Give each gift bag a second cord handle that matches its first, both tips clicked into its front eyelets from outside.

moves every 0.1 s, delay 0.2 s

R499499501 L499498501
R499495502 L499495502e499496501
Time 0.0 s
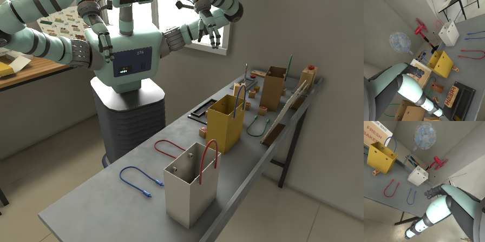C533 R441561433500600500552500414080t513490603i518589604m503590605e361543434 L524565479500600500448500586081t513510603i518411604m503410605e559548551

R498488503e499490503 L498488503e497487506
R498480504499500499500e497481506 L498480504499500499500e494477509
R498474504e498476507 L497474504e493472509
R498472503e499475507 L498472502e494472506
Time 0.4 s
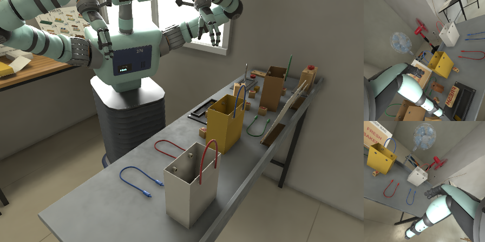C533 R441556434501600500552499414080t513490603i518589604m503590605e360538436 L524560480500600500448501586081t513510603i518411604m503410605e557542554

R499476500e499477506 L500476500e495476504
R501481498e499479505 L500481499e496479504
R501483499e499480504 L500483500e497480504
R500480500e499478505 L500480500e496478505
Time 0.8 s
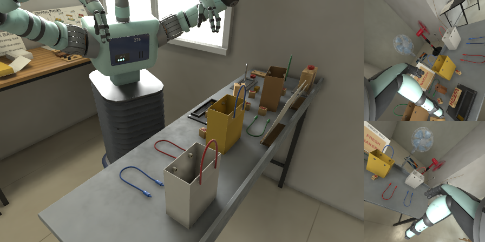C533 R440545434501600499552499414080t513490603i518589604m503590605e359527439 L523549480501600500448501586081t513510603i518411604m503410605e554530556

R499480501e498478505 L500480501e496477504
R499481501e499478505 L499480501e496478503
R500483499500500500500e499479504 L500483499e496479503
R501490498e500483502 L501490498500500501500e498483502
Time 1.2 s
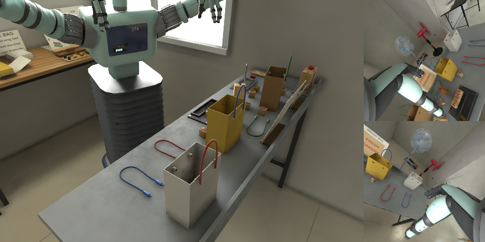C533 R440537434501600499552499414080t513490603i518589604m503590605e358517442 L523541480501600500448501586081t513510603i518411604m503410605e552519559

Le499492501
R501500500500500500500 L500500500
R500500500
R499496501500500500500
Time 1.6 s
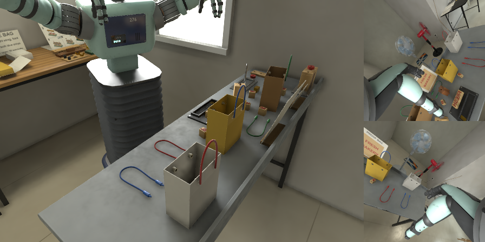C533 R441535434500600500552500414080t513490603i518589604m503590605e358513442 L524539480500600500448500586081t513510603i518411604m503410605e552515560

hold
B501499501
L499497502 B507493507
B518483518
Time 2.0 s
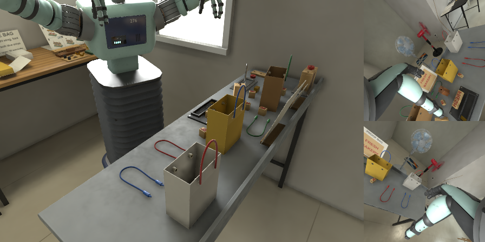C533 R441535434500600500552500414080t513490603i518589604m503590605e358513442 L524539480500600500448500586081t513510603i518411604m503410605e552515560

B529474528
B536467534
B539465537
B537467535
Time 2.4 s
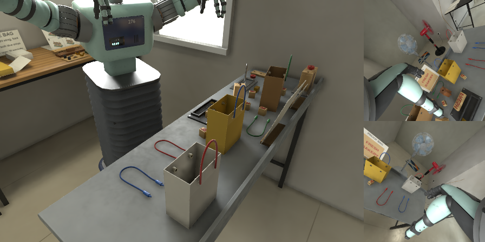C533 R447534420500600500558500419080t513490603i518589604m503590605e363513422 L526539473500600499442500581081t513510603i518411604m503410605e548515553

L501498505500500500500 B530473529
B519482519
B508493508
hold
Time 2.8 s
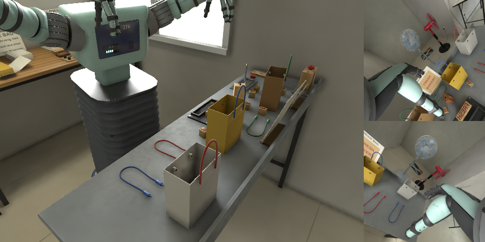C533 R455536402500600501565501424080t513490603i518589604m503590605e372513400 L529539461500600501435499576081t513510603i518411604m503410605e544515548

hold
hold
hold
hold
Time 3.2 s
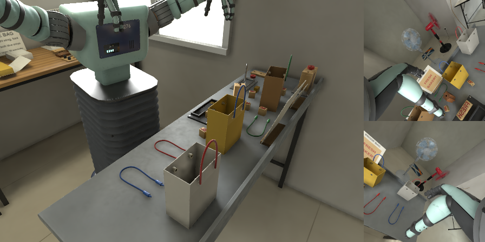C533 R455534406500600500565500424080t513490603i518589604m503590605e372513399 L529538465500600499435500576081t513510603i518411604m503410605e544515547

hold
hold
R499497504 L498497504
hold
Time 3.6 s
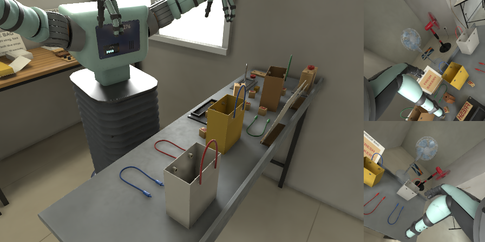C533 R456535404500600500565500424080t513490603i518589604m503590605e372513399 L530539463500600500435500576081t513510603i518411604m503410605e544515547

hold
R499500500501500500500
R499502503503499501500 L500499500
R499504506505498501500
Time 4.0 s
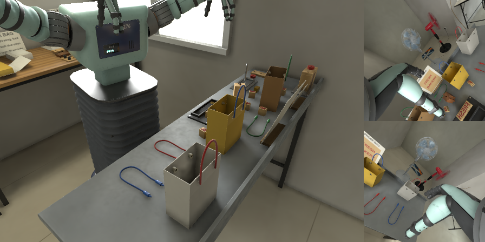C533 R456535404500600501565501424080t513490603i518589604m503590605e372513399 L530539463500600500435500576081t513510603i518411604m503410605e544515547

R499506510507498502500
R498508513510498503500e502500500
R498509516513497503500e501500500
R499509520516496504500e502502498
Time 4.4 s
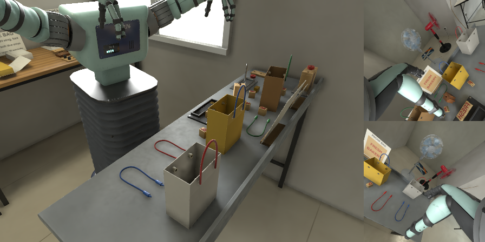C533 R455538408496599512567511427080t513490603i518589604m503590605e373514399 L530539463500600500435500576081t513510603i518411604m503410605e544515547

R498510523519496504500e503503498
R497509526522496504500e502504498
R497506529524496504500e503505497
R497502532527497505500e504504497
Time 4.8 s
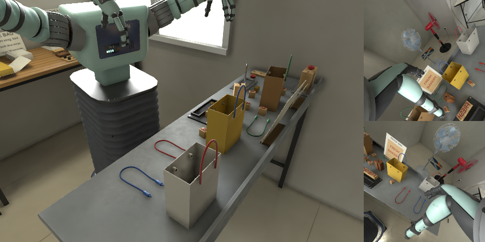C533 R455543419489592539570534438080t513490603i518589604m503590605e373515398 L530539463500600500435500576081t513510603i518411604m503410605e544515547

R498498534530498505500e503504497
R499492534533499504500e503507496
R499485533535500504500e503507496
R501478531538501504500e503507496
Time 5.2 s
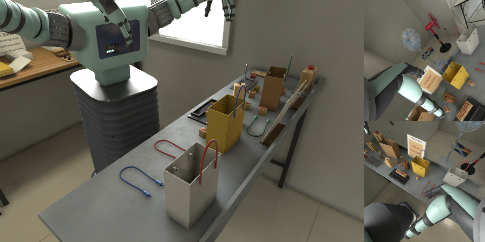C533 R454542435482565574569562462080t513490603i518589604m503590605e374517397 L530539463500600500435500576081t513510603i518411604m503410605e544515547

R504470526540503505500e504507496
R507464519541505506500e504508496
R511459510543507506500e503509496
R515454499545509507500e502511495
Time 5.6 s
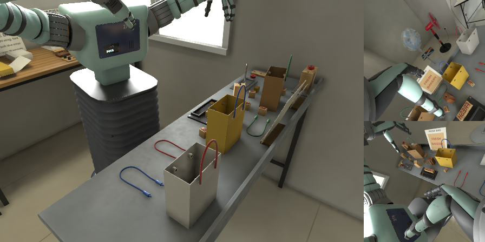C533 R456528447483511598563578502080t513490603i518589604m503590605e375520395 L530539463500600500435500576081t513510603i518411604m503410605e544515547

R519453488546511508500e502511495
R522455475546513509500e503509496
R526459462547514511500e501510496
R530465449548515513500e503510496
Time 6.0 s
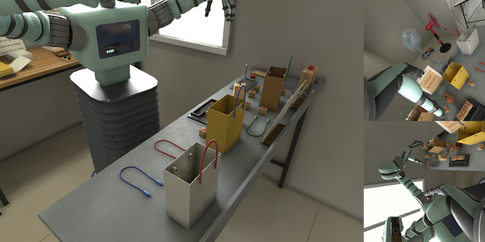C533 R465506441501445584558569544080t513490603i518589604m503590605e376523394 L530539463500600500435500576081t513510603i518411604m503410605e544515547

R534475438548516516500e504510496
R538485429549517521500e505507497
R544496424550517527500e508506497
R546505427550515532500e511505497
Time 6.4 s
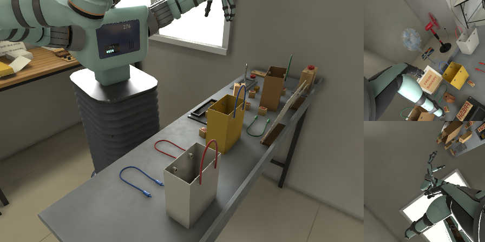C533 R481493412534409523558540571080t513490603i518589604m503590605e378527392 L530539463500600500435500576081t513510603i518411604m503410605e544515547

R542512439548512534500e513502498
R535517453546509533500e515499499
R527519464545507530500e516498500
R519521473545506528500e516499501
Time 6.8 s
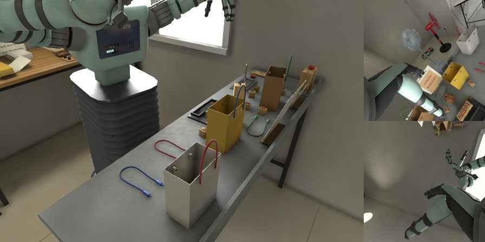C533 R501500382571444456559513579080t513490603i518589604m503590605e383528391 L530539463500600500435500576081t513510603i518411604m503410605e544515547

R510524480544507526500e516498500
R503525487543508525500e514497501
R497525492540509523500e513498501
R492523496537509522500e512499501
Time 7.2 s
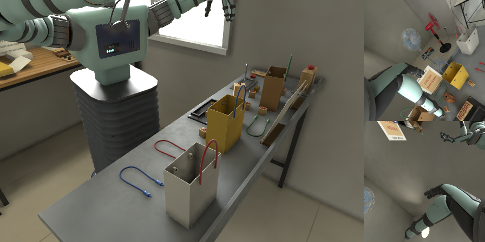C533 R507513371574513434568486572080t513490603i518589604m503590605e389527391 L530539463500600500435500576081t513510603i518411604m503410605e544515547

R487522499534509521500e512498501
R483520501531510520500e510499501
R480517502527510519500e508499501
R479514503523509517500e506498501
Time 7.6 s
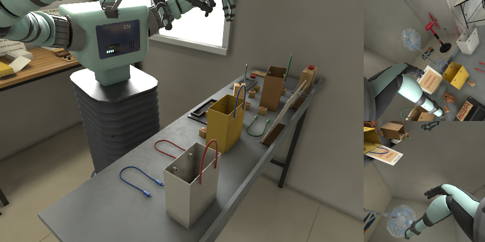C533 R501526370552567446583476550080t513490603i518589604m503590605e393526392 L530539463500600500435500576081t513510603i518411604m503410605e544515547

R479511504520508516500e507498501
R480510504518508515500e507500501
R481507503515507514500e509502500
R483504503512506512500e508502500
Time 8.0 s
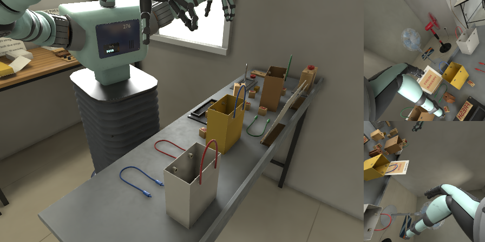C533 R492532372526591467593485532080t513490603i518589604m503590605e395525392 L530539463500600500435500576081t513510603i518411604m503410605e544515547

R484502504509505510500e504498501
R486502503507504509500e505499501
R489500503506504507500e504500501
R491500502505503505500e504501500
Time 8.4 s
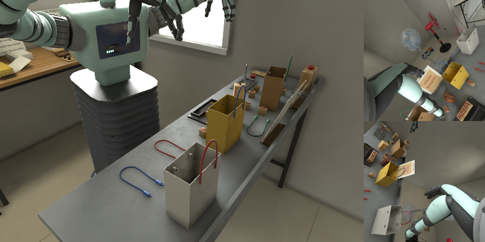C533 R484535374509598481597496523080t513490603i518589604m503590605e396525392 L530539463500600500435500576081t513510603i518411604m503410605e544515547

R494499501503501503500
R497499501501500502500
hold
hold
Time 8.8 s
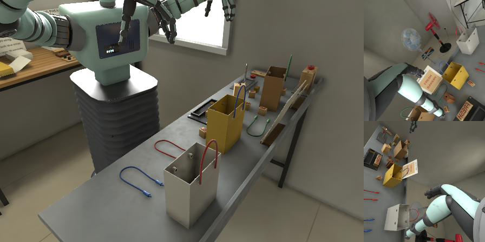C533 R482535374503599486598500520080t513490603i518589604m503590605e397525392 L530539463500600500435500576081t513510603i518411604m503410605e544515547

hold
hold
R499498502
R498497502
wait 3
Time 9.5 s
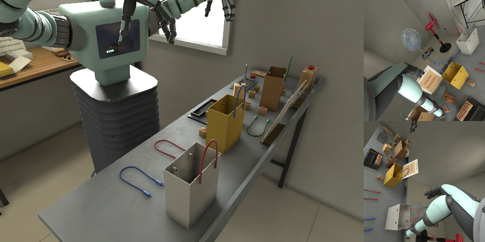C533 R482535374503599485598500520080t513490603i518589604m503590605e397525393 L530539463500600500435500576081t513510603i518411604m503410605e544515547

Rm500497500
Ri498500500m500480498
Ri496500500m500457483
Ri496500500m501452463
Ri497500500m502468462
Rm502487475
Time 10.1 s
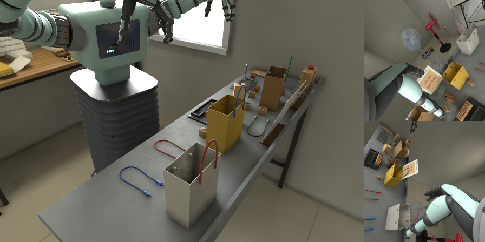C533 R482535374503599485598500520072t513490603i515589604m503559598e397525393 L530539463500600500435500576081t513510603i518411604m503410605e544515547

hold
Rm500499495
Lm500503500
Lm500505500
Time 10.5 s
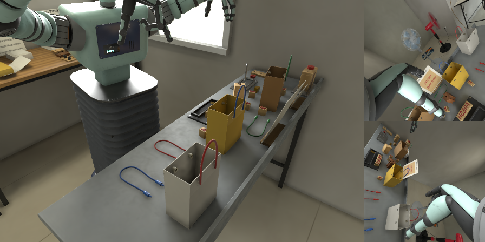C533 R482535374503599485598500520061t513490603i513589604m505537566e397525393 L530539463500600500435500576081t513510603i518411604m503410605e544515547

Lm500505500
hold
hold
hold
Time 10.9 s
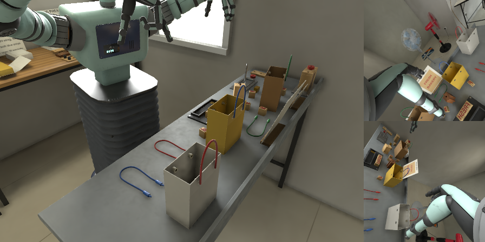C533 R482535374503599485598500520061t513489603i513589604m505537563e397525393 L530539463500600500435500576081t513510603i518411604m503415605e544515547

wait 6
L498498501
L498497501
hold
hold
R499509501500498500500t500501500i500499500
R500520501499496500500t500507501i500493501
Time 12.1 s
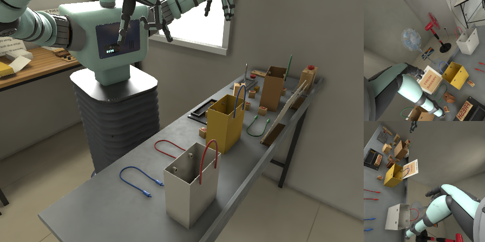C533 R482535374503599485598500520061t513489603i513589604m505537563e397525393 L529538463500600500435500576081t513510603i518411604m503416605e544515547

R500530500499493499500t500510499i499489496 L499499501
R500537500499491499500t500513494i500485489
R500544500499490499500t500513488i500487487
R500548500499489499500t500511488i501490490
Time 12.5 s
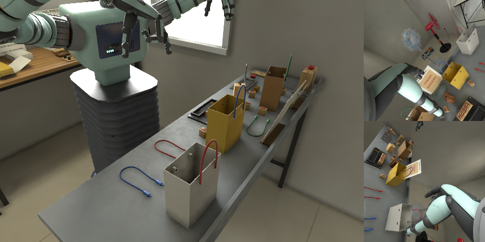C533 R482546374505599485596500528048t513497604i513579603m505537563e394533390 L529538464500600500435500576081t513510603i518411604m503416605e544515547

R500549500498489500500t500510491i500490496
R501549501498489500500t501510496i501490499
R501550501499489499500t501509498i501490500
R501550501499489499500t501505500i501495500
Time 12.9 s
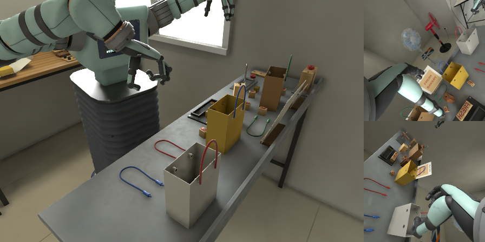C533 R483568374508598483590500544027t513511591i513565592m505537563e393546388 L529538463500600500435500576081t513510603i518411604m503416605e544515547

R501549500498489499500t500504500i500496500
R501550500498488499500i500498499
R501550500499488499500t500506498i502490496m500500498e507528504
R501549501499489499500t500500499i500499500m500499500e508526505
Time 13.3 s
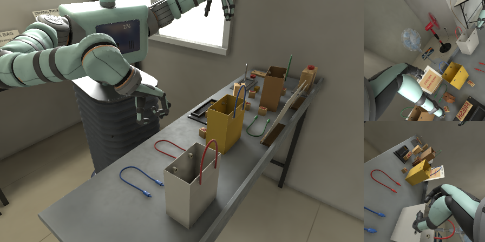C533 R484591374512598483581500559016t514519591i514557592m505537563e394560388 L529538463500600500435500576081t513510603i518411604m503416605e544515547

R500549501498489499500t500502499i500498500
R500548500498489498500t500501501i499504502m500500501
R500544500499491499500
R500538501499493499500
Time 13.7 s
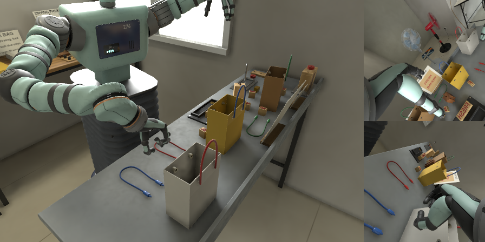C533 R484614373517597484569500573011t514521590i515554591m505536562e397573391 L529538464500600500435500576081t513510603i518411604m503416605e544515547

R500529501
R500521501499499500500i500501500
R499511501
hold
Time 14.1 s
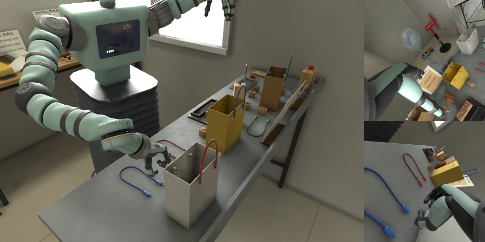C533 R485630373520597485562499578010t514523591i515556592m505537562e401580394 L529538463500600500435500576081t513510603i518411604m503416605e544515547

hold
hold
hold
hold
hold
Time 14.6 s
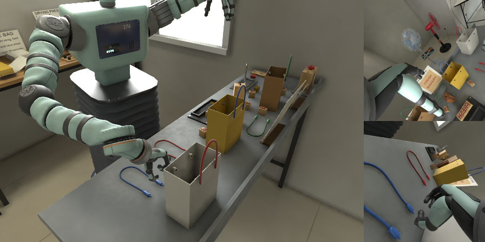C533 R485632373520597485562500578011t514523591i515557592m505537562e401581394 L529538464500600500435500576081t513510603i518411604m503416605e544515547

R495504502
R491510504
R490515505
R491517505
R495514503
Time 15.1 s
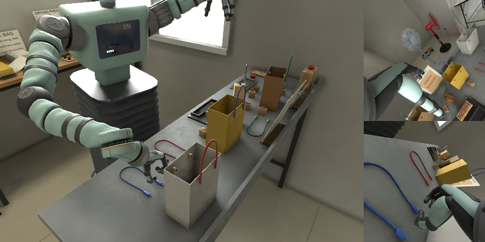C533 R482636374520597485562500578011t514523591i515557592m505537562e398583395 L529538464500600500435500576081t513510603i518411604m503416605e544515547

R498510502
R499505502
R499501501
Rt501499500
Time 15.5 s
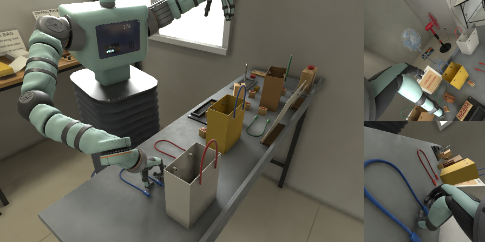C533 R481641375520597485562500578011t514523590i515556591m505537562e397586396 L529538464500600500435500576081t513510603i518411604m503416605e544515547

hold
Rt501503500i500498501
R498500500t501505500i500496501
R497500500
Ri500496500
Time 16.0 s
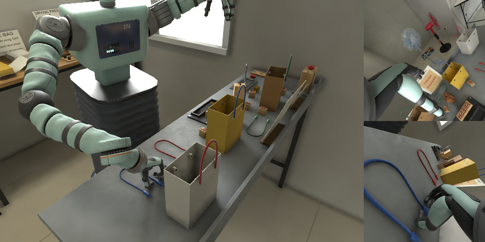C533 R481641375520597485562500578009t514524590i515555591m505537562e397586396 L529538464500600500435500576081t513510603i518411604m503416605e544515547

Ri500496500
Ri501496501
Rt500501500i501496501
Rt500502501i500496501
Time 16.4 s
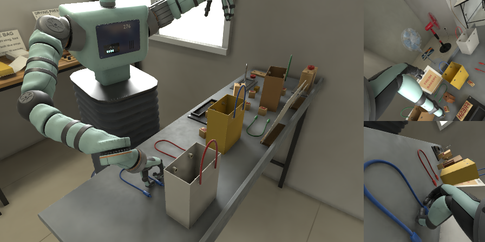C533 R481641375520597485562500578003t515528590i515551591m505537562e397586396 L529538464500600500435500576081t513510603i518411604m503416605e544515547

Rt500503501i500496501
Rt500503500i500496501
Rt500504500i500496500
Ri500496500
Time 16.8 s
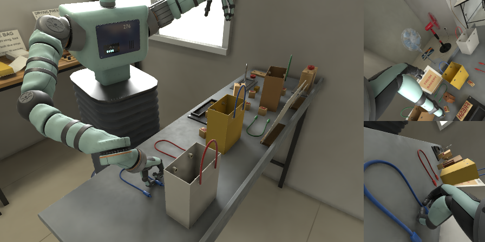C533 R481641375520597485562500578000t515530591i516546591m505537562e397586396 L529538464500600500435500576081t513510603i518411604m503416605e544515547

Rt500501499i500498499
Rt501506497i501494497m500500498
Rt501510494i502490494m500500497
Rt501511494i502489494
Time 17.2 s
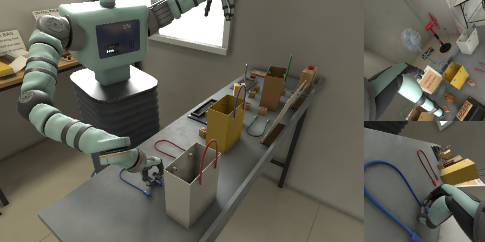C533 R481641375520597485562500578000t515531590i516545591m505537562e397586396 L529538464500600500435500576081t513510603i518411604m503416605e544515547

Rm500500497
R498497500t501511494 L499501498500502500500
R498493500m500500497 L499504496500504500500
R499487501t501510495i501491495 L500505495499506501500
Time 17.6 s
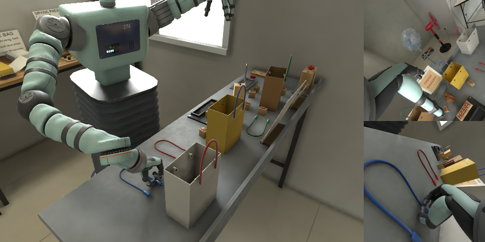C533 R480641375519597485562500578000t515531590i516544591m505537558e397586396 L529539463500600500436500577081t513510603i518411604m503416605e544515547

R500482501t500506497i500494497m500500497 L500507495499507501500
R500477501t500505498i500495498e498487494 L501509494499508501500
R499474501m500500498 L501510492499510501500
R499469501m500500498 L501511491499511502500
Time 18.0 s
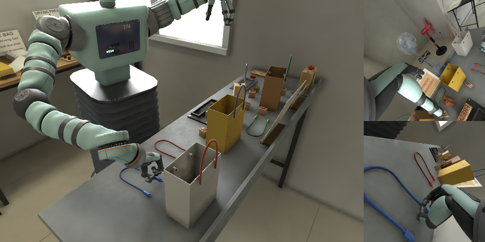C533 R481634375520597484562500578000t515531591i516544591m505537555e395582394 L530543460498600499444500583081t513510603i518411604m503416605e545519547

R499463501t501506497m500501498 L501512490499511502500
R499459501 L502513489499512502500
R499455501 L502514489499513502500
R500452501t501507497i501494497 L502514488499513502500
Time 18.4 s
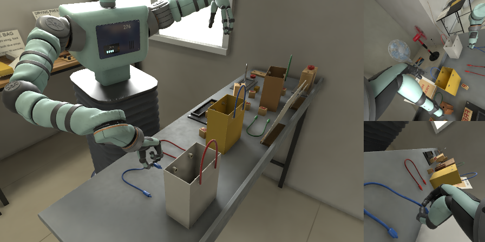C533 R480619375520597484562500578000t515531591i516544592m505537553e393574391 L531548455495600499460499592081t513510603i518411604m503416605e548524545

R500449501 L501514488499513502500
R499448501t501506497i501495497 L502515488499513502500
R499448502 L502514488499513502500
R500448503e505471498 L501514489500513502500
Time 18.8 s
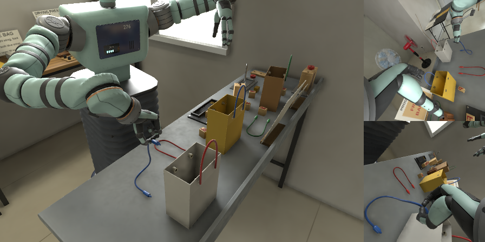C533 R481597375520597484562500578000t515531591i516544592m505538553e393563389 L532556449492600499479499598081t513510603i518411604m503416605e550531542

R500449505 L501514489500513502500
R501451509 L502514488499512502500
R502454515501499500500 L502515488500513502500
R503462521 L501514488500513502500
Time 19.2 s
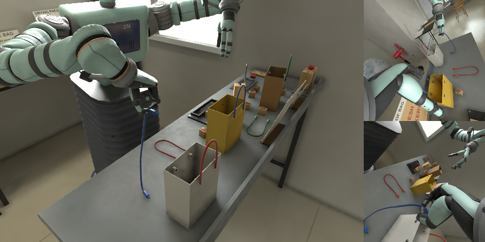C533 R481575377520597484562500578000t515531591i516544592m505538553e394551388 L533563444488599501499499600081t513510603i518411604m503416605e551537537

R503469526 L501514488500513502500
R504472529 L501514488500513501500
R504474532 L501514488500513501500
R505479537 L501514488500513502500
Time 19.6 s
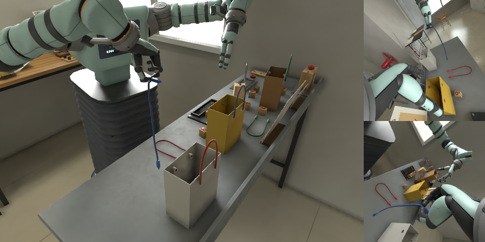C533 R483560388520597485562500579000t515531591i516544592m505538553e396543388 L534570438486599504520499598081t513510603i518411604m503416605e552544529

R507484543 L501514488500512502500
R507494545500499500500t501507497i501494497 L501514488500512501500
R507502544t501508496i502493496 L502514488501513501500
R506506541t501509495i502492495 L501513489501512502500
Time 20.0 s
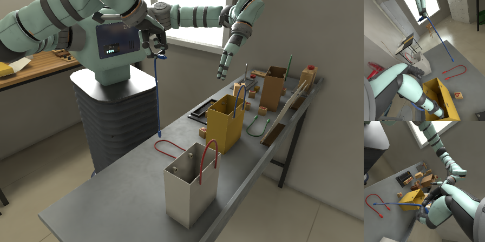C533 R486554406519597484562501579000t515531591i516544592m505538553e399539389 L535577432484598508539499592081t513510603i518411604m503416605e550550520

R505508535t501510494i501491494e510499502 L501513490501511501500
R504506530t500512494i499490494 L500514492500508500500
R503504527t502513493i502489493 L499514495500505500500
R502505523t501509495i501492495 L500514498500503500500
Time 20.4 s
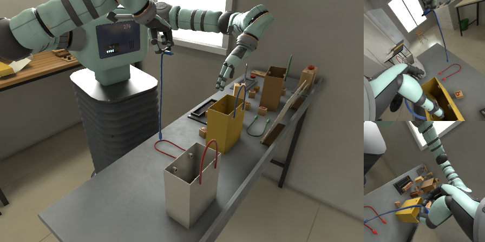C533 R489557422519597484561500579000t515531591i517544592m505538553e402538390 L535583427484598512554499584081t513510603i518411604m503416605e547554511

R502506517t500506497i500494497 L500511500
R501504510i501494497 L499506501500500500500
Rt501506497
hold
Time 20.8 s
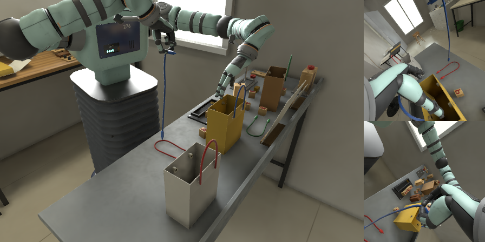C533 R490560429519597485561500579000t514531591i516544592m505538553e405538391 L536589427483598513556499583081t513510603i518411604m503416605e546557510

hold
hold
hold
R500502503 L499502501
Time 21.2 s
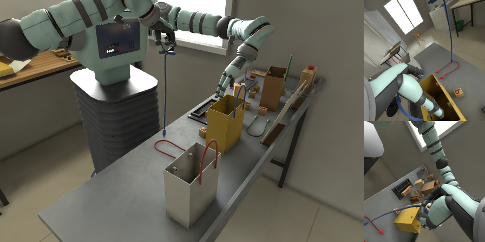C533 R490560429520597485561500579000t514531591i516544592m505538553e405539391 L535589427483598513556499583081t513510603i518411604m503416605e546557510

R500506505 L499505501
R499504504 L499504500
R499500502 L499500500
hold
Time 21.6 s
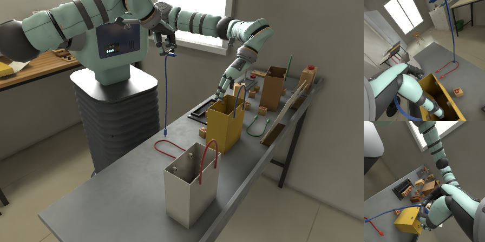C533 R490562430520597485561500579000t514531591i516544592m505538553e405540390 L536591427484598513556499583081t513510603i518411604m503416605e546558510

hold
hold
hold
hold
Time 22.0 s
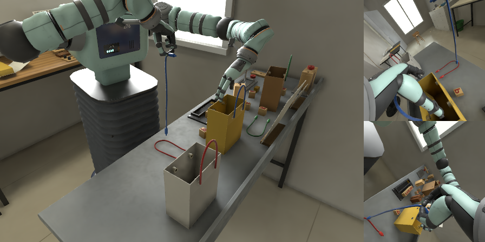C533 R490562430520597485561500579000t514531591i516544592m505538553e405539390 L536591427484598513556499583081t513510603i518411604m503416605e546558510

hold
hold
hold
hold
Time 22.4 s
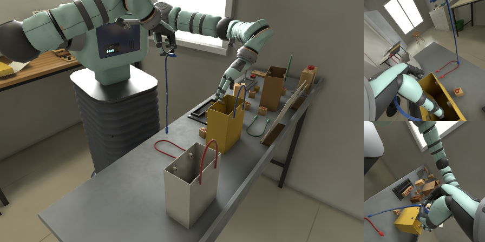C533 R490562430520597485561500579000t514531591i516544592m505538553e405540390 L536591427483598513556499583081t513510603i518411604m503416605e546558510

hold
hold
hold
hold
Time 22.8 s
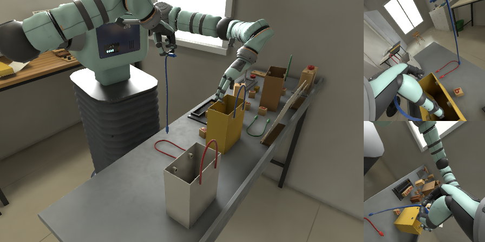C533 R490562430520597485561500579000t514531591i516544592m505538553e405540390 L536591427483598513556499583081t513510603i518411604m503416605e546558510

hold
hold
hold
hold
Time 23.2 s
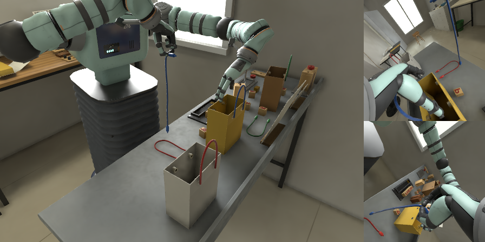C533 R490562430520597485561500579000t514531591i516544592m505538553e405540390 L536591427483598513556499583081t513510603i518411604m503416605e546558510

hold
hold
hold
hold
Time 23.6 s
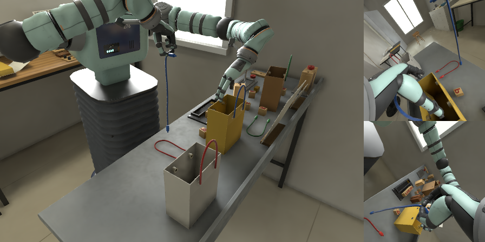C533 R490562430520597485561500579000t514531591i516544592m505538553e405540390 L536591427483598513556499583081t513510603i518411604m503416605e546558510

hold
hold
R504502503 L498506503
R510507506 L497514504
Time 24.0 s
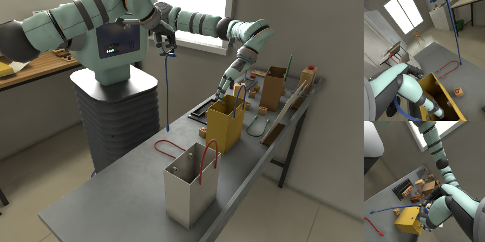C533 R490562430520597485561500579000t514531591i516544592m505538553e405540390 L536591427483598513556499583081t513510603i518411604m503416605e546558510

R516510508 L498521504
R520512510 L498524503
R523515512500499500500t501507496 L498523502
R525517513t501508496i502493496 L498520502
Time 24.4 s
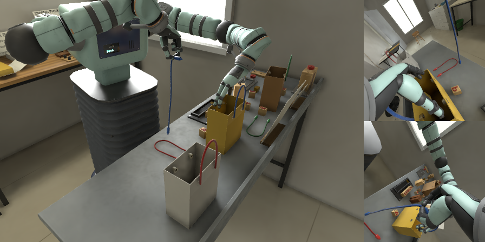C533 R497567433519597485561500579000t514531591i516544592m505538553e412542392 L535600428483598513556499583081t513510603i518411604m503416605e546564512

R526519512t501509495i502491495 L495513504
R526522512t501511494i501490494 L492506506
R525524511t501512493i500490493
R524526510t502513492i502488492 L498499502
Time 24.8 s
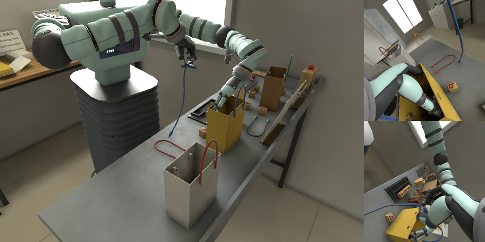C533 R509576438519597485560500580000t515531591i517544592m505538553e424547397 L533607429483598513556499583081t513510603i518411604m503416605e546568514

R522528507
R520530506
R519530505t502513493
R517530504
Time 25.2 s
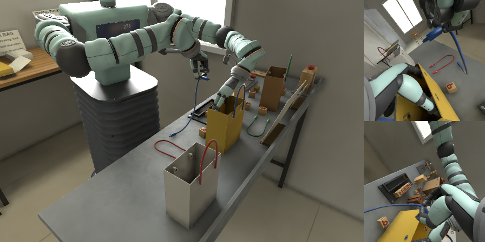C533 R520589442519597485560500580000t515531591i516544592m505538553e433556402 L533607429483598513556499583081t513510603i518411604m503416605e546568514

R513528504
R509525504
R506521503
R504517502t501509495i502492495
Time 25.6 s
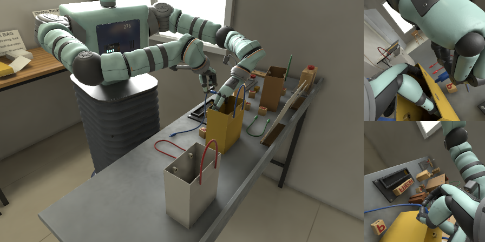C533 R527603443519597485560500580000t515531591i516544592m505538553e437564407 L533607429483598513556499583081t513510603i518411604m503416605e546568514

R501508501t501506497i501494497
hold
hold
hold
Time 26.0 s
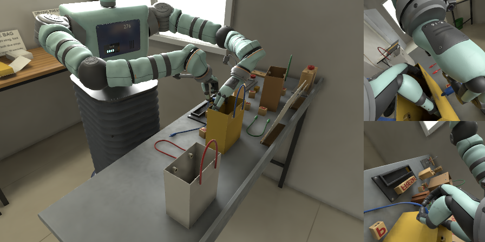C533 R528608444519597485560500580000t515531591i516544592m505538553e438567409 L533607429483598513556499583081t513510603i518411604m503416605e546568514

hold
hold
hold
hold
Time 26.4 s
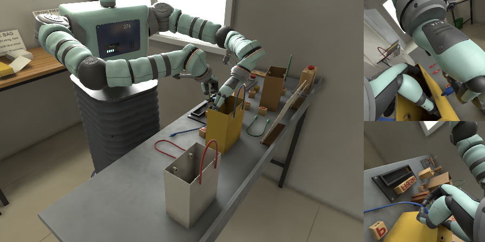C533 R528607444519597485560500580000t515531591i516544592m505538553e438567409 L533607429483598513556499583081t513510603i518411604m503416605e546568514

hold
R498498499
hold
hold
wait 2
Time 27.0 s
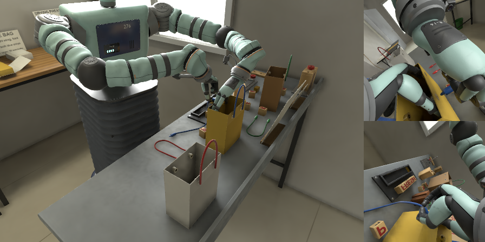C533 R528607444519597485560500580000t515531591i516544592m505538553e438567409 L533607429483598513556499583081t513510603i518411604m503416605e546568514

R499500498500499500500
R500502496500498499500
R501501496500498499500
R501499497
R501498498
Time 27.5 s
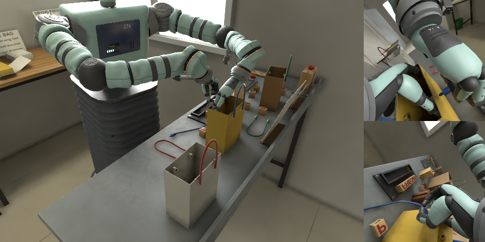C533 R529608442520597486558500581000t515531591i516544592m505538553e438568409 L533607429483598513556499583081t513510603i518411604m503416605e546568514

R501498499
R502497498 L498499501500499501500
R502496498 L498499501501497501500
R501497498 L498499501501497501500t503501500
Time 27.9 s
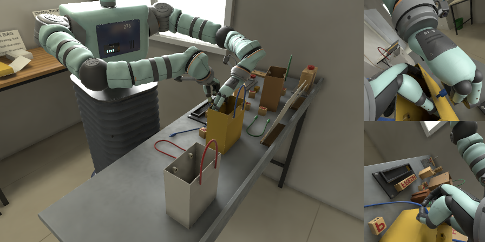C533 R530608441520597486558500581000t515531591i516544592m505538553e439567410 L533607429483598512556499583081t511510603i518411604m503416605e546568514

R500498498t501508496i502493496 L497499501t506501500
R500498498t501509495i502492495 L497499501500498500500t510501500i501500500
R501498499t501510494i501491494 L497499501501497501500t513501500
R501498499500501500500t500512494i499490494 L497499502t515500500i502499500
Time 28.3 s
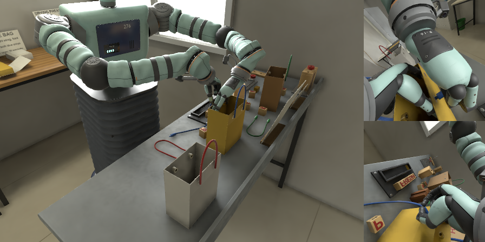C533 R531608441520597486558500581000t516531591i518544592m505538553e439567410 L533607430482597513553499585081t510511603i517411604m503416605e546568515

R501498498t501513493i502489493 L496500502500498501500t518499500
R501499497 L495500502500497501500
R501499497
L495500501501497501500
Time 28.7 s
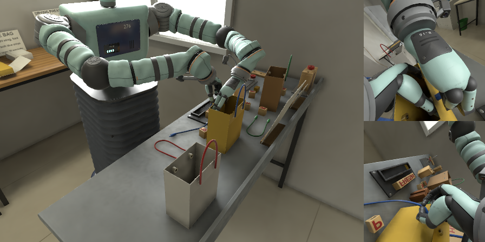C533 R531608441520597486559500581000t515531591i516544592m505538553e440567411 L533607430480597513551499586081t512511603i518411604m503416605e547568515

R502498496 Lt501499501i499500500
L495500502501497501500t503498501
R502498496 L495501502501496501500t506497501i501500500
R502497497500501500500 L495501502t514497502i503500500
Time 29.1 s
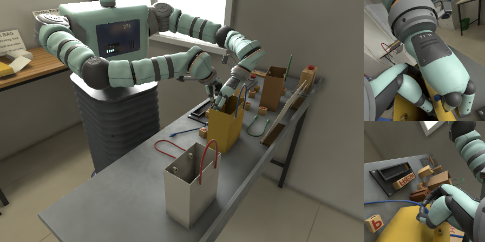C533 R532608440520597486559500581000t515531591i516544592m505538553e440567411 L533607430479597514549498587081t506511602i516411604m503416605e547568515

R502497497 L495501502500497501500t521498501i505501500
R502497496 L495501502500497501500t523497502i506501501
R502497495 L494502502500497501500
R503497495 L494502503500497501500
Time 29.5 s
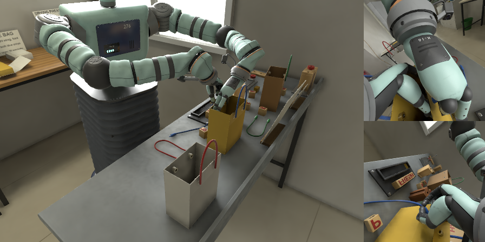C533 R532608440520597486559500581000t515531591i516544592m505538553e441567411 L533607430478596514546498589081t504510602i518411604m503416605e547568516

R503497495 L493502503500496501500t513502501i499500500
R503497495 L493502503500496501500t523503500i497501500
R503496495 L493502503500496501500t534504498i496502500
L493502503500497501500t536503499i499504501
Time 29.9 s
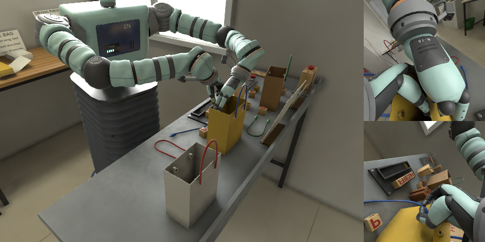C533 R533608440520597486559500581000t515531591i516544592m505538553e441567412 L533607430476596514544498590081t499509602i517410604m503416605e547568516

L493502503t536501499i503506502
R500497496 L493502502499500499500t535498499i508510504
R498498498 L494502502499503498500
R497498499 L495501501498504498500
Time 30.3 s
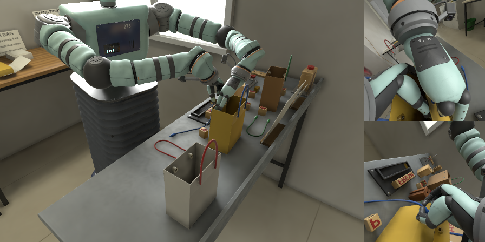C533 R533608440520597486559500581000t515531591i516544592m505538553e441567411 L533607430477596514545498589081t504512602i514412604m503416605e547568516

R496498499500501500500 L496500501498504498500
R495499500 L496499501499504498500
R495499501 L497498500499504498500t497497501i498494498
L497498500499502499500t496496502i496490496
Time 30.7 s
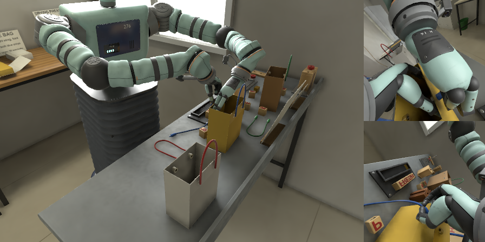C533 R531607441520597486560500580000t515531591i516544592m505538553e439567410 L533607430481597513553499585081t519513602i519415606m503416605e546568514

Lt498495502i494486494
Rt501511494i502490493 Lt499496501i497493497
Rt500508496i501493496 Lt496500500i501501501
Rt500506497i501494497 Lt493502499i503506503
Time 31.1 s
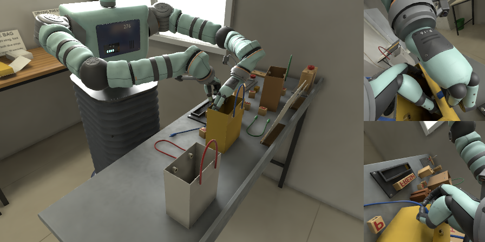C533 R530608441520597485560500580000t515531591i516544592m505538553e439567410 L533607430482598513555499584081t516509604i515404601m503416605e546568514

Lt494503499
Lt499501499
Ri501494496 Lt502500500
Li500501500
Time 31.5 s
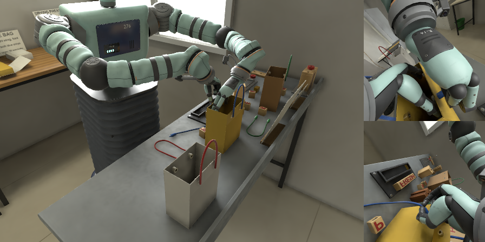C533 R530608441520597485560500580000t515531591i516544592m505538553e439567410 L533607429482598513555499584081t510511603i518410604m503416605e546568514

hold
hold
hold
Rt500506497i501495497 L502498498500501500500
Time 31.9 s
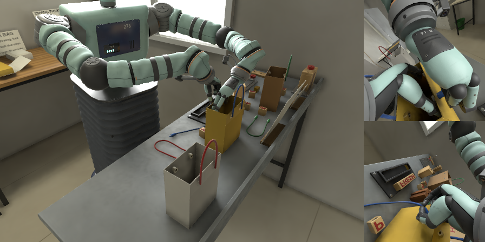C533 R530608441520597485560500580000t515531591i516544592m505538553e439567410 L533607429482598513555499584081t513510603i518411604m503416605e546568514

Rt500501498i500501498m500500503 L505498496
Rt499494500i499509499m500498505 L505499495500501499500
Rt500491500i499511500m500499508 L504499495
Rt500491500i499511500 L502498497499501499500
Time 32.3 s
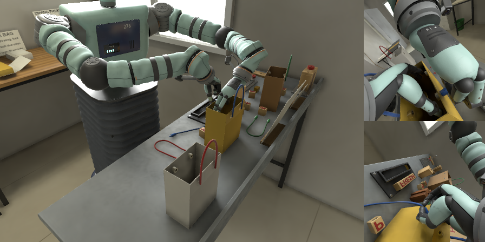C533 R530608441520597485560500580000t515530590i516547591m505537555e439567410 L535607428482598513556499583081t513510603i518411604m503416605e545568512

R498497501t500495500i499506500
R497489502m500500502 L499498501
R494481503500501500500
R487482505500506500500i500499500m500500501
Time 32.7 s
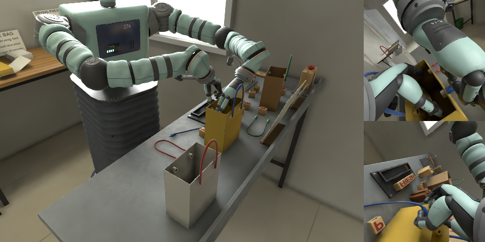C533 R530606441520597485560500580012t514522590i514557591m505536561e439566409 L536607427483598512556499583081t513510603i518411604m503416605e545568511

R479489509499513500500e487486485
R472499512500519500500
R467507513500523500500
R467510512501525501500
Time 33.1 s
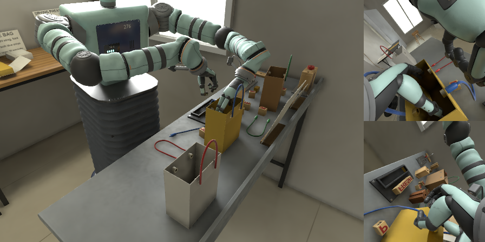C533 R522602445517597481574500568011t514522591i514556591m505536562e434561403 L536607427483598512556499583081t513510603i518411604m503416605e545568511

R470511509501525501500
R473512506501525501500
R475511504501526500500
R477510502500526500500
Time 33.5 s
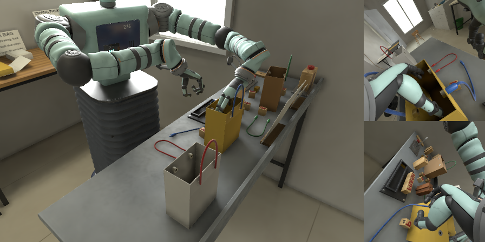C533 R508607449509597477594500535011t514522591i514556591m505536562e429560400 L536607427483598512556499583081t513510603i518411604m503416605e545568511

R478511500500526501500
R481511496500526501500
R484511493500525500500
R487511491500525500500
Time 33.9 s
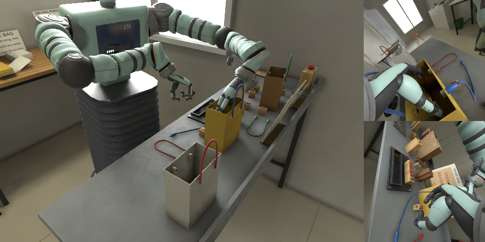C533 R499613448499597475600500496011t514522591i514556591m505536562e430562401 L536607427483598512556499583081t513510603i518411604m503416605e545568511

R488511488500526500500
R490511485500526501500
R492511483500525501500
R494510481500525500500
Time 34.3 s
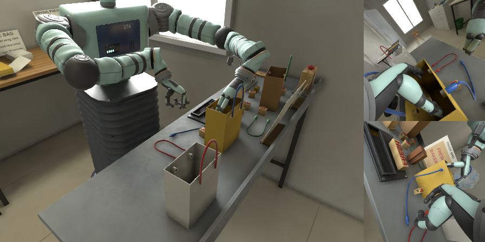C533 R494618442489597477591500458011t514522591i514556591m505536562e432564403 L536607427483598512556499583081t513510603i518411604m503416605e545568511

R497510479500525500500
R498512479500522500500
R499514483500518500500
R499517490500511500500
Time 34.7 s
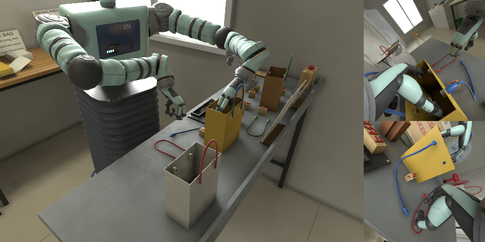C533 R492624433482597483570501428011t514522591i514556591m505536562e434564404 L536607427483598512556499583081t513510603i518411604m503416605e545568511

R499517496
R499510499
hold
hold
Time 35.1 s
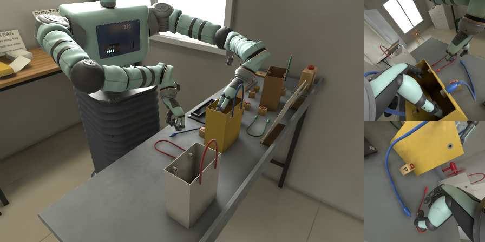C533 R492631430480597485562501422011t514522591i514556591m505536562e434568406 L536607427483598512556499583081t513510603i518411604m503416605e545568511

hold
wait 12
R500505506499501500500 L497498502
R501511511 L495498503
R501515511500501499500 L495499504
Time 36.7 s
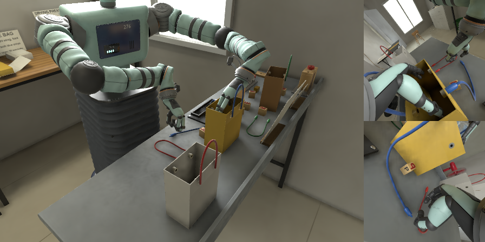C533 R492632432480597484562500422011t514522591i514556591m505536562e435569407 L536607427483598512556499583081t513510603i518411604m503416605e545568511

R501516510500501499500 L495499504
R500515507 L495498503
R499511503 L495498503501500500500
R499505501 L494498503
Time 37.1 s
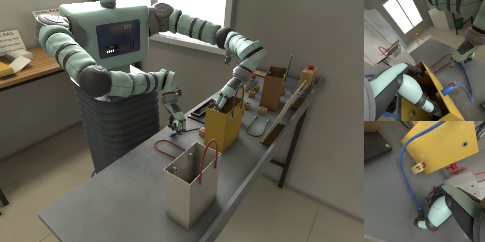C533 R493640436480597484561500421011t514522591i514556591m505536562e437574410 L534607429483598512556499583081t513510603i518411604m503416605e546568513

L494498503e501497501
L495499504
Ri500501501 L496498503
L497499502
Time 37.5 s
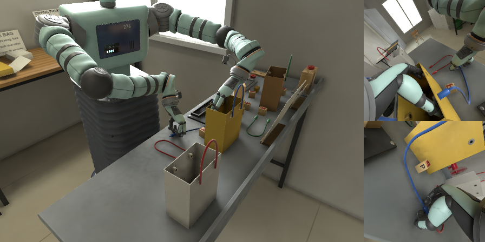C533 R494641436481597484561499421011t514522590i514556591m505536562e437575411 L532607430483598513556499583081t513510603i518411604m503416605e547567515

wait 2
L498498500
Rt500503500i500498501
Rt500505500i500496501
Ri500495500
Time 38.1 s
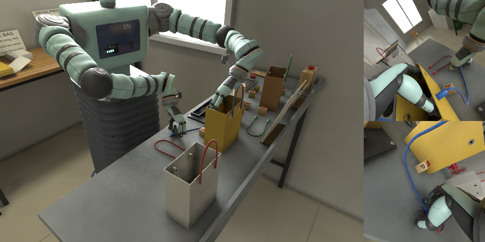C533 R494641436481597484561499421011t514523591i514556591m505536562e437575411 L532607430483598513556499583081t513510603i518411604m503416605e547567515

R498500500i500495500
Ri500495500
Rt500501500i500495501
Rt500501500
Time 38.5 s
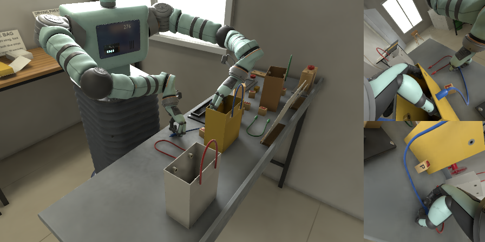C533 R494641436481597484561499421004t514527590i515551591m505536562e437575411 L532607430483598513556499583081t513510603i518411604m503416605e547567515

Rt500502500i500496501
Rt500503500i500495500
Rt500504500
Rt500504500i500496500
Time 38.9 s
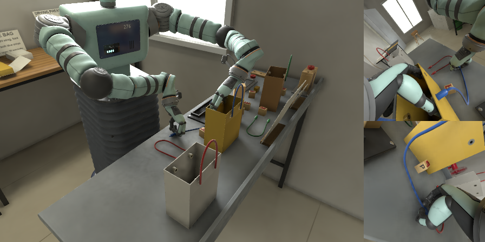C533 R494641435481597484561499421000t514529591i516546591m505536562e437575411 L532607430483598513556499583081t513510603i518411604m503416605e547567515

Rt501502499i501498499
Rt501507496i501493496m500500498
Rt502511493i503489493m500500497
R498499501t501512493
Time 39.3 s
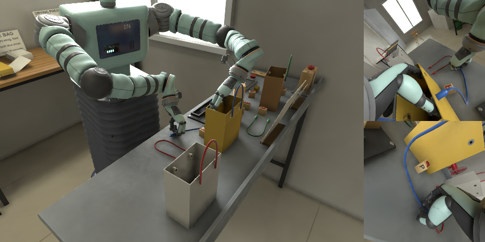C533 R494641436481597484561499421000t515530590i516545591m505536562e437575411 L532607430483598513556499583081t513510603i518411604m503416605e547567515

R498495501t501511494i502489494m500500497
R498490500t501509495i502491495m500500497
R499483500t501506497i501494497
R500479500500498500500t501505498i501495498m500500497
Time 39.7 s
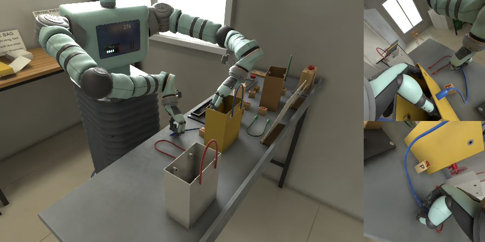C533 R493639436480597485561500421000t515531590i516544591m505536558e437574410 L532607430483598513556499583081t513510603i518411604m503416605e547567515

R502481499500492500500
R504485498500485500500m500500498
R505486498500480500500m500500498
R506486497500477500500t500506497
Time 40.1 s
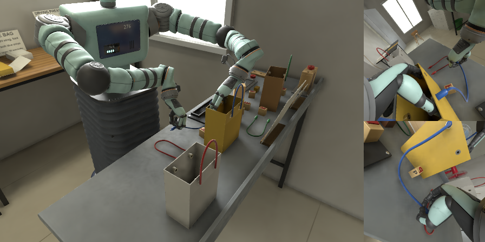C533 R495632435482597482571500429000t515530591i516544592m505536555e436570407 L532607430483598513556499583081t513510603i518411604m503416605e547567515

R507485497500475499500m500501498
R507485497500475499500t500507497i500494497
R507485497500474500500t500506497i500495497
R507485496500474500500
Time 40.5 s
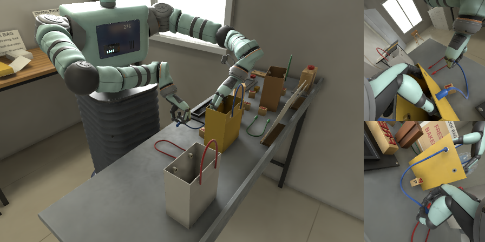C533 R499626434490597477591500460000t515530591i516544592m505537553e429567402 L532607430483598513556499583081t513510603i518411604m503416605e547567515

R507485496500474500500t501508496i501493496
R507485496500474500500t501509496i502492496
R507485497500474500500t501510495i502491495
R507485497500474500500t501511494i502490494
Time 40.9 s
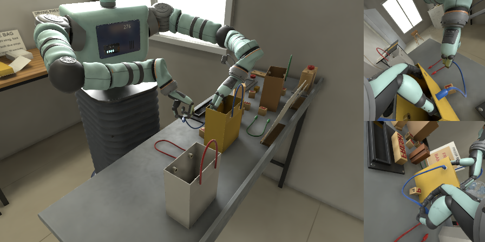C533 R503620432500597475600500499000t515530591i516544592m505537553e423562397 L532607430483598513556499583081t513510603i518411604m503416605e547567515

R507485497501474500500t502512493i503489493
R507485496501474500500t502513493
R508484496500474500500
R508485496500474500500
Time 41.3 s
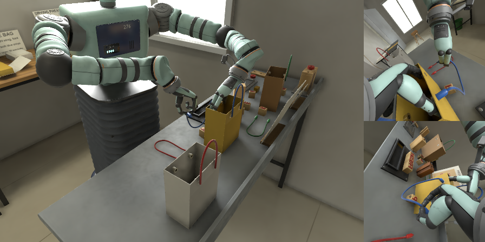C533 R507614430509597477592500538000t515530591i516543592m505537553e419556394 L532607430483598513556499583081t513510603i518411604m503416605e547567515

R507485496500475499500
R507487497500477499500
R509490500500481499500
R510494505500485500500
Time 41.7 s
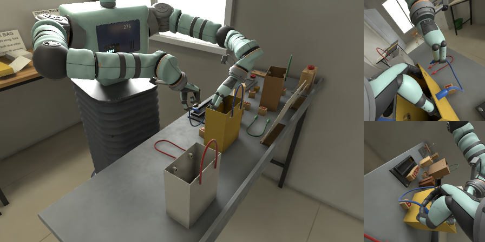C533 R511608428517597483572500569000t515531591i516544592m505537553e420553395 L532607430483598513556499583081t513510603i518411604m503416605e547567515

R511499509499491500500
R511502511
R507501508t501511494i502490494
Rt501508496i502493496
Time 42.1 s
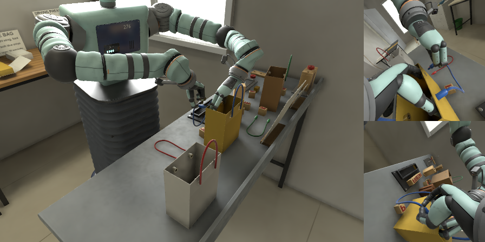C533 R516608432519597485561500579000t515531591i516544592m505537553e426556398 L532607430483598513556499583081t513510603i518411604m503416605e547567515

Rt500506497i501494497
hold
Rt500507497
hold
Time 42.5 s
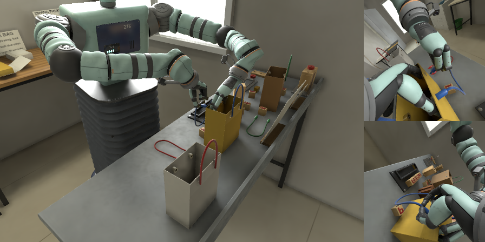C533 R517608432520597485561500579000t515530591i516544592m505537553e427556398 L532607430483598513556499583081t513510603i518411604m503416605e547567515

hold
hold
hold
hold
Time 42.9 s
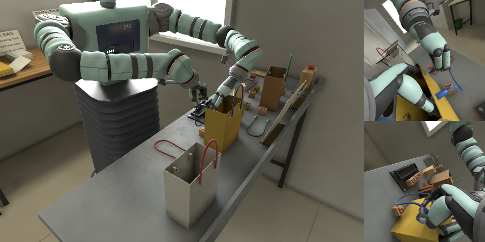C533 R517608432520597485561500579000t515530591i516544592m505537553e427556398 L532607430483598513556499583081t513510603i518411604m503416605e547567515

R499499498500504500500
R499500497500509500500e499494499
R500500496500508500500
R502499496500505500500
R503499497500503500500
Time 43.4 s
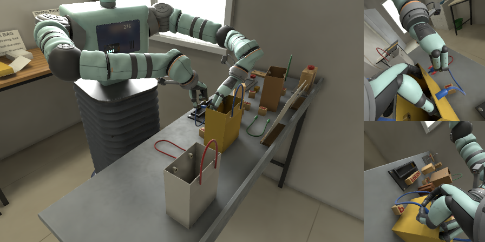C533 R517608431518597483567500574000t515530591i516544592m505537553e426554398 L532607430483598513556499583081t513510603i518411604m503416605e547567515

R503499498
R503498499
R503496499 L499499501500501500500i501504502
R502496498500499499500 L498499501500502500500i501510503
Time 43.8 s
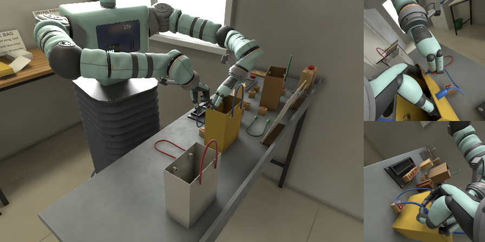C533 R519608430517597483570500571000t515530591i516544592m505537553e428554399 L532607430483598513556499583081t512510603i517411604m503416605e547567515

R502498498500498499500t501508496 Lt501501500i502510503
R502499498500498500500t501509495i502492495 L497500501501502501500i503512503
R502498498t501510494i502491494 Lt503500499i505509502
R503497497500498500500t501511494i502490494 L497501502501502500500t504497500i507508502
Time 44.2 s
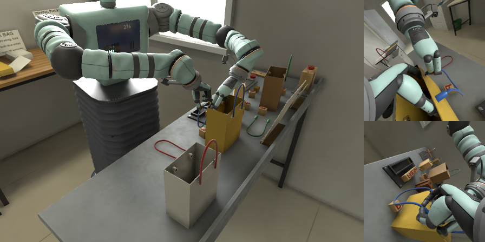C533 R520608429518597483569500573000t515530591i516544592m505537553e428555399 L532607430483598513558499582081t511512603i516416606m503416605e546568514

R503497497t501512493i502490493 Lt506494501i508505502
R504497496500498499500t501513493i502489492 L495501503501503500500t508490503i510503501
R504497496500498499500
R504497495499499500500i502489493 L494502503501503501500
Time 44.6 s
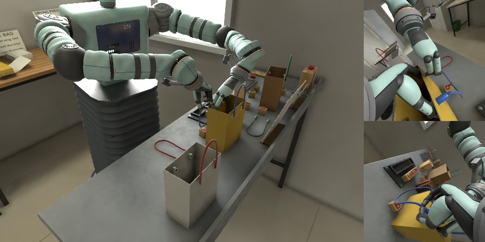C533 R521608429518597484566500575000t515530591i516543592m505537553e429556400 L532607430483598514558499581080t512510603i516418606m503416605e546567514

R505497495499499500500 L493502503501504501500t501502500i503487496
R505497495 Lt502502499i506486495
L493502503500503500500t503500499i510486495
R500498499 L495501503500501500500t506497500i515488494
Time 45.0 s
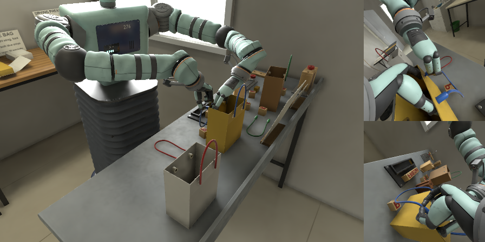C533 R522608428519597484564500576000t515530590i516543591m505537553e430556400 L532607430482597515560499580081t512508604i513413605m503416605e546568513

R497498501 L495500502500500500500t508492502i515491496
R496498503 L495499501500500499500t509493502i514495498
R496498503 L495498501499500499500
R495498503 L495497501499500499500
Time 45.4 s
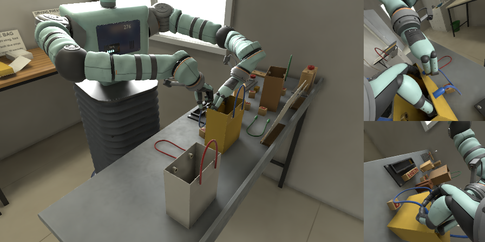C533 R521608428519597484565500576000t515530590i516543591m505537553e429556400 L532607431482597514558498581081t513505604i518405602m503416605e546568514

R495499503 L496497500499499500500t496509498i496507503
Lt493512496i495507503
Lt490512496i495506503
Rt501510495i502492495 Lt497504498i499503501
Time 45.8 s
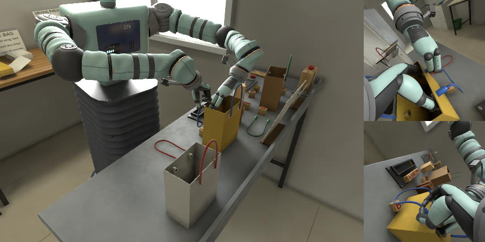C533 R519608429519597484565500576000t515530591i516543592m505537553e428556399 L532607430483598513557499582081t515506604i522407603m503416605e547568515

Rt500507497i501495497 Lt502498501
hold
Lt503497502
hold
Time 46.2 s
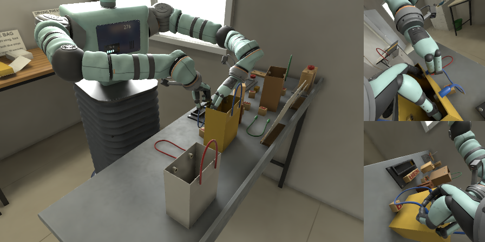C533 R520608429519597484565500576000t515530591i516543592m505537553e428556399 L532607430483598513557499582081t511513602i519413605m503416605e547568515

Lt501497501i499500500m500497500
Rt501505498i501497498m500500501 L501498499
Rt500498499i500505499m500498503 L504498497
Rt500493499i499511499m500499506 L505498496
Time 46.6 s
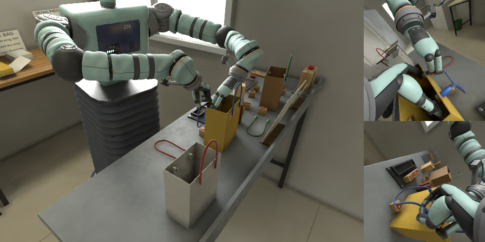C533 R520608429519597484565500576000t515530591i516544592m505537553e428556399 L532607430483598513557499582081t513510603i518414605m503414605e547568515

Rt499492500i498512500m500498507 L505498496500499499500
Rt499493500i498509500m500500505 L503498497
R498498501m500501505
R498492502t500499500m500501503 L499493500
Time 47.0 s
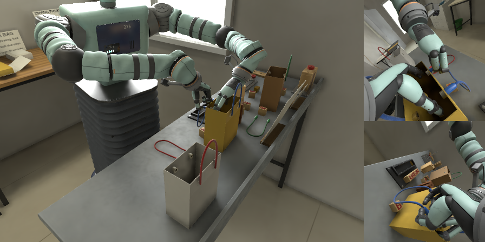C533 R520608429519597484565500576008t514524590i515554591m505535559e428556399 L534607428483598513556499583081t513509604i518414605m503413605e546567512

R497485502 L499486501
R495478501 L499479501
R493473500500502500500e495482497 L499473501
R489470495500506500500e490477495 L499466505500497500500
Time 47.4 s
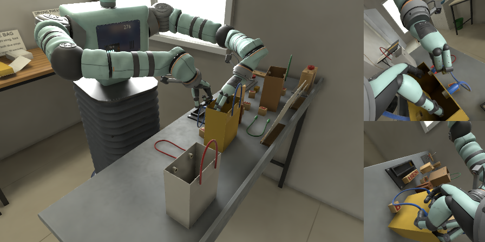C533 R519604430519597484565500576011t514522590i514557591m505536562e427552398 L535603428483598513556499583081t513509604i518414605m503413605e546565512

R485468489501509500500e485477493 L498461510500493500500
R482467486501511500500 L499463516500489500500
R481466485500512500500 L499467520500486500500
R483466485500512500500 L499470522500485500500
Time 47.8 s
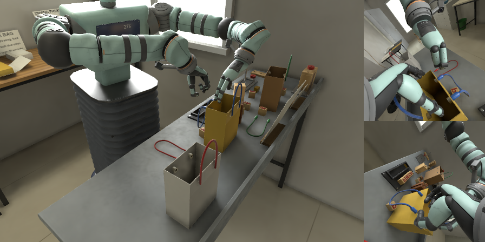C533 R514591426517597483572499569011t514523590i514557591m505536563e420541395 L535589431483598511550499587081t513509604i518414605m503413605e549556518

R484467486500512500500 L500472522501485500500
R485471487500511501500 L500475520501486501500
R487476489500509501500 L499478517500488501500
R489481491500507500500 L499482514500491500500
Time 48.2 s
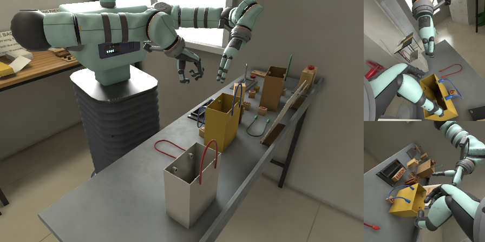C533 R507577420514597480584499554011t514523590i514557591m505536563e411531394 L535576440481598507528498596081t513509604i518414605m503413605e552548531

R492484493500505500500 L499486511500493500500
R495490496500503500500 L499491506500496500500
hold
hold
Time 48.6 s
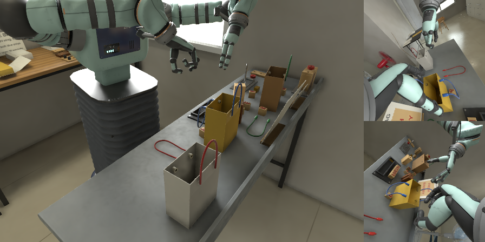C533 R503569416512597479589499546011t514523590i514557591m505536563e407526394 L535569446480598504515499599081t513509604i518414605m503413605e552544538

hold
hold
R498498501
hold
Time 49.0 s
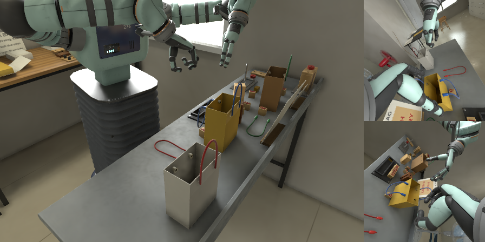C533 R503569415511597478589500545011t514523590i514557591m505536563e407526394 L535569446480598504515499599081t513509604i518414605m503413605e552544537

hold
hold
Lt500502499i500497499m500503500
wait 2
Lt500501500
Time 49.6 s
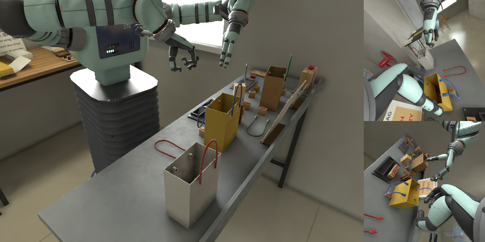C533 R503569415511597478589500545011t514523590i514557591m505536563e407526394 L535569446480598504515499599081t513509603i518413605m503414605e552544537

hold
hold
hold
hold
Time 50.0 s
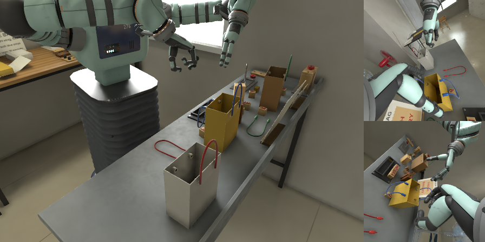C533 R502569416511597478589500545011t514523590i514557591m505536563e407526394 L535569446480598504515499599081t513511603i518411604m503416605e552544537

hold
R500509499500498500500
R501520498500496500500
R501530497500494500500
R502537496500492500500e504526495
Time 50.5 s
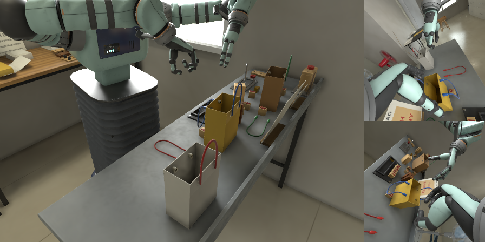C533 R503573415512597479588500548011t514523590i514557591m505536563e408530393 L535569446480598504515499599081t513511603i518411604m503416605e552544537

R503543494500490500500e506530496
R503548495500489500500
R502549495499490499500
R503549494499490499500
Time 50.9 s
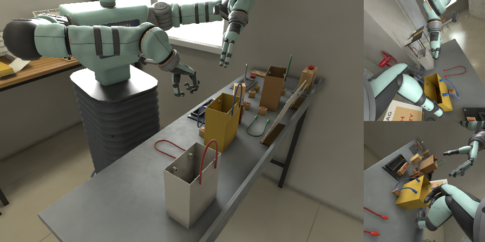C533 R505593413514597481580500561011t514523590i514557591m505536563e410543391 L535569446480598504515499599081t513511603i518411604m503416605e552544537

R503549494500490500500
R503548495500490500500
R502544496499491499500
R501538497499493499500
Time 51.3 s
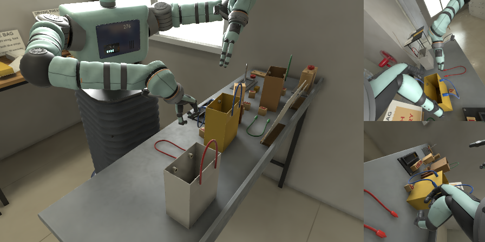C533 R507616410517597484569500572011t514523590i514557591m505536563e413560393 L535569446480598504515499599081t513511603i518411604m503416605e552544538

R500530499e507519507
R499521500500499500500e506512505
R499510500
hold
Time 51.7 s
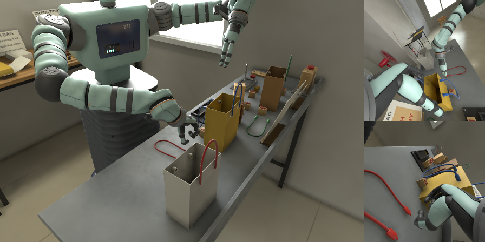C533 R507630409519597485564500577011t514523590i514557591m505536563e415570395 L535569446480598504515499599081t513511603i518411604m503416605e552544538

hold
hold
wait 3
R495505502500499500500
R491512503499498500500
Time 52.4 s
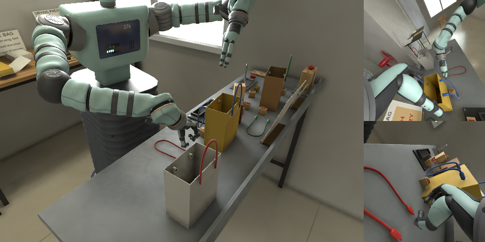C533 R508631409519597484564500577011t514523590i514557591m505536563e416570395 L535569446480598504515499599081t513511603i518411604m503416605e552544538

R491515503
R492516503500499500500
R495515502
R497511501
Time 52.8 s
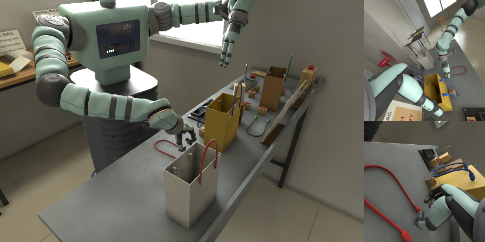C533 R504638410519597484562500578011t514523590i514557591m505536563e414574396 L535569446480598504515499599081t513511603i518411604m503416605e552544538

R498505500
hold
hold
Rt500503500i500498501
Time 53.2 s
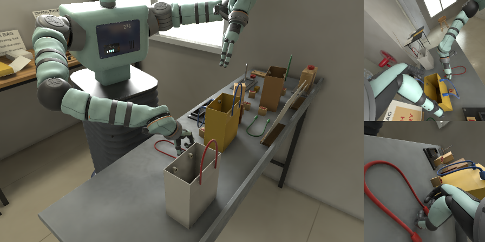C533 R504641410519597484562500578011t514523590i514557591m505536563e413577397 L535569446480598504515499599081t513511603i518411604m503416605e552544538

Rt500505500i500496501
hold
Ri500495500
Ri500495500
Ri500495500
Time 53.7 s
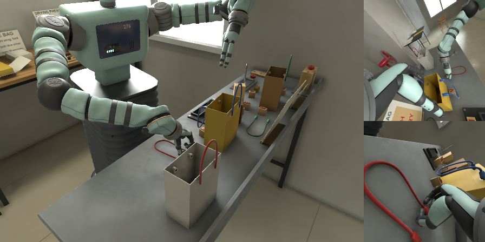C533 R504641410519597484562500578005t514527590i515553592m505536563e414577397 L535569446480598504515499599081t513511603i518411604m503416605e552544537

Rt500501500i500495500
Rt500502500i500496500
Rt500503500i500496501
Rt500504500i500496501
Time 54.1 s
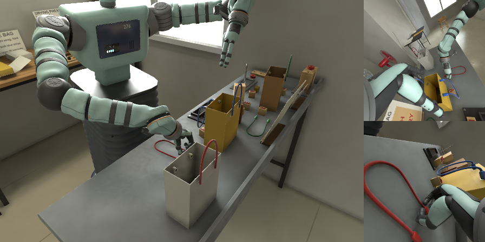C533 R504641410519597484562500578001t514528590i515548591m505536563e414577397 L535569446480598504515499599081t513511603i518411604m503416605e552544537

Rt500504500i500496500
Rt500504500i500495500
Rt500502499i500498499
R499500500t501506496i501494496m500500498
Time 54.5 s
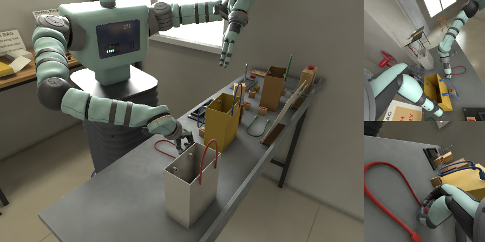C533 R504641410519597484562500578000t514531591i516545592m505536563e414577397 L535569446480598504515499599081t513511603i518411604m503416605e552544537

Rt501511493i502489493m500500497
Rt502513493i503488493
Rm500500497
R498496501m500500497
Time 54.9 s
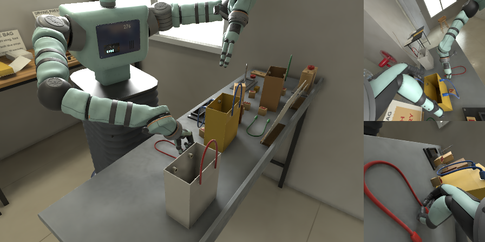C533 R504641410519597484562500578000t515531590i516544591m505536560e414577397 L535569446480598504515499599081t513511603i518411604m503416605e552544537

R499491500
R499486500t501509495i502492495m500500497
R499482501t500506497i501494497
R499476501500499500500m500500497
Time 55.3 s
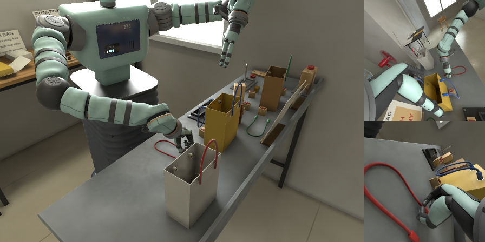C533 R504638410519597484562500578000t515531591i516544592m506536557e413575396 L535569446480598504515499599081t513511603i518411604m503416605e552544537

R499472501t501506497
R499467501m500500498
R499462501500499500500m500501498e500478495
R499457500e500475495
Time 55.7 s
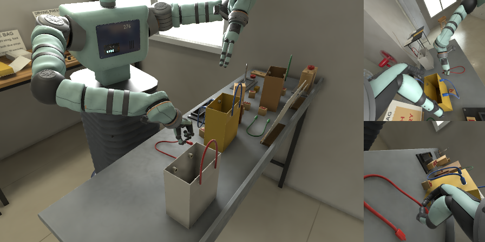C533 R504627410519597484562501579000t515531591i516544592m506537554e412568393 L535569446480598504515499599081t513511603i518411604m503416605e552544538

R499454500500498500500e500475496
R499450501t501507496e500474497
R499448501501498500500t501508496i502493496e501473499
R499447501501498500500t501510495i502492495
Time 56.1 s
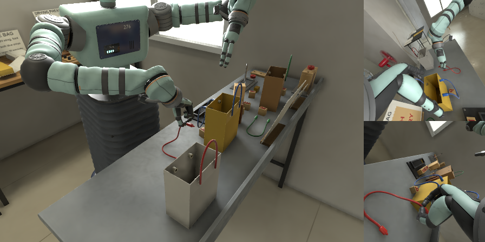C533 R504607410520597484560501580000t515531591i516544592m506538553e411556391 L535569446480598504515499599081t513511603i518411604m503416605e552544537

R498447501500497500500t501508496
R495450505500496500500t499506497i498495497
R492452507500495500500t501507496i501494496
R492456507500495500500t501508496i502493496
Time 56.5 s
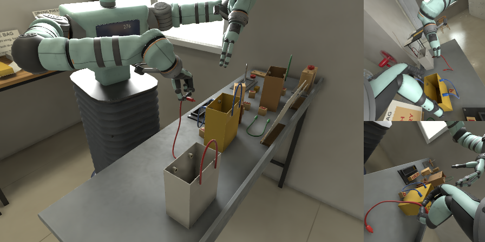C533 R503584411521597486556500583000t515531591i516544592m506538553e411544391 L535569446480598504515499599081t513511603i518411604m503416605e552544538

R494460506500495500500t501509495i502491495
R495466506500496500500t501508496i501493496e503482504
R494471506501496500500t500506497i498495497e503483504
R493476507501496500500e501488503
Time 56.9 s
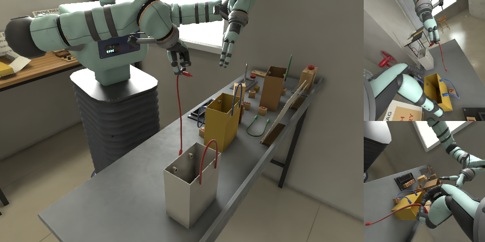C533 R501566414522597487550500587000t515531591i518544592m506538553e411535393 L535569446480598504515499599081t513511603i518411604m503416605e552544537

R493480507500496500500e500493502
R493485506500497500500
R495489505500498500500
R497493503
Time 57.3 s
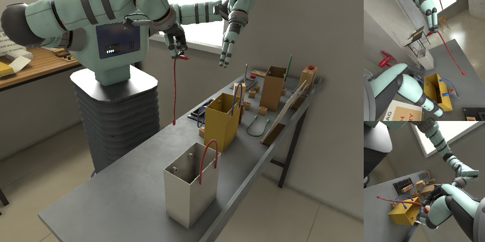C533 R498558417522597489545500589000t515531591i516544592m506538553e410531393 L535569446480598504515499599081t513511603i518411604m503416605e552544537

hold
hold
hold
hold
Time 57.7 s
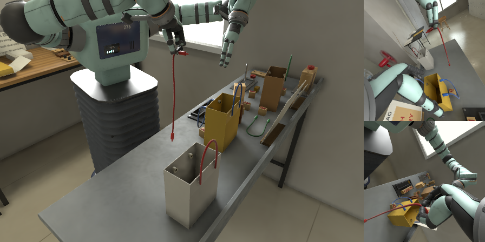C533 R498556417522597489544500590000t515531591i516544592m506538553e410530394 L535569446480598504515499599081t513511603i518411604m503416605e552544537

hold
hold
hold
hold
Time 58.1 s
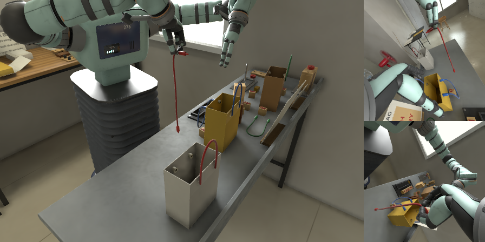C533 R498556417522597489544500590000t515531591i516544592m506538553e410530394 L535569446480598504515499599081t513511603i518411604m503416605e552544537

B503498497
B513492489
B526485479
B537478470
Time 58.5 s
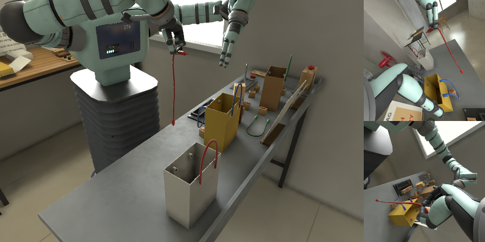C533 R497556415522597488545501589000t515531591i516544592m506538553e409530391 L534568443480598504517499599081t513511603i518411604m503416605e553544533

B543473463
L499500495 B547471460
B545472462
B539475467
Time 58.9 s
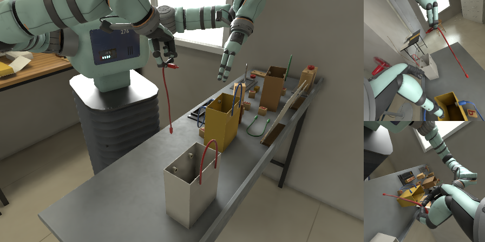C533 R489557383521597487555500584000t515531591i516544592m506538553e398531372 L529570407480598507527498596081t513511603i518411604m503416605e557544496

B530481474
B518489484
hold
hold
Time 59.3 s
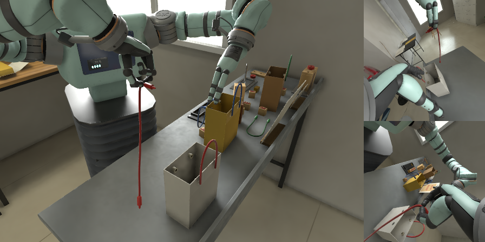C533 R479557362520597485561499579000t515531591i516544592m506538553e389530358 L521569383482598509535498594081t513511603i518411604m503416605e558544471

hold
hold
hold
hold
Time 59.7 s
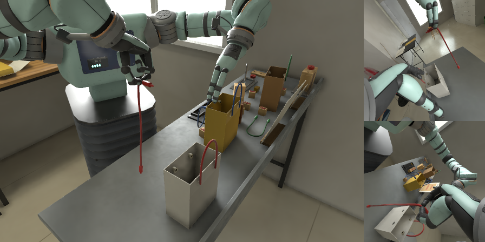C533 R480556365520597484561500579000t515531591i516544592m506538553e389530358 L522569385481598508535499594081t513511603i518411604m503416605e558544470

hold
hold
hold
hold
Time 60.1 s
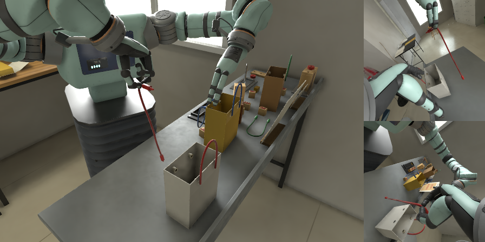C533 R480557363520597485561500579000t515531591i516544592m506538553e389530358 L522569384481598509535499594081t513511603i518411604m503416605e558544470

R495500498 L495502494500502500500
R489502494 L490507486500504500500
R485502492 L485510480500505500500
R483502492 L482511476500506500500
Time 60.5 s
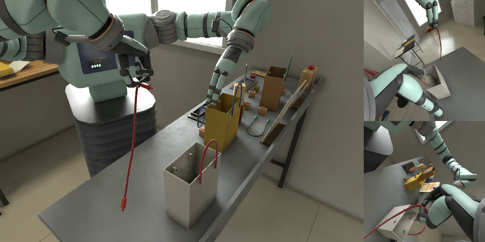C533 R478557363520597485561500579000t515531591i516544592m506538553e387531358 L520571381481598509538499593081t513511603i518411604m503416605e557545467

R483502493 L479513472500507500500
R483502493 L477515469499508500500
R484502493 L477516468499509500500
R485503493 L478516469499508500500
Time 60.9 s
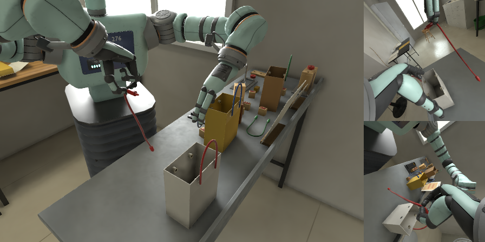C533 R471559359520597485561500579000t515531591i516544592m506538553e381532357 L512577369482598511548498588081t513511603i518411604m503416605e551550452

R484503493 L483518476499506499500
R483502493 L488520484499504499500
R486501494 L494519493499502500500
R490501497 L498516500
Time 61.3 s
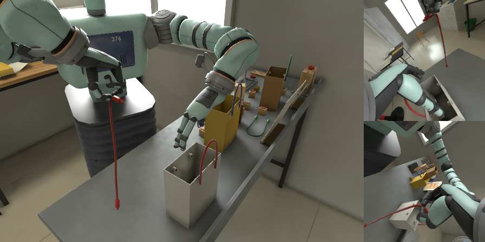C533 R464560355520597485561500579000t515531591i516544592m506538553e374534357 L504586357484598513556498583081t513511603i518411604m503416605e543556440

R495500499 L500509502
hold
hold
hold
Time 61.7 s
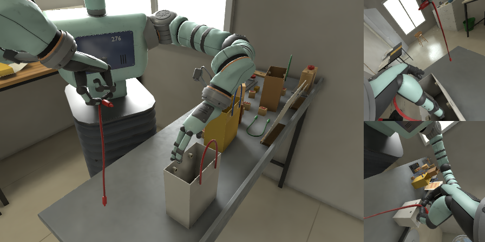C533 R461561353520597485561500579000t515531591i516544592m506538553e372535357 L504591357484598513557499582081t513511603i518411604m503416605e542559440

L500498501
hold
hold
hold
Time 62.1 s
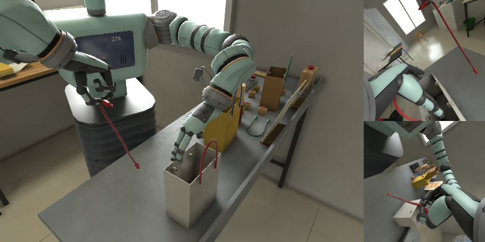C533 R461561353520597485561500579000t515531591i516544592m506538553e372535357 L504591357484598512557499582081t513511603i518411604m503416605e542559440

hold
R500499502
R501499502
hold
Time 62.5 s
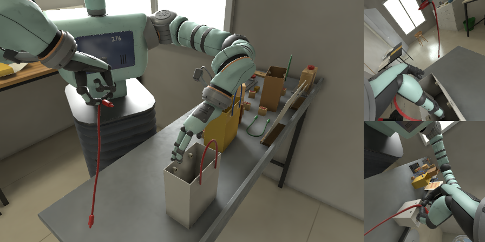C533 R461561354520597485561500579000t515531591i516544592m506538553e372535357 L504591357484598512557499582081t513511603i518411604m503416605e542559440

hold
hold
hold
hold
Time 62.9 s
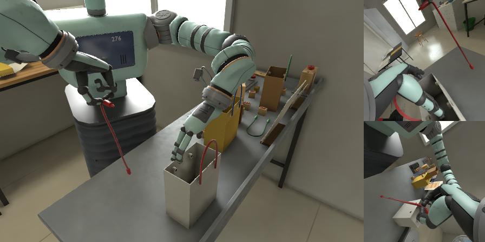C533 R462561354520597485561500579000t515531591i516544592m506538553e373535357 L504591357484598512557499582081t513511603i518411604m503416605e542559440

hold
hold
hold
hold
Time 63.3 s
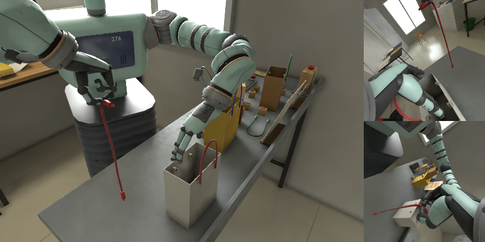C533 R462561354520597485561500579000t515531591i516544592m506538553e373535357 L504591357484598512557499582081t513511603i518411604m503416605e542559440

hold
hold
hold
hold
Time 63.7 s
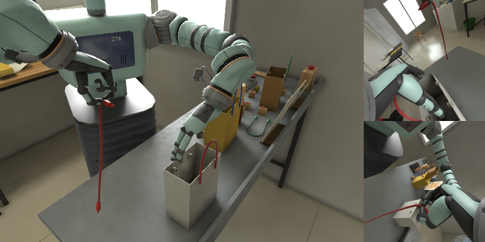C533 R462561354520597485561500579000t515531591i516544592m506538553e373535357 L504591357484598512557499582081t513511603i518411604m503416605e542559440

hold
hold
hold
hold
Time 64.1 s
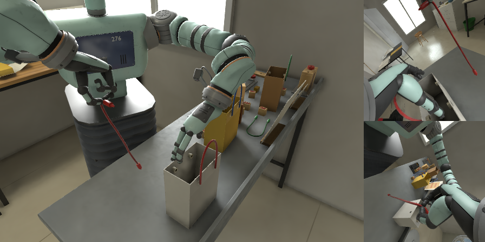C533 R462561354520597485561500579000t515531591i516544592m506538553e373535357 L504591357484598512557499582081t513511603i518411604m503416605e542559440

hold
hold
hold
hold
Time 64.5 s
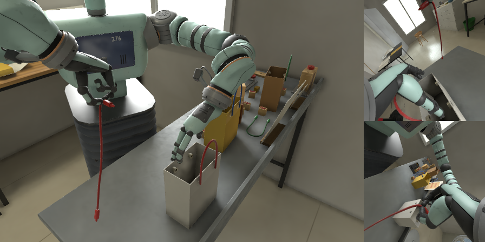C533 R462561354520597485561500579000t515531591i516544592m506538553e373535357 L504591357484598512557499582081t513511603i518411604m503416605e542559440

hold
hold
hold
hold
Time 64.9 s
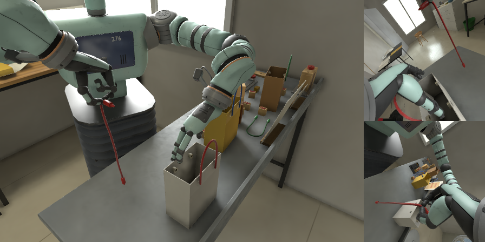C533 R462561354520597485561500579000t515531591i516544592m506538553e373535357 L504591357484598512557499582081t513511603i518411604m503416605e542559440

hold
hold
hold
hold
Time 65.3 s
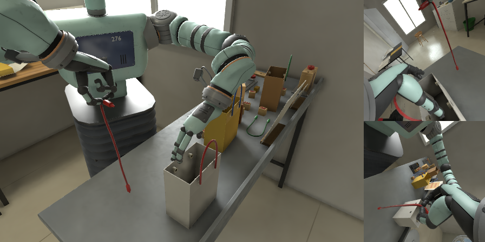C533 R462561354520597485561500579000t515531591i516544592m506538553e373535357 L504591357484598512557499582081t513511603i518411604m503416605e542559440

hold
hold
hold
hold
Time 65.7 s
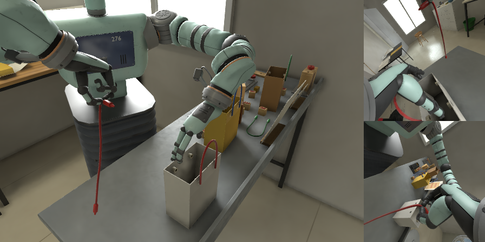C533 R462561354520597485561500579000t515531591i516544592m506538553e373535357 L504591357484598512557499582081t513511603i518411604m503416605e542559440

hold
hold
hold
hold
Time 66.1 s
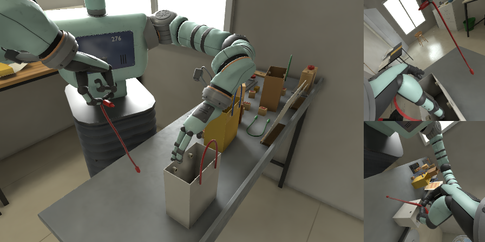C533 R462561354520597485561500579000t515531591i516544592m506538553e373535357 L504591357484598512557499582081t513511603i518411604m503416605e542559440

hold
hold
hold
hold
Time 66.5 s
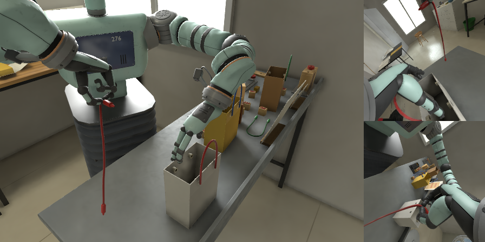C533 R462561354520597485561500579000t515531591i516544592m506538553e373535357 L504591357484598512557499582081t513511603i518411604m503416605e542559440

hold
hold
hold
hold
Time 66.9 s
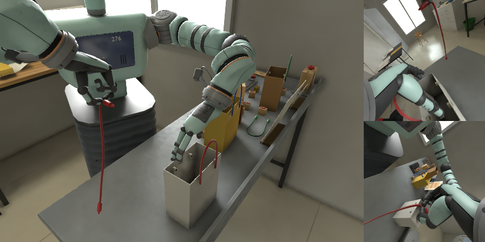C533 R462561354520597485561500579000t515531591i516544592m506538553e373535357 L504591357484598512557499582081t513511603i518411604m503416605e542559440

hold
hold
hold
hold
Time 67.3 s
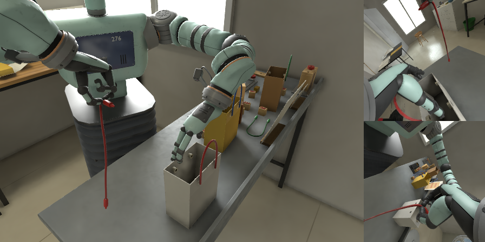C533 R462561354520597485561500579000t515531591i516544592m506538553e373535357 L504591357484598512557499582081t513511603i518411604m503416605e542559440

hold
hold
hold
hold
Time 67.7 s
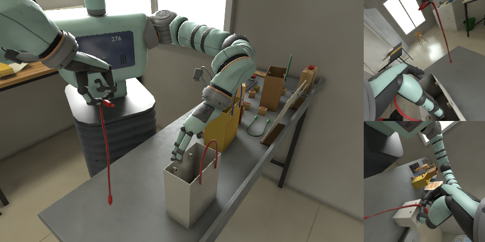C533 R462561354520597485561500579000t515531591i516544592m506538553e373535357 L504591357484598512557499582081t513511603i518411604m503416605e542559440

hold
hold
hold
hold
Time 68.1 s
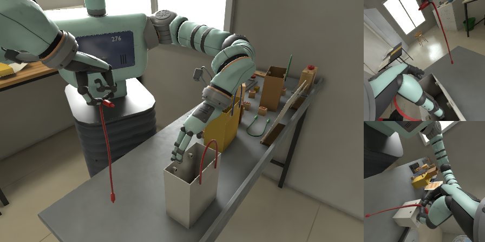C533 R462561354520597485561500579000t515531591i516544592m506538553e373535357 L504591357484598512557499582081t513511603i518411604m503416605e542559440

hold
hold
hold
hold
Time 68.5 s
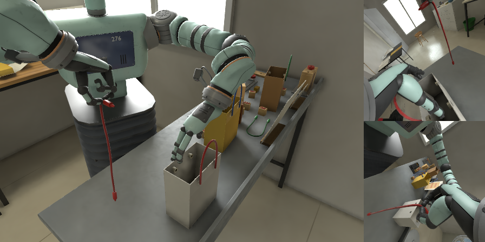C533 R462561354520597485561500579000t515531591i516544592m506538553e373535357 L504591357484598512557499582081t513511603i518411604m503416605e542559440

hold
hold
hold
hold
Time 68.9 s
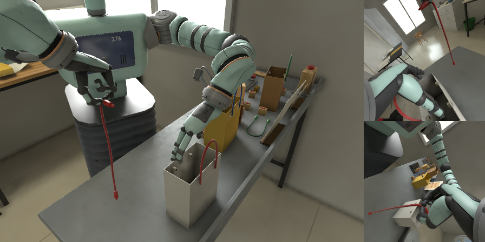C533 R462561354520597485561500579000t515531591i516544592m506538553e373535357 L504591357484598512557499582081t513511603i518411604m503416605e542559440

hold
hold
hold
hold
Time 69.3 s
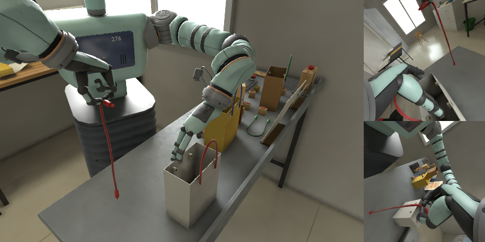C533 R462561354520597485561500579000t515531591i516544592m506538553e373535357 L504591357484598512557499582081t513511603i518411604m503416605e542559440

hold
hold
R504502505 L499506503
R510506509 L499514504
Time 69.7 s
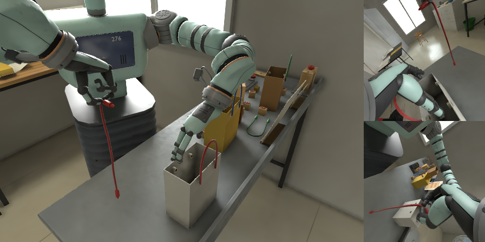C533 R462561354520597485561500579000t515531591i516544592m506538553e373535357 L504591357484598512557499582081t513511603i518411604m503416605e542559440

R515510512e513503498 L499520504500501500500
R518513513e515504498 L499524504
R521515516e518505498 L499524503
R523518519e520508498 L498520502
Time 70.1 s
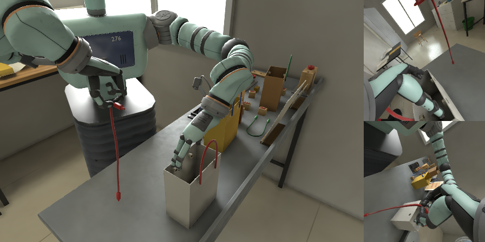C533 R468566358520597485561500579000t515531591i516544592m506538553e377536357 L504600358484598513557499582081t513511603i518411604m503416605e542564441

R524520519t501507496i501493496 L496513504
R525522518t501508495i501492495 L494506506
R524524516t501510495 L496502505
R523526515t501511494i501490494 L498499502
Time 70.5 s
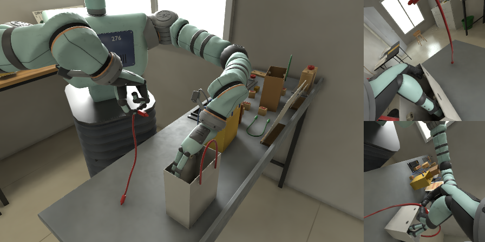C533 R479576365519597485561500579000t515531591i516544592m506537553e386540356 L502607359484598513557499582081t513511603i518411604m503416605e542568442

R521529513t500512493i499490493
R520530511t500513493i498489493
R518530510i500489492
R516530509
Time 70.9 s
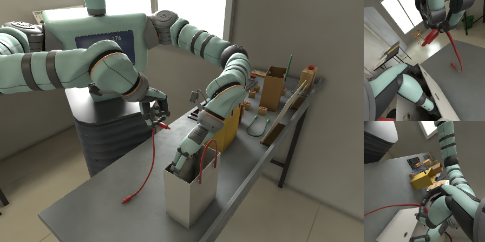C533 R489589371519597485561500579000t515531591i517544592m506537553e396547356 L502607359484598513557499582081t513511603i518411604m503416605e542568442

R513529507i502488492
R510525505e513514503
R506521504
R504516502t501509495i502491495 L499498501
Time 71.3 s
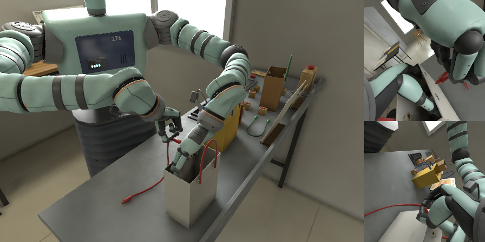C533 R496603374519597485561500579000t514531591i516544592m506537553e402555358 L502607359484598513557499582081t513511603i518411604m503416605e543568442

R502508502t501506497i501494497
hold
Ri501494496
hold
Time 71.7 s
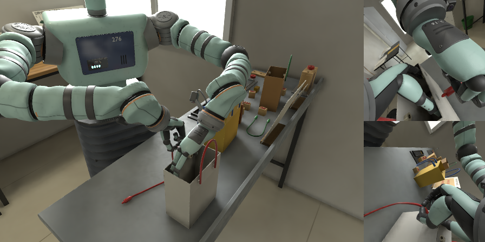C533 R497607374520597485561500579000t514531591i516544592m506537553e404558358 L502607359484598513557499582081t513511603i518411604m503416605e543568442

hold
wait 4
R498498501
hold
hold
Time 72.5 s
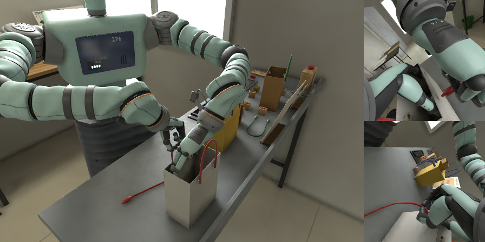C533 R497607374520597485561500579000t514531591i516544592m506537553e404558358 L502607359484598513557499582081t513511603i518411604m503416605e543568442

hold
hold
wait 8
R500500497
R502501495
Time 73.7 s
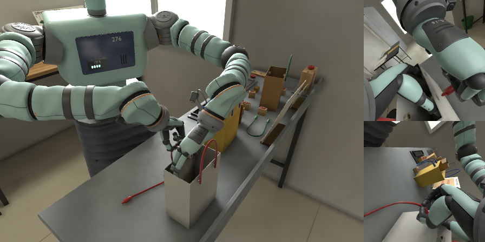C533 R497607374520597485561500579000t514531591i516544592m506537553e404558358 L502607359484598513557499582081t513511603i518411604m503416605e543568442

R502500496
R502498498
R502498498
R502498499
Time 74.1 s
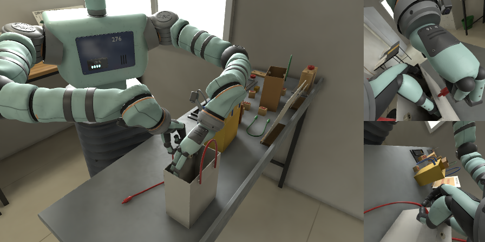C533 R498608372520597485561500579000t514531591i516544592m506537553e405559359 L502607359484598513557499582081t513511603i518411604m503416605e543568442

R502498499 L498499502500498501500
R503499498 L498499502501497501500
R502499498t501507496i501493496 L498499502501497501500t504500500
R501498498t501509495 Lt508500501i501500500
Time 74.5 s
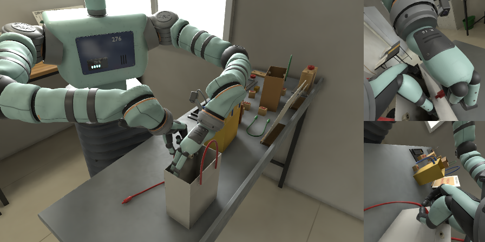C533 R499608371520597485561500579000t514531591i516544592m506537553e406559359 L502607360483598513556499583081t510511603i517411604m503416605e543568443

R501498499t501510495i502491494 L498500502500498500500t512500501i502500500
R502498499t501511494 L497500502501498500500t516500500
R502498498t502512494i503489493 L497500503501498501500t519499500i503500500
R502498498t502513493i503488492 L497500503500497501500t521499500
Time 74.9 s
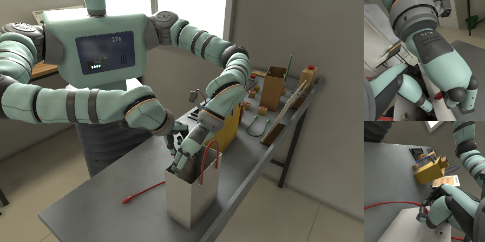C533 R500608371520597485561500579000t514531591i516544592m506537553e407559360 L502607360482597514553498585081t510511603i518411604m503416605e543568443

R502498498 L496499503500497501500t502500500i500499500
L496500503501497501500t503499500i499499499
R503498497 L496500503t505499500
L496500502500497501500t512499501
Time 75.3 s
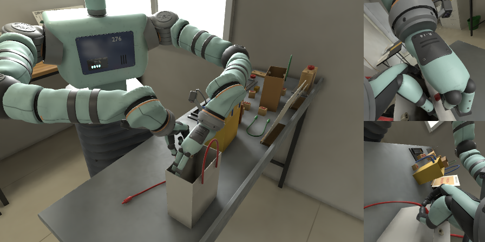C533 R500608370520597485561500579000t514531591i516544592m506537553e407559360 L502607360480597514551498586081t508510603i517411604m503416605e543568443

R502498497 L496500502500497501500t519498501i502500501
R502498497 L496500503501497501500t527494501i503508503
R503498497
L494501504500497501500
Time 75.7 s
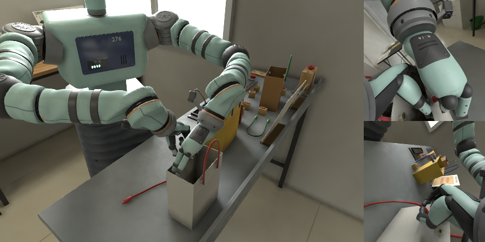C533 R501608370520597485561500579000t514531591i516544592m506537553e408559360 L502607360479597514549498587081t505509602i516410604m503416605e544568443

R504497497 L493501504500496501500
R504497496 L493501504501496501500t514502500i502498499
R504498495 Lt510501500i503499500
R504498495 L493502504501496502500t505501499i505501500
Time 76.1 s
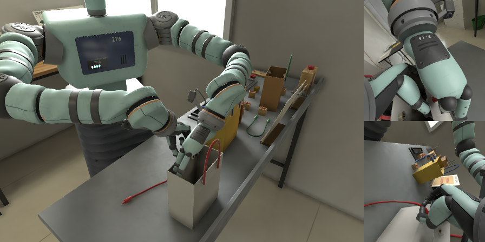C533 R501608370520597485561500579000t515531590i516544592m506537553e408559360 L502607360478597514547498588081t502509602i516412604m503416605e544568444

R504498496 L493502504t505499500i507505502
R503497496 L494502504500497501500t505496501i508508503
L495502504500497501500t506493503i506511503
L494502504500498501500
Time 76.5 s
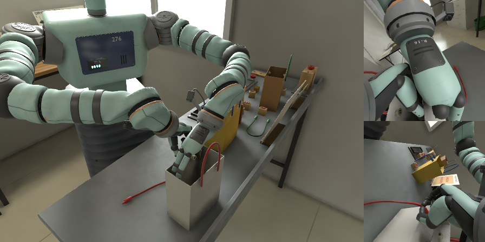C533 R502608369520597485561500579000t515531591i516544592m506537553e409560360 L501607360477596514544498590081t493507600i519412605m503416605e544568444

R499498498 L495501503500501500500t507502502i496498499
R496498500t501510495i502491494 L497501503499504499500t504500501i492495498
R495498502t501507497i501494496m500500501 L498500502498505498500i488492496
R494498503t501505498i501495498m500500503 L500499500498506498500t505499500i490493496
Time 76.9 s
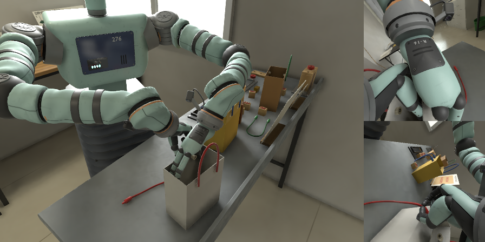C533 R502608369520597485561500579000t514531591i516544592m506537553e408559360 L501607360478596514547498588080t492507600i518412605m503416605e544568444

R493499504i501495497m500499504 L501498499498506498500t506494502i496496498
R494499505t501506497i501494497 L501497499498506498500t518502503i504501501
Ri501494496m499500500 Lt517505503i506503502
Rm500501498 Lt513506501i506503502
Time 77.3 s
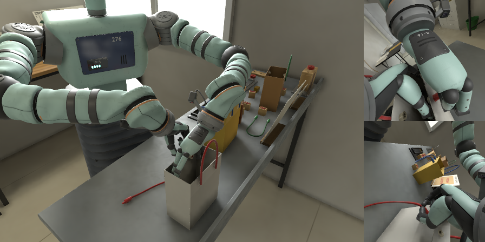C533 R500608371520597485561500579000t514531591i516544592m506537556e406559359 L502607360482597513555499584080t500504602i512407602m502415605e543568443

Rm500500498 L499498501500500499500
Rm500500498 Lt501501500
Rm500501498 Lt501501500
Lt498502499
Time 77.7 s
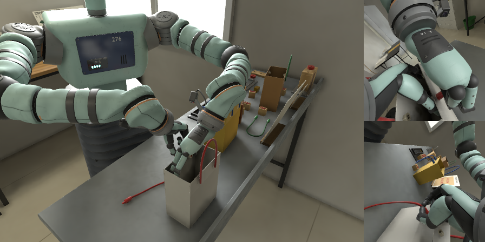C533 R499608371520597485561500579000t514531591i516544592m505537554e406559359 L502607360483598513556499583081t513510603i518410604m503416605e543568442

hold
Ri501495497 L501499500t500502499
Rt500501498i500500498m500498503 L503499498t501500500
Rt500495499i499508499m500497505 L505498496499501500500
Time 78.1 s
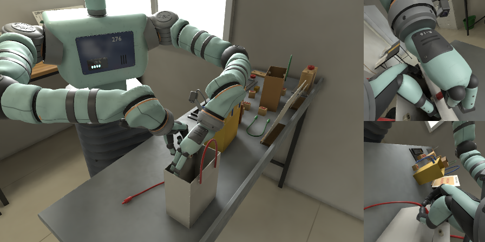C533 R499608371520597485561500579000t514531591i516544592m505538553e406559359 L502607359483598513556499583081t511511602i518410604m503416605e543568442

Rt500491501i499512500m500499508 L506498496499502499500
Rt500491501i498512500 L505498497
R498498501t500494500i499507500m500501505 L502498499
R498495502i500502500
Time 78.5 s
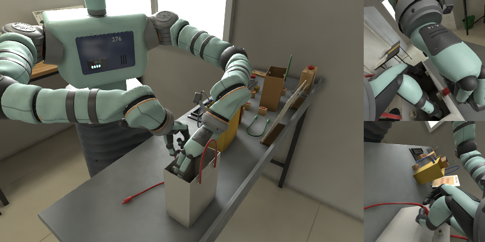C533 R499608371520597485561500579008t514524591i515554592m505536560e406559359 L505607357484598513557499582081t512511603i518410604m503416605e542568441

R497486503
R493480505500502501500
R485485508500509501500
R477494512499516500500e476480493
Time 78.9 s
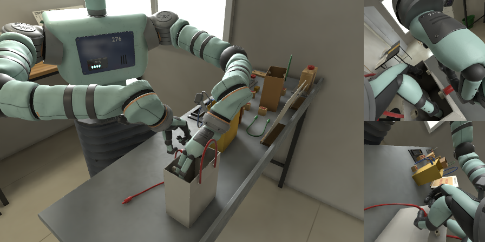C533 R498603372519597484562500578012t514522590i515557592m505537562e405556359 L505607357484598513557499582081t512511603i518410604m503416605e542568441

R471503514500521500500t500501500
R469509514501525500500
R471512511501526500500
R474513507501525500500
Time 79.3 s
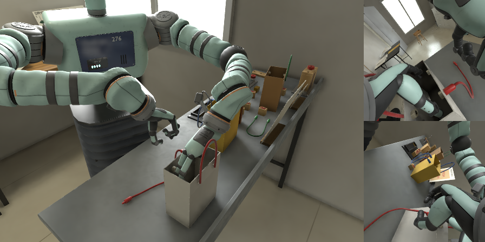C533 R486604377513597479583501555012t514522590i515557592m505537562e393547356 L505607357484598513557499582081t512511603i518410604m503416605e542568441

R476513503500526501500
R477513499500526501500
R480512496500526500500
R482511492500527500500
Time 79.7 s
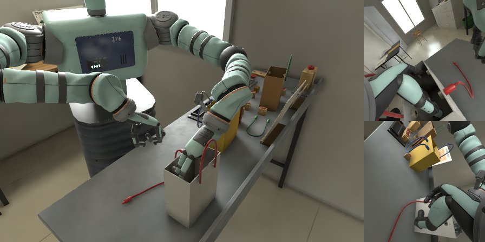C533 R475611378504597475598501519011t514523590i515557592m505537562e386548355 L505607357484598513557499582081t512511603i518410604m503416605e541568441

R484512487500527500500
R486513484500526500500 L500499501
R488512481500526500500
R490512478500526500500
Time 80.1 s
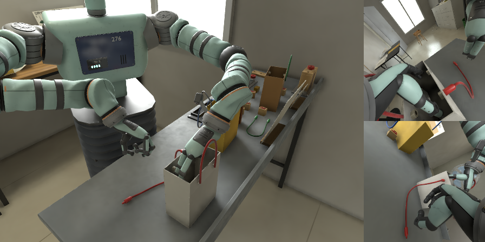C533 R468617372494597476598500478011t514523590i515557592m505537562e384554355 L505607357484598513557499582081t512511603i518410604m503416605e541568441

R492512474500526500500
R494512472500525500500
R496514473500522500500
R497516478499516500500
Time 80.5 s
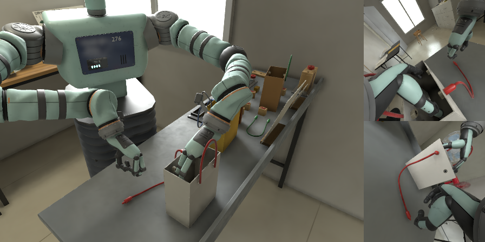C533 R464623361486597481582501442011t514523590i515557592m505537562e385558355 L505607357484598513557499582081t512511603i518410604m503416605e541568441

R498518489499509500500
R499516497
R500507501
hold
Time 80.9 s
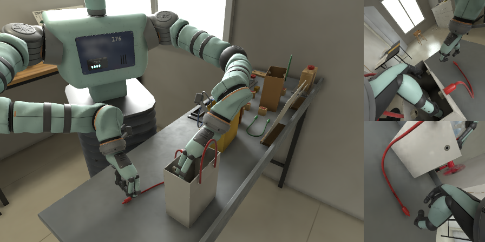C533 R463631355483597483571500430011t514523590i515557592m505537562e386563356 L505607357484598513557499582081t512511603i518410604m503416605e541568441

hold
R499499501
hold
hold
hold
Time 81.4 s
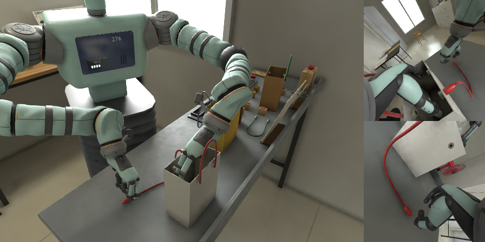C533 R463631355483597482571500430011t514523590i515557592m505537562e386564356 L505607357484598513557499582081t512511603i518410604m503416605e541568441

R500498501
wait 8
R500505506500501500500 L498498502
R501511511 L496498504
R502515512 L496498504
R501517511500501500500 L496498504
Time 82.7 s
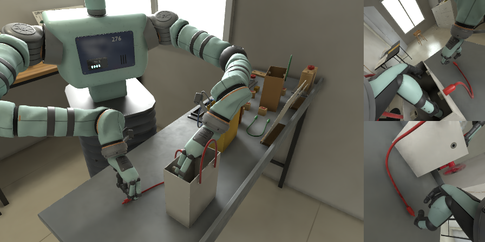C533 R463634357482597483571500429011t514523590i515557592m505537562e388566357 L504607358484598513557499582081t512511603i518410604m503416605e542568441

R500515508e507509503 L495499504
R500511504 L495499504
R500505501 L496498504
L496498504
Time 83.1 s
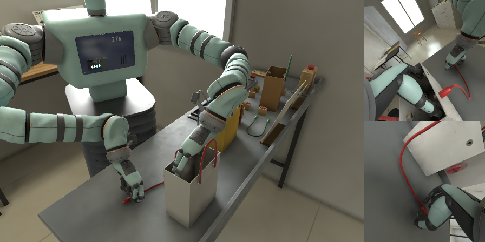C533 R464641360482597483570500429011t514523590i515557592m505537562e390570358 L502607359484598513557499582081t512511603i518410604m503416605e542568442

R499500501 L497498503
hold
hold
Ri499500501
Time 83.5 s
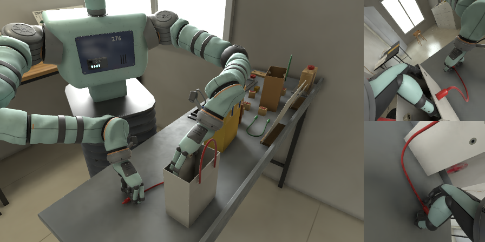C533 R464641360482597483570500429011t514523590i515556591m505537562e390571358 L501607360484598513557499582081t512511603i518410604m503416605e543568443

Rt500504500i500496501
hold
Rt500504500
Ri500496500
Ri500496500
Rt500502500i500496501
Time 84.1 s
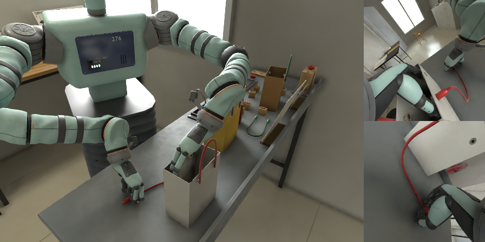C533 R464641360482597483570500429005t514527590i515552591m505537562e390571358 L501607360484598513557499582081t512511603i518410604m503416605e543568443

Ri500496501
Rt500502500i500496501
Rt500503500i500496501
Rt500504500i500496500
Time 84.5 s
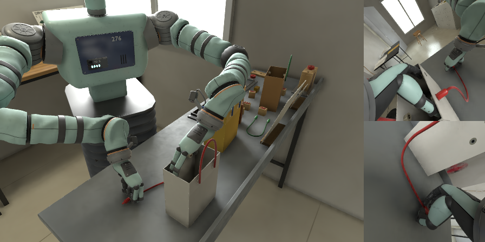C533 R464641360482597483570500429001t514528590i515547591m505537562e390571358 L501607360484598513557499582081t512511603i518410604m503416605e543568443

Ri500496500
Rt501503499i501497499
Rt501507496i501493496m500500497
Rt502512493i502489493
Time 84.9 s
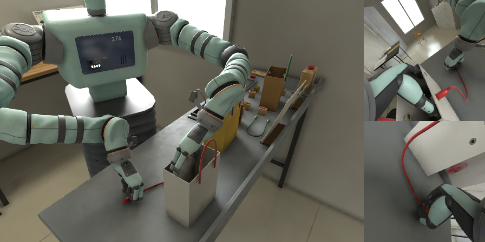C533 R464641360482597483570500429000t514530591i516546591m505537562e390571358 L501607360484598513557499582081t512511603i518410604m503416605e543568443

R499498501t502511494
R499494501m500500497
R500487501t501510495i501491495
R500480501500499500500t500506497i500494497m500500497
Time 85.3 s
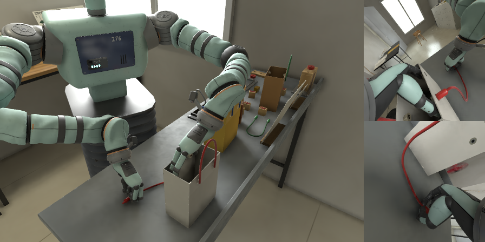C533 R464640360482597483570500429000t515531590i517544591m506537559e390570358 L501607360484598513557499582081t512511603i518410604m503416605e543568443

R501478501500495500500t500504498i499496498m500500497
R503481501500488500500i500495498
R505485500500482500500t501505498m500500498
R507485500500478500500m500500498
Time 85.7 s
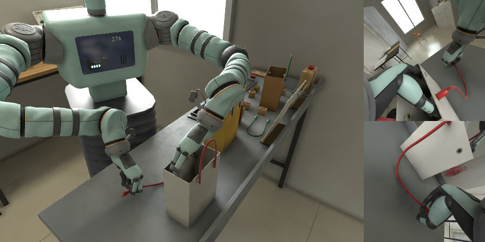C533 R465633360484597481577500436000t514531590i516545591m506537555e388565356 L501607360484598513557499582081t512511603i518410604m503416605e543568443

R508484500500476500500
R508484500500474500500m500501498e492482498
R509484500500473500500t501507497i501494497
R509484500500473500500t501508496i501493496
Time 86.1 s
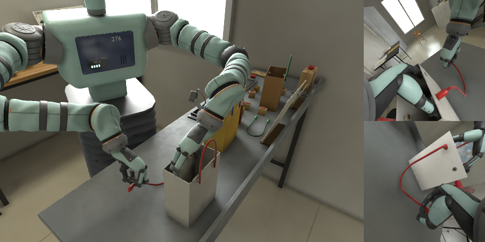C533 R469626359491597477595501468000t515530591i516544591m506537553e384558355 L501607360484598513557499582081t512511603i518410604m503416605e543568443

R508483500500473500500t501509495i501492495
R508483499500473500500t502511494i502491494
R509483500500473500500t502512494i502490494
R509483500500473500500
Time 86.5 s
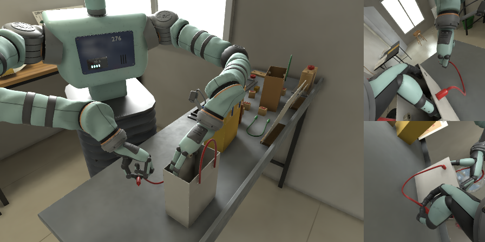C533 R473620359501597475600501509000t515531590i518544591m506538553e382549355 L501607360484598513557499582081t512511603i518410604m503416605e543568443

R509483499500474500500
R509483499500474499500t502512493i502489493
R509483500500473499500
R508485500500474500500
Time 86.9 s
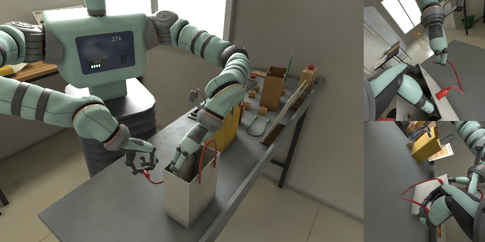C533 R478612358511597478588501547000t514531590i516544591m506538553e385544355 L501607360484598513557499582081t512511603i518410604m503416605e543568443

R508487502500477500500
R510489505500480500500
R512493507500486500500
R513500511500493500500
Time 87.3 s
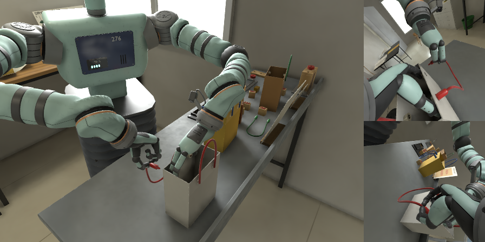C533 R482607358518597483566500575000t515531590i517544591m506538553e390550355 L501607360484598513557499582081t512511603i518410604m503416605e543568443

R511502511t501511494i501490494
R505501506t501508496i501493496
Rt500506497i500495497
hold
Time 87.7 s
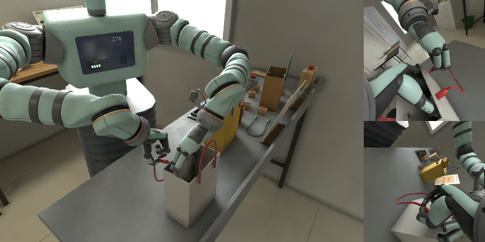C533 R487608362519597485561500579000t515531591i517544591m506538553e395552356 L502607360484598513557499582081t512511603i518410604m503416605e543568443

Rt500506497
hold
hold
hold
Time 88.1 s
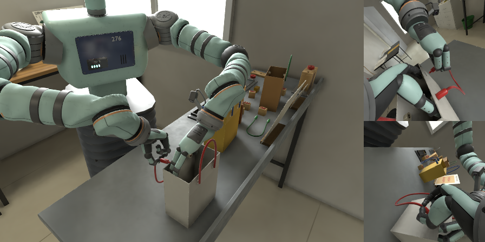C533 R487608362519597485561500579000t514531591i516544592m506538553e395552356 L501607360484598513557499582081t512511603i518410604m503416605e543568443

hold
hold
hold
hold
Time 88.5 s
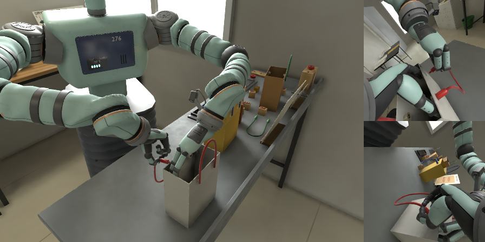C533 R487608362519597485561500579000t514531591i516544592m506538553e395552356 L501607360484598513557499582081t512511603i518410604m503416605e543568443

hold
hold
hold
R499500499500505499500e500497500
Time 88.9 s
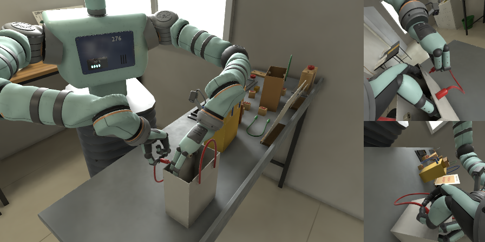C533 R487608362519597485561500579000t514531591i516544592m506538553e395552356 L501607360484598513557499582081t512511603i518410604m503416605e543568443

R500501497500509499500
R501500496500508500500
R503500496500505500500
R504500497
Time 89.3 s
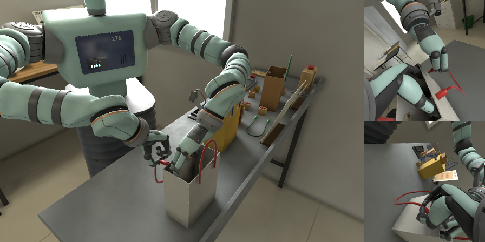C533 R487608360518597483569500573000t514531591i516544592m506538553e394550356 L501607360484598513557499582081t512511603i518410604m503416605e543568443

R503499498
R502497499
R502497499 L499499501500501501500i501501500
R502496500t501507497i501494497 Lt501499501
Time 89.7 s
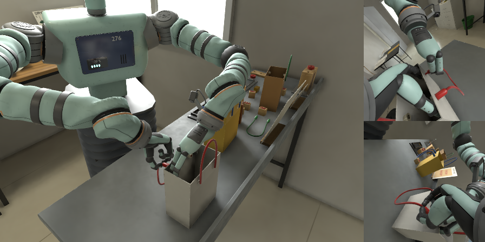C533 R489609359518597483570500571000t514531591i516544592m506538553e396551356 L502607360484598513557499582081t512511603i517410604m503416605e543568443

R502496500t501508496i501493496 L498499502500501500500t502498500i503502501
R503497499t501509495i501492495 L497500502501502500500t503496500i504502501
R503497498500499500500t502510495i502491495 Lt504495500i505508503
R503497497500498500500t502511494i502490494 L497500502500503501500t505497500i507511503
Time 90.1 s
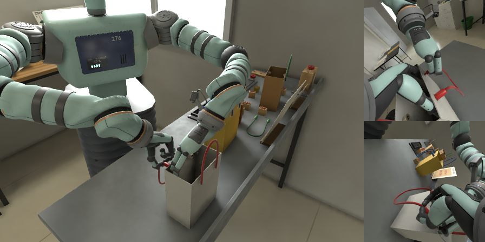C533 R490608359518597483570500571000t515531591i516544591m506538553e397551357 L502607360483598513558499581081t512511603i516410604m503416605e542568442

R504498497499497500500t500513493 L497501503t505497501i508512503
R505498497499497500500i501489493 L496501503501503500500t506497502i509512503
R505497497500498499500 L495502504
R505496496500498499500 L494502504501503501500
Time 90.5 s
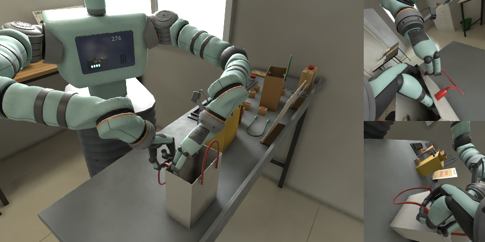C533 R491608358518597483567500574000t515531590i516544591m506538553e399552357 L502607359483598514559499580081t513511602i516413605m503416605e542568442

R504497496500498500500 L494502504501504501500t503498500i502494498
R504497496500499500500 Li503493498
R503497497 Lt504498500i506493498
R500497500 L495501504501501499500i512498500
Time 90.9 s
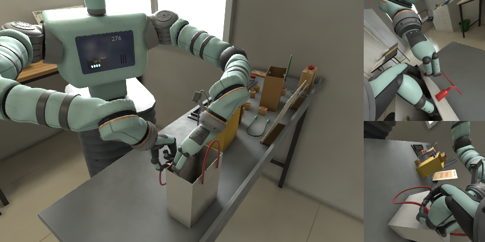C533 R492608357519597484565500576000t515531590i517544591m506538553e400553357 L502607359482597514561500580081t514508603i513412604m503416605e542569442

R498497502 L495500503500500499500t506500500i513501501
R497497503 L496499503t508501500i512503501
R496498504 L497499503500500500500
R496498504 L497498502500499499500
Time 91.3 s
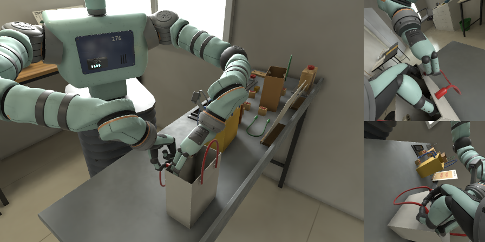C533 R491608358519597484565500576000t515531590i516544591m506538553e398553357 L502607360483598514559499581081t516508603i518411604m503416605e542569442

R496499503 L498498502500499499500t500499500i497499500
R497499502 Lt497499500i493504501
Li489507502
Rt501509496i501492496 Lt498500500i496502500
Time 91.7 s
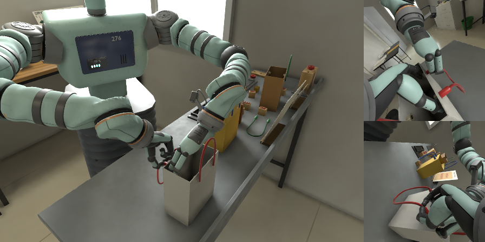C533 R489608359519597484565500576000t515531591i516544591m506538553e397552357 L501607360483598513558499582081t519508603i519411604m503416605e542568442

Rt501506497i501495497 Li501494498
Li505492498
Li504495499
Li502499500
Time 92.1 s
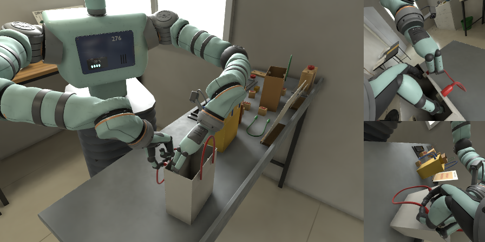C533 R489608359519597484565500576000t515531591i517544592m506538553e397552357 L501607360483598513558499582081t517508603i516411604m503416605e542568442

Rt500505497m500500501 L500498500t496501501i500503501m500497500
Rt500501499i499501499m500499504 L503498498
Rt499494501i498508500m500500506 L506498496
Rt499492500i498512500m500499508 L506499496499499499500
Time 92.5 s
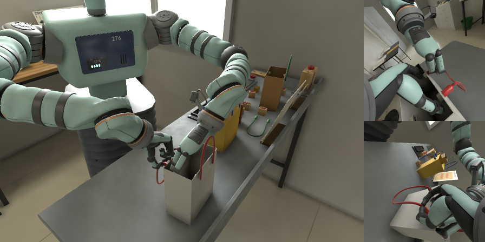C533 R489608359519597484565500576000t515530591i517544592m506538554e397552357 L502607359483598513558499582081t515509604i517412605m503414605e542568442

Rt499491500i498512500 L505499497
Rt500495499i499507500m500500504
R499495502i499502500 L500495501
R498488502 L499489501
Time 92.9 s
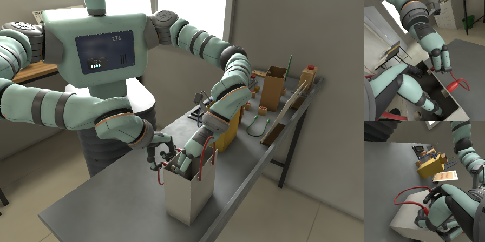C533 R489608359519597484565500576012t514522591i515557592m506537561e397552357 L505607357484598513557499582081t513509604i517413605m503413605e542568441

R496481502 L499482501
R494475501500502500500 L499475501
R491471498500504500500e492480499 L499469504500498500500
R487469492500508500500 L499463509500495500500e508477505
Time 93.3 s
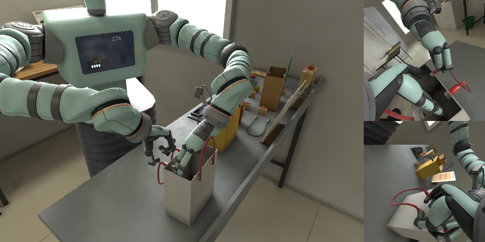C533 R488601359519597484566500575012t514522590i514556592m506537562e395548356 L505600357484598513557499582081t513509604i517413605m503413605e542564441

R484467488500511500500 L500462514500491500500
R482465486500512500500 L500465519500487500500
R482467486500512501500 L499469523500485500500
R483468486500512501500 L500471523500485500500
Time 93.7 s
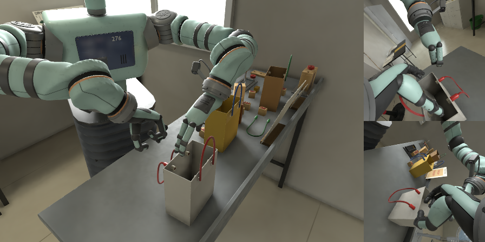C533 R481587354517597481577500564012t514522590i514556592m506537562e386537356 L505585363483598510545499589081t513509604i517413605m503413605e548554447

R485470487500511500500 L500474521500486501500
R487474489500510500500 L500477519501487501500
R489478491500508500500 L500480515501489500500
R491483493500506500500 L499484512500492500500
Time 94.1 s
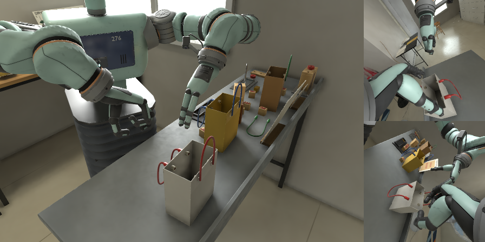C533 R475574348512597478587500550012t514522590i514556592m506537562e379529358 L505573372480598506524499597081t513509604i517413605m503413605e553544456

R494488495500504500500 L499489509500495500500
R497494498
hold
hold
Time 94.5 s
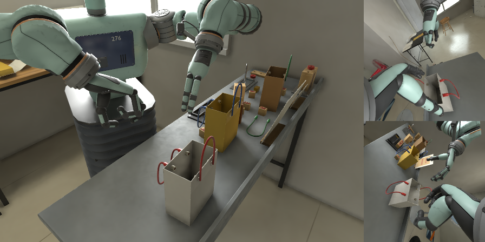C533 R472569345511597478590500545012t514522590i514556592m506537562e377527359 L505569375480598504516499599081t513509604i517413605m503413605e554540460

hold
hold
R499498502
hold
hold
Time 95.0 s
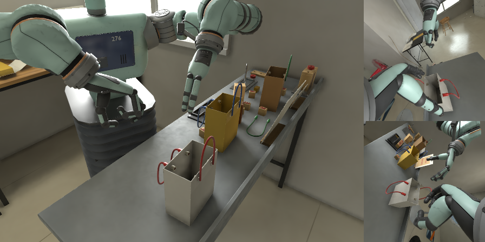C533 R472569345511597478589500545012t514522590i514556592m506537562e377527359 L505569375480598504516499599081t513509604i517413605m503413605e554540460

hold
B500503507
B499510520
B497517534
B496523546
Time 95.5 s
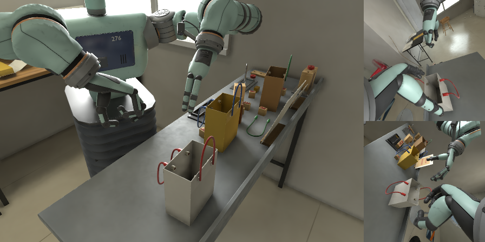C533 R474569346512597478589500546012t514522590i514556592m506537562e382527359 L506569377480598504515499599081t513509604i517413605m503413605e556540464

B495528557
B494532565
B493534570
B493534570
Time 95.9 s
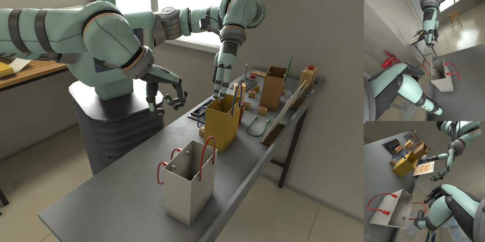C533 R503569363515597480581500559012t514522590i514556592m506537562e411527362 L530569398480598501499499600081t513509604i517413605m503413605e565540495

B494533568
B494531563
B495527555
B496521543
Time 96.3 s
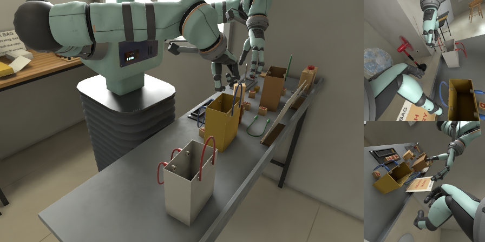C533 R536569393519597483566500575012t514522590i514556592m506537562e446527371 L555569433480598496478499598081t513509604i517413605m503413605e569540534

B498514530
B499507515
hold
hold
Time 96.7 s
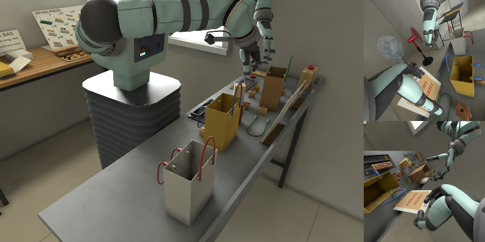C533 R552569413520597485557501582012t514522590i514556592m506537562e461527378 L566569455480598494466499594081t513509604i517413605m503413605e568540552

hold
hold
hold
hold
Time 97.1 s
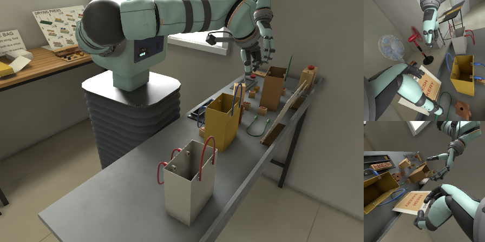C533 R551569412521597486557500582012t514522590i514556592m506537562e461527378 L565569454481598494466499594081t513509604i517413605m503413605e568541552

hold
hold
L504501506500503500500
L510503514500507500500
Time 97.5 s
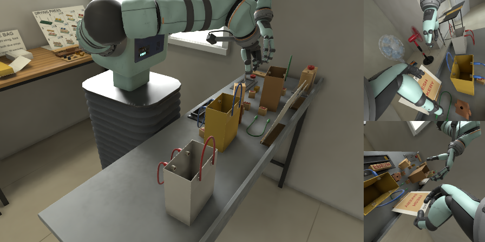C533 R552569413521597486557500582012t514522590i514556592m506537562e461527378 L566569455481598494466499594081t513509604i517413605m503413605e568541552

L515505521500510500500
L518507526500512500500
L522508530500514500500
L525509533500516500500
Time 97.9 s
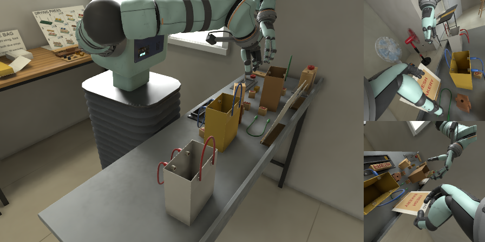C533 R552569412521597486557500582012t514522590i514556592m506537562e461527378 L571571461480598496478499597081t513509604i517413605m503413605e567544558

L526509534500517500500
L525509533501517500500
L525510533501517500500
L525510533500517500500
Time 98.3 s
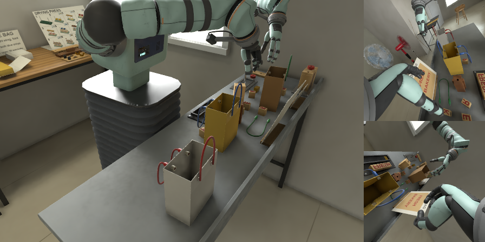C533 R552569412521597486557500582012t514522590i514556592m506537562e461527378 L583576476479598501502500600081t513509604i517413605m503413605e566549564

L525510533501517499500
L524510532501516499500
L520513527501513500500
L515517520501510499500
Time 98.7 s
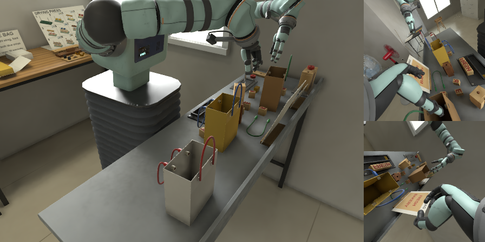C533 R552569412521597486557500582012t514522590i514556592m506537562e461527378 L594581491480598506528500596081t513509604i517413605m503413605e566552564

L507518510501506499500
L501517503
L499510501
hold
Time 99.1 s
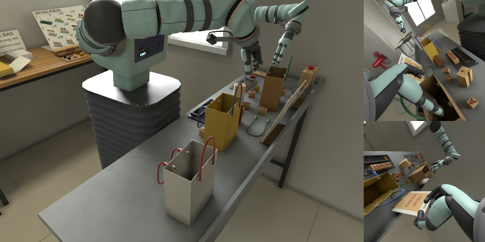C533 R552569413520597486557500582012t514522590i514556592m506537562e461527378 L600589498481598509540500592081t513509604i517413605m503413605e566556563

hold
hold
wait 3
L499502499498501497500
L500505497496503493500
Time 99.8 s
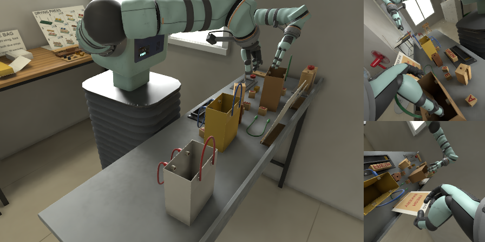C533 R552569412520597486557500582012t514522590i514556592m506537562e461527378 L600591499481598509540499592081t513509604i517413605m503413605e566556563

L501508496495503490500
L501512496494503489500
L501522497496503491500
L500529499497502494500
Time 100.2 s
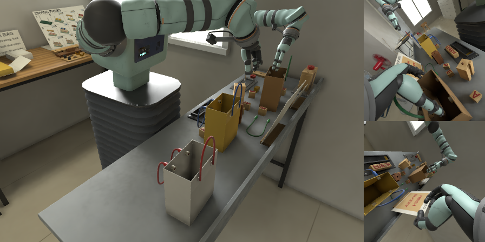C533 R552569412520597486557500582012t514522590i514556592m506537562e461527378 L602594497493600504543500590081t513509604i517413605m503413605e565560566

L499526499
L499518500
L499508500
L498501500
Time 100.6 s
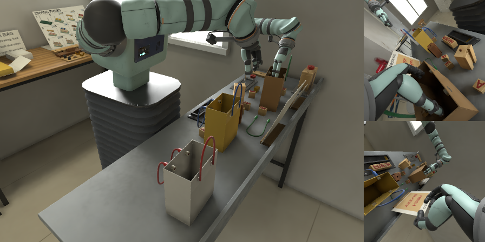C533 R552569413520597486557500582012t514522590i514556592m506537562e461527378 L602606496500600500545500589081t513509604i517413605m503413605e564567567

hold
hold
Lt500504498i501493497m500492499
Lt500512495i502488495m500486498
Lt500515494
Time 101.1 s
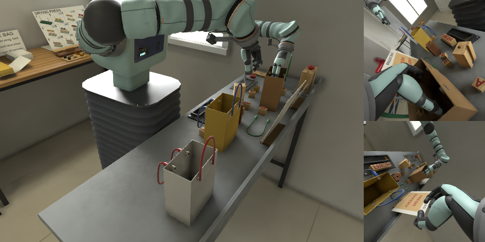C533 R552569412521597486557500582012t514522590i514556592m506537562e461527378 L602608496500600500545500589081t513509604i517413605m503413605e564567567

Li501494497
Lt501511494m500493498
Lt503514492m500489496
Lt504514491m500485493
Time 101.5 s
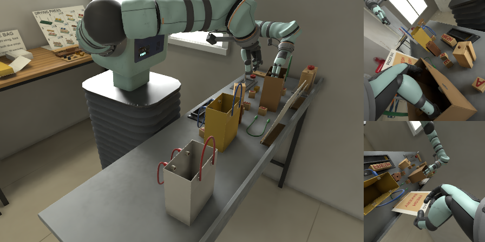C533 R552569412520597486557500582012t514522590i514556592m506537562e461527378 L602608496500600500545500589081t513516601i519402600m503404605e564567567

Lt506514491m500482490
Lt506516489m499482490
Lt503515490m498481490
hold
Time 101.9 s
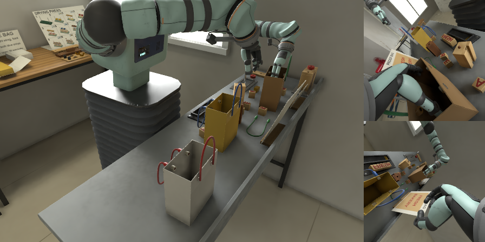C533 R552569412520597486557500582012t514522590i514556592m506537562e461527378 L602608496500600500545500589081t516515601i519402600m504403605e564567567

hold
R489498495500502500500 L498494500
R479497490499504500500 L498488500
R470497484499506500500 L498481500
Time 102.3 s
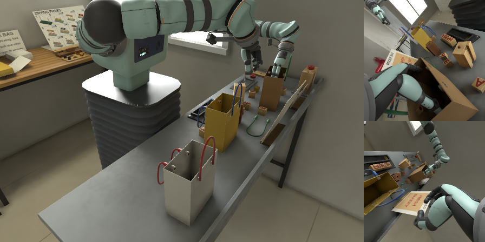C533 R550569412520597485558500582012t514522590i514556592m506537562e459526378 L602607496500600500545500589081t516514601i519402600m504401605e564567567

R463497480499508500500 L498477500
R458496478499509501500 L498473500
R455496476499510502500 L499469500
R454497475499510502500 L499467500
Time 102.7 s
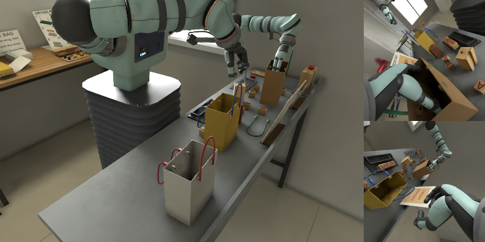C533 R535568403518597481567502574012t514522590i514556592m506537562e443525373 L602598496500600500545500589081t516514601i519402600m504401605e564562567

R454497474500509503500e454497501 L498467500
R454497474501508503500 L496467500
R454497475502508503500 L493468500
R454497474502507504500 L488469500500501500500
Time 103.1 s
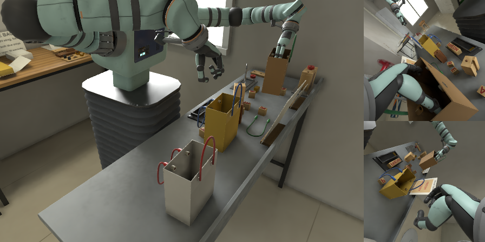C533 R515567392513597479577504564012t514522590i514556592m506537562e421524374 L602584496500600500545500589081t516514601i519402600m504401605e565555567

R454497474502507504500 L484471500500502500500
R454497474502507504500 L481473500500503500500e498485504
R454497474502506504500 L479475500500503500500
R454496474502505504500 L478478500500503501500
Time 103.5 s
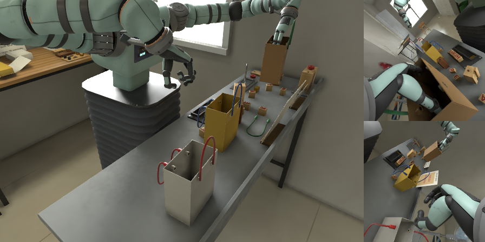C533 R494567381506598481583505555012t514522590i514556592m506537562e401526379 L595571496501600500548500588081t516514601i519402600m504401605e564548568

R454496474502505504500 L478481500500503501500
R454496475503504504500 L481484500
R455496475505502503500e480507513 L486487501500502500500
R458497477507499501500 L492492501
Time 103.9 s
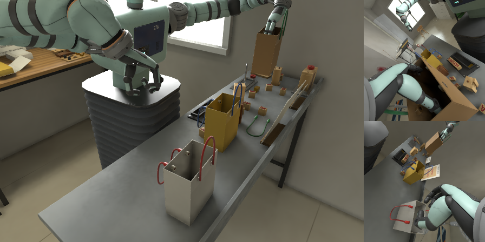C533 R474566369500599485587507550012t514522590i514556592m506537562e387529386 L586563496500600500551500586081t516514601i519402600m504401605e563544571

R463497480508498500500
R472497484507498500500e496515499
R479497489506498500500e500530492
R487498493504498501500e503531491 L499499501
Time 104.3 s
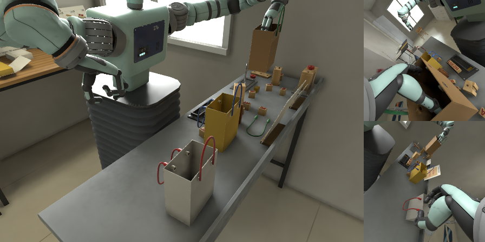C533 R458565361501600496586501551012t514522590i514556592m506537562e381533390 L584561496500600500552500585081t516514601i519402600m504401605e563543571

hold
hold
hold
hold
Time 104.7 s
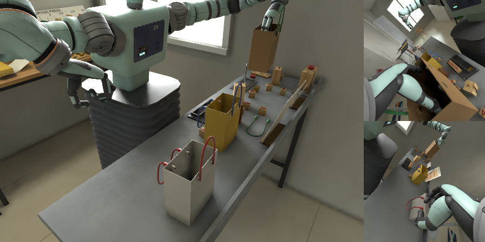C533 R455565359500600500585500553012t514522590i514556592m506537562e382541388 L584561495500600500552500585081t516514601i519402600m504401605e563543571

hold
hold
hold
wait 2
R500498502
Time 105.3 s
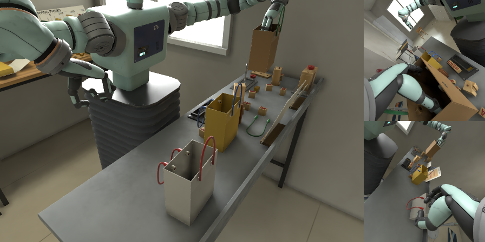C533 R455565359500600500585500553012t514522590i514556592m506537562e382541388 L584561496500600500552500585081t516514601i519402600m504401605e563543571

L500498502
hold
hold
L495499497
L490499492
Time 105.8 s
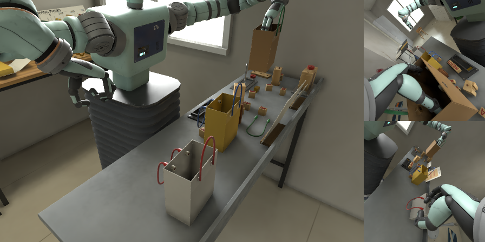C533 R455565359500600500585500553012t514522590i514556592m506537562e382541387 L585561496500600500552500585081t516514601i519402600m504401605e563543571

L486498487500501500500
L484498484
L480499480499501500500
L477499477499501500500
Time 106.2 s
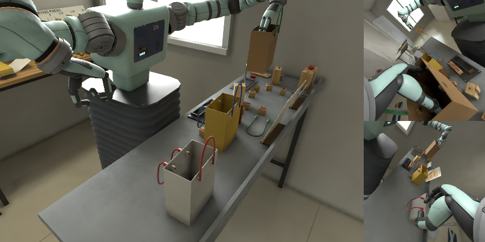C533 R455565359500600500585500553012t514522590i514556592m506537562e382541387 L580561491500600501553499585081t516514601i519402600m504401605e564544569

L474498474500502500500
L471498471
L469499469499502501500
L467499467499502501500
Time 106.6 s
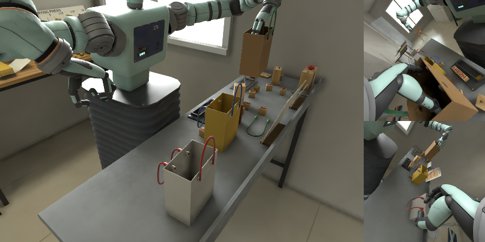C533 R455565359500600500585500553012t514522590i514556592m506537562e382541387 L570561480501600501555499584081t516514601i519402600m504401605e566544561

L467498467499502500500
R499498502 L468498468
L468498468499502500500
L468499468
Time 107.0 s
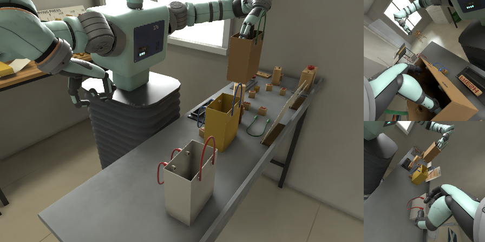C533 R455565359500600500585500553012t514522590i514556592m506537562e382541388 L555561465500600500557500582081t516514601i519402600m504401605e568544548

L468499468499502500500
L468498468
L468498468500502501500
L468498467
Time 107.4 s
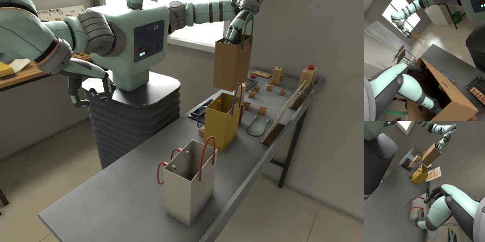C533 R455565359500600500585500553012t514522590i514556592m506537562e382541388 L541561449500600500559500581081t516514601i519402600m504401605e567543532

L470499467499501500500
L470499466
L471499465499501500500
L472499465
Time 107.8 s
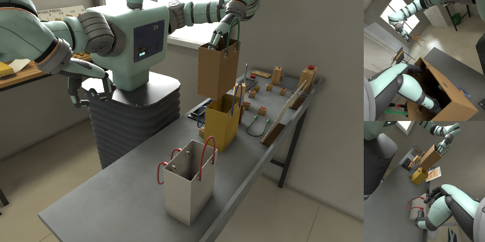C533 R455565359500600500585500553012t514522590i514556592m506537562e382541388 L527561434500600501561500579081t516514601i519402600m504401605e562540515

L473500464
L474500464
L474500464
L474502464
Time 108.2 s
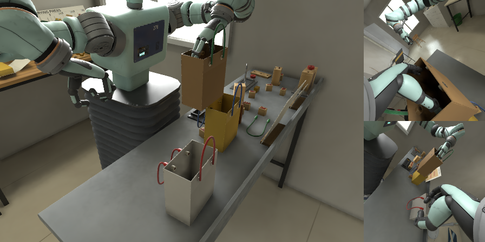C533 R455565359500600500585500553012t514522590i514556592m506537562e382541388 L515562417500600501562500579081t516514601i519402600m504401605e553539498

L478511467
L483522472
L491533482
L499541492
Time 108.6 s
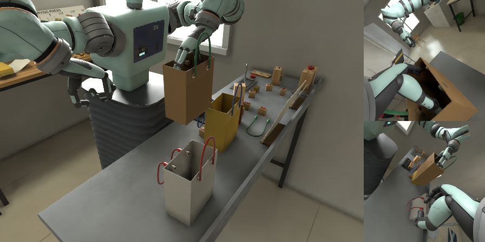C533 R455565359500600500585500553012t514522590i514556592m506537562e382541388 L504566401500600501562500579081t516514601i519402600m504401605e540541484

L504544497
L504542499
L503538500e499521500
L502533500
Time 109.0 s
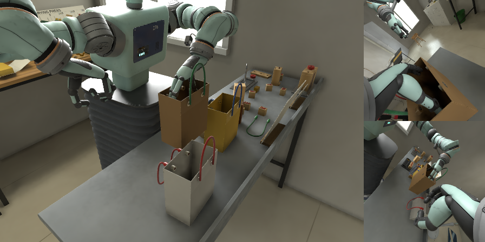C533 R455565359500600500585500553012t514522590i514556592m506537562e382541388 L503585397500600500562500579081t516514601i519402600m504401605e540553483

L501528500
L501524501
L501518502
L500513502
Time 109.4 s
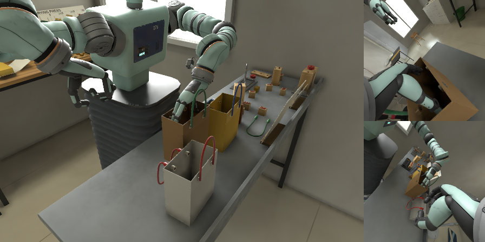C533 R455565359500600500585500553012t514522590i514556592m506537562e382541388 L504600396500600500562500579081t516514601i519402600m504401605e539560484

L500508501
L500506502
L499505502
L499503502
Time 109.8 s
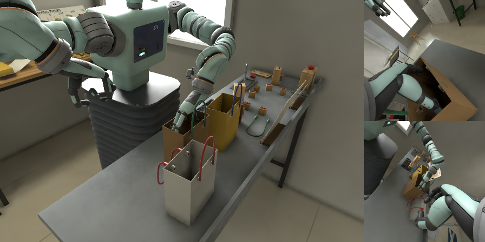C533 R455565359500600500585500553012t514522590i514556592m506537562e382541388 L504606396500600500562500579081t516514601i519402600m504401605e539564484

hold
hold
hold
hold
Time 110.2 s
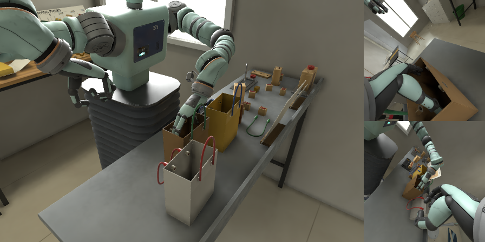C533 R455565359500600500585500553012t514522590i514556592m506537562e382541388 L504608396500600500562500579081t516514601i519402600m504401605e538564484

hold
L500499501t499498502i499509505m499513502
Lt500497502
Lt501497502
Lt499498501
Lt497499501m500502500
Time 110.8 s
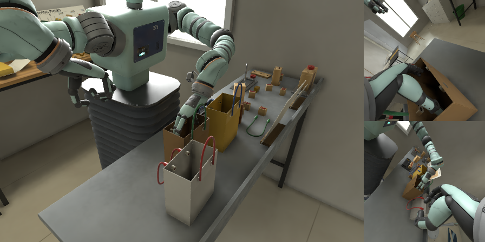C533 R455565359500600500585500553012t514522590i514556592m506537562e382541388 L504608396500600500562500579081t516512603i518409603m503411606e538564484

L499498502
hold
hold
hold
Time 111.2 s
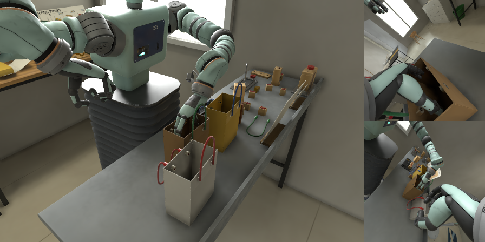C533 R455565359500600500585500553012t514522590i514556592m506537562e382541388 L504608396500600500562500579081t513510603i518411604m503414606e538564484

R504498504500499499500 L500491502
R509498507 L500482502
R512497510500498500500 L500472501
R514497511500498500500 L500465502500499500500
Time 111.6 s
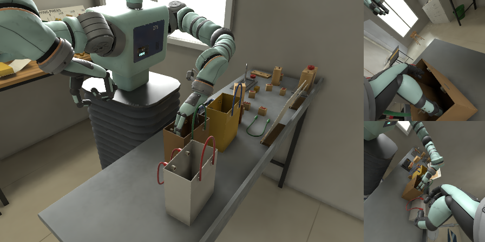C533 R457565360501600500584499554012t514522590i514556592m506537562e383541387 L504604396500600500562500579081t513510603i518411604m503414606e539562484

R517497512500498499500 L500459507500495499500
R519497513500498499500 L502456513499490499500
R522496515500497499500 L506459523499483499500
R524496517500497499500 L510467533500478498500e525462527
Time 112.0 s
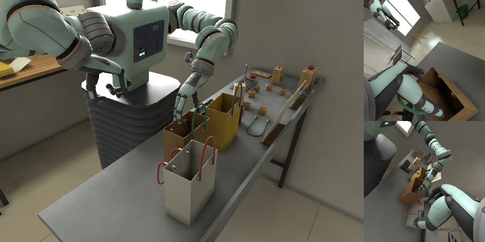C533 R464565365501600500582499557012t514522590i514556592m506537562e386537385 L505587398501600499555500584081t513510603i518411604m503414606e543552486

R525496518500497499500 L517480541501478498500
R525496517500497499500 L522490545501481499500
R525498517500497499500 L525496546501483500500
R524500517500496500500 L527499546501484499500
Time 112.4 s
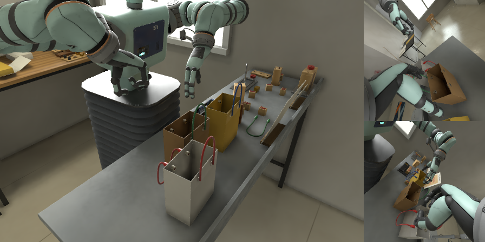C533 R476564372501600500580499561012t514522590i514556592m506537562e392532382 L512578415504600499526499597081t513510603i518411604m503414606e555538501

R521506517501495503500 L530500544501485499500
R518512517501495506500 L532499542501485499500
R516516516502494507500 L536499539502485499500
R516518514503494507500 L539499536502485499500
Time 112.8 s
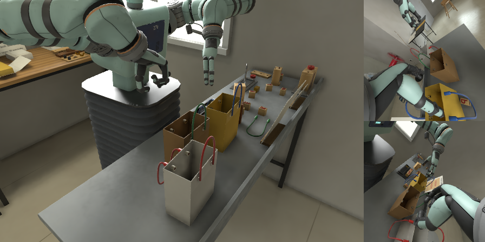C533 R486567379496600501575502566012t514522590i514556592m506537562e401525379 L525578434505600500502500600081t513510603i518411604m503414606e563533520

R518519512503494506500e531501489 L542500532502485499500
R519520512503494505500e531511487 L545500528502486499500
R518519514503495504500e528512489 L545500526501486499500
R517516517503496502500 L545501525501486499500
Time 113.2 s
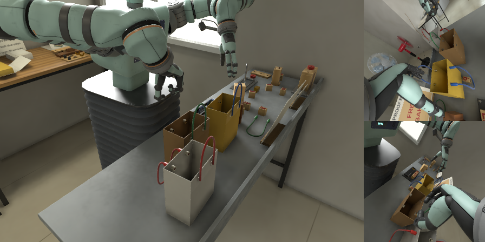C533 R493576384486599505568506573012t514522590i514556592m506537562e415524375 L544578448506600503480498598081t513510603i518411604m503414606e566531538

R513511522504498501500 L544507524502486499500
R509507525504499500500 L543515522501485498500
R506507523503500499500 L538526518501483498500
R504509519502501499500 L531534514501483499500
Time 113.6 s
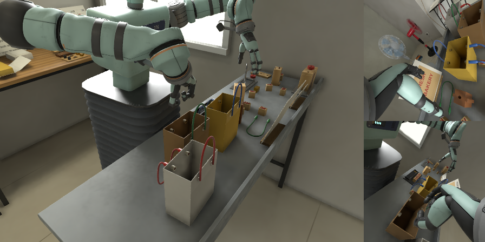C533 R500582393483598510565503576012t514522590i514556592m506537562e423527372 L564582458506600506458497591081t513510603i518411604m503414606e566533550

R502512512502501499500 L524536509501486499500
R501514506 L517535505501488499500
R500512503 L511528503501491499500
R499509502 L507520503501493499500
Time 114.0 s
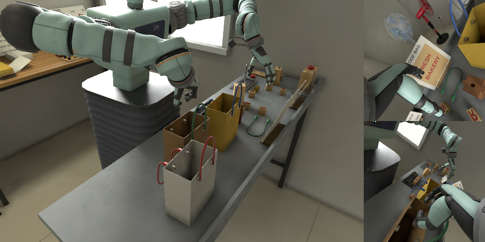C533 R501588399484598513565501576012t514522590i514556592m506537562e425528372 L575598462505599509439496579081t513510603i518411604m503414606e568541551

R498504501 L503510503500496499500
hold
L499499501
hold
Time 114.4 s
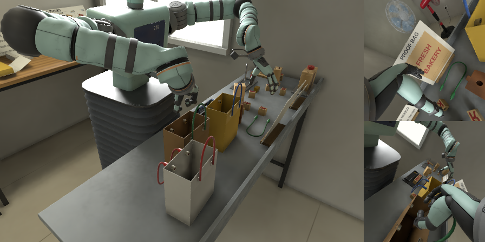C533 R501591399484598513565501576012t514522590i514556592m506537562e425529371 L578604463505599510434496575081t513510603i518411604m503414606e568544550

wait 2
Li499500500m500501500
Li498500500m500514498
Li497500500m501537486
Li496500500m502546466
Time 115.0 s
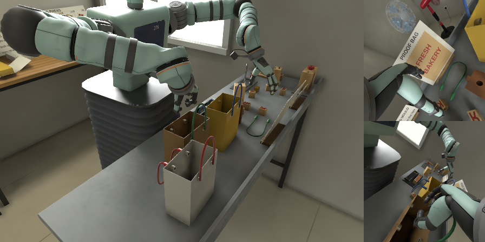C533 R501591399484598513565501576012t514522590i514556592m506537562e425529371 L578604463505599510434496575081t513510603i518411604m503415606e568544549

Lm502534461
Lm501515469
hold
Li499500500
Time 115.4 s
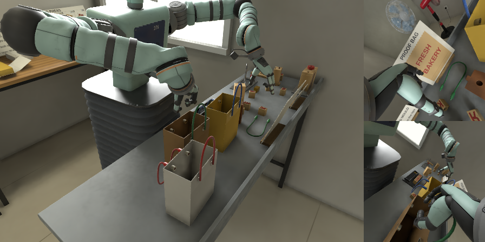C533 R501591399484598513565501576012t514522590i514556592m506537562e425529371 L578604463505599510434496575061t513510603i514411604m505462572e568544549

hold
Lm500500499
Rt500499503i500503504m499499503
Rt500491510i500512511m499502516
Rt500478514i501524513m498519535
Rt500473511i502528508m498540538
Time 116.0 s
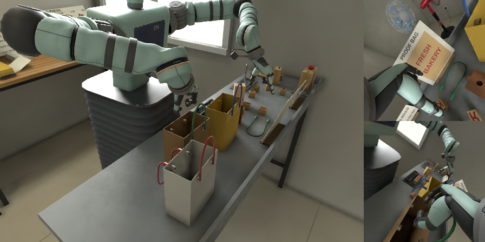C533 R501591399484598513565501576013t514521592i514558594m505536564e425529371 L578604463505599510434496575061t513510603i513411604m505463563e568544549

Rt499475504i504519503m499550528
Rt498486499m500537511
Rt499493498i502503499m500521501
hold
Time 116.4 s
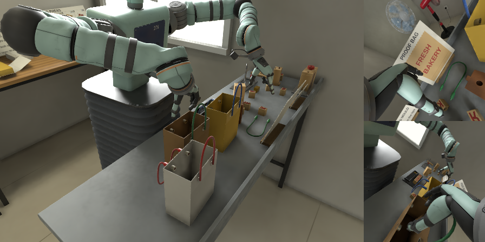C533 R501591399484598513565501576076t514493604i517587605m503577606e425529371 L578604463505599510434496575061t513510603i513411604m505463562e568544549

hold
Rm500496500
hold
hold
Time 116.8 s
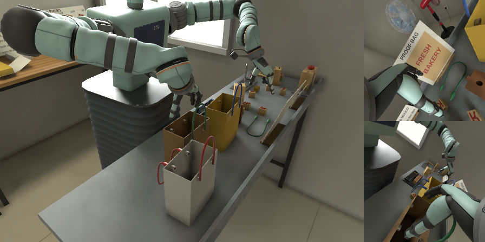C533 R501591399484598513565501576080t513489603i518589604m503589605e425529371 L578604463505599510434496575061t513510603i513411604m505463562e568544549

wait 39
Lt500492501i500504502
Lt500488497i500509500
Lt500484491i500511497
Lt500487487i500512490
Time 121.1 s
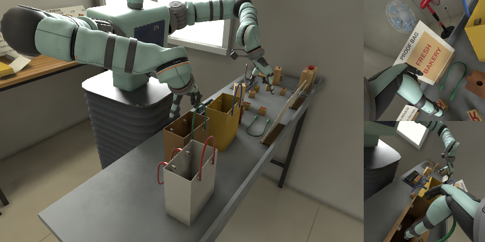C533 R501591399484598513565501576080t513489603i518589604m503585605e425529371 L578604463505599510434496575056t513507604i513413604m505463562e568544549

Lt500490489i500512487
Lt500489494i500510490
Lt501490498i501510495
Lt501489499i501510499
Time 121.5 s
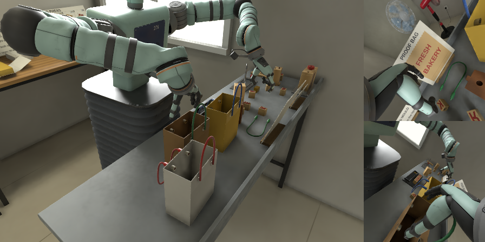C533 R501591399484598513565501576080t513489603i518589604m503585605e425529371 L578604463505599510434496575031t513490592i513430594m505463562e568544549

Lt501493500i501507500
Lt500494498i501507497m500500498
Lt499504500i500503500m500501500
Lt500503500i500503500
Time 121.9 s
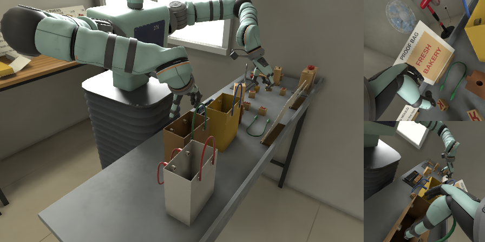C533 R501591399484598513565501576080t513489603i518589604m503585605e425529371 L578604463505599510434496575015t514479591i514440592m505463562e568544549

Lt500501500m500500501
Lt501497500
Li500503499
Lt501489496i502512495m500500498
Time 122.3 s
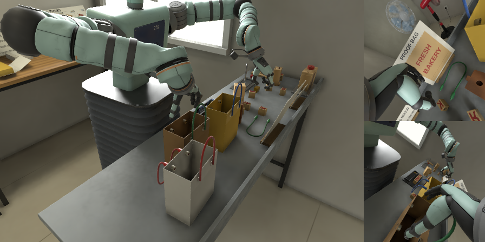C533 R501591399484598513565501576080t513489603i518589604m503585605e425529371 L578604463505599510434496575015t514481590i514443591m505464562e568544549

Lt500499500i500501500m501500500
Li500497501m500500501
Lm500500501
Lt500502501
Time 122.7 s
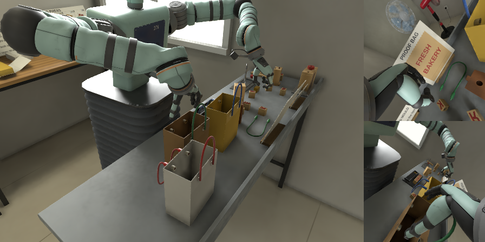C533 R501591399484598513565501576080t513489603i518589604m503585605e425529371 L578604463505599510434496575005t514474589i515449590m505464561e568544549

hold
hold
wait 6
L500502501
L501510501
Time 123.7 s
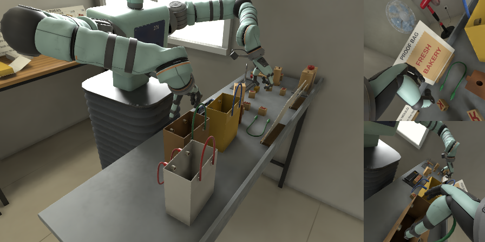C533 R501591399484598513565501576080t513489603i518589604m503585605e425529371 L578604463505599510434496575011t514477590i515443591m505464562e568544549

L502517502
L503523503
L503526503500499500500
L503527503
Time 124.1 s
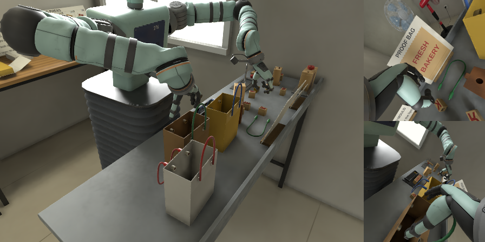C533 R501591399484598513565501576080t513489603i518589604m503585605e425529371 L579611463505599510434496575011t514477590i515443591m505464562e568549549

L503526503
L502526502499499500500
L501525502
L500521501e499513496
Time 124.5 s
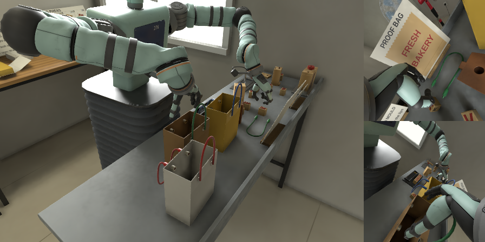C533 R501591399484598513565501576080t513489603i518589604m503585605e425529371 L580624464505599510433496574011t514477590i515443591m505464562e568557549

L500515501e500507496
L499506501e500504497
L499500501
hold
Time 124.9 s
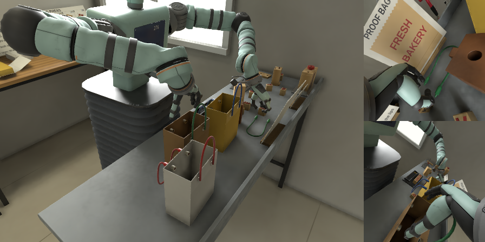C533 R501591399484598513565501576080t513489603i518589604m503585605e425530371 L580631464505599510432496574011t514477590i515443591m505464562e568560548

hold
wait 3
L496504499
L492511497
L491516497
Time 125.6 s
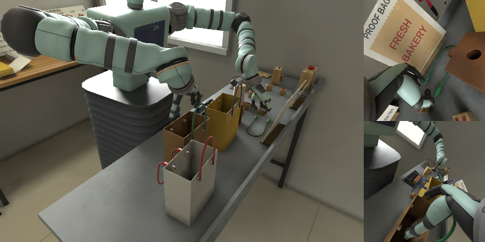C533 R501591399484598513565501576080t513489603i518589604m503585605e425530371 L580631464505599510432496574011t514477590i515443591m505464562e568561547

L493517498
L496514500
L498510501
L498505501
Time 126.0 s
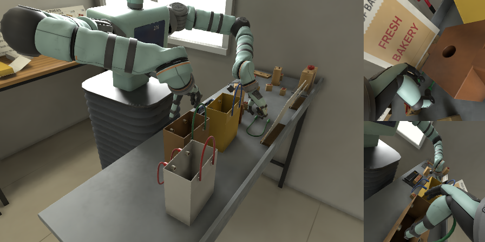C533 R501591399484598513565501576080t513489603i518589604m503585605e425530371 L577639463504599510432496574011t514477590i515443591m505464562e567567545

L499501501
hold
Li499500501
hold
L499500501
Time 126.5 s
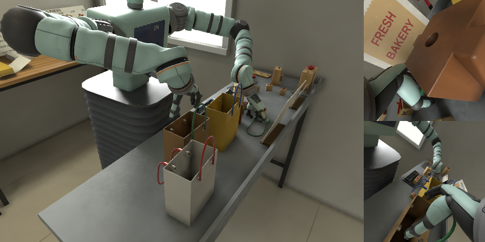C533 R501591399484598513565501576080t513489603i518589604m503585605e425530371 L577641463505599509432496574011t514477590i514444591m505464562e567568545

L500501501
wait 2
Lt500497500i500502501
L500500503t500495500i500504501
hold
Li500504501
Li500505501
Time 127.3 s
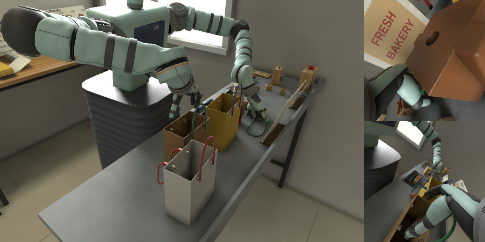C533 R501591399484598513565501576080t513489603i518589604m503585605e425530371 L577641463505599509432496574006t514474591i515447591m505464562e567568545

Lt500499500
Lt500498500i500505500
L499501501t500497500i500505500
Lt500497500
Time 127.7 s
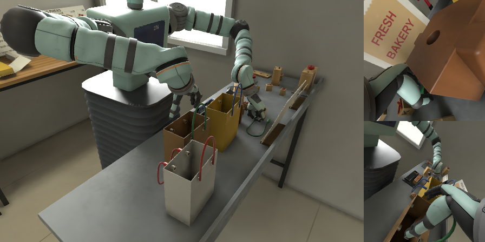C533 R501591399484598513565501576080t513489603i518589604m503585605e425530371 L577641463505599509432496574002t514472591i515452592m505464562e567568545

Lt500499499i500501500
Lt501494497i501505497m500500499
Lt502490495i502509495m500500497
Lt502489494i502510494
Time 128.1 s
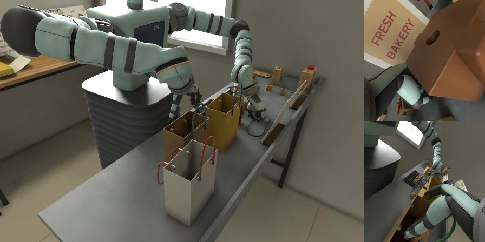C533 R501591399484598513565501576080t513489603i518589604m503585605e425530371 L577641463505599509432496574000t514470590i516454591m505464562e567568545

Lm500500497
Lm500500497
L499499501t501490495
L499496501m500500497
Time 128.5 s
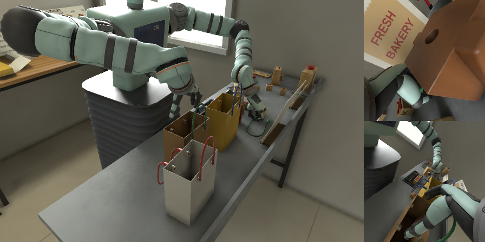C533 R501591399484598513565501576080t513489603i518589604m503585605e425530371 L577641463505599509432496574000t515469590i516455590m505464558e567568545

L499492501
L500486501t501493497i501507497m500500497
L499482501500501500500t500496498i500504499
L499477501500502500500
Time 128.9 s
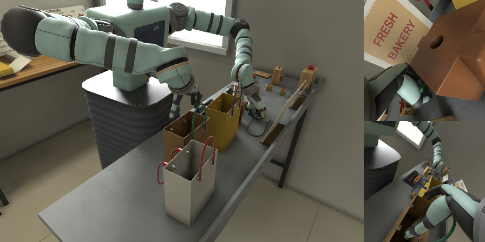C533 R501591399484598513565501576080t513489603i518589604m503585605e425530371 L577639463505599509433496574000t515469590i517455591m505464555e567566546

L500473501500503499500t500495498i500505498m500499499
L500468501500504499500m500499499e502477502
L499463501501505500500
L499458500501506500500m500499499
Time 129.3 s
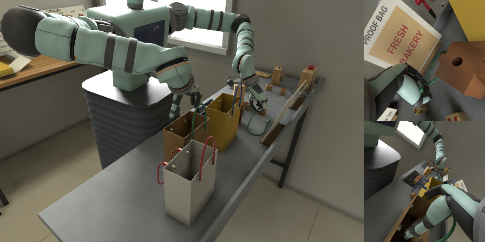C533 R501591399484598513565501576080t513489603i518589604m503585605e425529371 L577627463506599509436497577000t515470591i516456591m505463553e568558547

L499454501500508499500t501493497i501506497
L499450501500510499500t501494497i501505497
L499448501500511499500t501493497i501506497
L499447501501512499500t501492496i501507496
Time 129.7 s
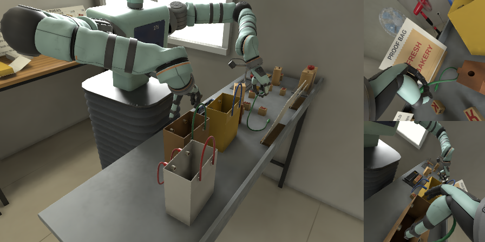C533 R501591399484598513565501576080t513489603i518589604m503585605e425529371 L577607463508599509446497584000t515469591i517456591m505462552e568546551

L499446501501512499500t501490495i501508495
L499447502500513499500t501489494i500509494
L498448503500514499500i499510494
L498447503500513499500t501488493i502511493
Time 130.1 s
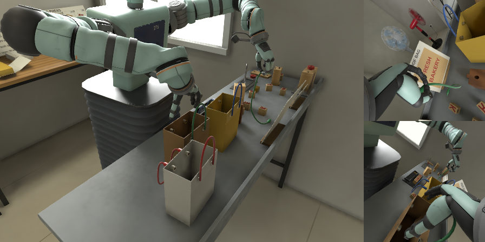C533 R501591399484598513565501576080t513489603i518589604m503585605e425529371 L577584463512599508463497593000t515469591i516456591m505462552e566535556

L498447503500513499500
L498447503500514498500
L498447503500513498500t501489494i501510494
L497447503500512499500t501490495i501509495
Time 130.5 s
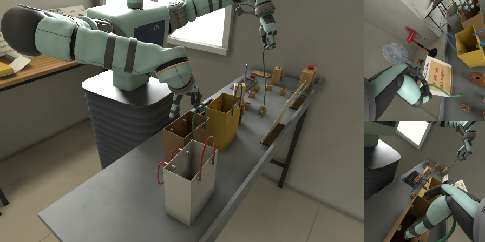C533 R501591399484598513565501576080t513489603i518589604m503585605e425529371 L576561464516599505483498599000t515469591i517456591m505462552e563527558

L496448504500512499500t501489494i501510494
L492451505500513499500t501488493i501511493
L487455505500514499500
L482460505499515498500
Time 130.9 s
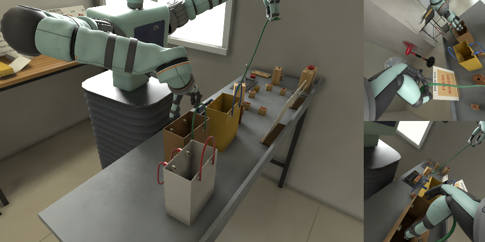C533 R501591399484598513565501576080t513489603i518589604m503585605e425529371 L575538465518598501503499600000t515469591i517456592m505462552e561520556

L478467505499514498500
L474471503500514498500t501489494i501509494e494487495
L471474500500514499500t501491495i501508495
L466479496499513499500t500494497i500505497
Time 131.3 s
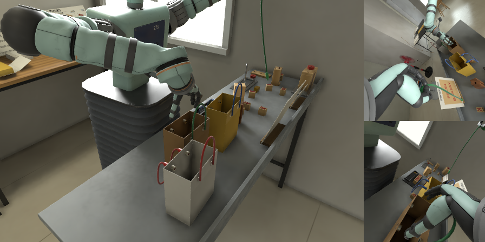C533 R501591399484598513565501576080t513489603i518589604m503585605e425529371 L565523467521598496525499597000t515469591i517456592m505462552e559514554

L462484493499512499500
L458490491500512499500i501506497
L458495491499511500500i501506497
L473498494499506500500
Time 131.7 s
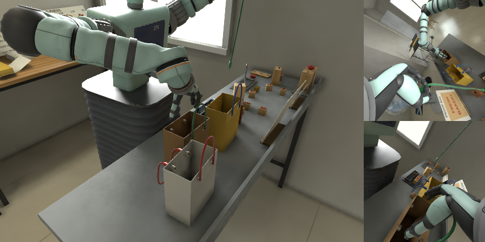C533 R501591399484598513565501576080t513489603i518589604m503585605e425529371 L549516463521597491544499590000t514469591i516456592m505462552e557510549

L491499499t501492496i501507496
Lt501493497i501506497
Lt501494497
hold
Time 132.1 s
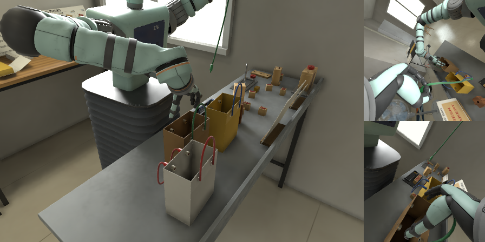C533 R501591399484598513565501576080t513489603i518589604m503585605e425530371 L542516461521597489548499587000t514469591i516456592m505462552e557509547

hold
L479500493500504500500
L459502484500507500500
L454506479499506499500
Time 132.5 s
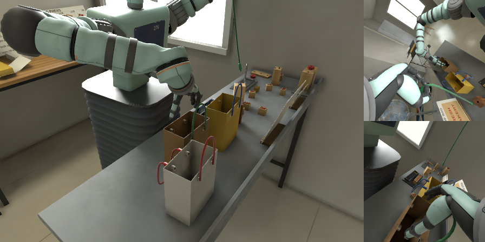C533 R501591399484598513565501576080t513489603i518589604m503585605e425530371 L539516460520597489551499586000t515469591i516456592m505462552e556508545

L457511478499505499500t501492496i501507496
L462516479499504500500t501491495i502508495
L468521481499503501500t501490495i502509495
L471525484t501489494i502510494e498502480
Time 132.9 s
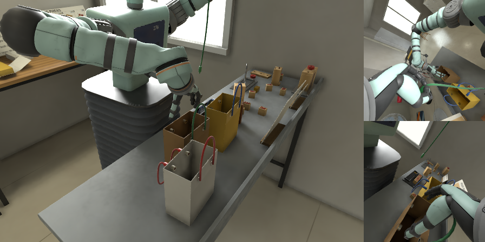C533 R501591399484598513565501576080t513489603i518589604m503585605e425529371 L520521450521597486557499582000t514469591i516456592m505462552e555506534

L473529485500502500500t502488493i503511493
L476533487t502487493
L480537488499501500500
L485537491
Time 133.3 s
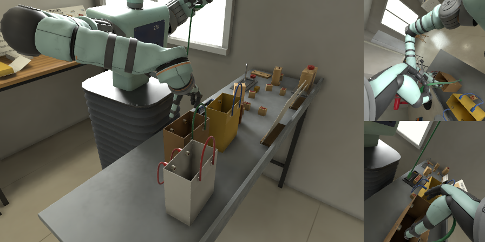C533 R501591399484598513565501576080t513489603i518589604m503585605e425529371 L508535442521597486560499580000t515469591i516456592m505462552e554508525

L489536494
L492531496
R500498502 L494527497t501491495i502508495
L494522498t501494497i501506497
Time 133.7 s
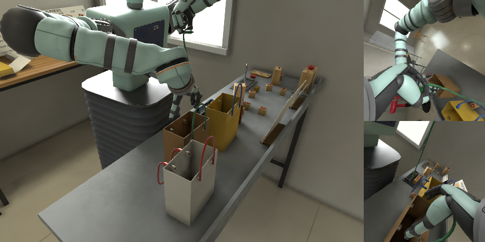C533 R501591399484598513565501576080t513489603i518589604m503585605e425529371 L503551438520597485560500580000t515469591i516456592m505462552e555513519

L495518498
L496514499
L497510500
L499504501
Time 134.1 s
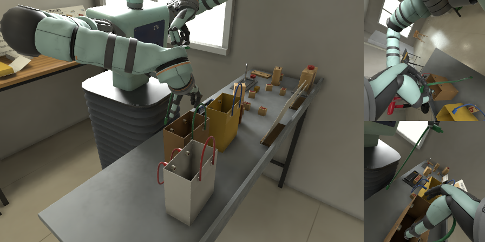C533 R501591399484598513565501576080t513489603i518589604m503585605e425529371 L500560437520597485560500580000t515469591i516456592m505462552e556517515

hold
hold
hold
hold
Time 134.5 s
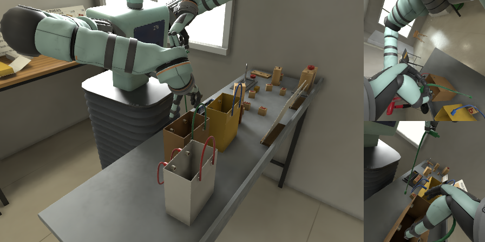C533 R501591399484598513565501576080t513489603i518589604m503585605e425529371 L500562436520597485560500580000t515469591i516456592m505462552e556518515

hold
hold
hold
hold
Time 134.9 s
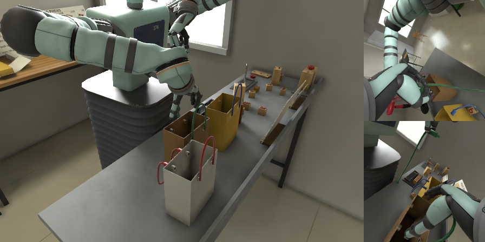C533 R501591399484598513565501576080t513489603i518589604m503585605e425529371 L500562436520597485560500580000t515469591i516456592m505462552e556518515

hold
hold
hold
hold
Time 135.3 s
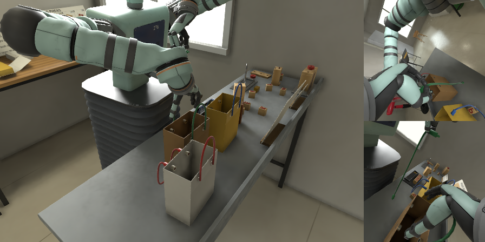C533 R501591399484598513565501576080t513489603i518589604m503585605e425529371 L500561436520597485560500580000t515469591i516456592m505462552e556518515

hold
hold
hold
hold
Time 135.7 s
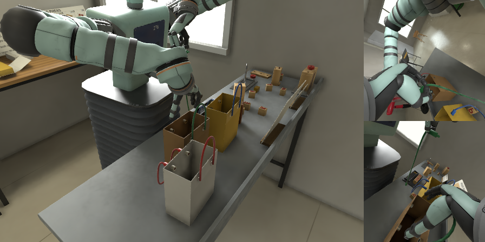C533 R501591399484598513565501576080t513489603i518589604m503585605e425529371 L500561436520597485560500580000t515469591i516456592m505462552e556518515

hold
hold
hold
hold
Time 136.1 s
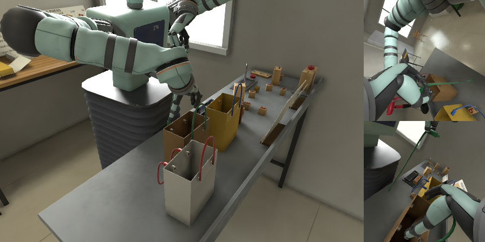C533 R501591399484598513565501576080t513489603i518589604m503585605e425529371 L500561436520597485560500580000t515469591i516456592m505462552e556518515

hold
hold
hold
hold
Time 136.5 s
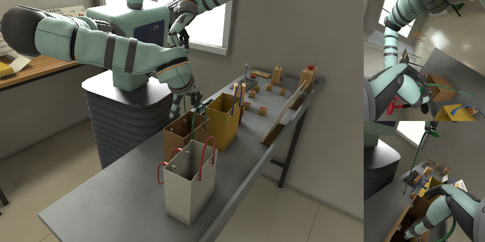C533 R501591399484598513565501576080t513489603i518589604m503585605e425529371 L500561436520597485560500580000t515469591i516456592m505462552e556518515

hold
hold
hold
hold
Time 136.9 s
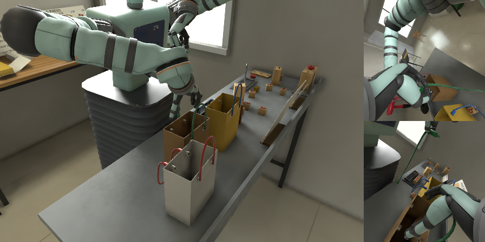C533 R501591399484598513565501576080t513489603i518589604m503585605e425529371 L500561436520597485560500580000t515469591i516456592m505462552e556518515

hold
hold
hold
hold
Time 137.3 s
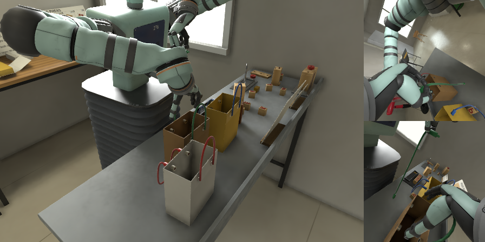C533 R501591399484598513565501576080t513489603i518589604m503585605e425529371 L500561436520597485560500580000t515469591i516456592m505462552e556518515

hold
hold
hold
hold
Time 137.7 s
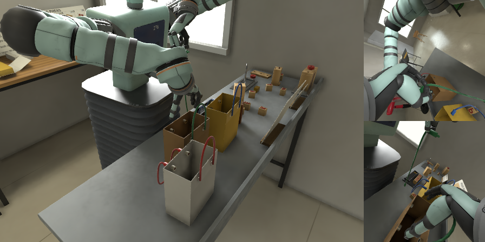C533 R501591399484598513565501576080t513489603i518589604m503585605e425529371 L500561436520597485560500580000t515469591i516456592m505462552e556518515

hold
hold
hold
hold
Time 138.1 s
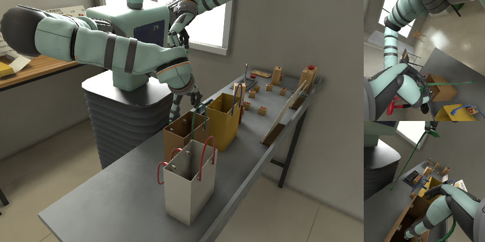C533 R501591399484598513565501576080t513489603i518589604m503585605e425529371 L500561436520597485560500580000t515469591i516456592m505462552e556518515

hold
hold
hold
hold
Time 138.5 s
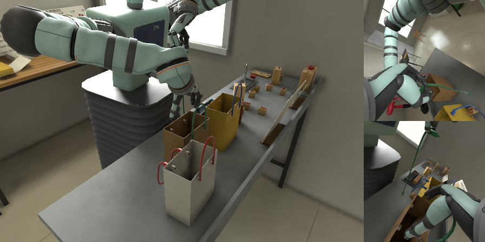C533 R501591399484598513565501576080t513489603i518589604m503585605e425529371 L500561436520597485560500580000t515469591i516456592m505462552e556518515

hold
hold
hold
hold
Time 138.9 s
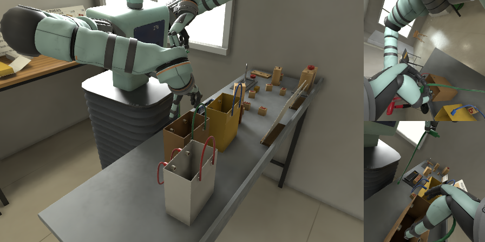C533 R501591399484598513565501576080t513489603i518589604m503585605e425529371 L500561436520597485560500580000t515469591i516456592m505462552e556518515

hold
hold
hold
hold
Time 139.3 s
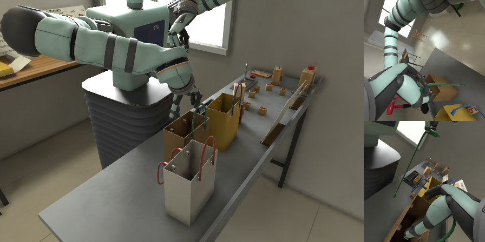C533 R501591399484598513565501576080t513489603i518589604m503585605e425529371 L500561436520597485560500580000t515469591i516456592m505462552e556518515

hold
hold
hold
hold
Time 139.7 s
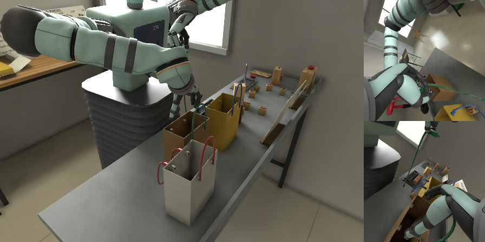C533 R501591399484598513565501576080t513489603i518589604m503585605e425529371 L500561436520597485560500580000t515469591i516456592m505462552e556518515

hold
hold
hold
hold
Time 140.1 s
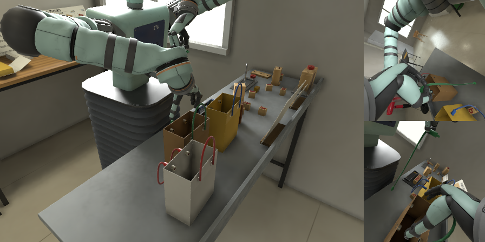C533 R501591399484598513565501576080t513489603i518589604m503585605e425529371 L500561436520597485560500580000t515469591i516456592m505462552e556518515

hold
hold
hold
hold
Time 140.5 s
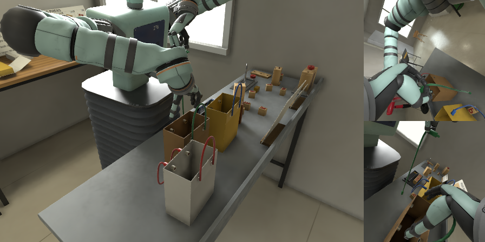C533 R501591399484598513565501576080t513489603i518589604m503585605e425529371 L500561436520597485560500580000t515469591i516456592m505462552e556518515

hold
hold
hold
hold
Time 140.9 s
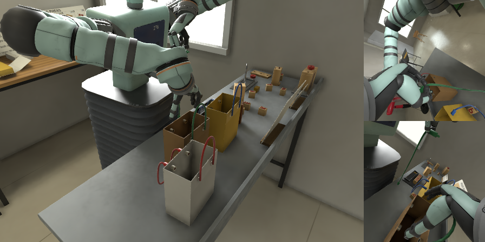C533 R501591399484598513565501576080t513489603i518589604m503585605e425529371 L500561436520597485560500580000t515469591i516456592m505462552e556518515

hold
hold
hold
hold
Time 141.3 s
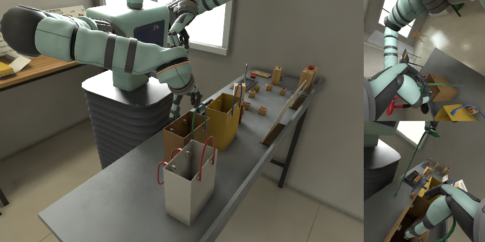C533 R501591399484598513565501576080t513489603i518589604m503585605e425529371 L500561436520597485560500580000t515469591i516456592m505462552e556518515

hold
hold
hold
hold
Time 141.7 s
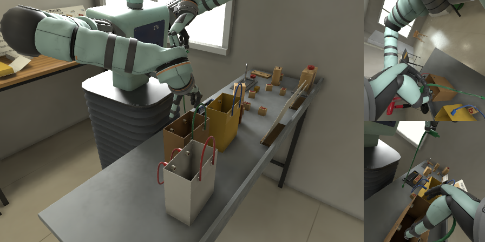C533 R501591399484598513565501576080t513489603i518589604m503585605e425529371 L500561436520597485560500580000t515469591i516456592m505462552e556518515

hold
hold
hold
hold
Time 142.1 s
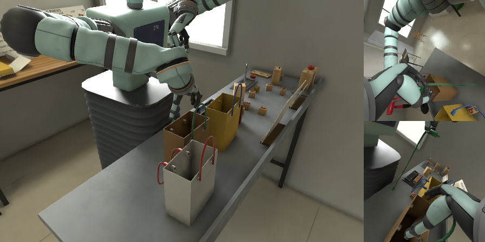C533 R501591399484598513565501576080t513489603i518589604m503585605e425529371 L500561436520597485560500580000t515469591i516456592m505462552e556518515

hold
hold
hold
hold
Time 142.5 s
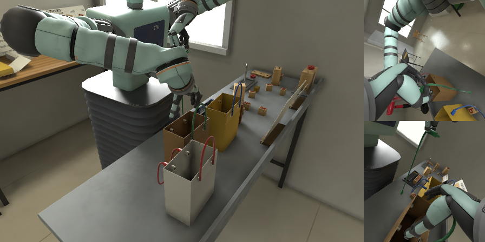C533 R501591399484598513565501576080t513489603i518589604m503585605e425529371 L500561436520597485560500580000t515469591i516456592m505462552e556518515

hold
hold
hold
hold
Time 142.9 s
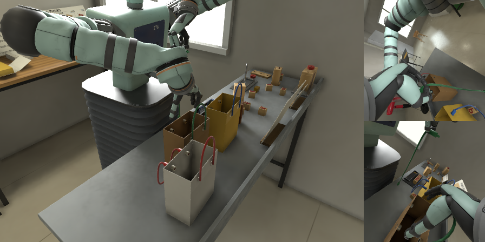C533 R501591399484598513565501576080t513489603i518589604m503585605e425529371 L500561436520597485560500580000t515469591i516456592m505462552e556518515

hold
hold
hold
R498506501 L496503496500501500500
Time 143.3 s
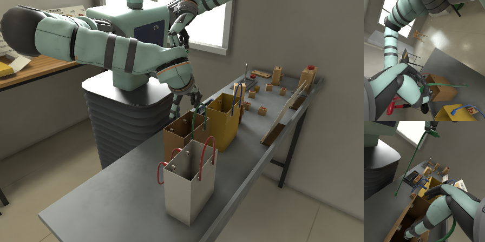C533 R501591399484598513565501576080t513489603i518589604m503585605e425529371 L500561436520597485560500580000t515469591i516456592m505462552e556518515

R497514500 L493507491
R497520500 L491510486
R497524500e508507498 L489513483
R498524501 L486515480
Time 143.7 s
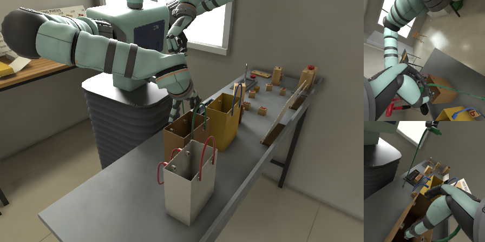C533 R500597399484598513565501576080t513489603i518589604m503585605e425532371 L498565432520597485561499580000t515469591i516456592m505462552e554520510

R498520503 L485518477t501492496i501507496
R495512505 L485520476t501491495i502508495
R494505506 L485522476t501490495i502509495
R496501504 L486524477499501501500t501489494i502510494
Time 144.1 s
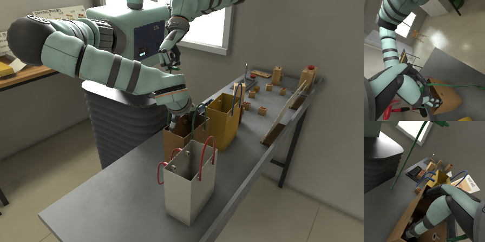C533 R499606399484598513565501576080t513489603i518589604m503585605e427534370 L492573421520597486561499580000t514469591i516456592m505462552e549525498

L487526479t502488493i503511493
L489529480499500500500t502487493
R500498502 L491530481
L492531482
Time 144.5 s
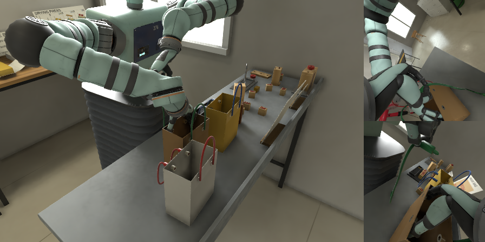C533 R498607400484598513565501576080t513489603i518589604m503585605e426534370 L486586411519597486561500579000t515469591i516456592m505462552e543534488

L493530484
L495528487
L497526491
L498521494
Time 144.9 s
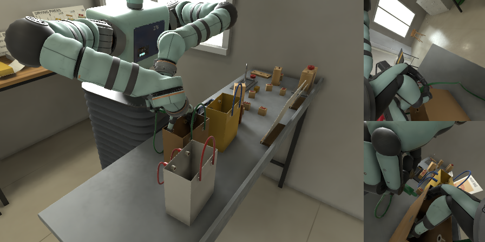C533 R498607400484598513565501576080t513489603i518589604m503585605e426534370 L483600403519597486561500579000t515469591i516456592m505462552e537544482

L499516496t501489494i502510494
L499508499t501492496i501507496
L500501501t501494497i501506497
hold
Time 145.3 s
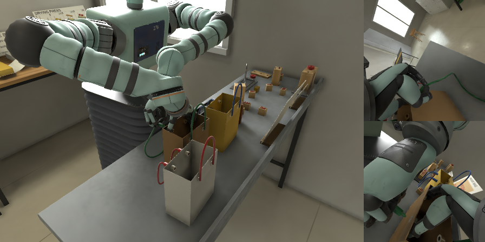C533 R498607400484598513565501576080t513489603i518589604m503585605e426534370 L483607401519597485561500579000t514469591i516456592m505462552e535549480

hold
hold
hold
hold
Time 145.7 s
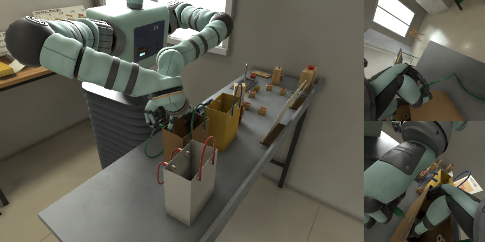C533 R498607400484598513565501576080t513489603i518589604m503585605e426534370 L483607401519597485561500579000t514469591i516456592m505462552e535550480

hold
hold
hold
hold
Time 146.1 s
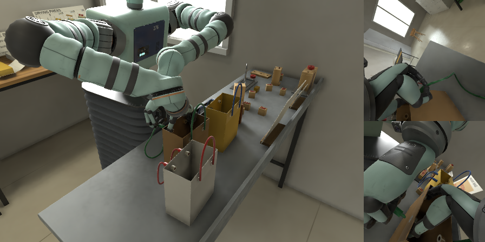C533 R498607400484598513565501576080t513489603i518589604m503585605e426534370 L483607401519597485561500579000t514469591i516456592m505462552e535550480

hold
hold
hold
hold
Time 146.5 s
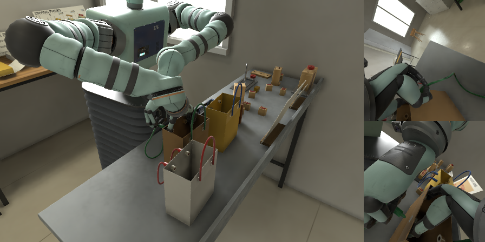C533 R498607400484598513565501576080t513489603i518589604m503585605e426534370 L483607401519597485561500579000t514469591i516456592m505462552e535550480

hold
hold
L500499502501497502500
L502500501502494503500
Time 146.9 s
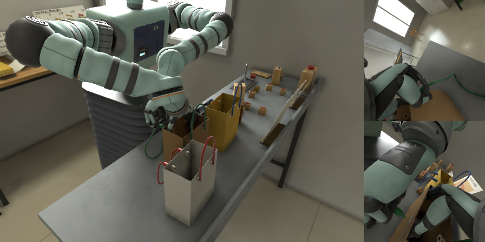C533 R498607400484598513565501576080t513489603i518589604m503585605e426534370 L483607401519597485561500579000t514469591i516456592m505462552e535550480

L503501500502493504500
L502500500502493504500
L503499500502495502500
L504499499501498501500
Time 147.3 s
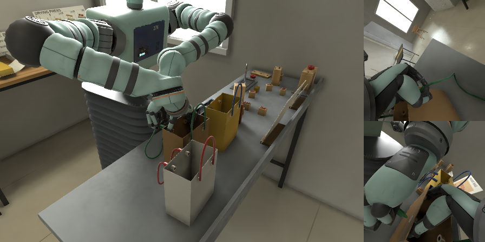C533 R498607400484598513565501576080t513489603i518589604m503585605e426534370 L484608400515598490553500585000t514469591i516456592m505462552e535550480

L503499499
L503498499
R499499502500501501500 L503496499
R498499502500502501500t500501500 L503495499
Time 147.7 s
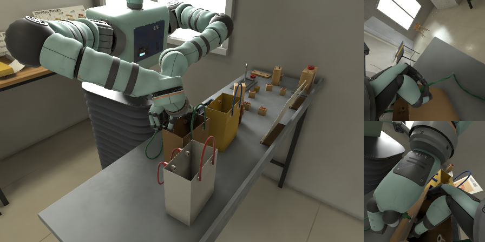C533 R498607400484598513565501576080t513489603i518589604m503585605e426534370 L485608399514599491551500586000t514469591i516456592m505462552e535551480

R498499502501503501500t502502500i500495502 Lt501493496i501506496
Rt505506501i500490503 L502498500t501491495i501507495
R498499502500502501500t509507502 L503498500500501500500t501490495i502508495
R498500503500502501500t512506502i501490502 L503498500t501489494i502509494
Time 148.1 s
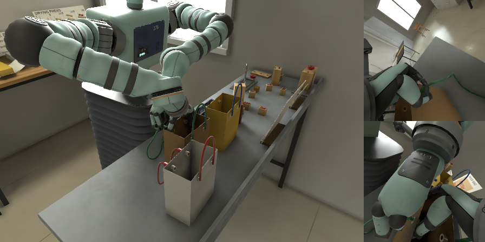C533 R498607400483597514567501574080t509491603i517586605m503585605e426534370 L486608399514599491551500586000t515470591i516456592m505462552e535550480

R498500503501502501500t513506502i501490502 L503499500499501499500t501488494i502510494
R498500503501503501500t514506502 L503499499499501499500t502487493i503511493
L504498499
R497500503501503500500 L504498499500501500500
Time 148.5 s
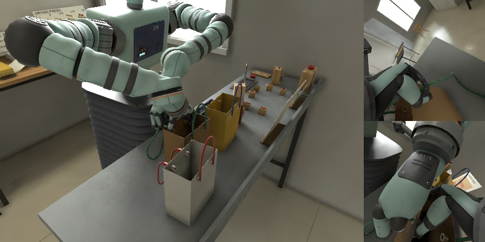C533 R498607400482597515569501572079t509491603i518582606m503585605e426534370 L486608398514599491553500585000t515469591i516456592m505462552e536551480

R496500503501503501500 L505498499
R496501504501503501500 L505498498
R496501504501503501500 L506498498500501499500
R496501504501503501500t510497500i500509498
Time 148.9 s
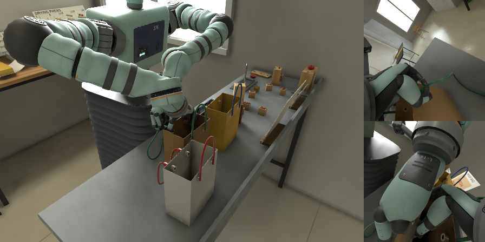C533 R498607400482597517571501570079t507491603i517582606m503585605e425534370 L486607398514599491554500584000t515469591i516456592m505462552e535551480

R496501504501504501500t517497499i501510497 L506499498
Rt523503500i501511496 L507498498500500500500
R496501504501503501500t524504501i503508496 L506498498500501500500
R496501504501504501500t519505502i504509496 L506498498499501500500
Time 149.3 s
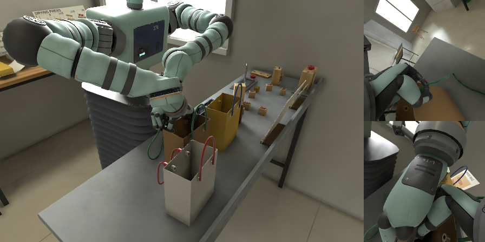C533 R498607400481597518573502569080t506491602i517588604m503585605e425534370 L487608398514599491555500583000t515469591i516456592m505462552e535551480

R496502505501504501500t514505502i506509496 L506497498
R495502505501504501500 L506497498
L506497497500501499500
R496502505502504501500 L506498497
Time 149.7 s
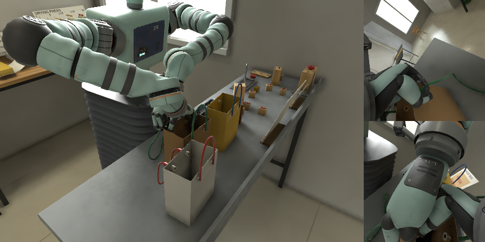C533 R497607400481596518575503566080t502494603i518594602m503585605e425534370 L488608397513599490556501583000t515470591i516456592m505462552e536552480

L506498498
R496502505501502500500
R497501505500499499500 L504498500
R498501504500496498500 L501498502e500497500
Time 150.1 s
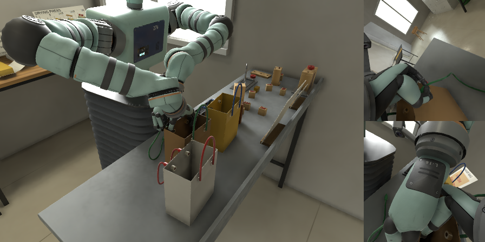C533 R497607400480596519576503565080t499494602i519595602m503585605e424534370 L488608397514599490557500582000t515470591i516456592m505462552e536552480

R499500503500495497500 L499498503500500500500
R499499503499495497500 L498498504
R500498503499495498500t513492499i501501500 L496498505
R500498502499496498500t515496499i500499501 L496498505
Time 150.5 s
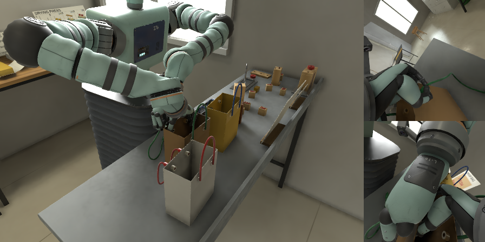C533 R498607400482597515570501572080t509494604i521596601m503585605e425534370 L487608398514599490557500582000t515470591i516456592m505462552e536551480

R500498501499498498500t514502500 L497499504
Rt509507500i499498501 L499499502
Rt502507501i500498501
Rt504507501
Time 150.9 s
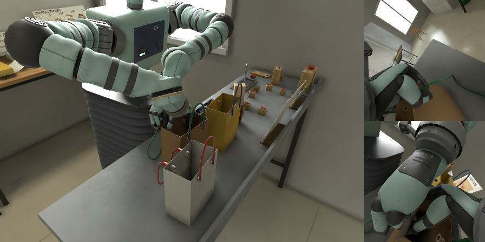C533 R498607400484598514566501575080t520491603i521594602m503585605e426535370 L486607399514599490557500582000t515469591i516456592m505462552e536550480

Rt505506501
Rt505507501
Rt505506501
Rt505505501
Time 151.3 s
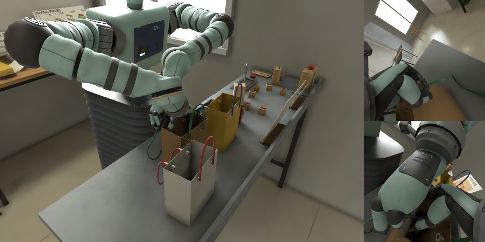C533 R498607400484598514566501575080t520495604i521593603m503585605e426535370 L486608399514599490557500582000t515469591i516456592m505462552e536551480

Rt504503500
Rt504501500
Rt504499499 L500498502
hold
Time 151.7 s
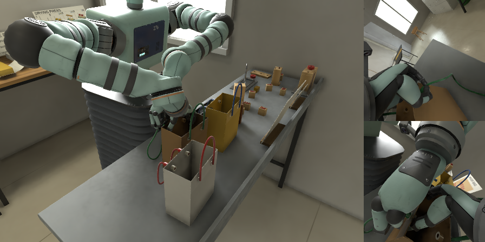C533 R498607400484598514566501575080t519496604i521593603m503585605e426535370 L486608399514599490557500582000t515469591i516456592m505462552e536551480

L500499501
Rt504500500
Rt504501500 L500498502
hold
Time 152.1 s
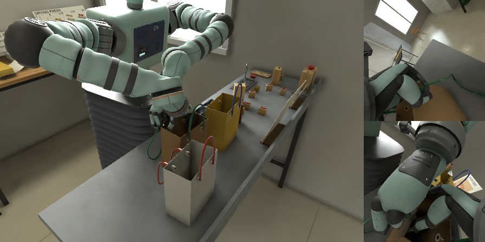C533 R498607400484598514566501575080t520494604i521593603m503585605e426535370 L486607399514599490557500582000t515469591i516456592m505462552e536550480

Rt504501500
Rt504500499
Rt501498500i497493502m500502500
R502499500500500500500t493496500 L500499501t501491495i502506495m500500502
R505498498500499500500t492496500i497495502 Lt500500499i500496499m500501504
R507498496499499500500t494498500 L500499501t499507500i498489500m500500507
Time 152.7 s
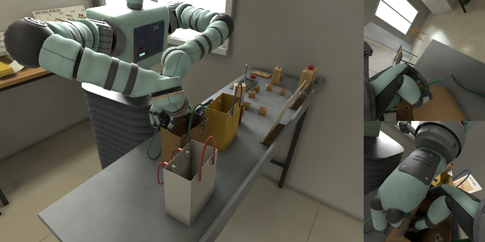C533 R498607400484598514566501575080t520493604i520590604m503585605e426535370 L486607399514599490557500582000t515469591i516456592m505462552e536550480

R507498496499499499500t496500500 Lt498509501i495487500m500501508
R504498498t499501500 Lt499510501i497489500
R501498500 L499498502t500504500i499495500
R500493501 L498490503i500499500
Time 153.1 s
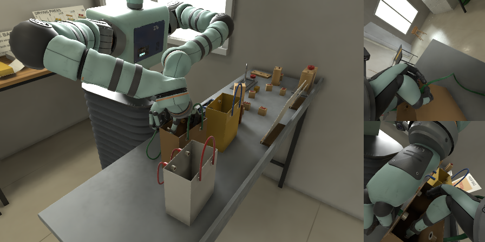C533 R501607398484598513565501576080t513491604i518587605m503586605e428535370 L486608399514599490557500582008t514475591i515446592m505463560e536551480

R499486502 L497481504i500501500m500500501
R499478502 L500475509500498500500
R499471501 L505470515499495499500
R496465500500503500500 L511469523499493499500
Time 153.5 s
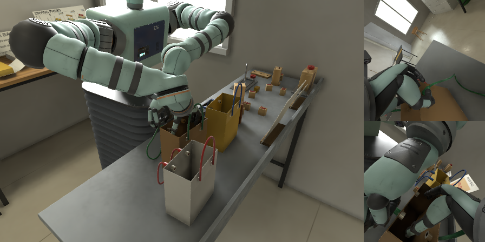C533 R501603398484598513565501576080t513492604i518587605m503586605e427534370 L485602400514599490557500582012t515478590i515443591m505463562e537546481

R491462499500507501500 L516469529499490499500
R485464498500511501500 L519469532499489498500
R480468496500514500500 L519469533500489497500
R478471494500516500500 L519470532500488498500
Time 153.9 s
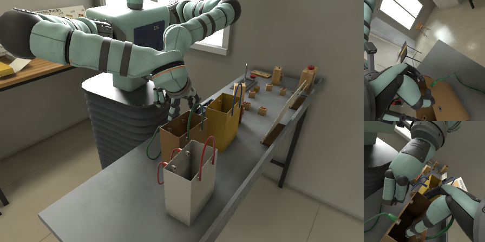C533 R498588397485598514571501571080t513492604i518587605m503587605e418529373 L491589410517598490546501589012t515478590i515443591m505463562e545533490

R479472494500516501500 L519470531500488498500
R482474495500514501500 L517473529500490498500
R484478497500511500500 L515476525501491498500
R487482498500509500500 L513481520501493499500
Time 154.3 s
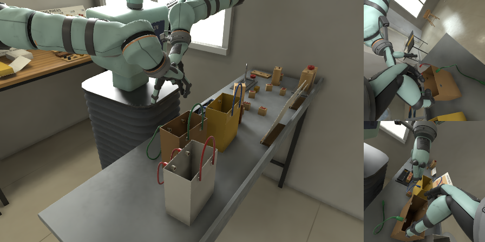C533 R489576394488598517586501552080t513492604i518587605m503587605e402527378 L500576424522597492530501595012t515478590i515443591m505463562e550519503

R491487498501507501500 L509486515500495499500
R495492499 L505491509500497499500
R498496500500501500500
hold
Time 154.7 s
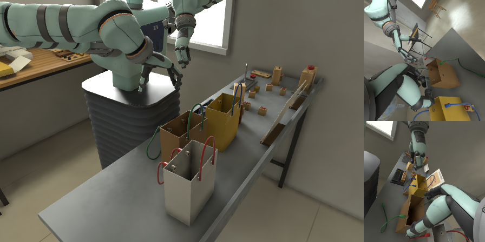C533 R484569393490598519591501541080t513492604i518587605m503587605e396528381 L505569431524597494521501598012t515478590i515443591m505463562e550513509

hold
hold
hold
hold
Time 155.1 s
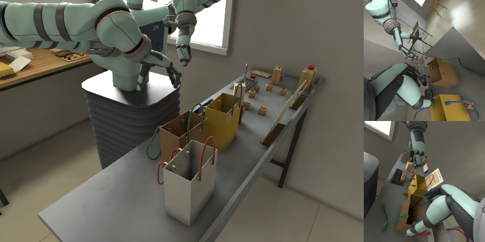C533 R484569392490598519592501540080t513492604i518587605m503587605e396528381 L505569431524597495521500598012t515478590i515443591m505463562e550513509

B499498501
B494492506
B487483513
B481473519
B476465525
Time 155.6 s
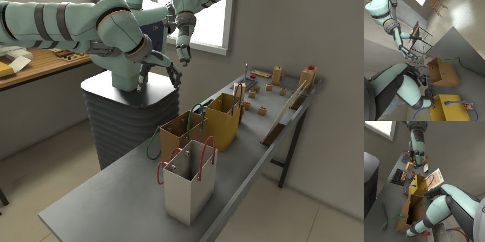C533 R483569392489598518591502542080t513492604i518587605m503587605e394528378 L504569431524597495519501598012t515478590i515443591m505463562e546513509

B471458530
B467453534
B465449537
B464448538
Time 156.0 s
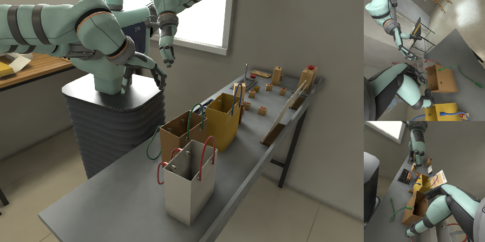C533 R472569386488598518587501550080t513492604i518587605m503587605e385528365 L488569427525597497510500600012t515478590i515443591m505463562e525513509

B465448537
B466451535
B469455532
B473461528
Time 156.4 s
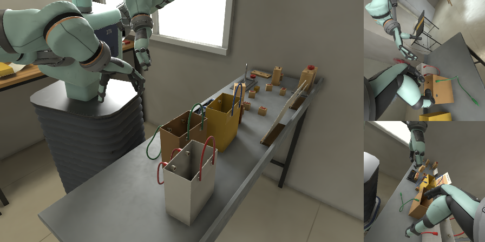C533 R460569378486598516580501560080t513492604i518587605m503587605e377528347 L471569420525597500498500600012t515478590i515443591m505463562e498513507

B478469523
B484478517
B491487510
hold
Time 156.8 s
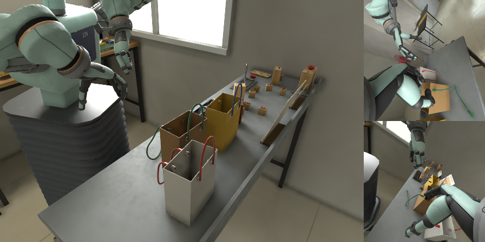C533 R452569372485598515576501565080t513492604i518587605m503587605e373528335 L461569415525597502491500600012t515478590i515443591m505463562e482513504

hold
hold
hold
hold
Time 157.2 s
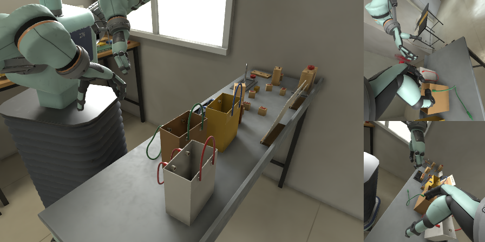C533 R453569372485598515575502566080t513492604i518587605m503587605e372528334 L462569416525597502490500600012t515478590i515443591m505463562e481513504

hold
hold
hold
Ri500502499m500498500
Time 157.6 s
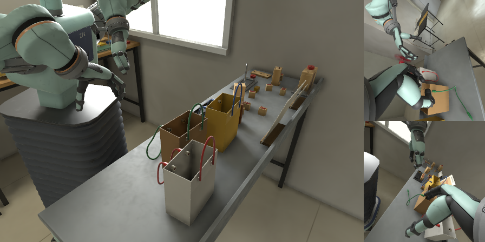C533 R452569372485598515575501566080t513492604i518587605m503587605e372528334 L460569415525597502490500600012t515478590i515443591m505463562e481513503

Rt500498499
hold
Rt500498500
hold
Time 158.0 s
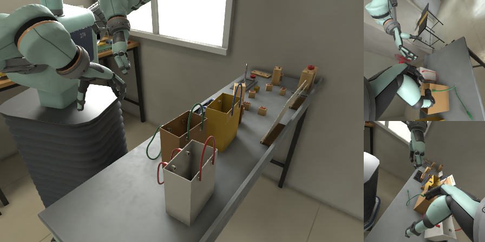C533 R453569372485598515575501566080t513491603i518586605m503585605e372528334 L461569415525597502490500600012t515478590i515443591m505463562e481513503

hold
hold
hold
hold
R504500504 L502503508500496500500
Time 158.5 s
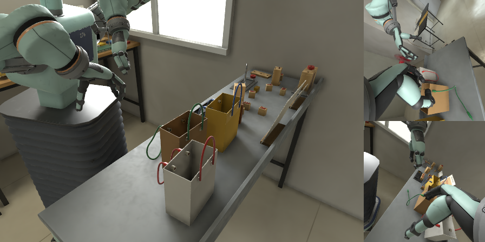C533 R453569372485598515575501566080t513490603i518586605m503585605e372528334 L461569415525597502490500600012t515478590i515443591m505463562e481513503

R509502508 L506509516500493500500
R514503511500499500500 L511514524500489500500
R518504513 L514518529500486500500
R521505514500499499500 L516522531500483500500
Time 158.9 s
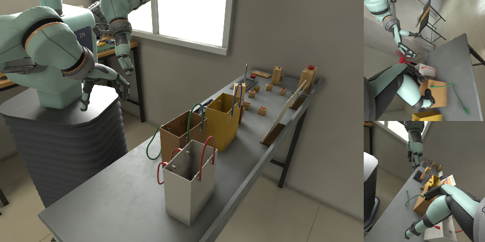C533 R457570374485598515575501566080t513490603i518586605m503585605e377527334 L464573421524597505480500598012t515478590i515443591m505463562e482513507

R523506516500499499500 L517526532500480500500
R525507517500499500500 L518529531500478500500
R527507518500498500500 L518530528501476500500
R528508518499498499500 L517531522501475500500
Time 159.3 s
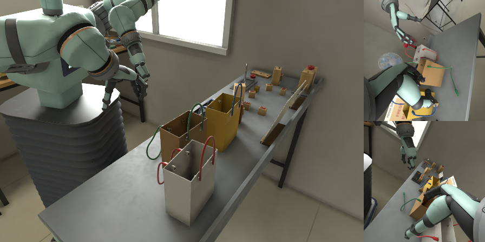C533 R467574381484598515574501568080t513490603i518586605m503585605e390527333 L472585435522597511452501588012t515478590i515443591m505463562e483515513

R527508519 L516532516501475499500
R527508519500499499500 L514532509500475499500
R527507518500498499500e536501510 L512532502500476499500
R528507518 L510532496500476500500
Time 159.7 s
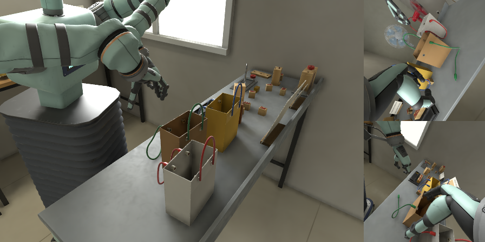C533 R480578388484598514572502570080t513490603i518586605m503585605e406527335 L479600443516597519423500563012t515478590i515443591m505463562e485520506

R528507519500499499500 L508532491500475500500
R525508517500499499500 L507532484500475500500
R521510515500499499500 L505531478500477500500
R514513511 L503529477500481499500
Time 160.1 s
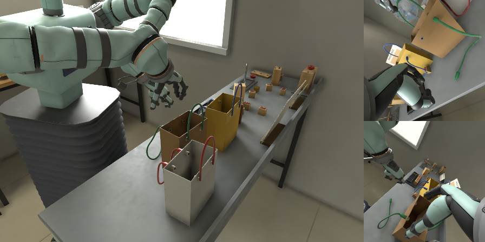C533 R493582396484598514570502571080t513490603i518586605m503585605e420529340 L483616438507597524405499530012t515478590i515443591m505463562e483528489

R507515506 L501527481499485499500
R502514504 L500523489499492500500
R500511502 L499518497499498500500
R499505502 L499509501
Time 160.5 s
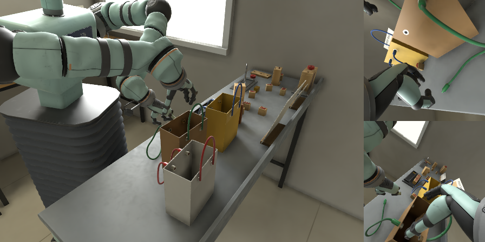C533 R497589399484598514570501572080t513490603i518586605m503585605e426532343 L484628430501597526400500507012t515478590i515443591m505463562e478539477

hold
L499499501
L499499500500500500500
hold
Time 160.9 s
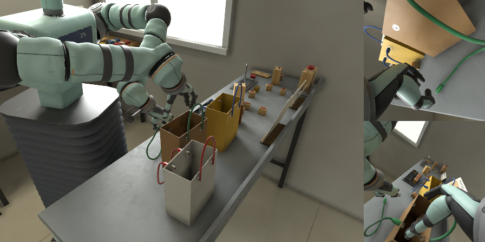C533 R497591399484598514570501572080t513490603i518586605m503585605e426533342 L484631430502597525400500507012t515478590i515443591m505463562e478542476

hold
hold
R500506502 L497504498
R501514502500499500500e507505503 L495511494
R501521502e508509503 L495515492
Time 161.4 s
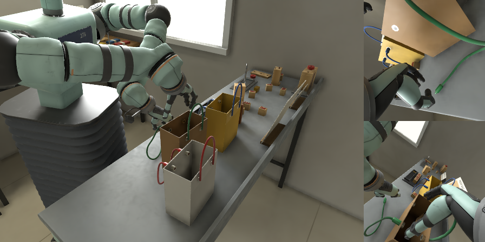C533 R497591399484598514570501572080t513490603i518586605m503585605e426534342 L484631429502597525400500507012t515478590i515443591m505463562e478543475

R501524501 L496517493
R500523502 L497515496
R498520503 L497511500
R495513505 L499504501499501499500
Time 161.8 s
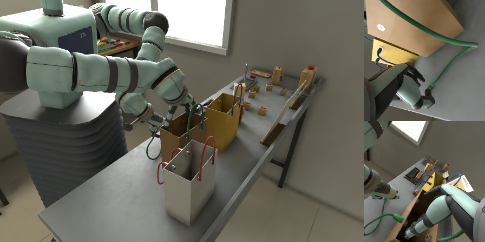C533 R498601399484598514569501572080t513490603i518586605m503585605e429538343 L482639426501597525400500507012t515478590i515443591m505463562e476550472

R493505506
R495501504i500504499
Ri500507497
Ri500504498
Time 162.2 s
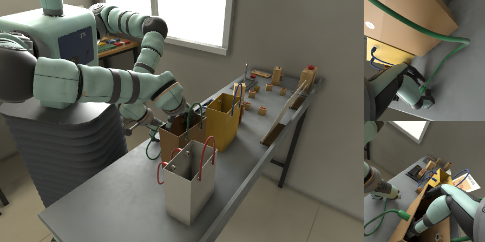C533 R496607401484598514569501572080t513490603i518586605m503585605e429540343 L482641426502597525400501508012t515478590i515444591m505463562e476551471

Ri500501499 Li500500501
Ri500499501
Lt500496500i500504501
Lt500495500i500505500
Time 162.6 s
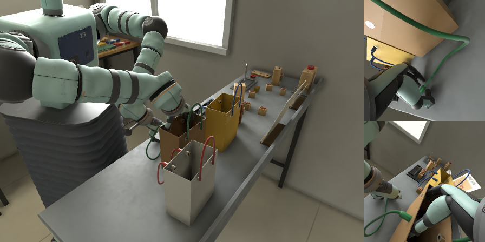C533 R496607400484598514569501572080t513490603i518590603m503585605e429540343 L482641426502597525400501508011t515478590i515444591m505463562e476551471

hold
Li501505500
Li501505500
Lt500499500
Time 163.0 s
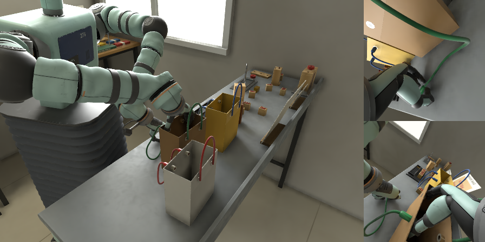C533 R496607400484598514569501572080t513490603i518589604m503585605e429540343 L482641426502597525400501508005t515473591i515448591m505463562e476551471

Lt500498500i500504500
Lt500497500i500504501
Lt500496500i500504500
Lt500496500i501504500
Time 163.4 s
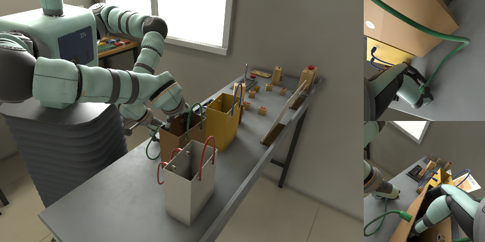C533 R496607400484598514569501572080t513490603i518589604m503585605e429540343 L482641426502597525400501508001t515472590i516453591m505463562e476551471

Lt500496500i501505500
Lt500499499i500502499
Lt501494497i501506497m500500498
Lt501489493i502510493m500500497
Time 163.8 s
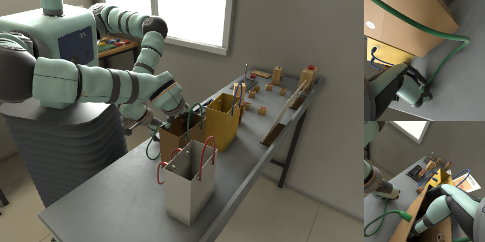C533 R496607400484598514569501572080t513490603i518589604m503585605e429540343 L482641426503597525400501508000t515470591i516455592m505463562e476550471

L499498501t501487493i502512493
L499494501i502511493m500500497
L499487501t501491495i502508495m500500497
L499480502t500494497i501505497
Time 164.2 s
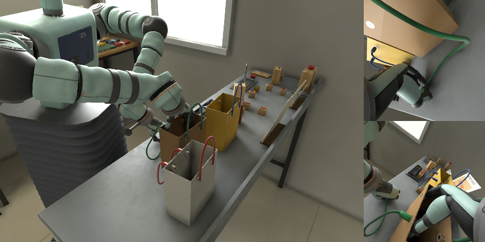C533 R496607400484598514569501572080t513490603i518589604m503585605e429540343 L482641426502597525400500508000t515469591i516456591m505463560e476550471

L499477501500504500500m500500497
L499477501500511500500
L500477501500517500500m500500497
L500475501500521500500t500493497i500506497
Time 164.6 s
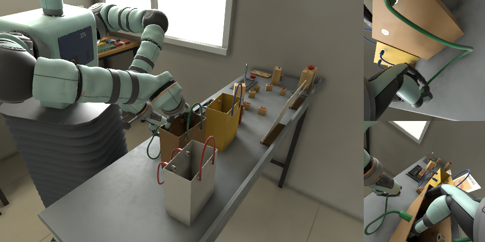C533 R496607400484598514569501572080t513490603i518589604m503585605e429540343 L482633426504597524401501513000t515469591i517456592m505463556e477543474

L499473501500524501500t500492496i500507496m500500498
L499472501500525501500t500491495i501508495m500499498
L499471501500526500500t501490494i502509494
L499471501500526500500t501488494i502510494
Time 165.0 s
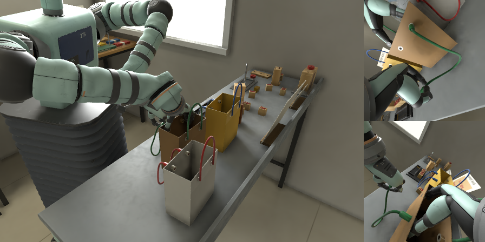C533 R496607400484598514569501572080t513490603i518589604m503585605e429540343 L482622425511597522411500545000t515469591i516456592m505463554e482535484

L499471501500526500500t501487493i502511493
L500471501500526500500
L500474501500526500500
L500478500500526500500
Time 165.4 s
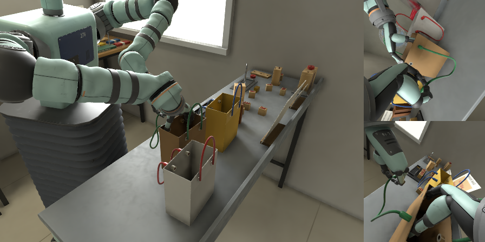C533 R496607400484598514569501572080t513490603i518589604m503585605e429540343 L482609425519597516436500577000t515469591i516456591m505462553e486529498

L501483499500526500500
L502489498500526501500
L502494497501526501500
L502497497500526500500
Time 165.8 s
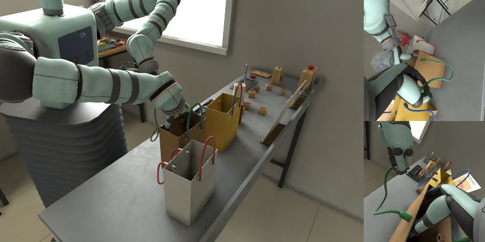C533 R496607401484598514569501572080t513490603i518589604m503585605e429540343 L483601424524597507471500596000t515469591i516456591m505462553e488528509

L503499497500527500500
L503499497500527500500
L504499496500526500500
L505499494500526499500
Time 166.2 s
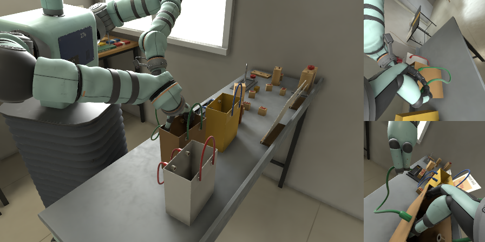C533 R496607401484598514569501572080t513490603i518589604m503585605e429540343 L485600422524597498512499599000t515469591i516456591m505462553e489529513

L506499492499526499500
L506499492500525500500
L505499490500521500500
L502500487499515500500
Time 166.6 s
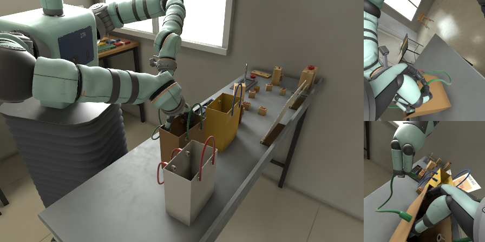C533 R496607400484598514569501572080t513490603i518589604m503585605e429540343 L488600418522597489548499588000t515469591i516456591m505462553e491540512

R498498501 L497502485499509500500
L493504485
L492503488500501499500
Lt501491495i502508495
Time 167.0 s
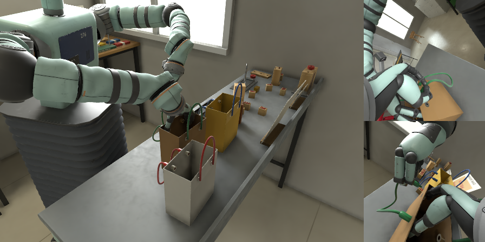C533 R496607401484598514569501572080t513490603i518589604m503585605e428540343 L488601412518597484565500576000t515469591i516456591m505462553e491546505

Lt500494497i501505497
L499499502
hold
hold
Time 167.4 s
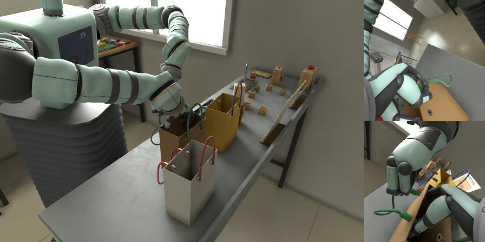C533 R496607400484598514569501572080t513490603i518589604m503585605e428540343 L487602409519597484565500576000t515469591i516456592m505462553e490547504

hold
hold
hold
hold
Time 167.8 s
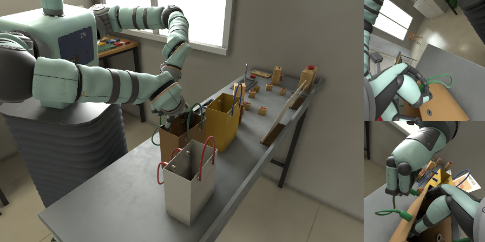C533 R496607400484598514569501572080t513490603i518589604m503585605e428540343 L486602409519597484565500576000t515469591i516456592m505462553e490547504

hold
hold
hold
hold
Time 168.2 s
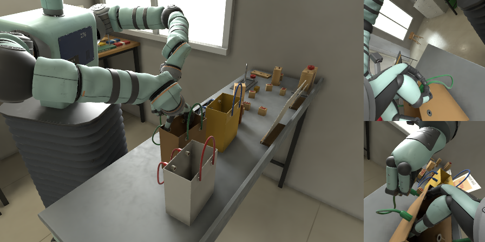C533 R496607400484598514569501572080t513490603i518589604m503585605e428540343 L486602409519597484565500576000t515469591i516456592m505462553e490547504

hold
hold
hold
hold
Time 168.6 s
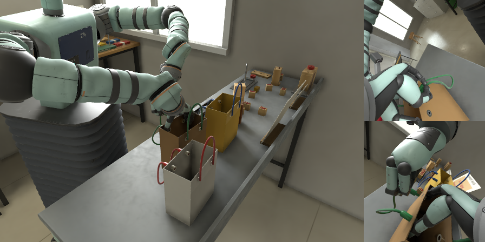C533 R496607400484598514569501572080t513490603i518589604m503585605e428540343 L486602409519597484565500576000t515469591i516456592m505462553e490547504

hold
hold
hold
hold
L503503505500501500500
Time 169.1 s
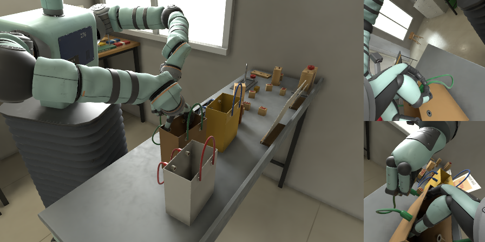C533 R496607400484598514569501572080t513490603i518589604m503585605e428540343 L486602409519597484565500576000t515469591i516456592m505462553e490547504

L508508509500502500500
L511510511500502500500
L512510511500502500500
L509507508
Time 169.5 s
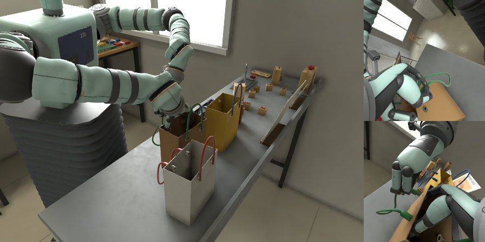C533 R496607400484598514569501572080t513490603i518589604m503585605e428540343 L490606412518597484567500574000t515469591i516456592m505462553e491550506

L506504504500501500500
L505501500
L503499498
R499499501500499500500 L503497498
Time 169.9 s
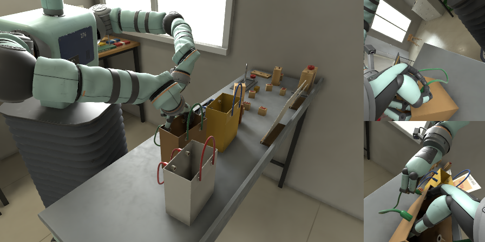C533 R496607401484598514569501572080t513490603i518589604m503585605e428540343 L493608413518597484568500573000t515469591i516456592m505462553e491553507

L503496498
R499499502500498500500i501500500 L502497498
R498500503i503498501 L502498498t500493496i501507496
R498500503500499501500i505497501 L503498498t500492496i501508496
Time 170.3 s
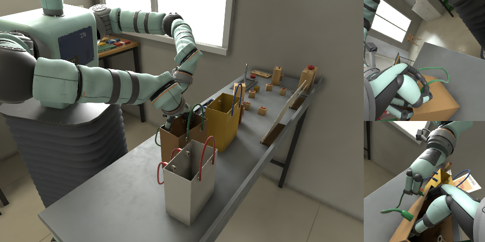C533 R496607400484598514568501573080t512490603i516590604m503585605e429541343 L495608412518597484568500573000t515469591i516456592m505462553e491553505

R498500503500498501500i507494502 L503498499499499500500t501490495i502509495
Rt502499499i508492502 L504498499t501489494i502510494
R497500503500497500500t504499499i509490503 L504498498500499499500t501488493i502511493
R496500503500497501500t505500499i508489503 L503497498500499499500
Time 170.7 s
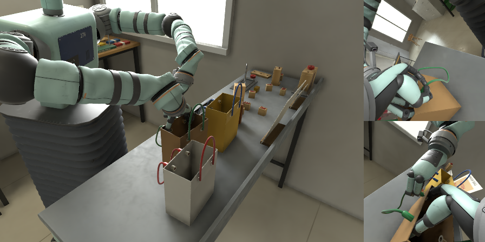C533 R497607400483598514567501574080t511489603i518588604m503585605e429541343 L496608411517597483568500574000t515469591i516456591m505462553e490554504

Rt507506502 L504497498
R495501505500497501500 L505497498500499500500
L506498498
R494502506500497501500t502501501i501502499 L506498498
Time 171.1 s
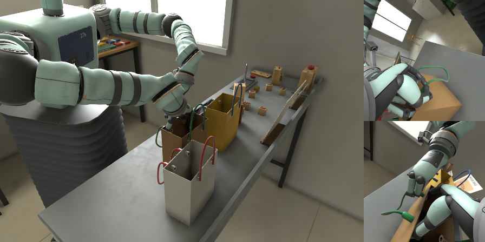C533 R497607400483598514567501575080t511490603i517588605m503585605e429542343 L496608411518597484567500574000t515469590i516456591m505462553e490554503

Rt503503501i502503499
R495501505t505503501i505502500 L501497500
R496500504500499500500t507503501i511497502 L497497502499499500500
R496500504499500500500t509503500i512492503 L496497503
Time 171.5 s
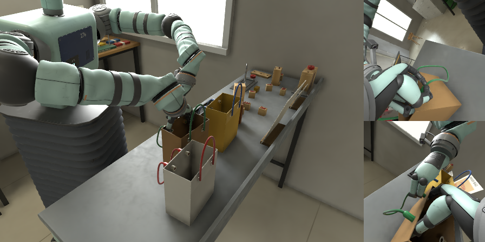C533 R497607400483597514566501575080t511491603i513590603m503585605e429542343 L497608410518597484567500574000t516469590i516456591m505462553e490554503

R497499504499501500500t509506501i511491503 L496497504e500496502
R498499504499501500500 L496498505
R498499503499501499500 L496498504
Rt490492497i493506497 L498499503
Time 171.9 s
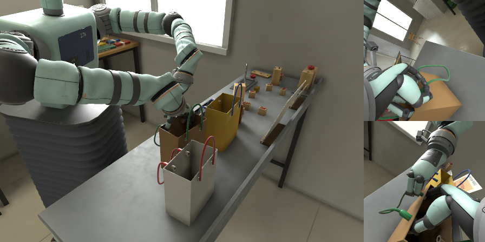C533 R497607400484598514568501573078t519495604i522586606m503585605e429541343 L495608412518597483566500575000t515469590i516456591m505462553e491552505

R498498502t485496498i488510496
Rt483500498i487513494
R499498501t496498499i493507496 Lt500491496i501508496
Rt503498500i502500500 Lt500494497i501505497
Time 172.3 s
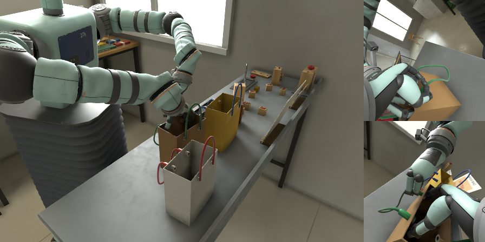C533 R496607401484598514569501573080t507491602i513591603m503585605e429540343 L495608412518597483566500575000t515469590i516456591m505462553e491552506

Rt507498501i505497502
Ri505497502
R500498500t504503501i503497501m501502500 Lt500495497i500505497
R503498498t503502501 L499498501t500499499i500499499m500501503
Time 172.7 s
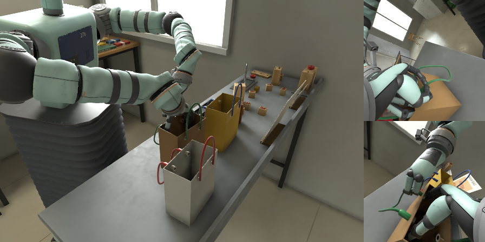C533 R496607401484598514568501573080t510489603i516589604m503585605e429540343 L495608412518597483566500575000t515469591i516456592m505462553e491552506

R505498496t502502501m500502500 Lt500505500i499492500m500501507
R506498496500501500500 Lt499509501i498488500m500500507
R504499497 Lt499509501i498489500m500499506
Lt499506500m500500504
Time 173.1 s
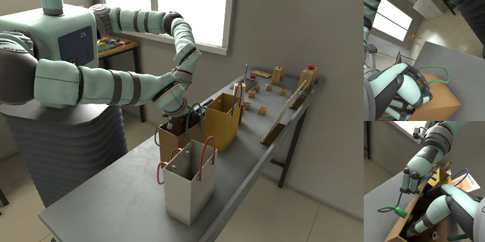C533 R499607399484598514569501573080t513491604i517587605m503587605e429541343 L495608412518597483566500575003t515472591i516450592m505463558e491552506

R500496500 L498496502t500502499i500498500
R499490501 L498489502
R499483501 L498481504i500501500
R499475502 L498475506500498500500
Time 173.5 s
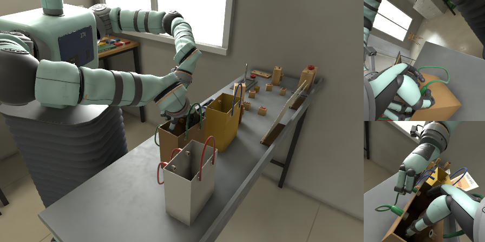C533 R499605398484598514569501572080t513492604i517587605m503587605e429541343 L495606412518597483566500575012t514478590i515443592m505463562e491551506

R497469501500501500500e496482501 L500471510500495500500
R492463499499505500500e490478498 L505469515500491500500
R487461499500509500500e482477496 L509468519500488500500
R482465497500512500500 L510466520500486500500
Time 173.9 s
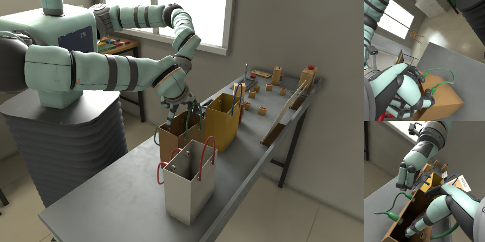C533 R498593398485598514571501570080t513492604i517587605m503587605e426533342 L496594416520597485560500580012t515478590i514444592m505463562e491543512

R478469496500515501500 L510466520501486500500e495472518
R477471495500516501500 L510467519501486500500e493472518
R479473495500515500500 L510470518500487500500e493476516
R482477496500513500500 L509474516500489500500
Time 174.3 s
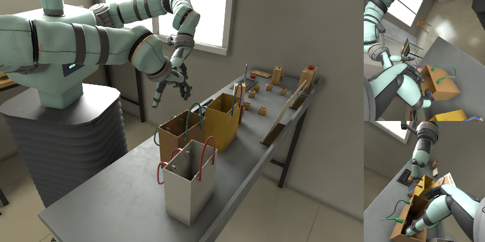C533 R489579396488598517585501553080t513492604i517587605m503587605e413523339 L501580425523597490541500591012t515478590i514444592m505463562e489530521

R485480498500510501500 L507478514500491500500
R488484498500508501500 L506483511500493500500
R492488499500506500500 L504487507500495500500
R495494500 L501494504
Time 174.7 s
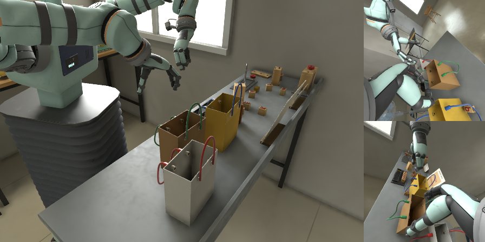C533 R483570394491598519593501537080t513492604i517587605m503587605e403518338 L504570431524597493528500596012t515478590i514444592m505463562e486523527

hold
hold
hold
L499498501
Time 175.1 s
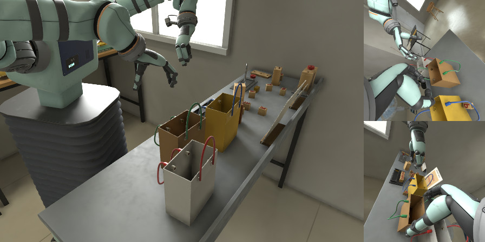C533 R482569394492598519594501535080t513492604i517587605m503587605e402518338 L505569432524597494526500597012t515478590i514444592m505463562e486522527

hold
hold
hold
hold
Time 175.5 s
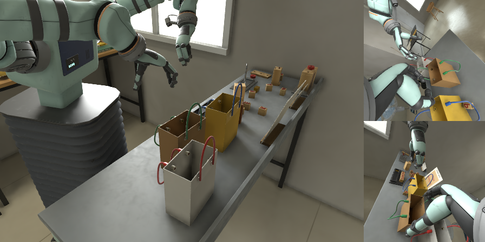C533 R482569394492598519594501535080t513492604i517587605m503587605e402518338 L505569432524597494526500597012t515478590i514444592m505463562e486522527

hold
hold
hold
hold
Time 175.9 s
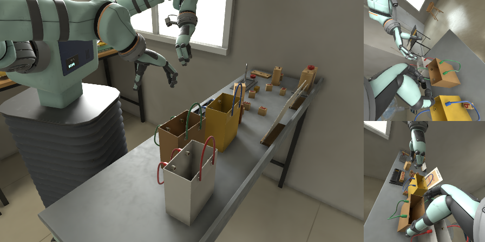C533 R482569394492598519594501535080t513492604i517587605m503587605e402518338 L505569432524597494526500597012t515478590i514444592m505463562e486522527

done
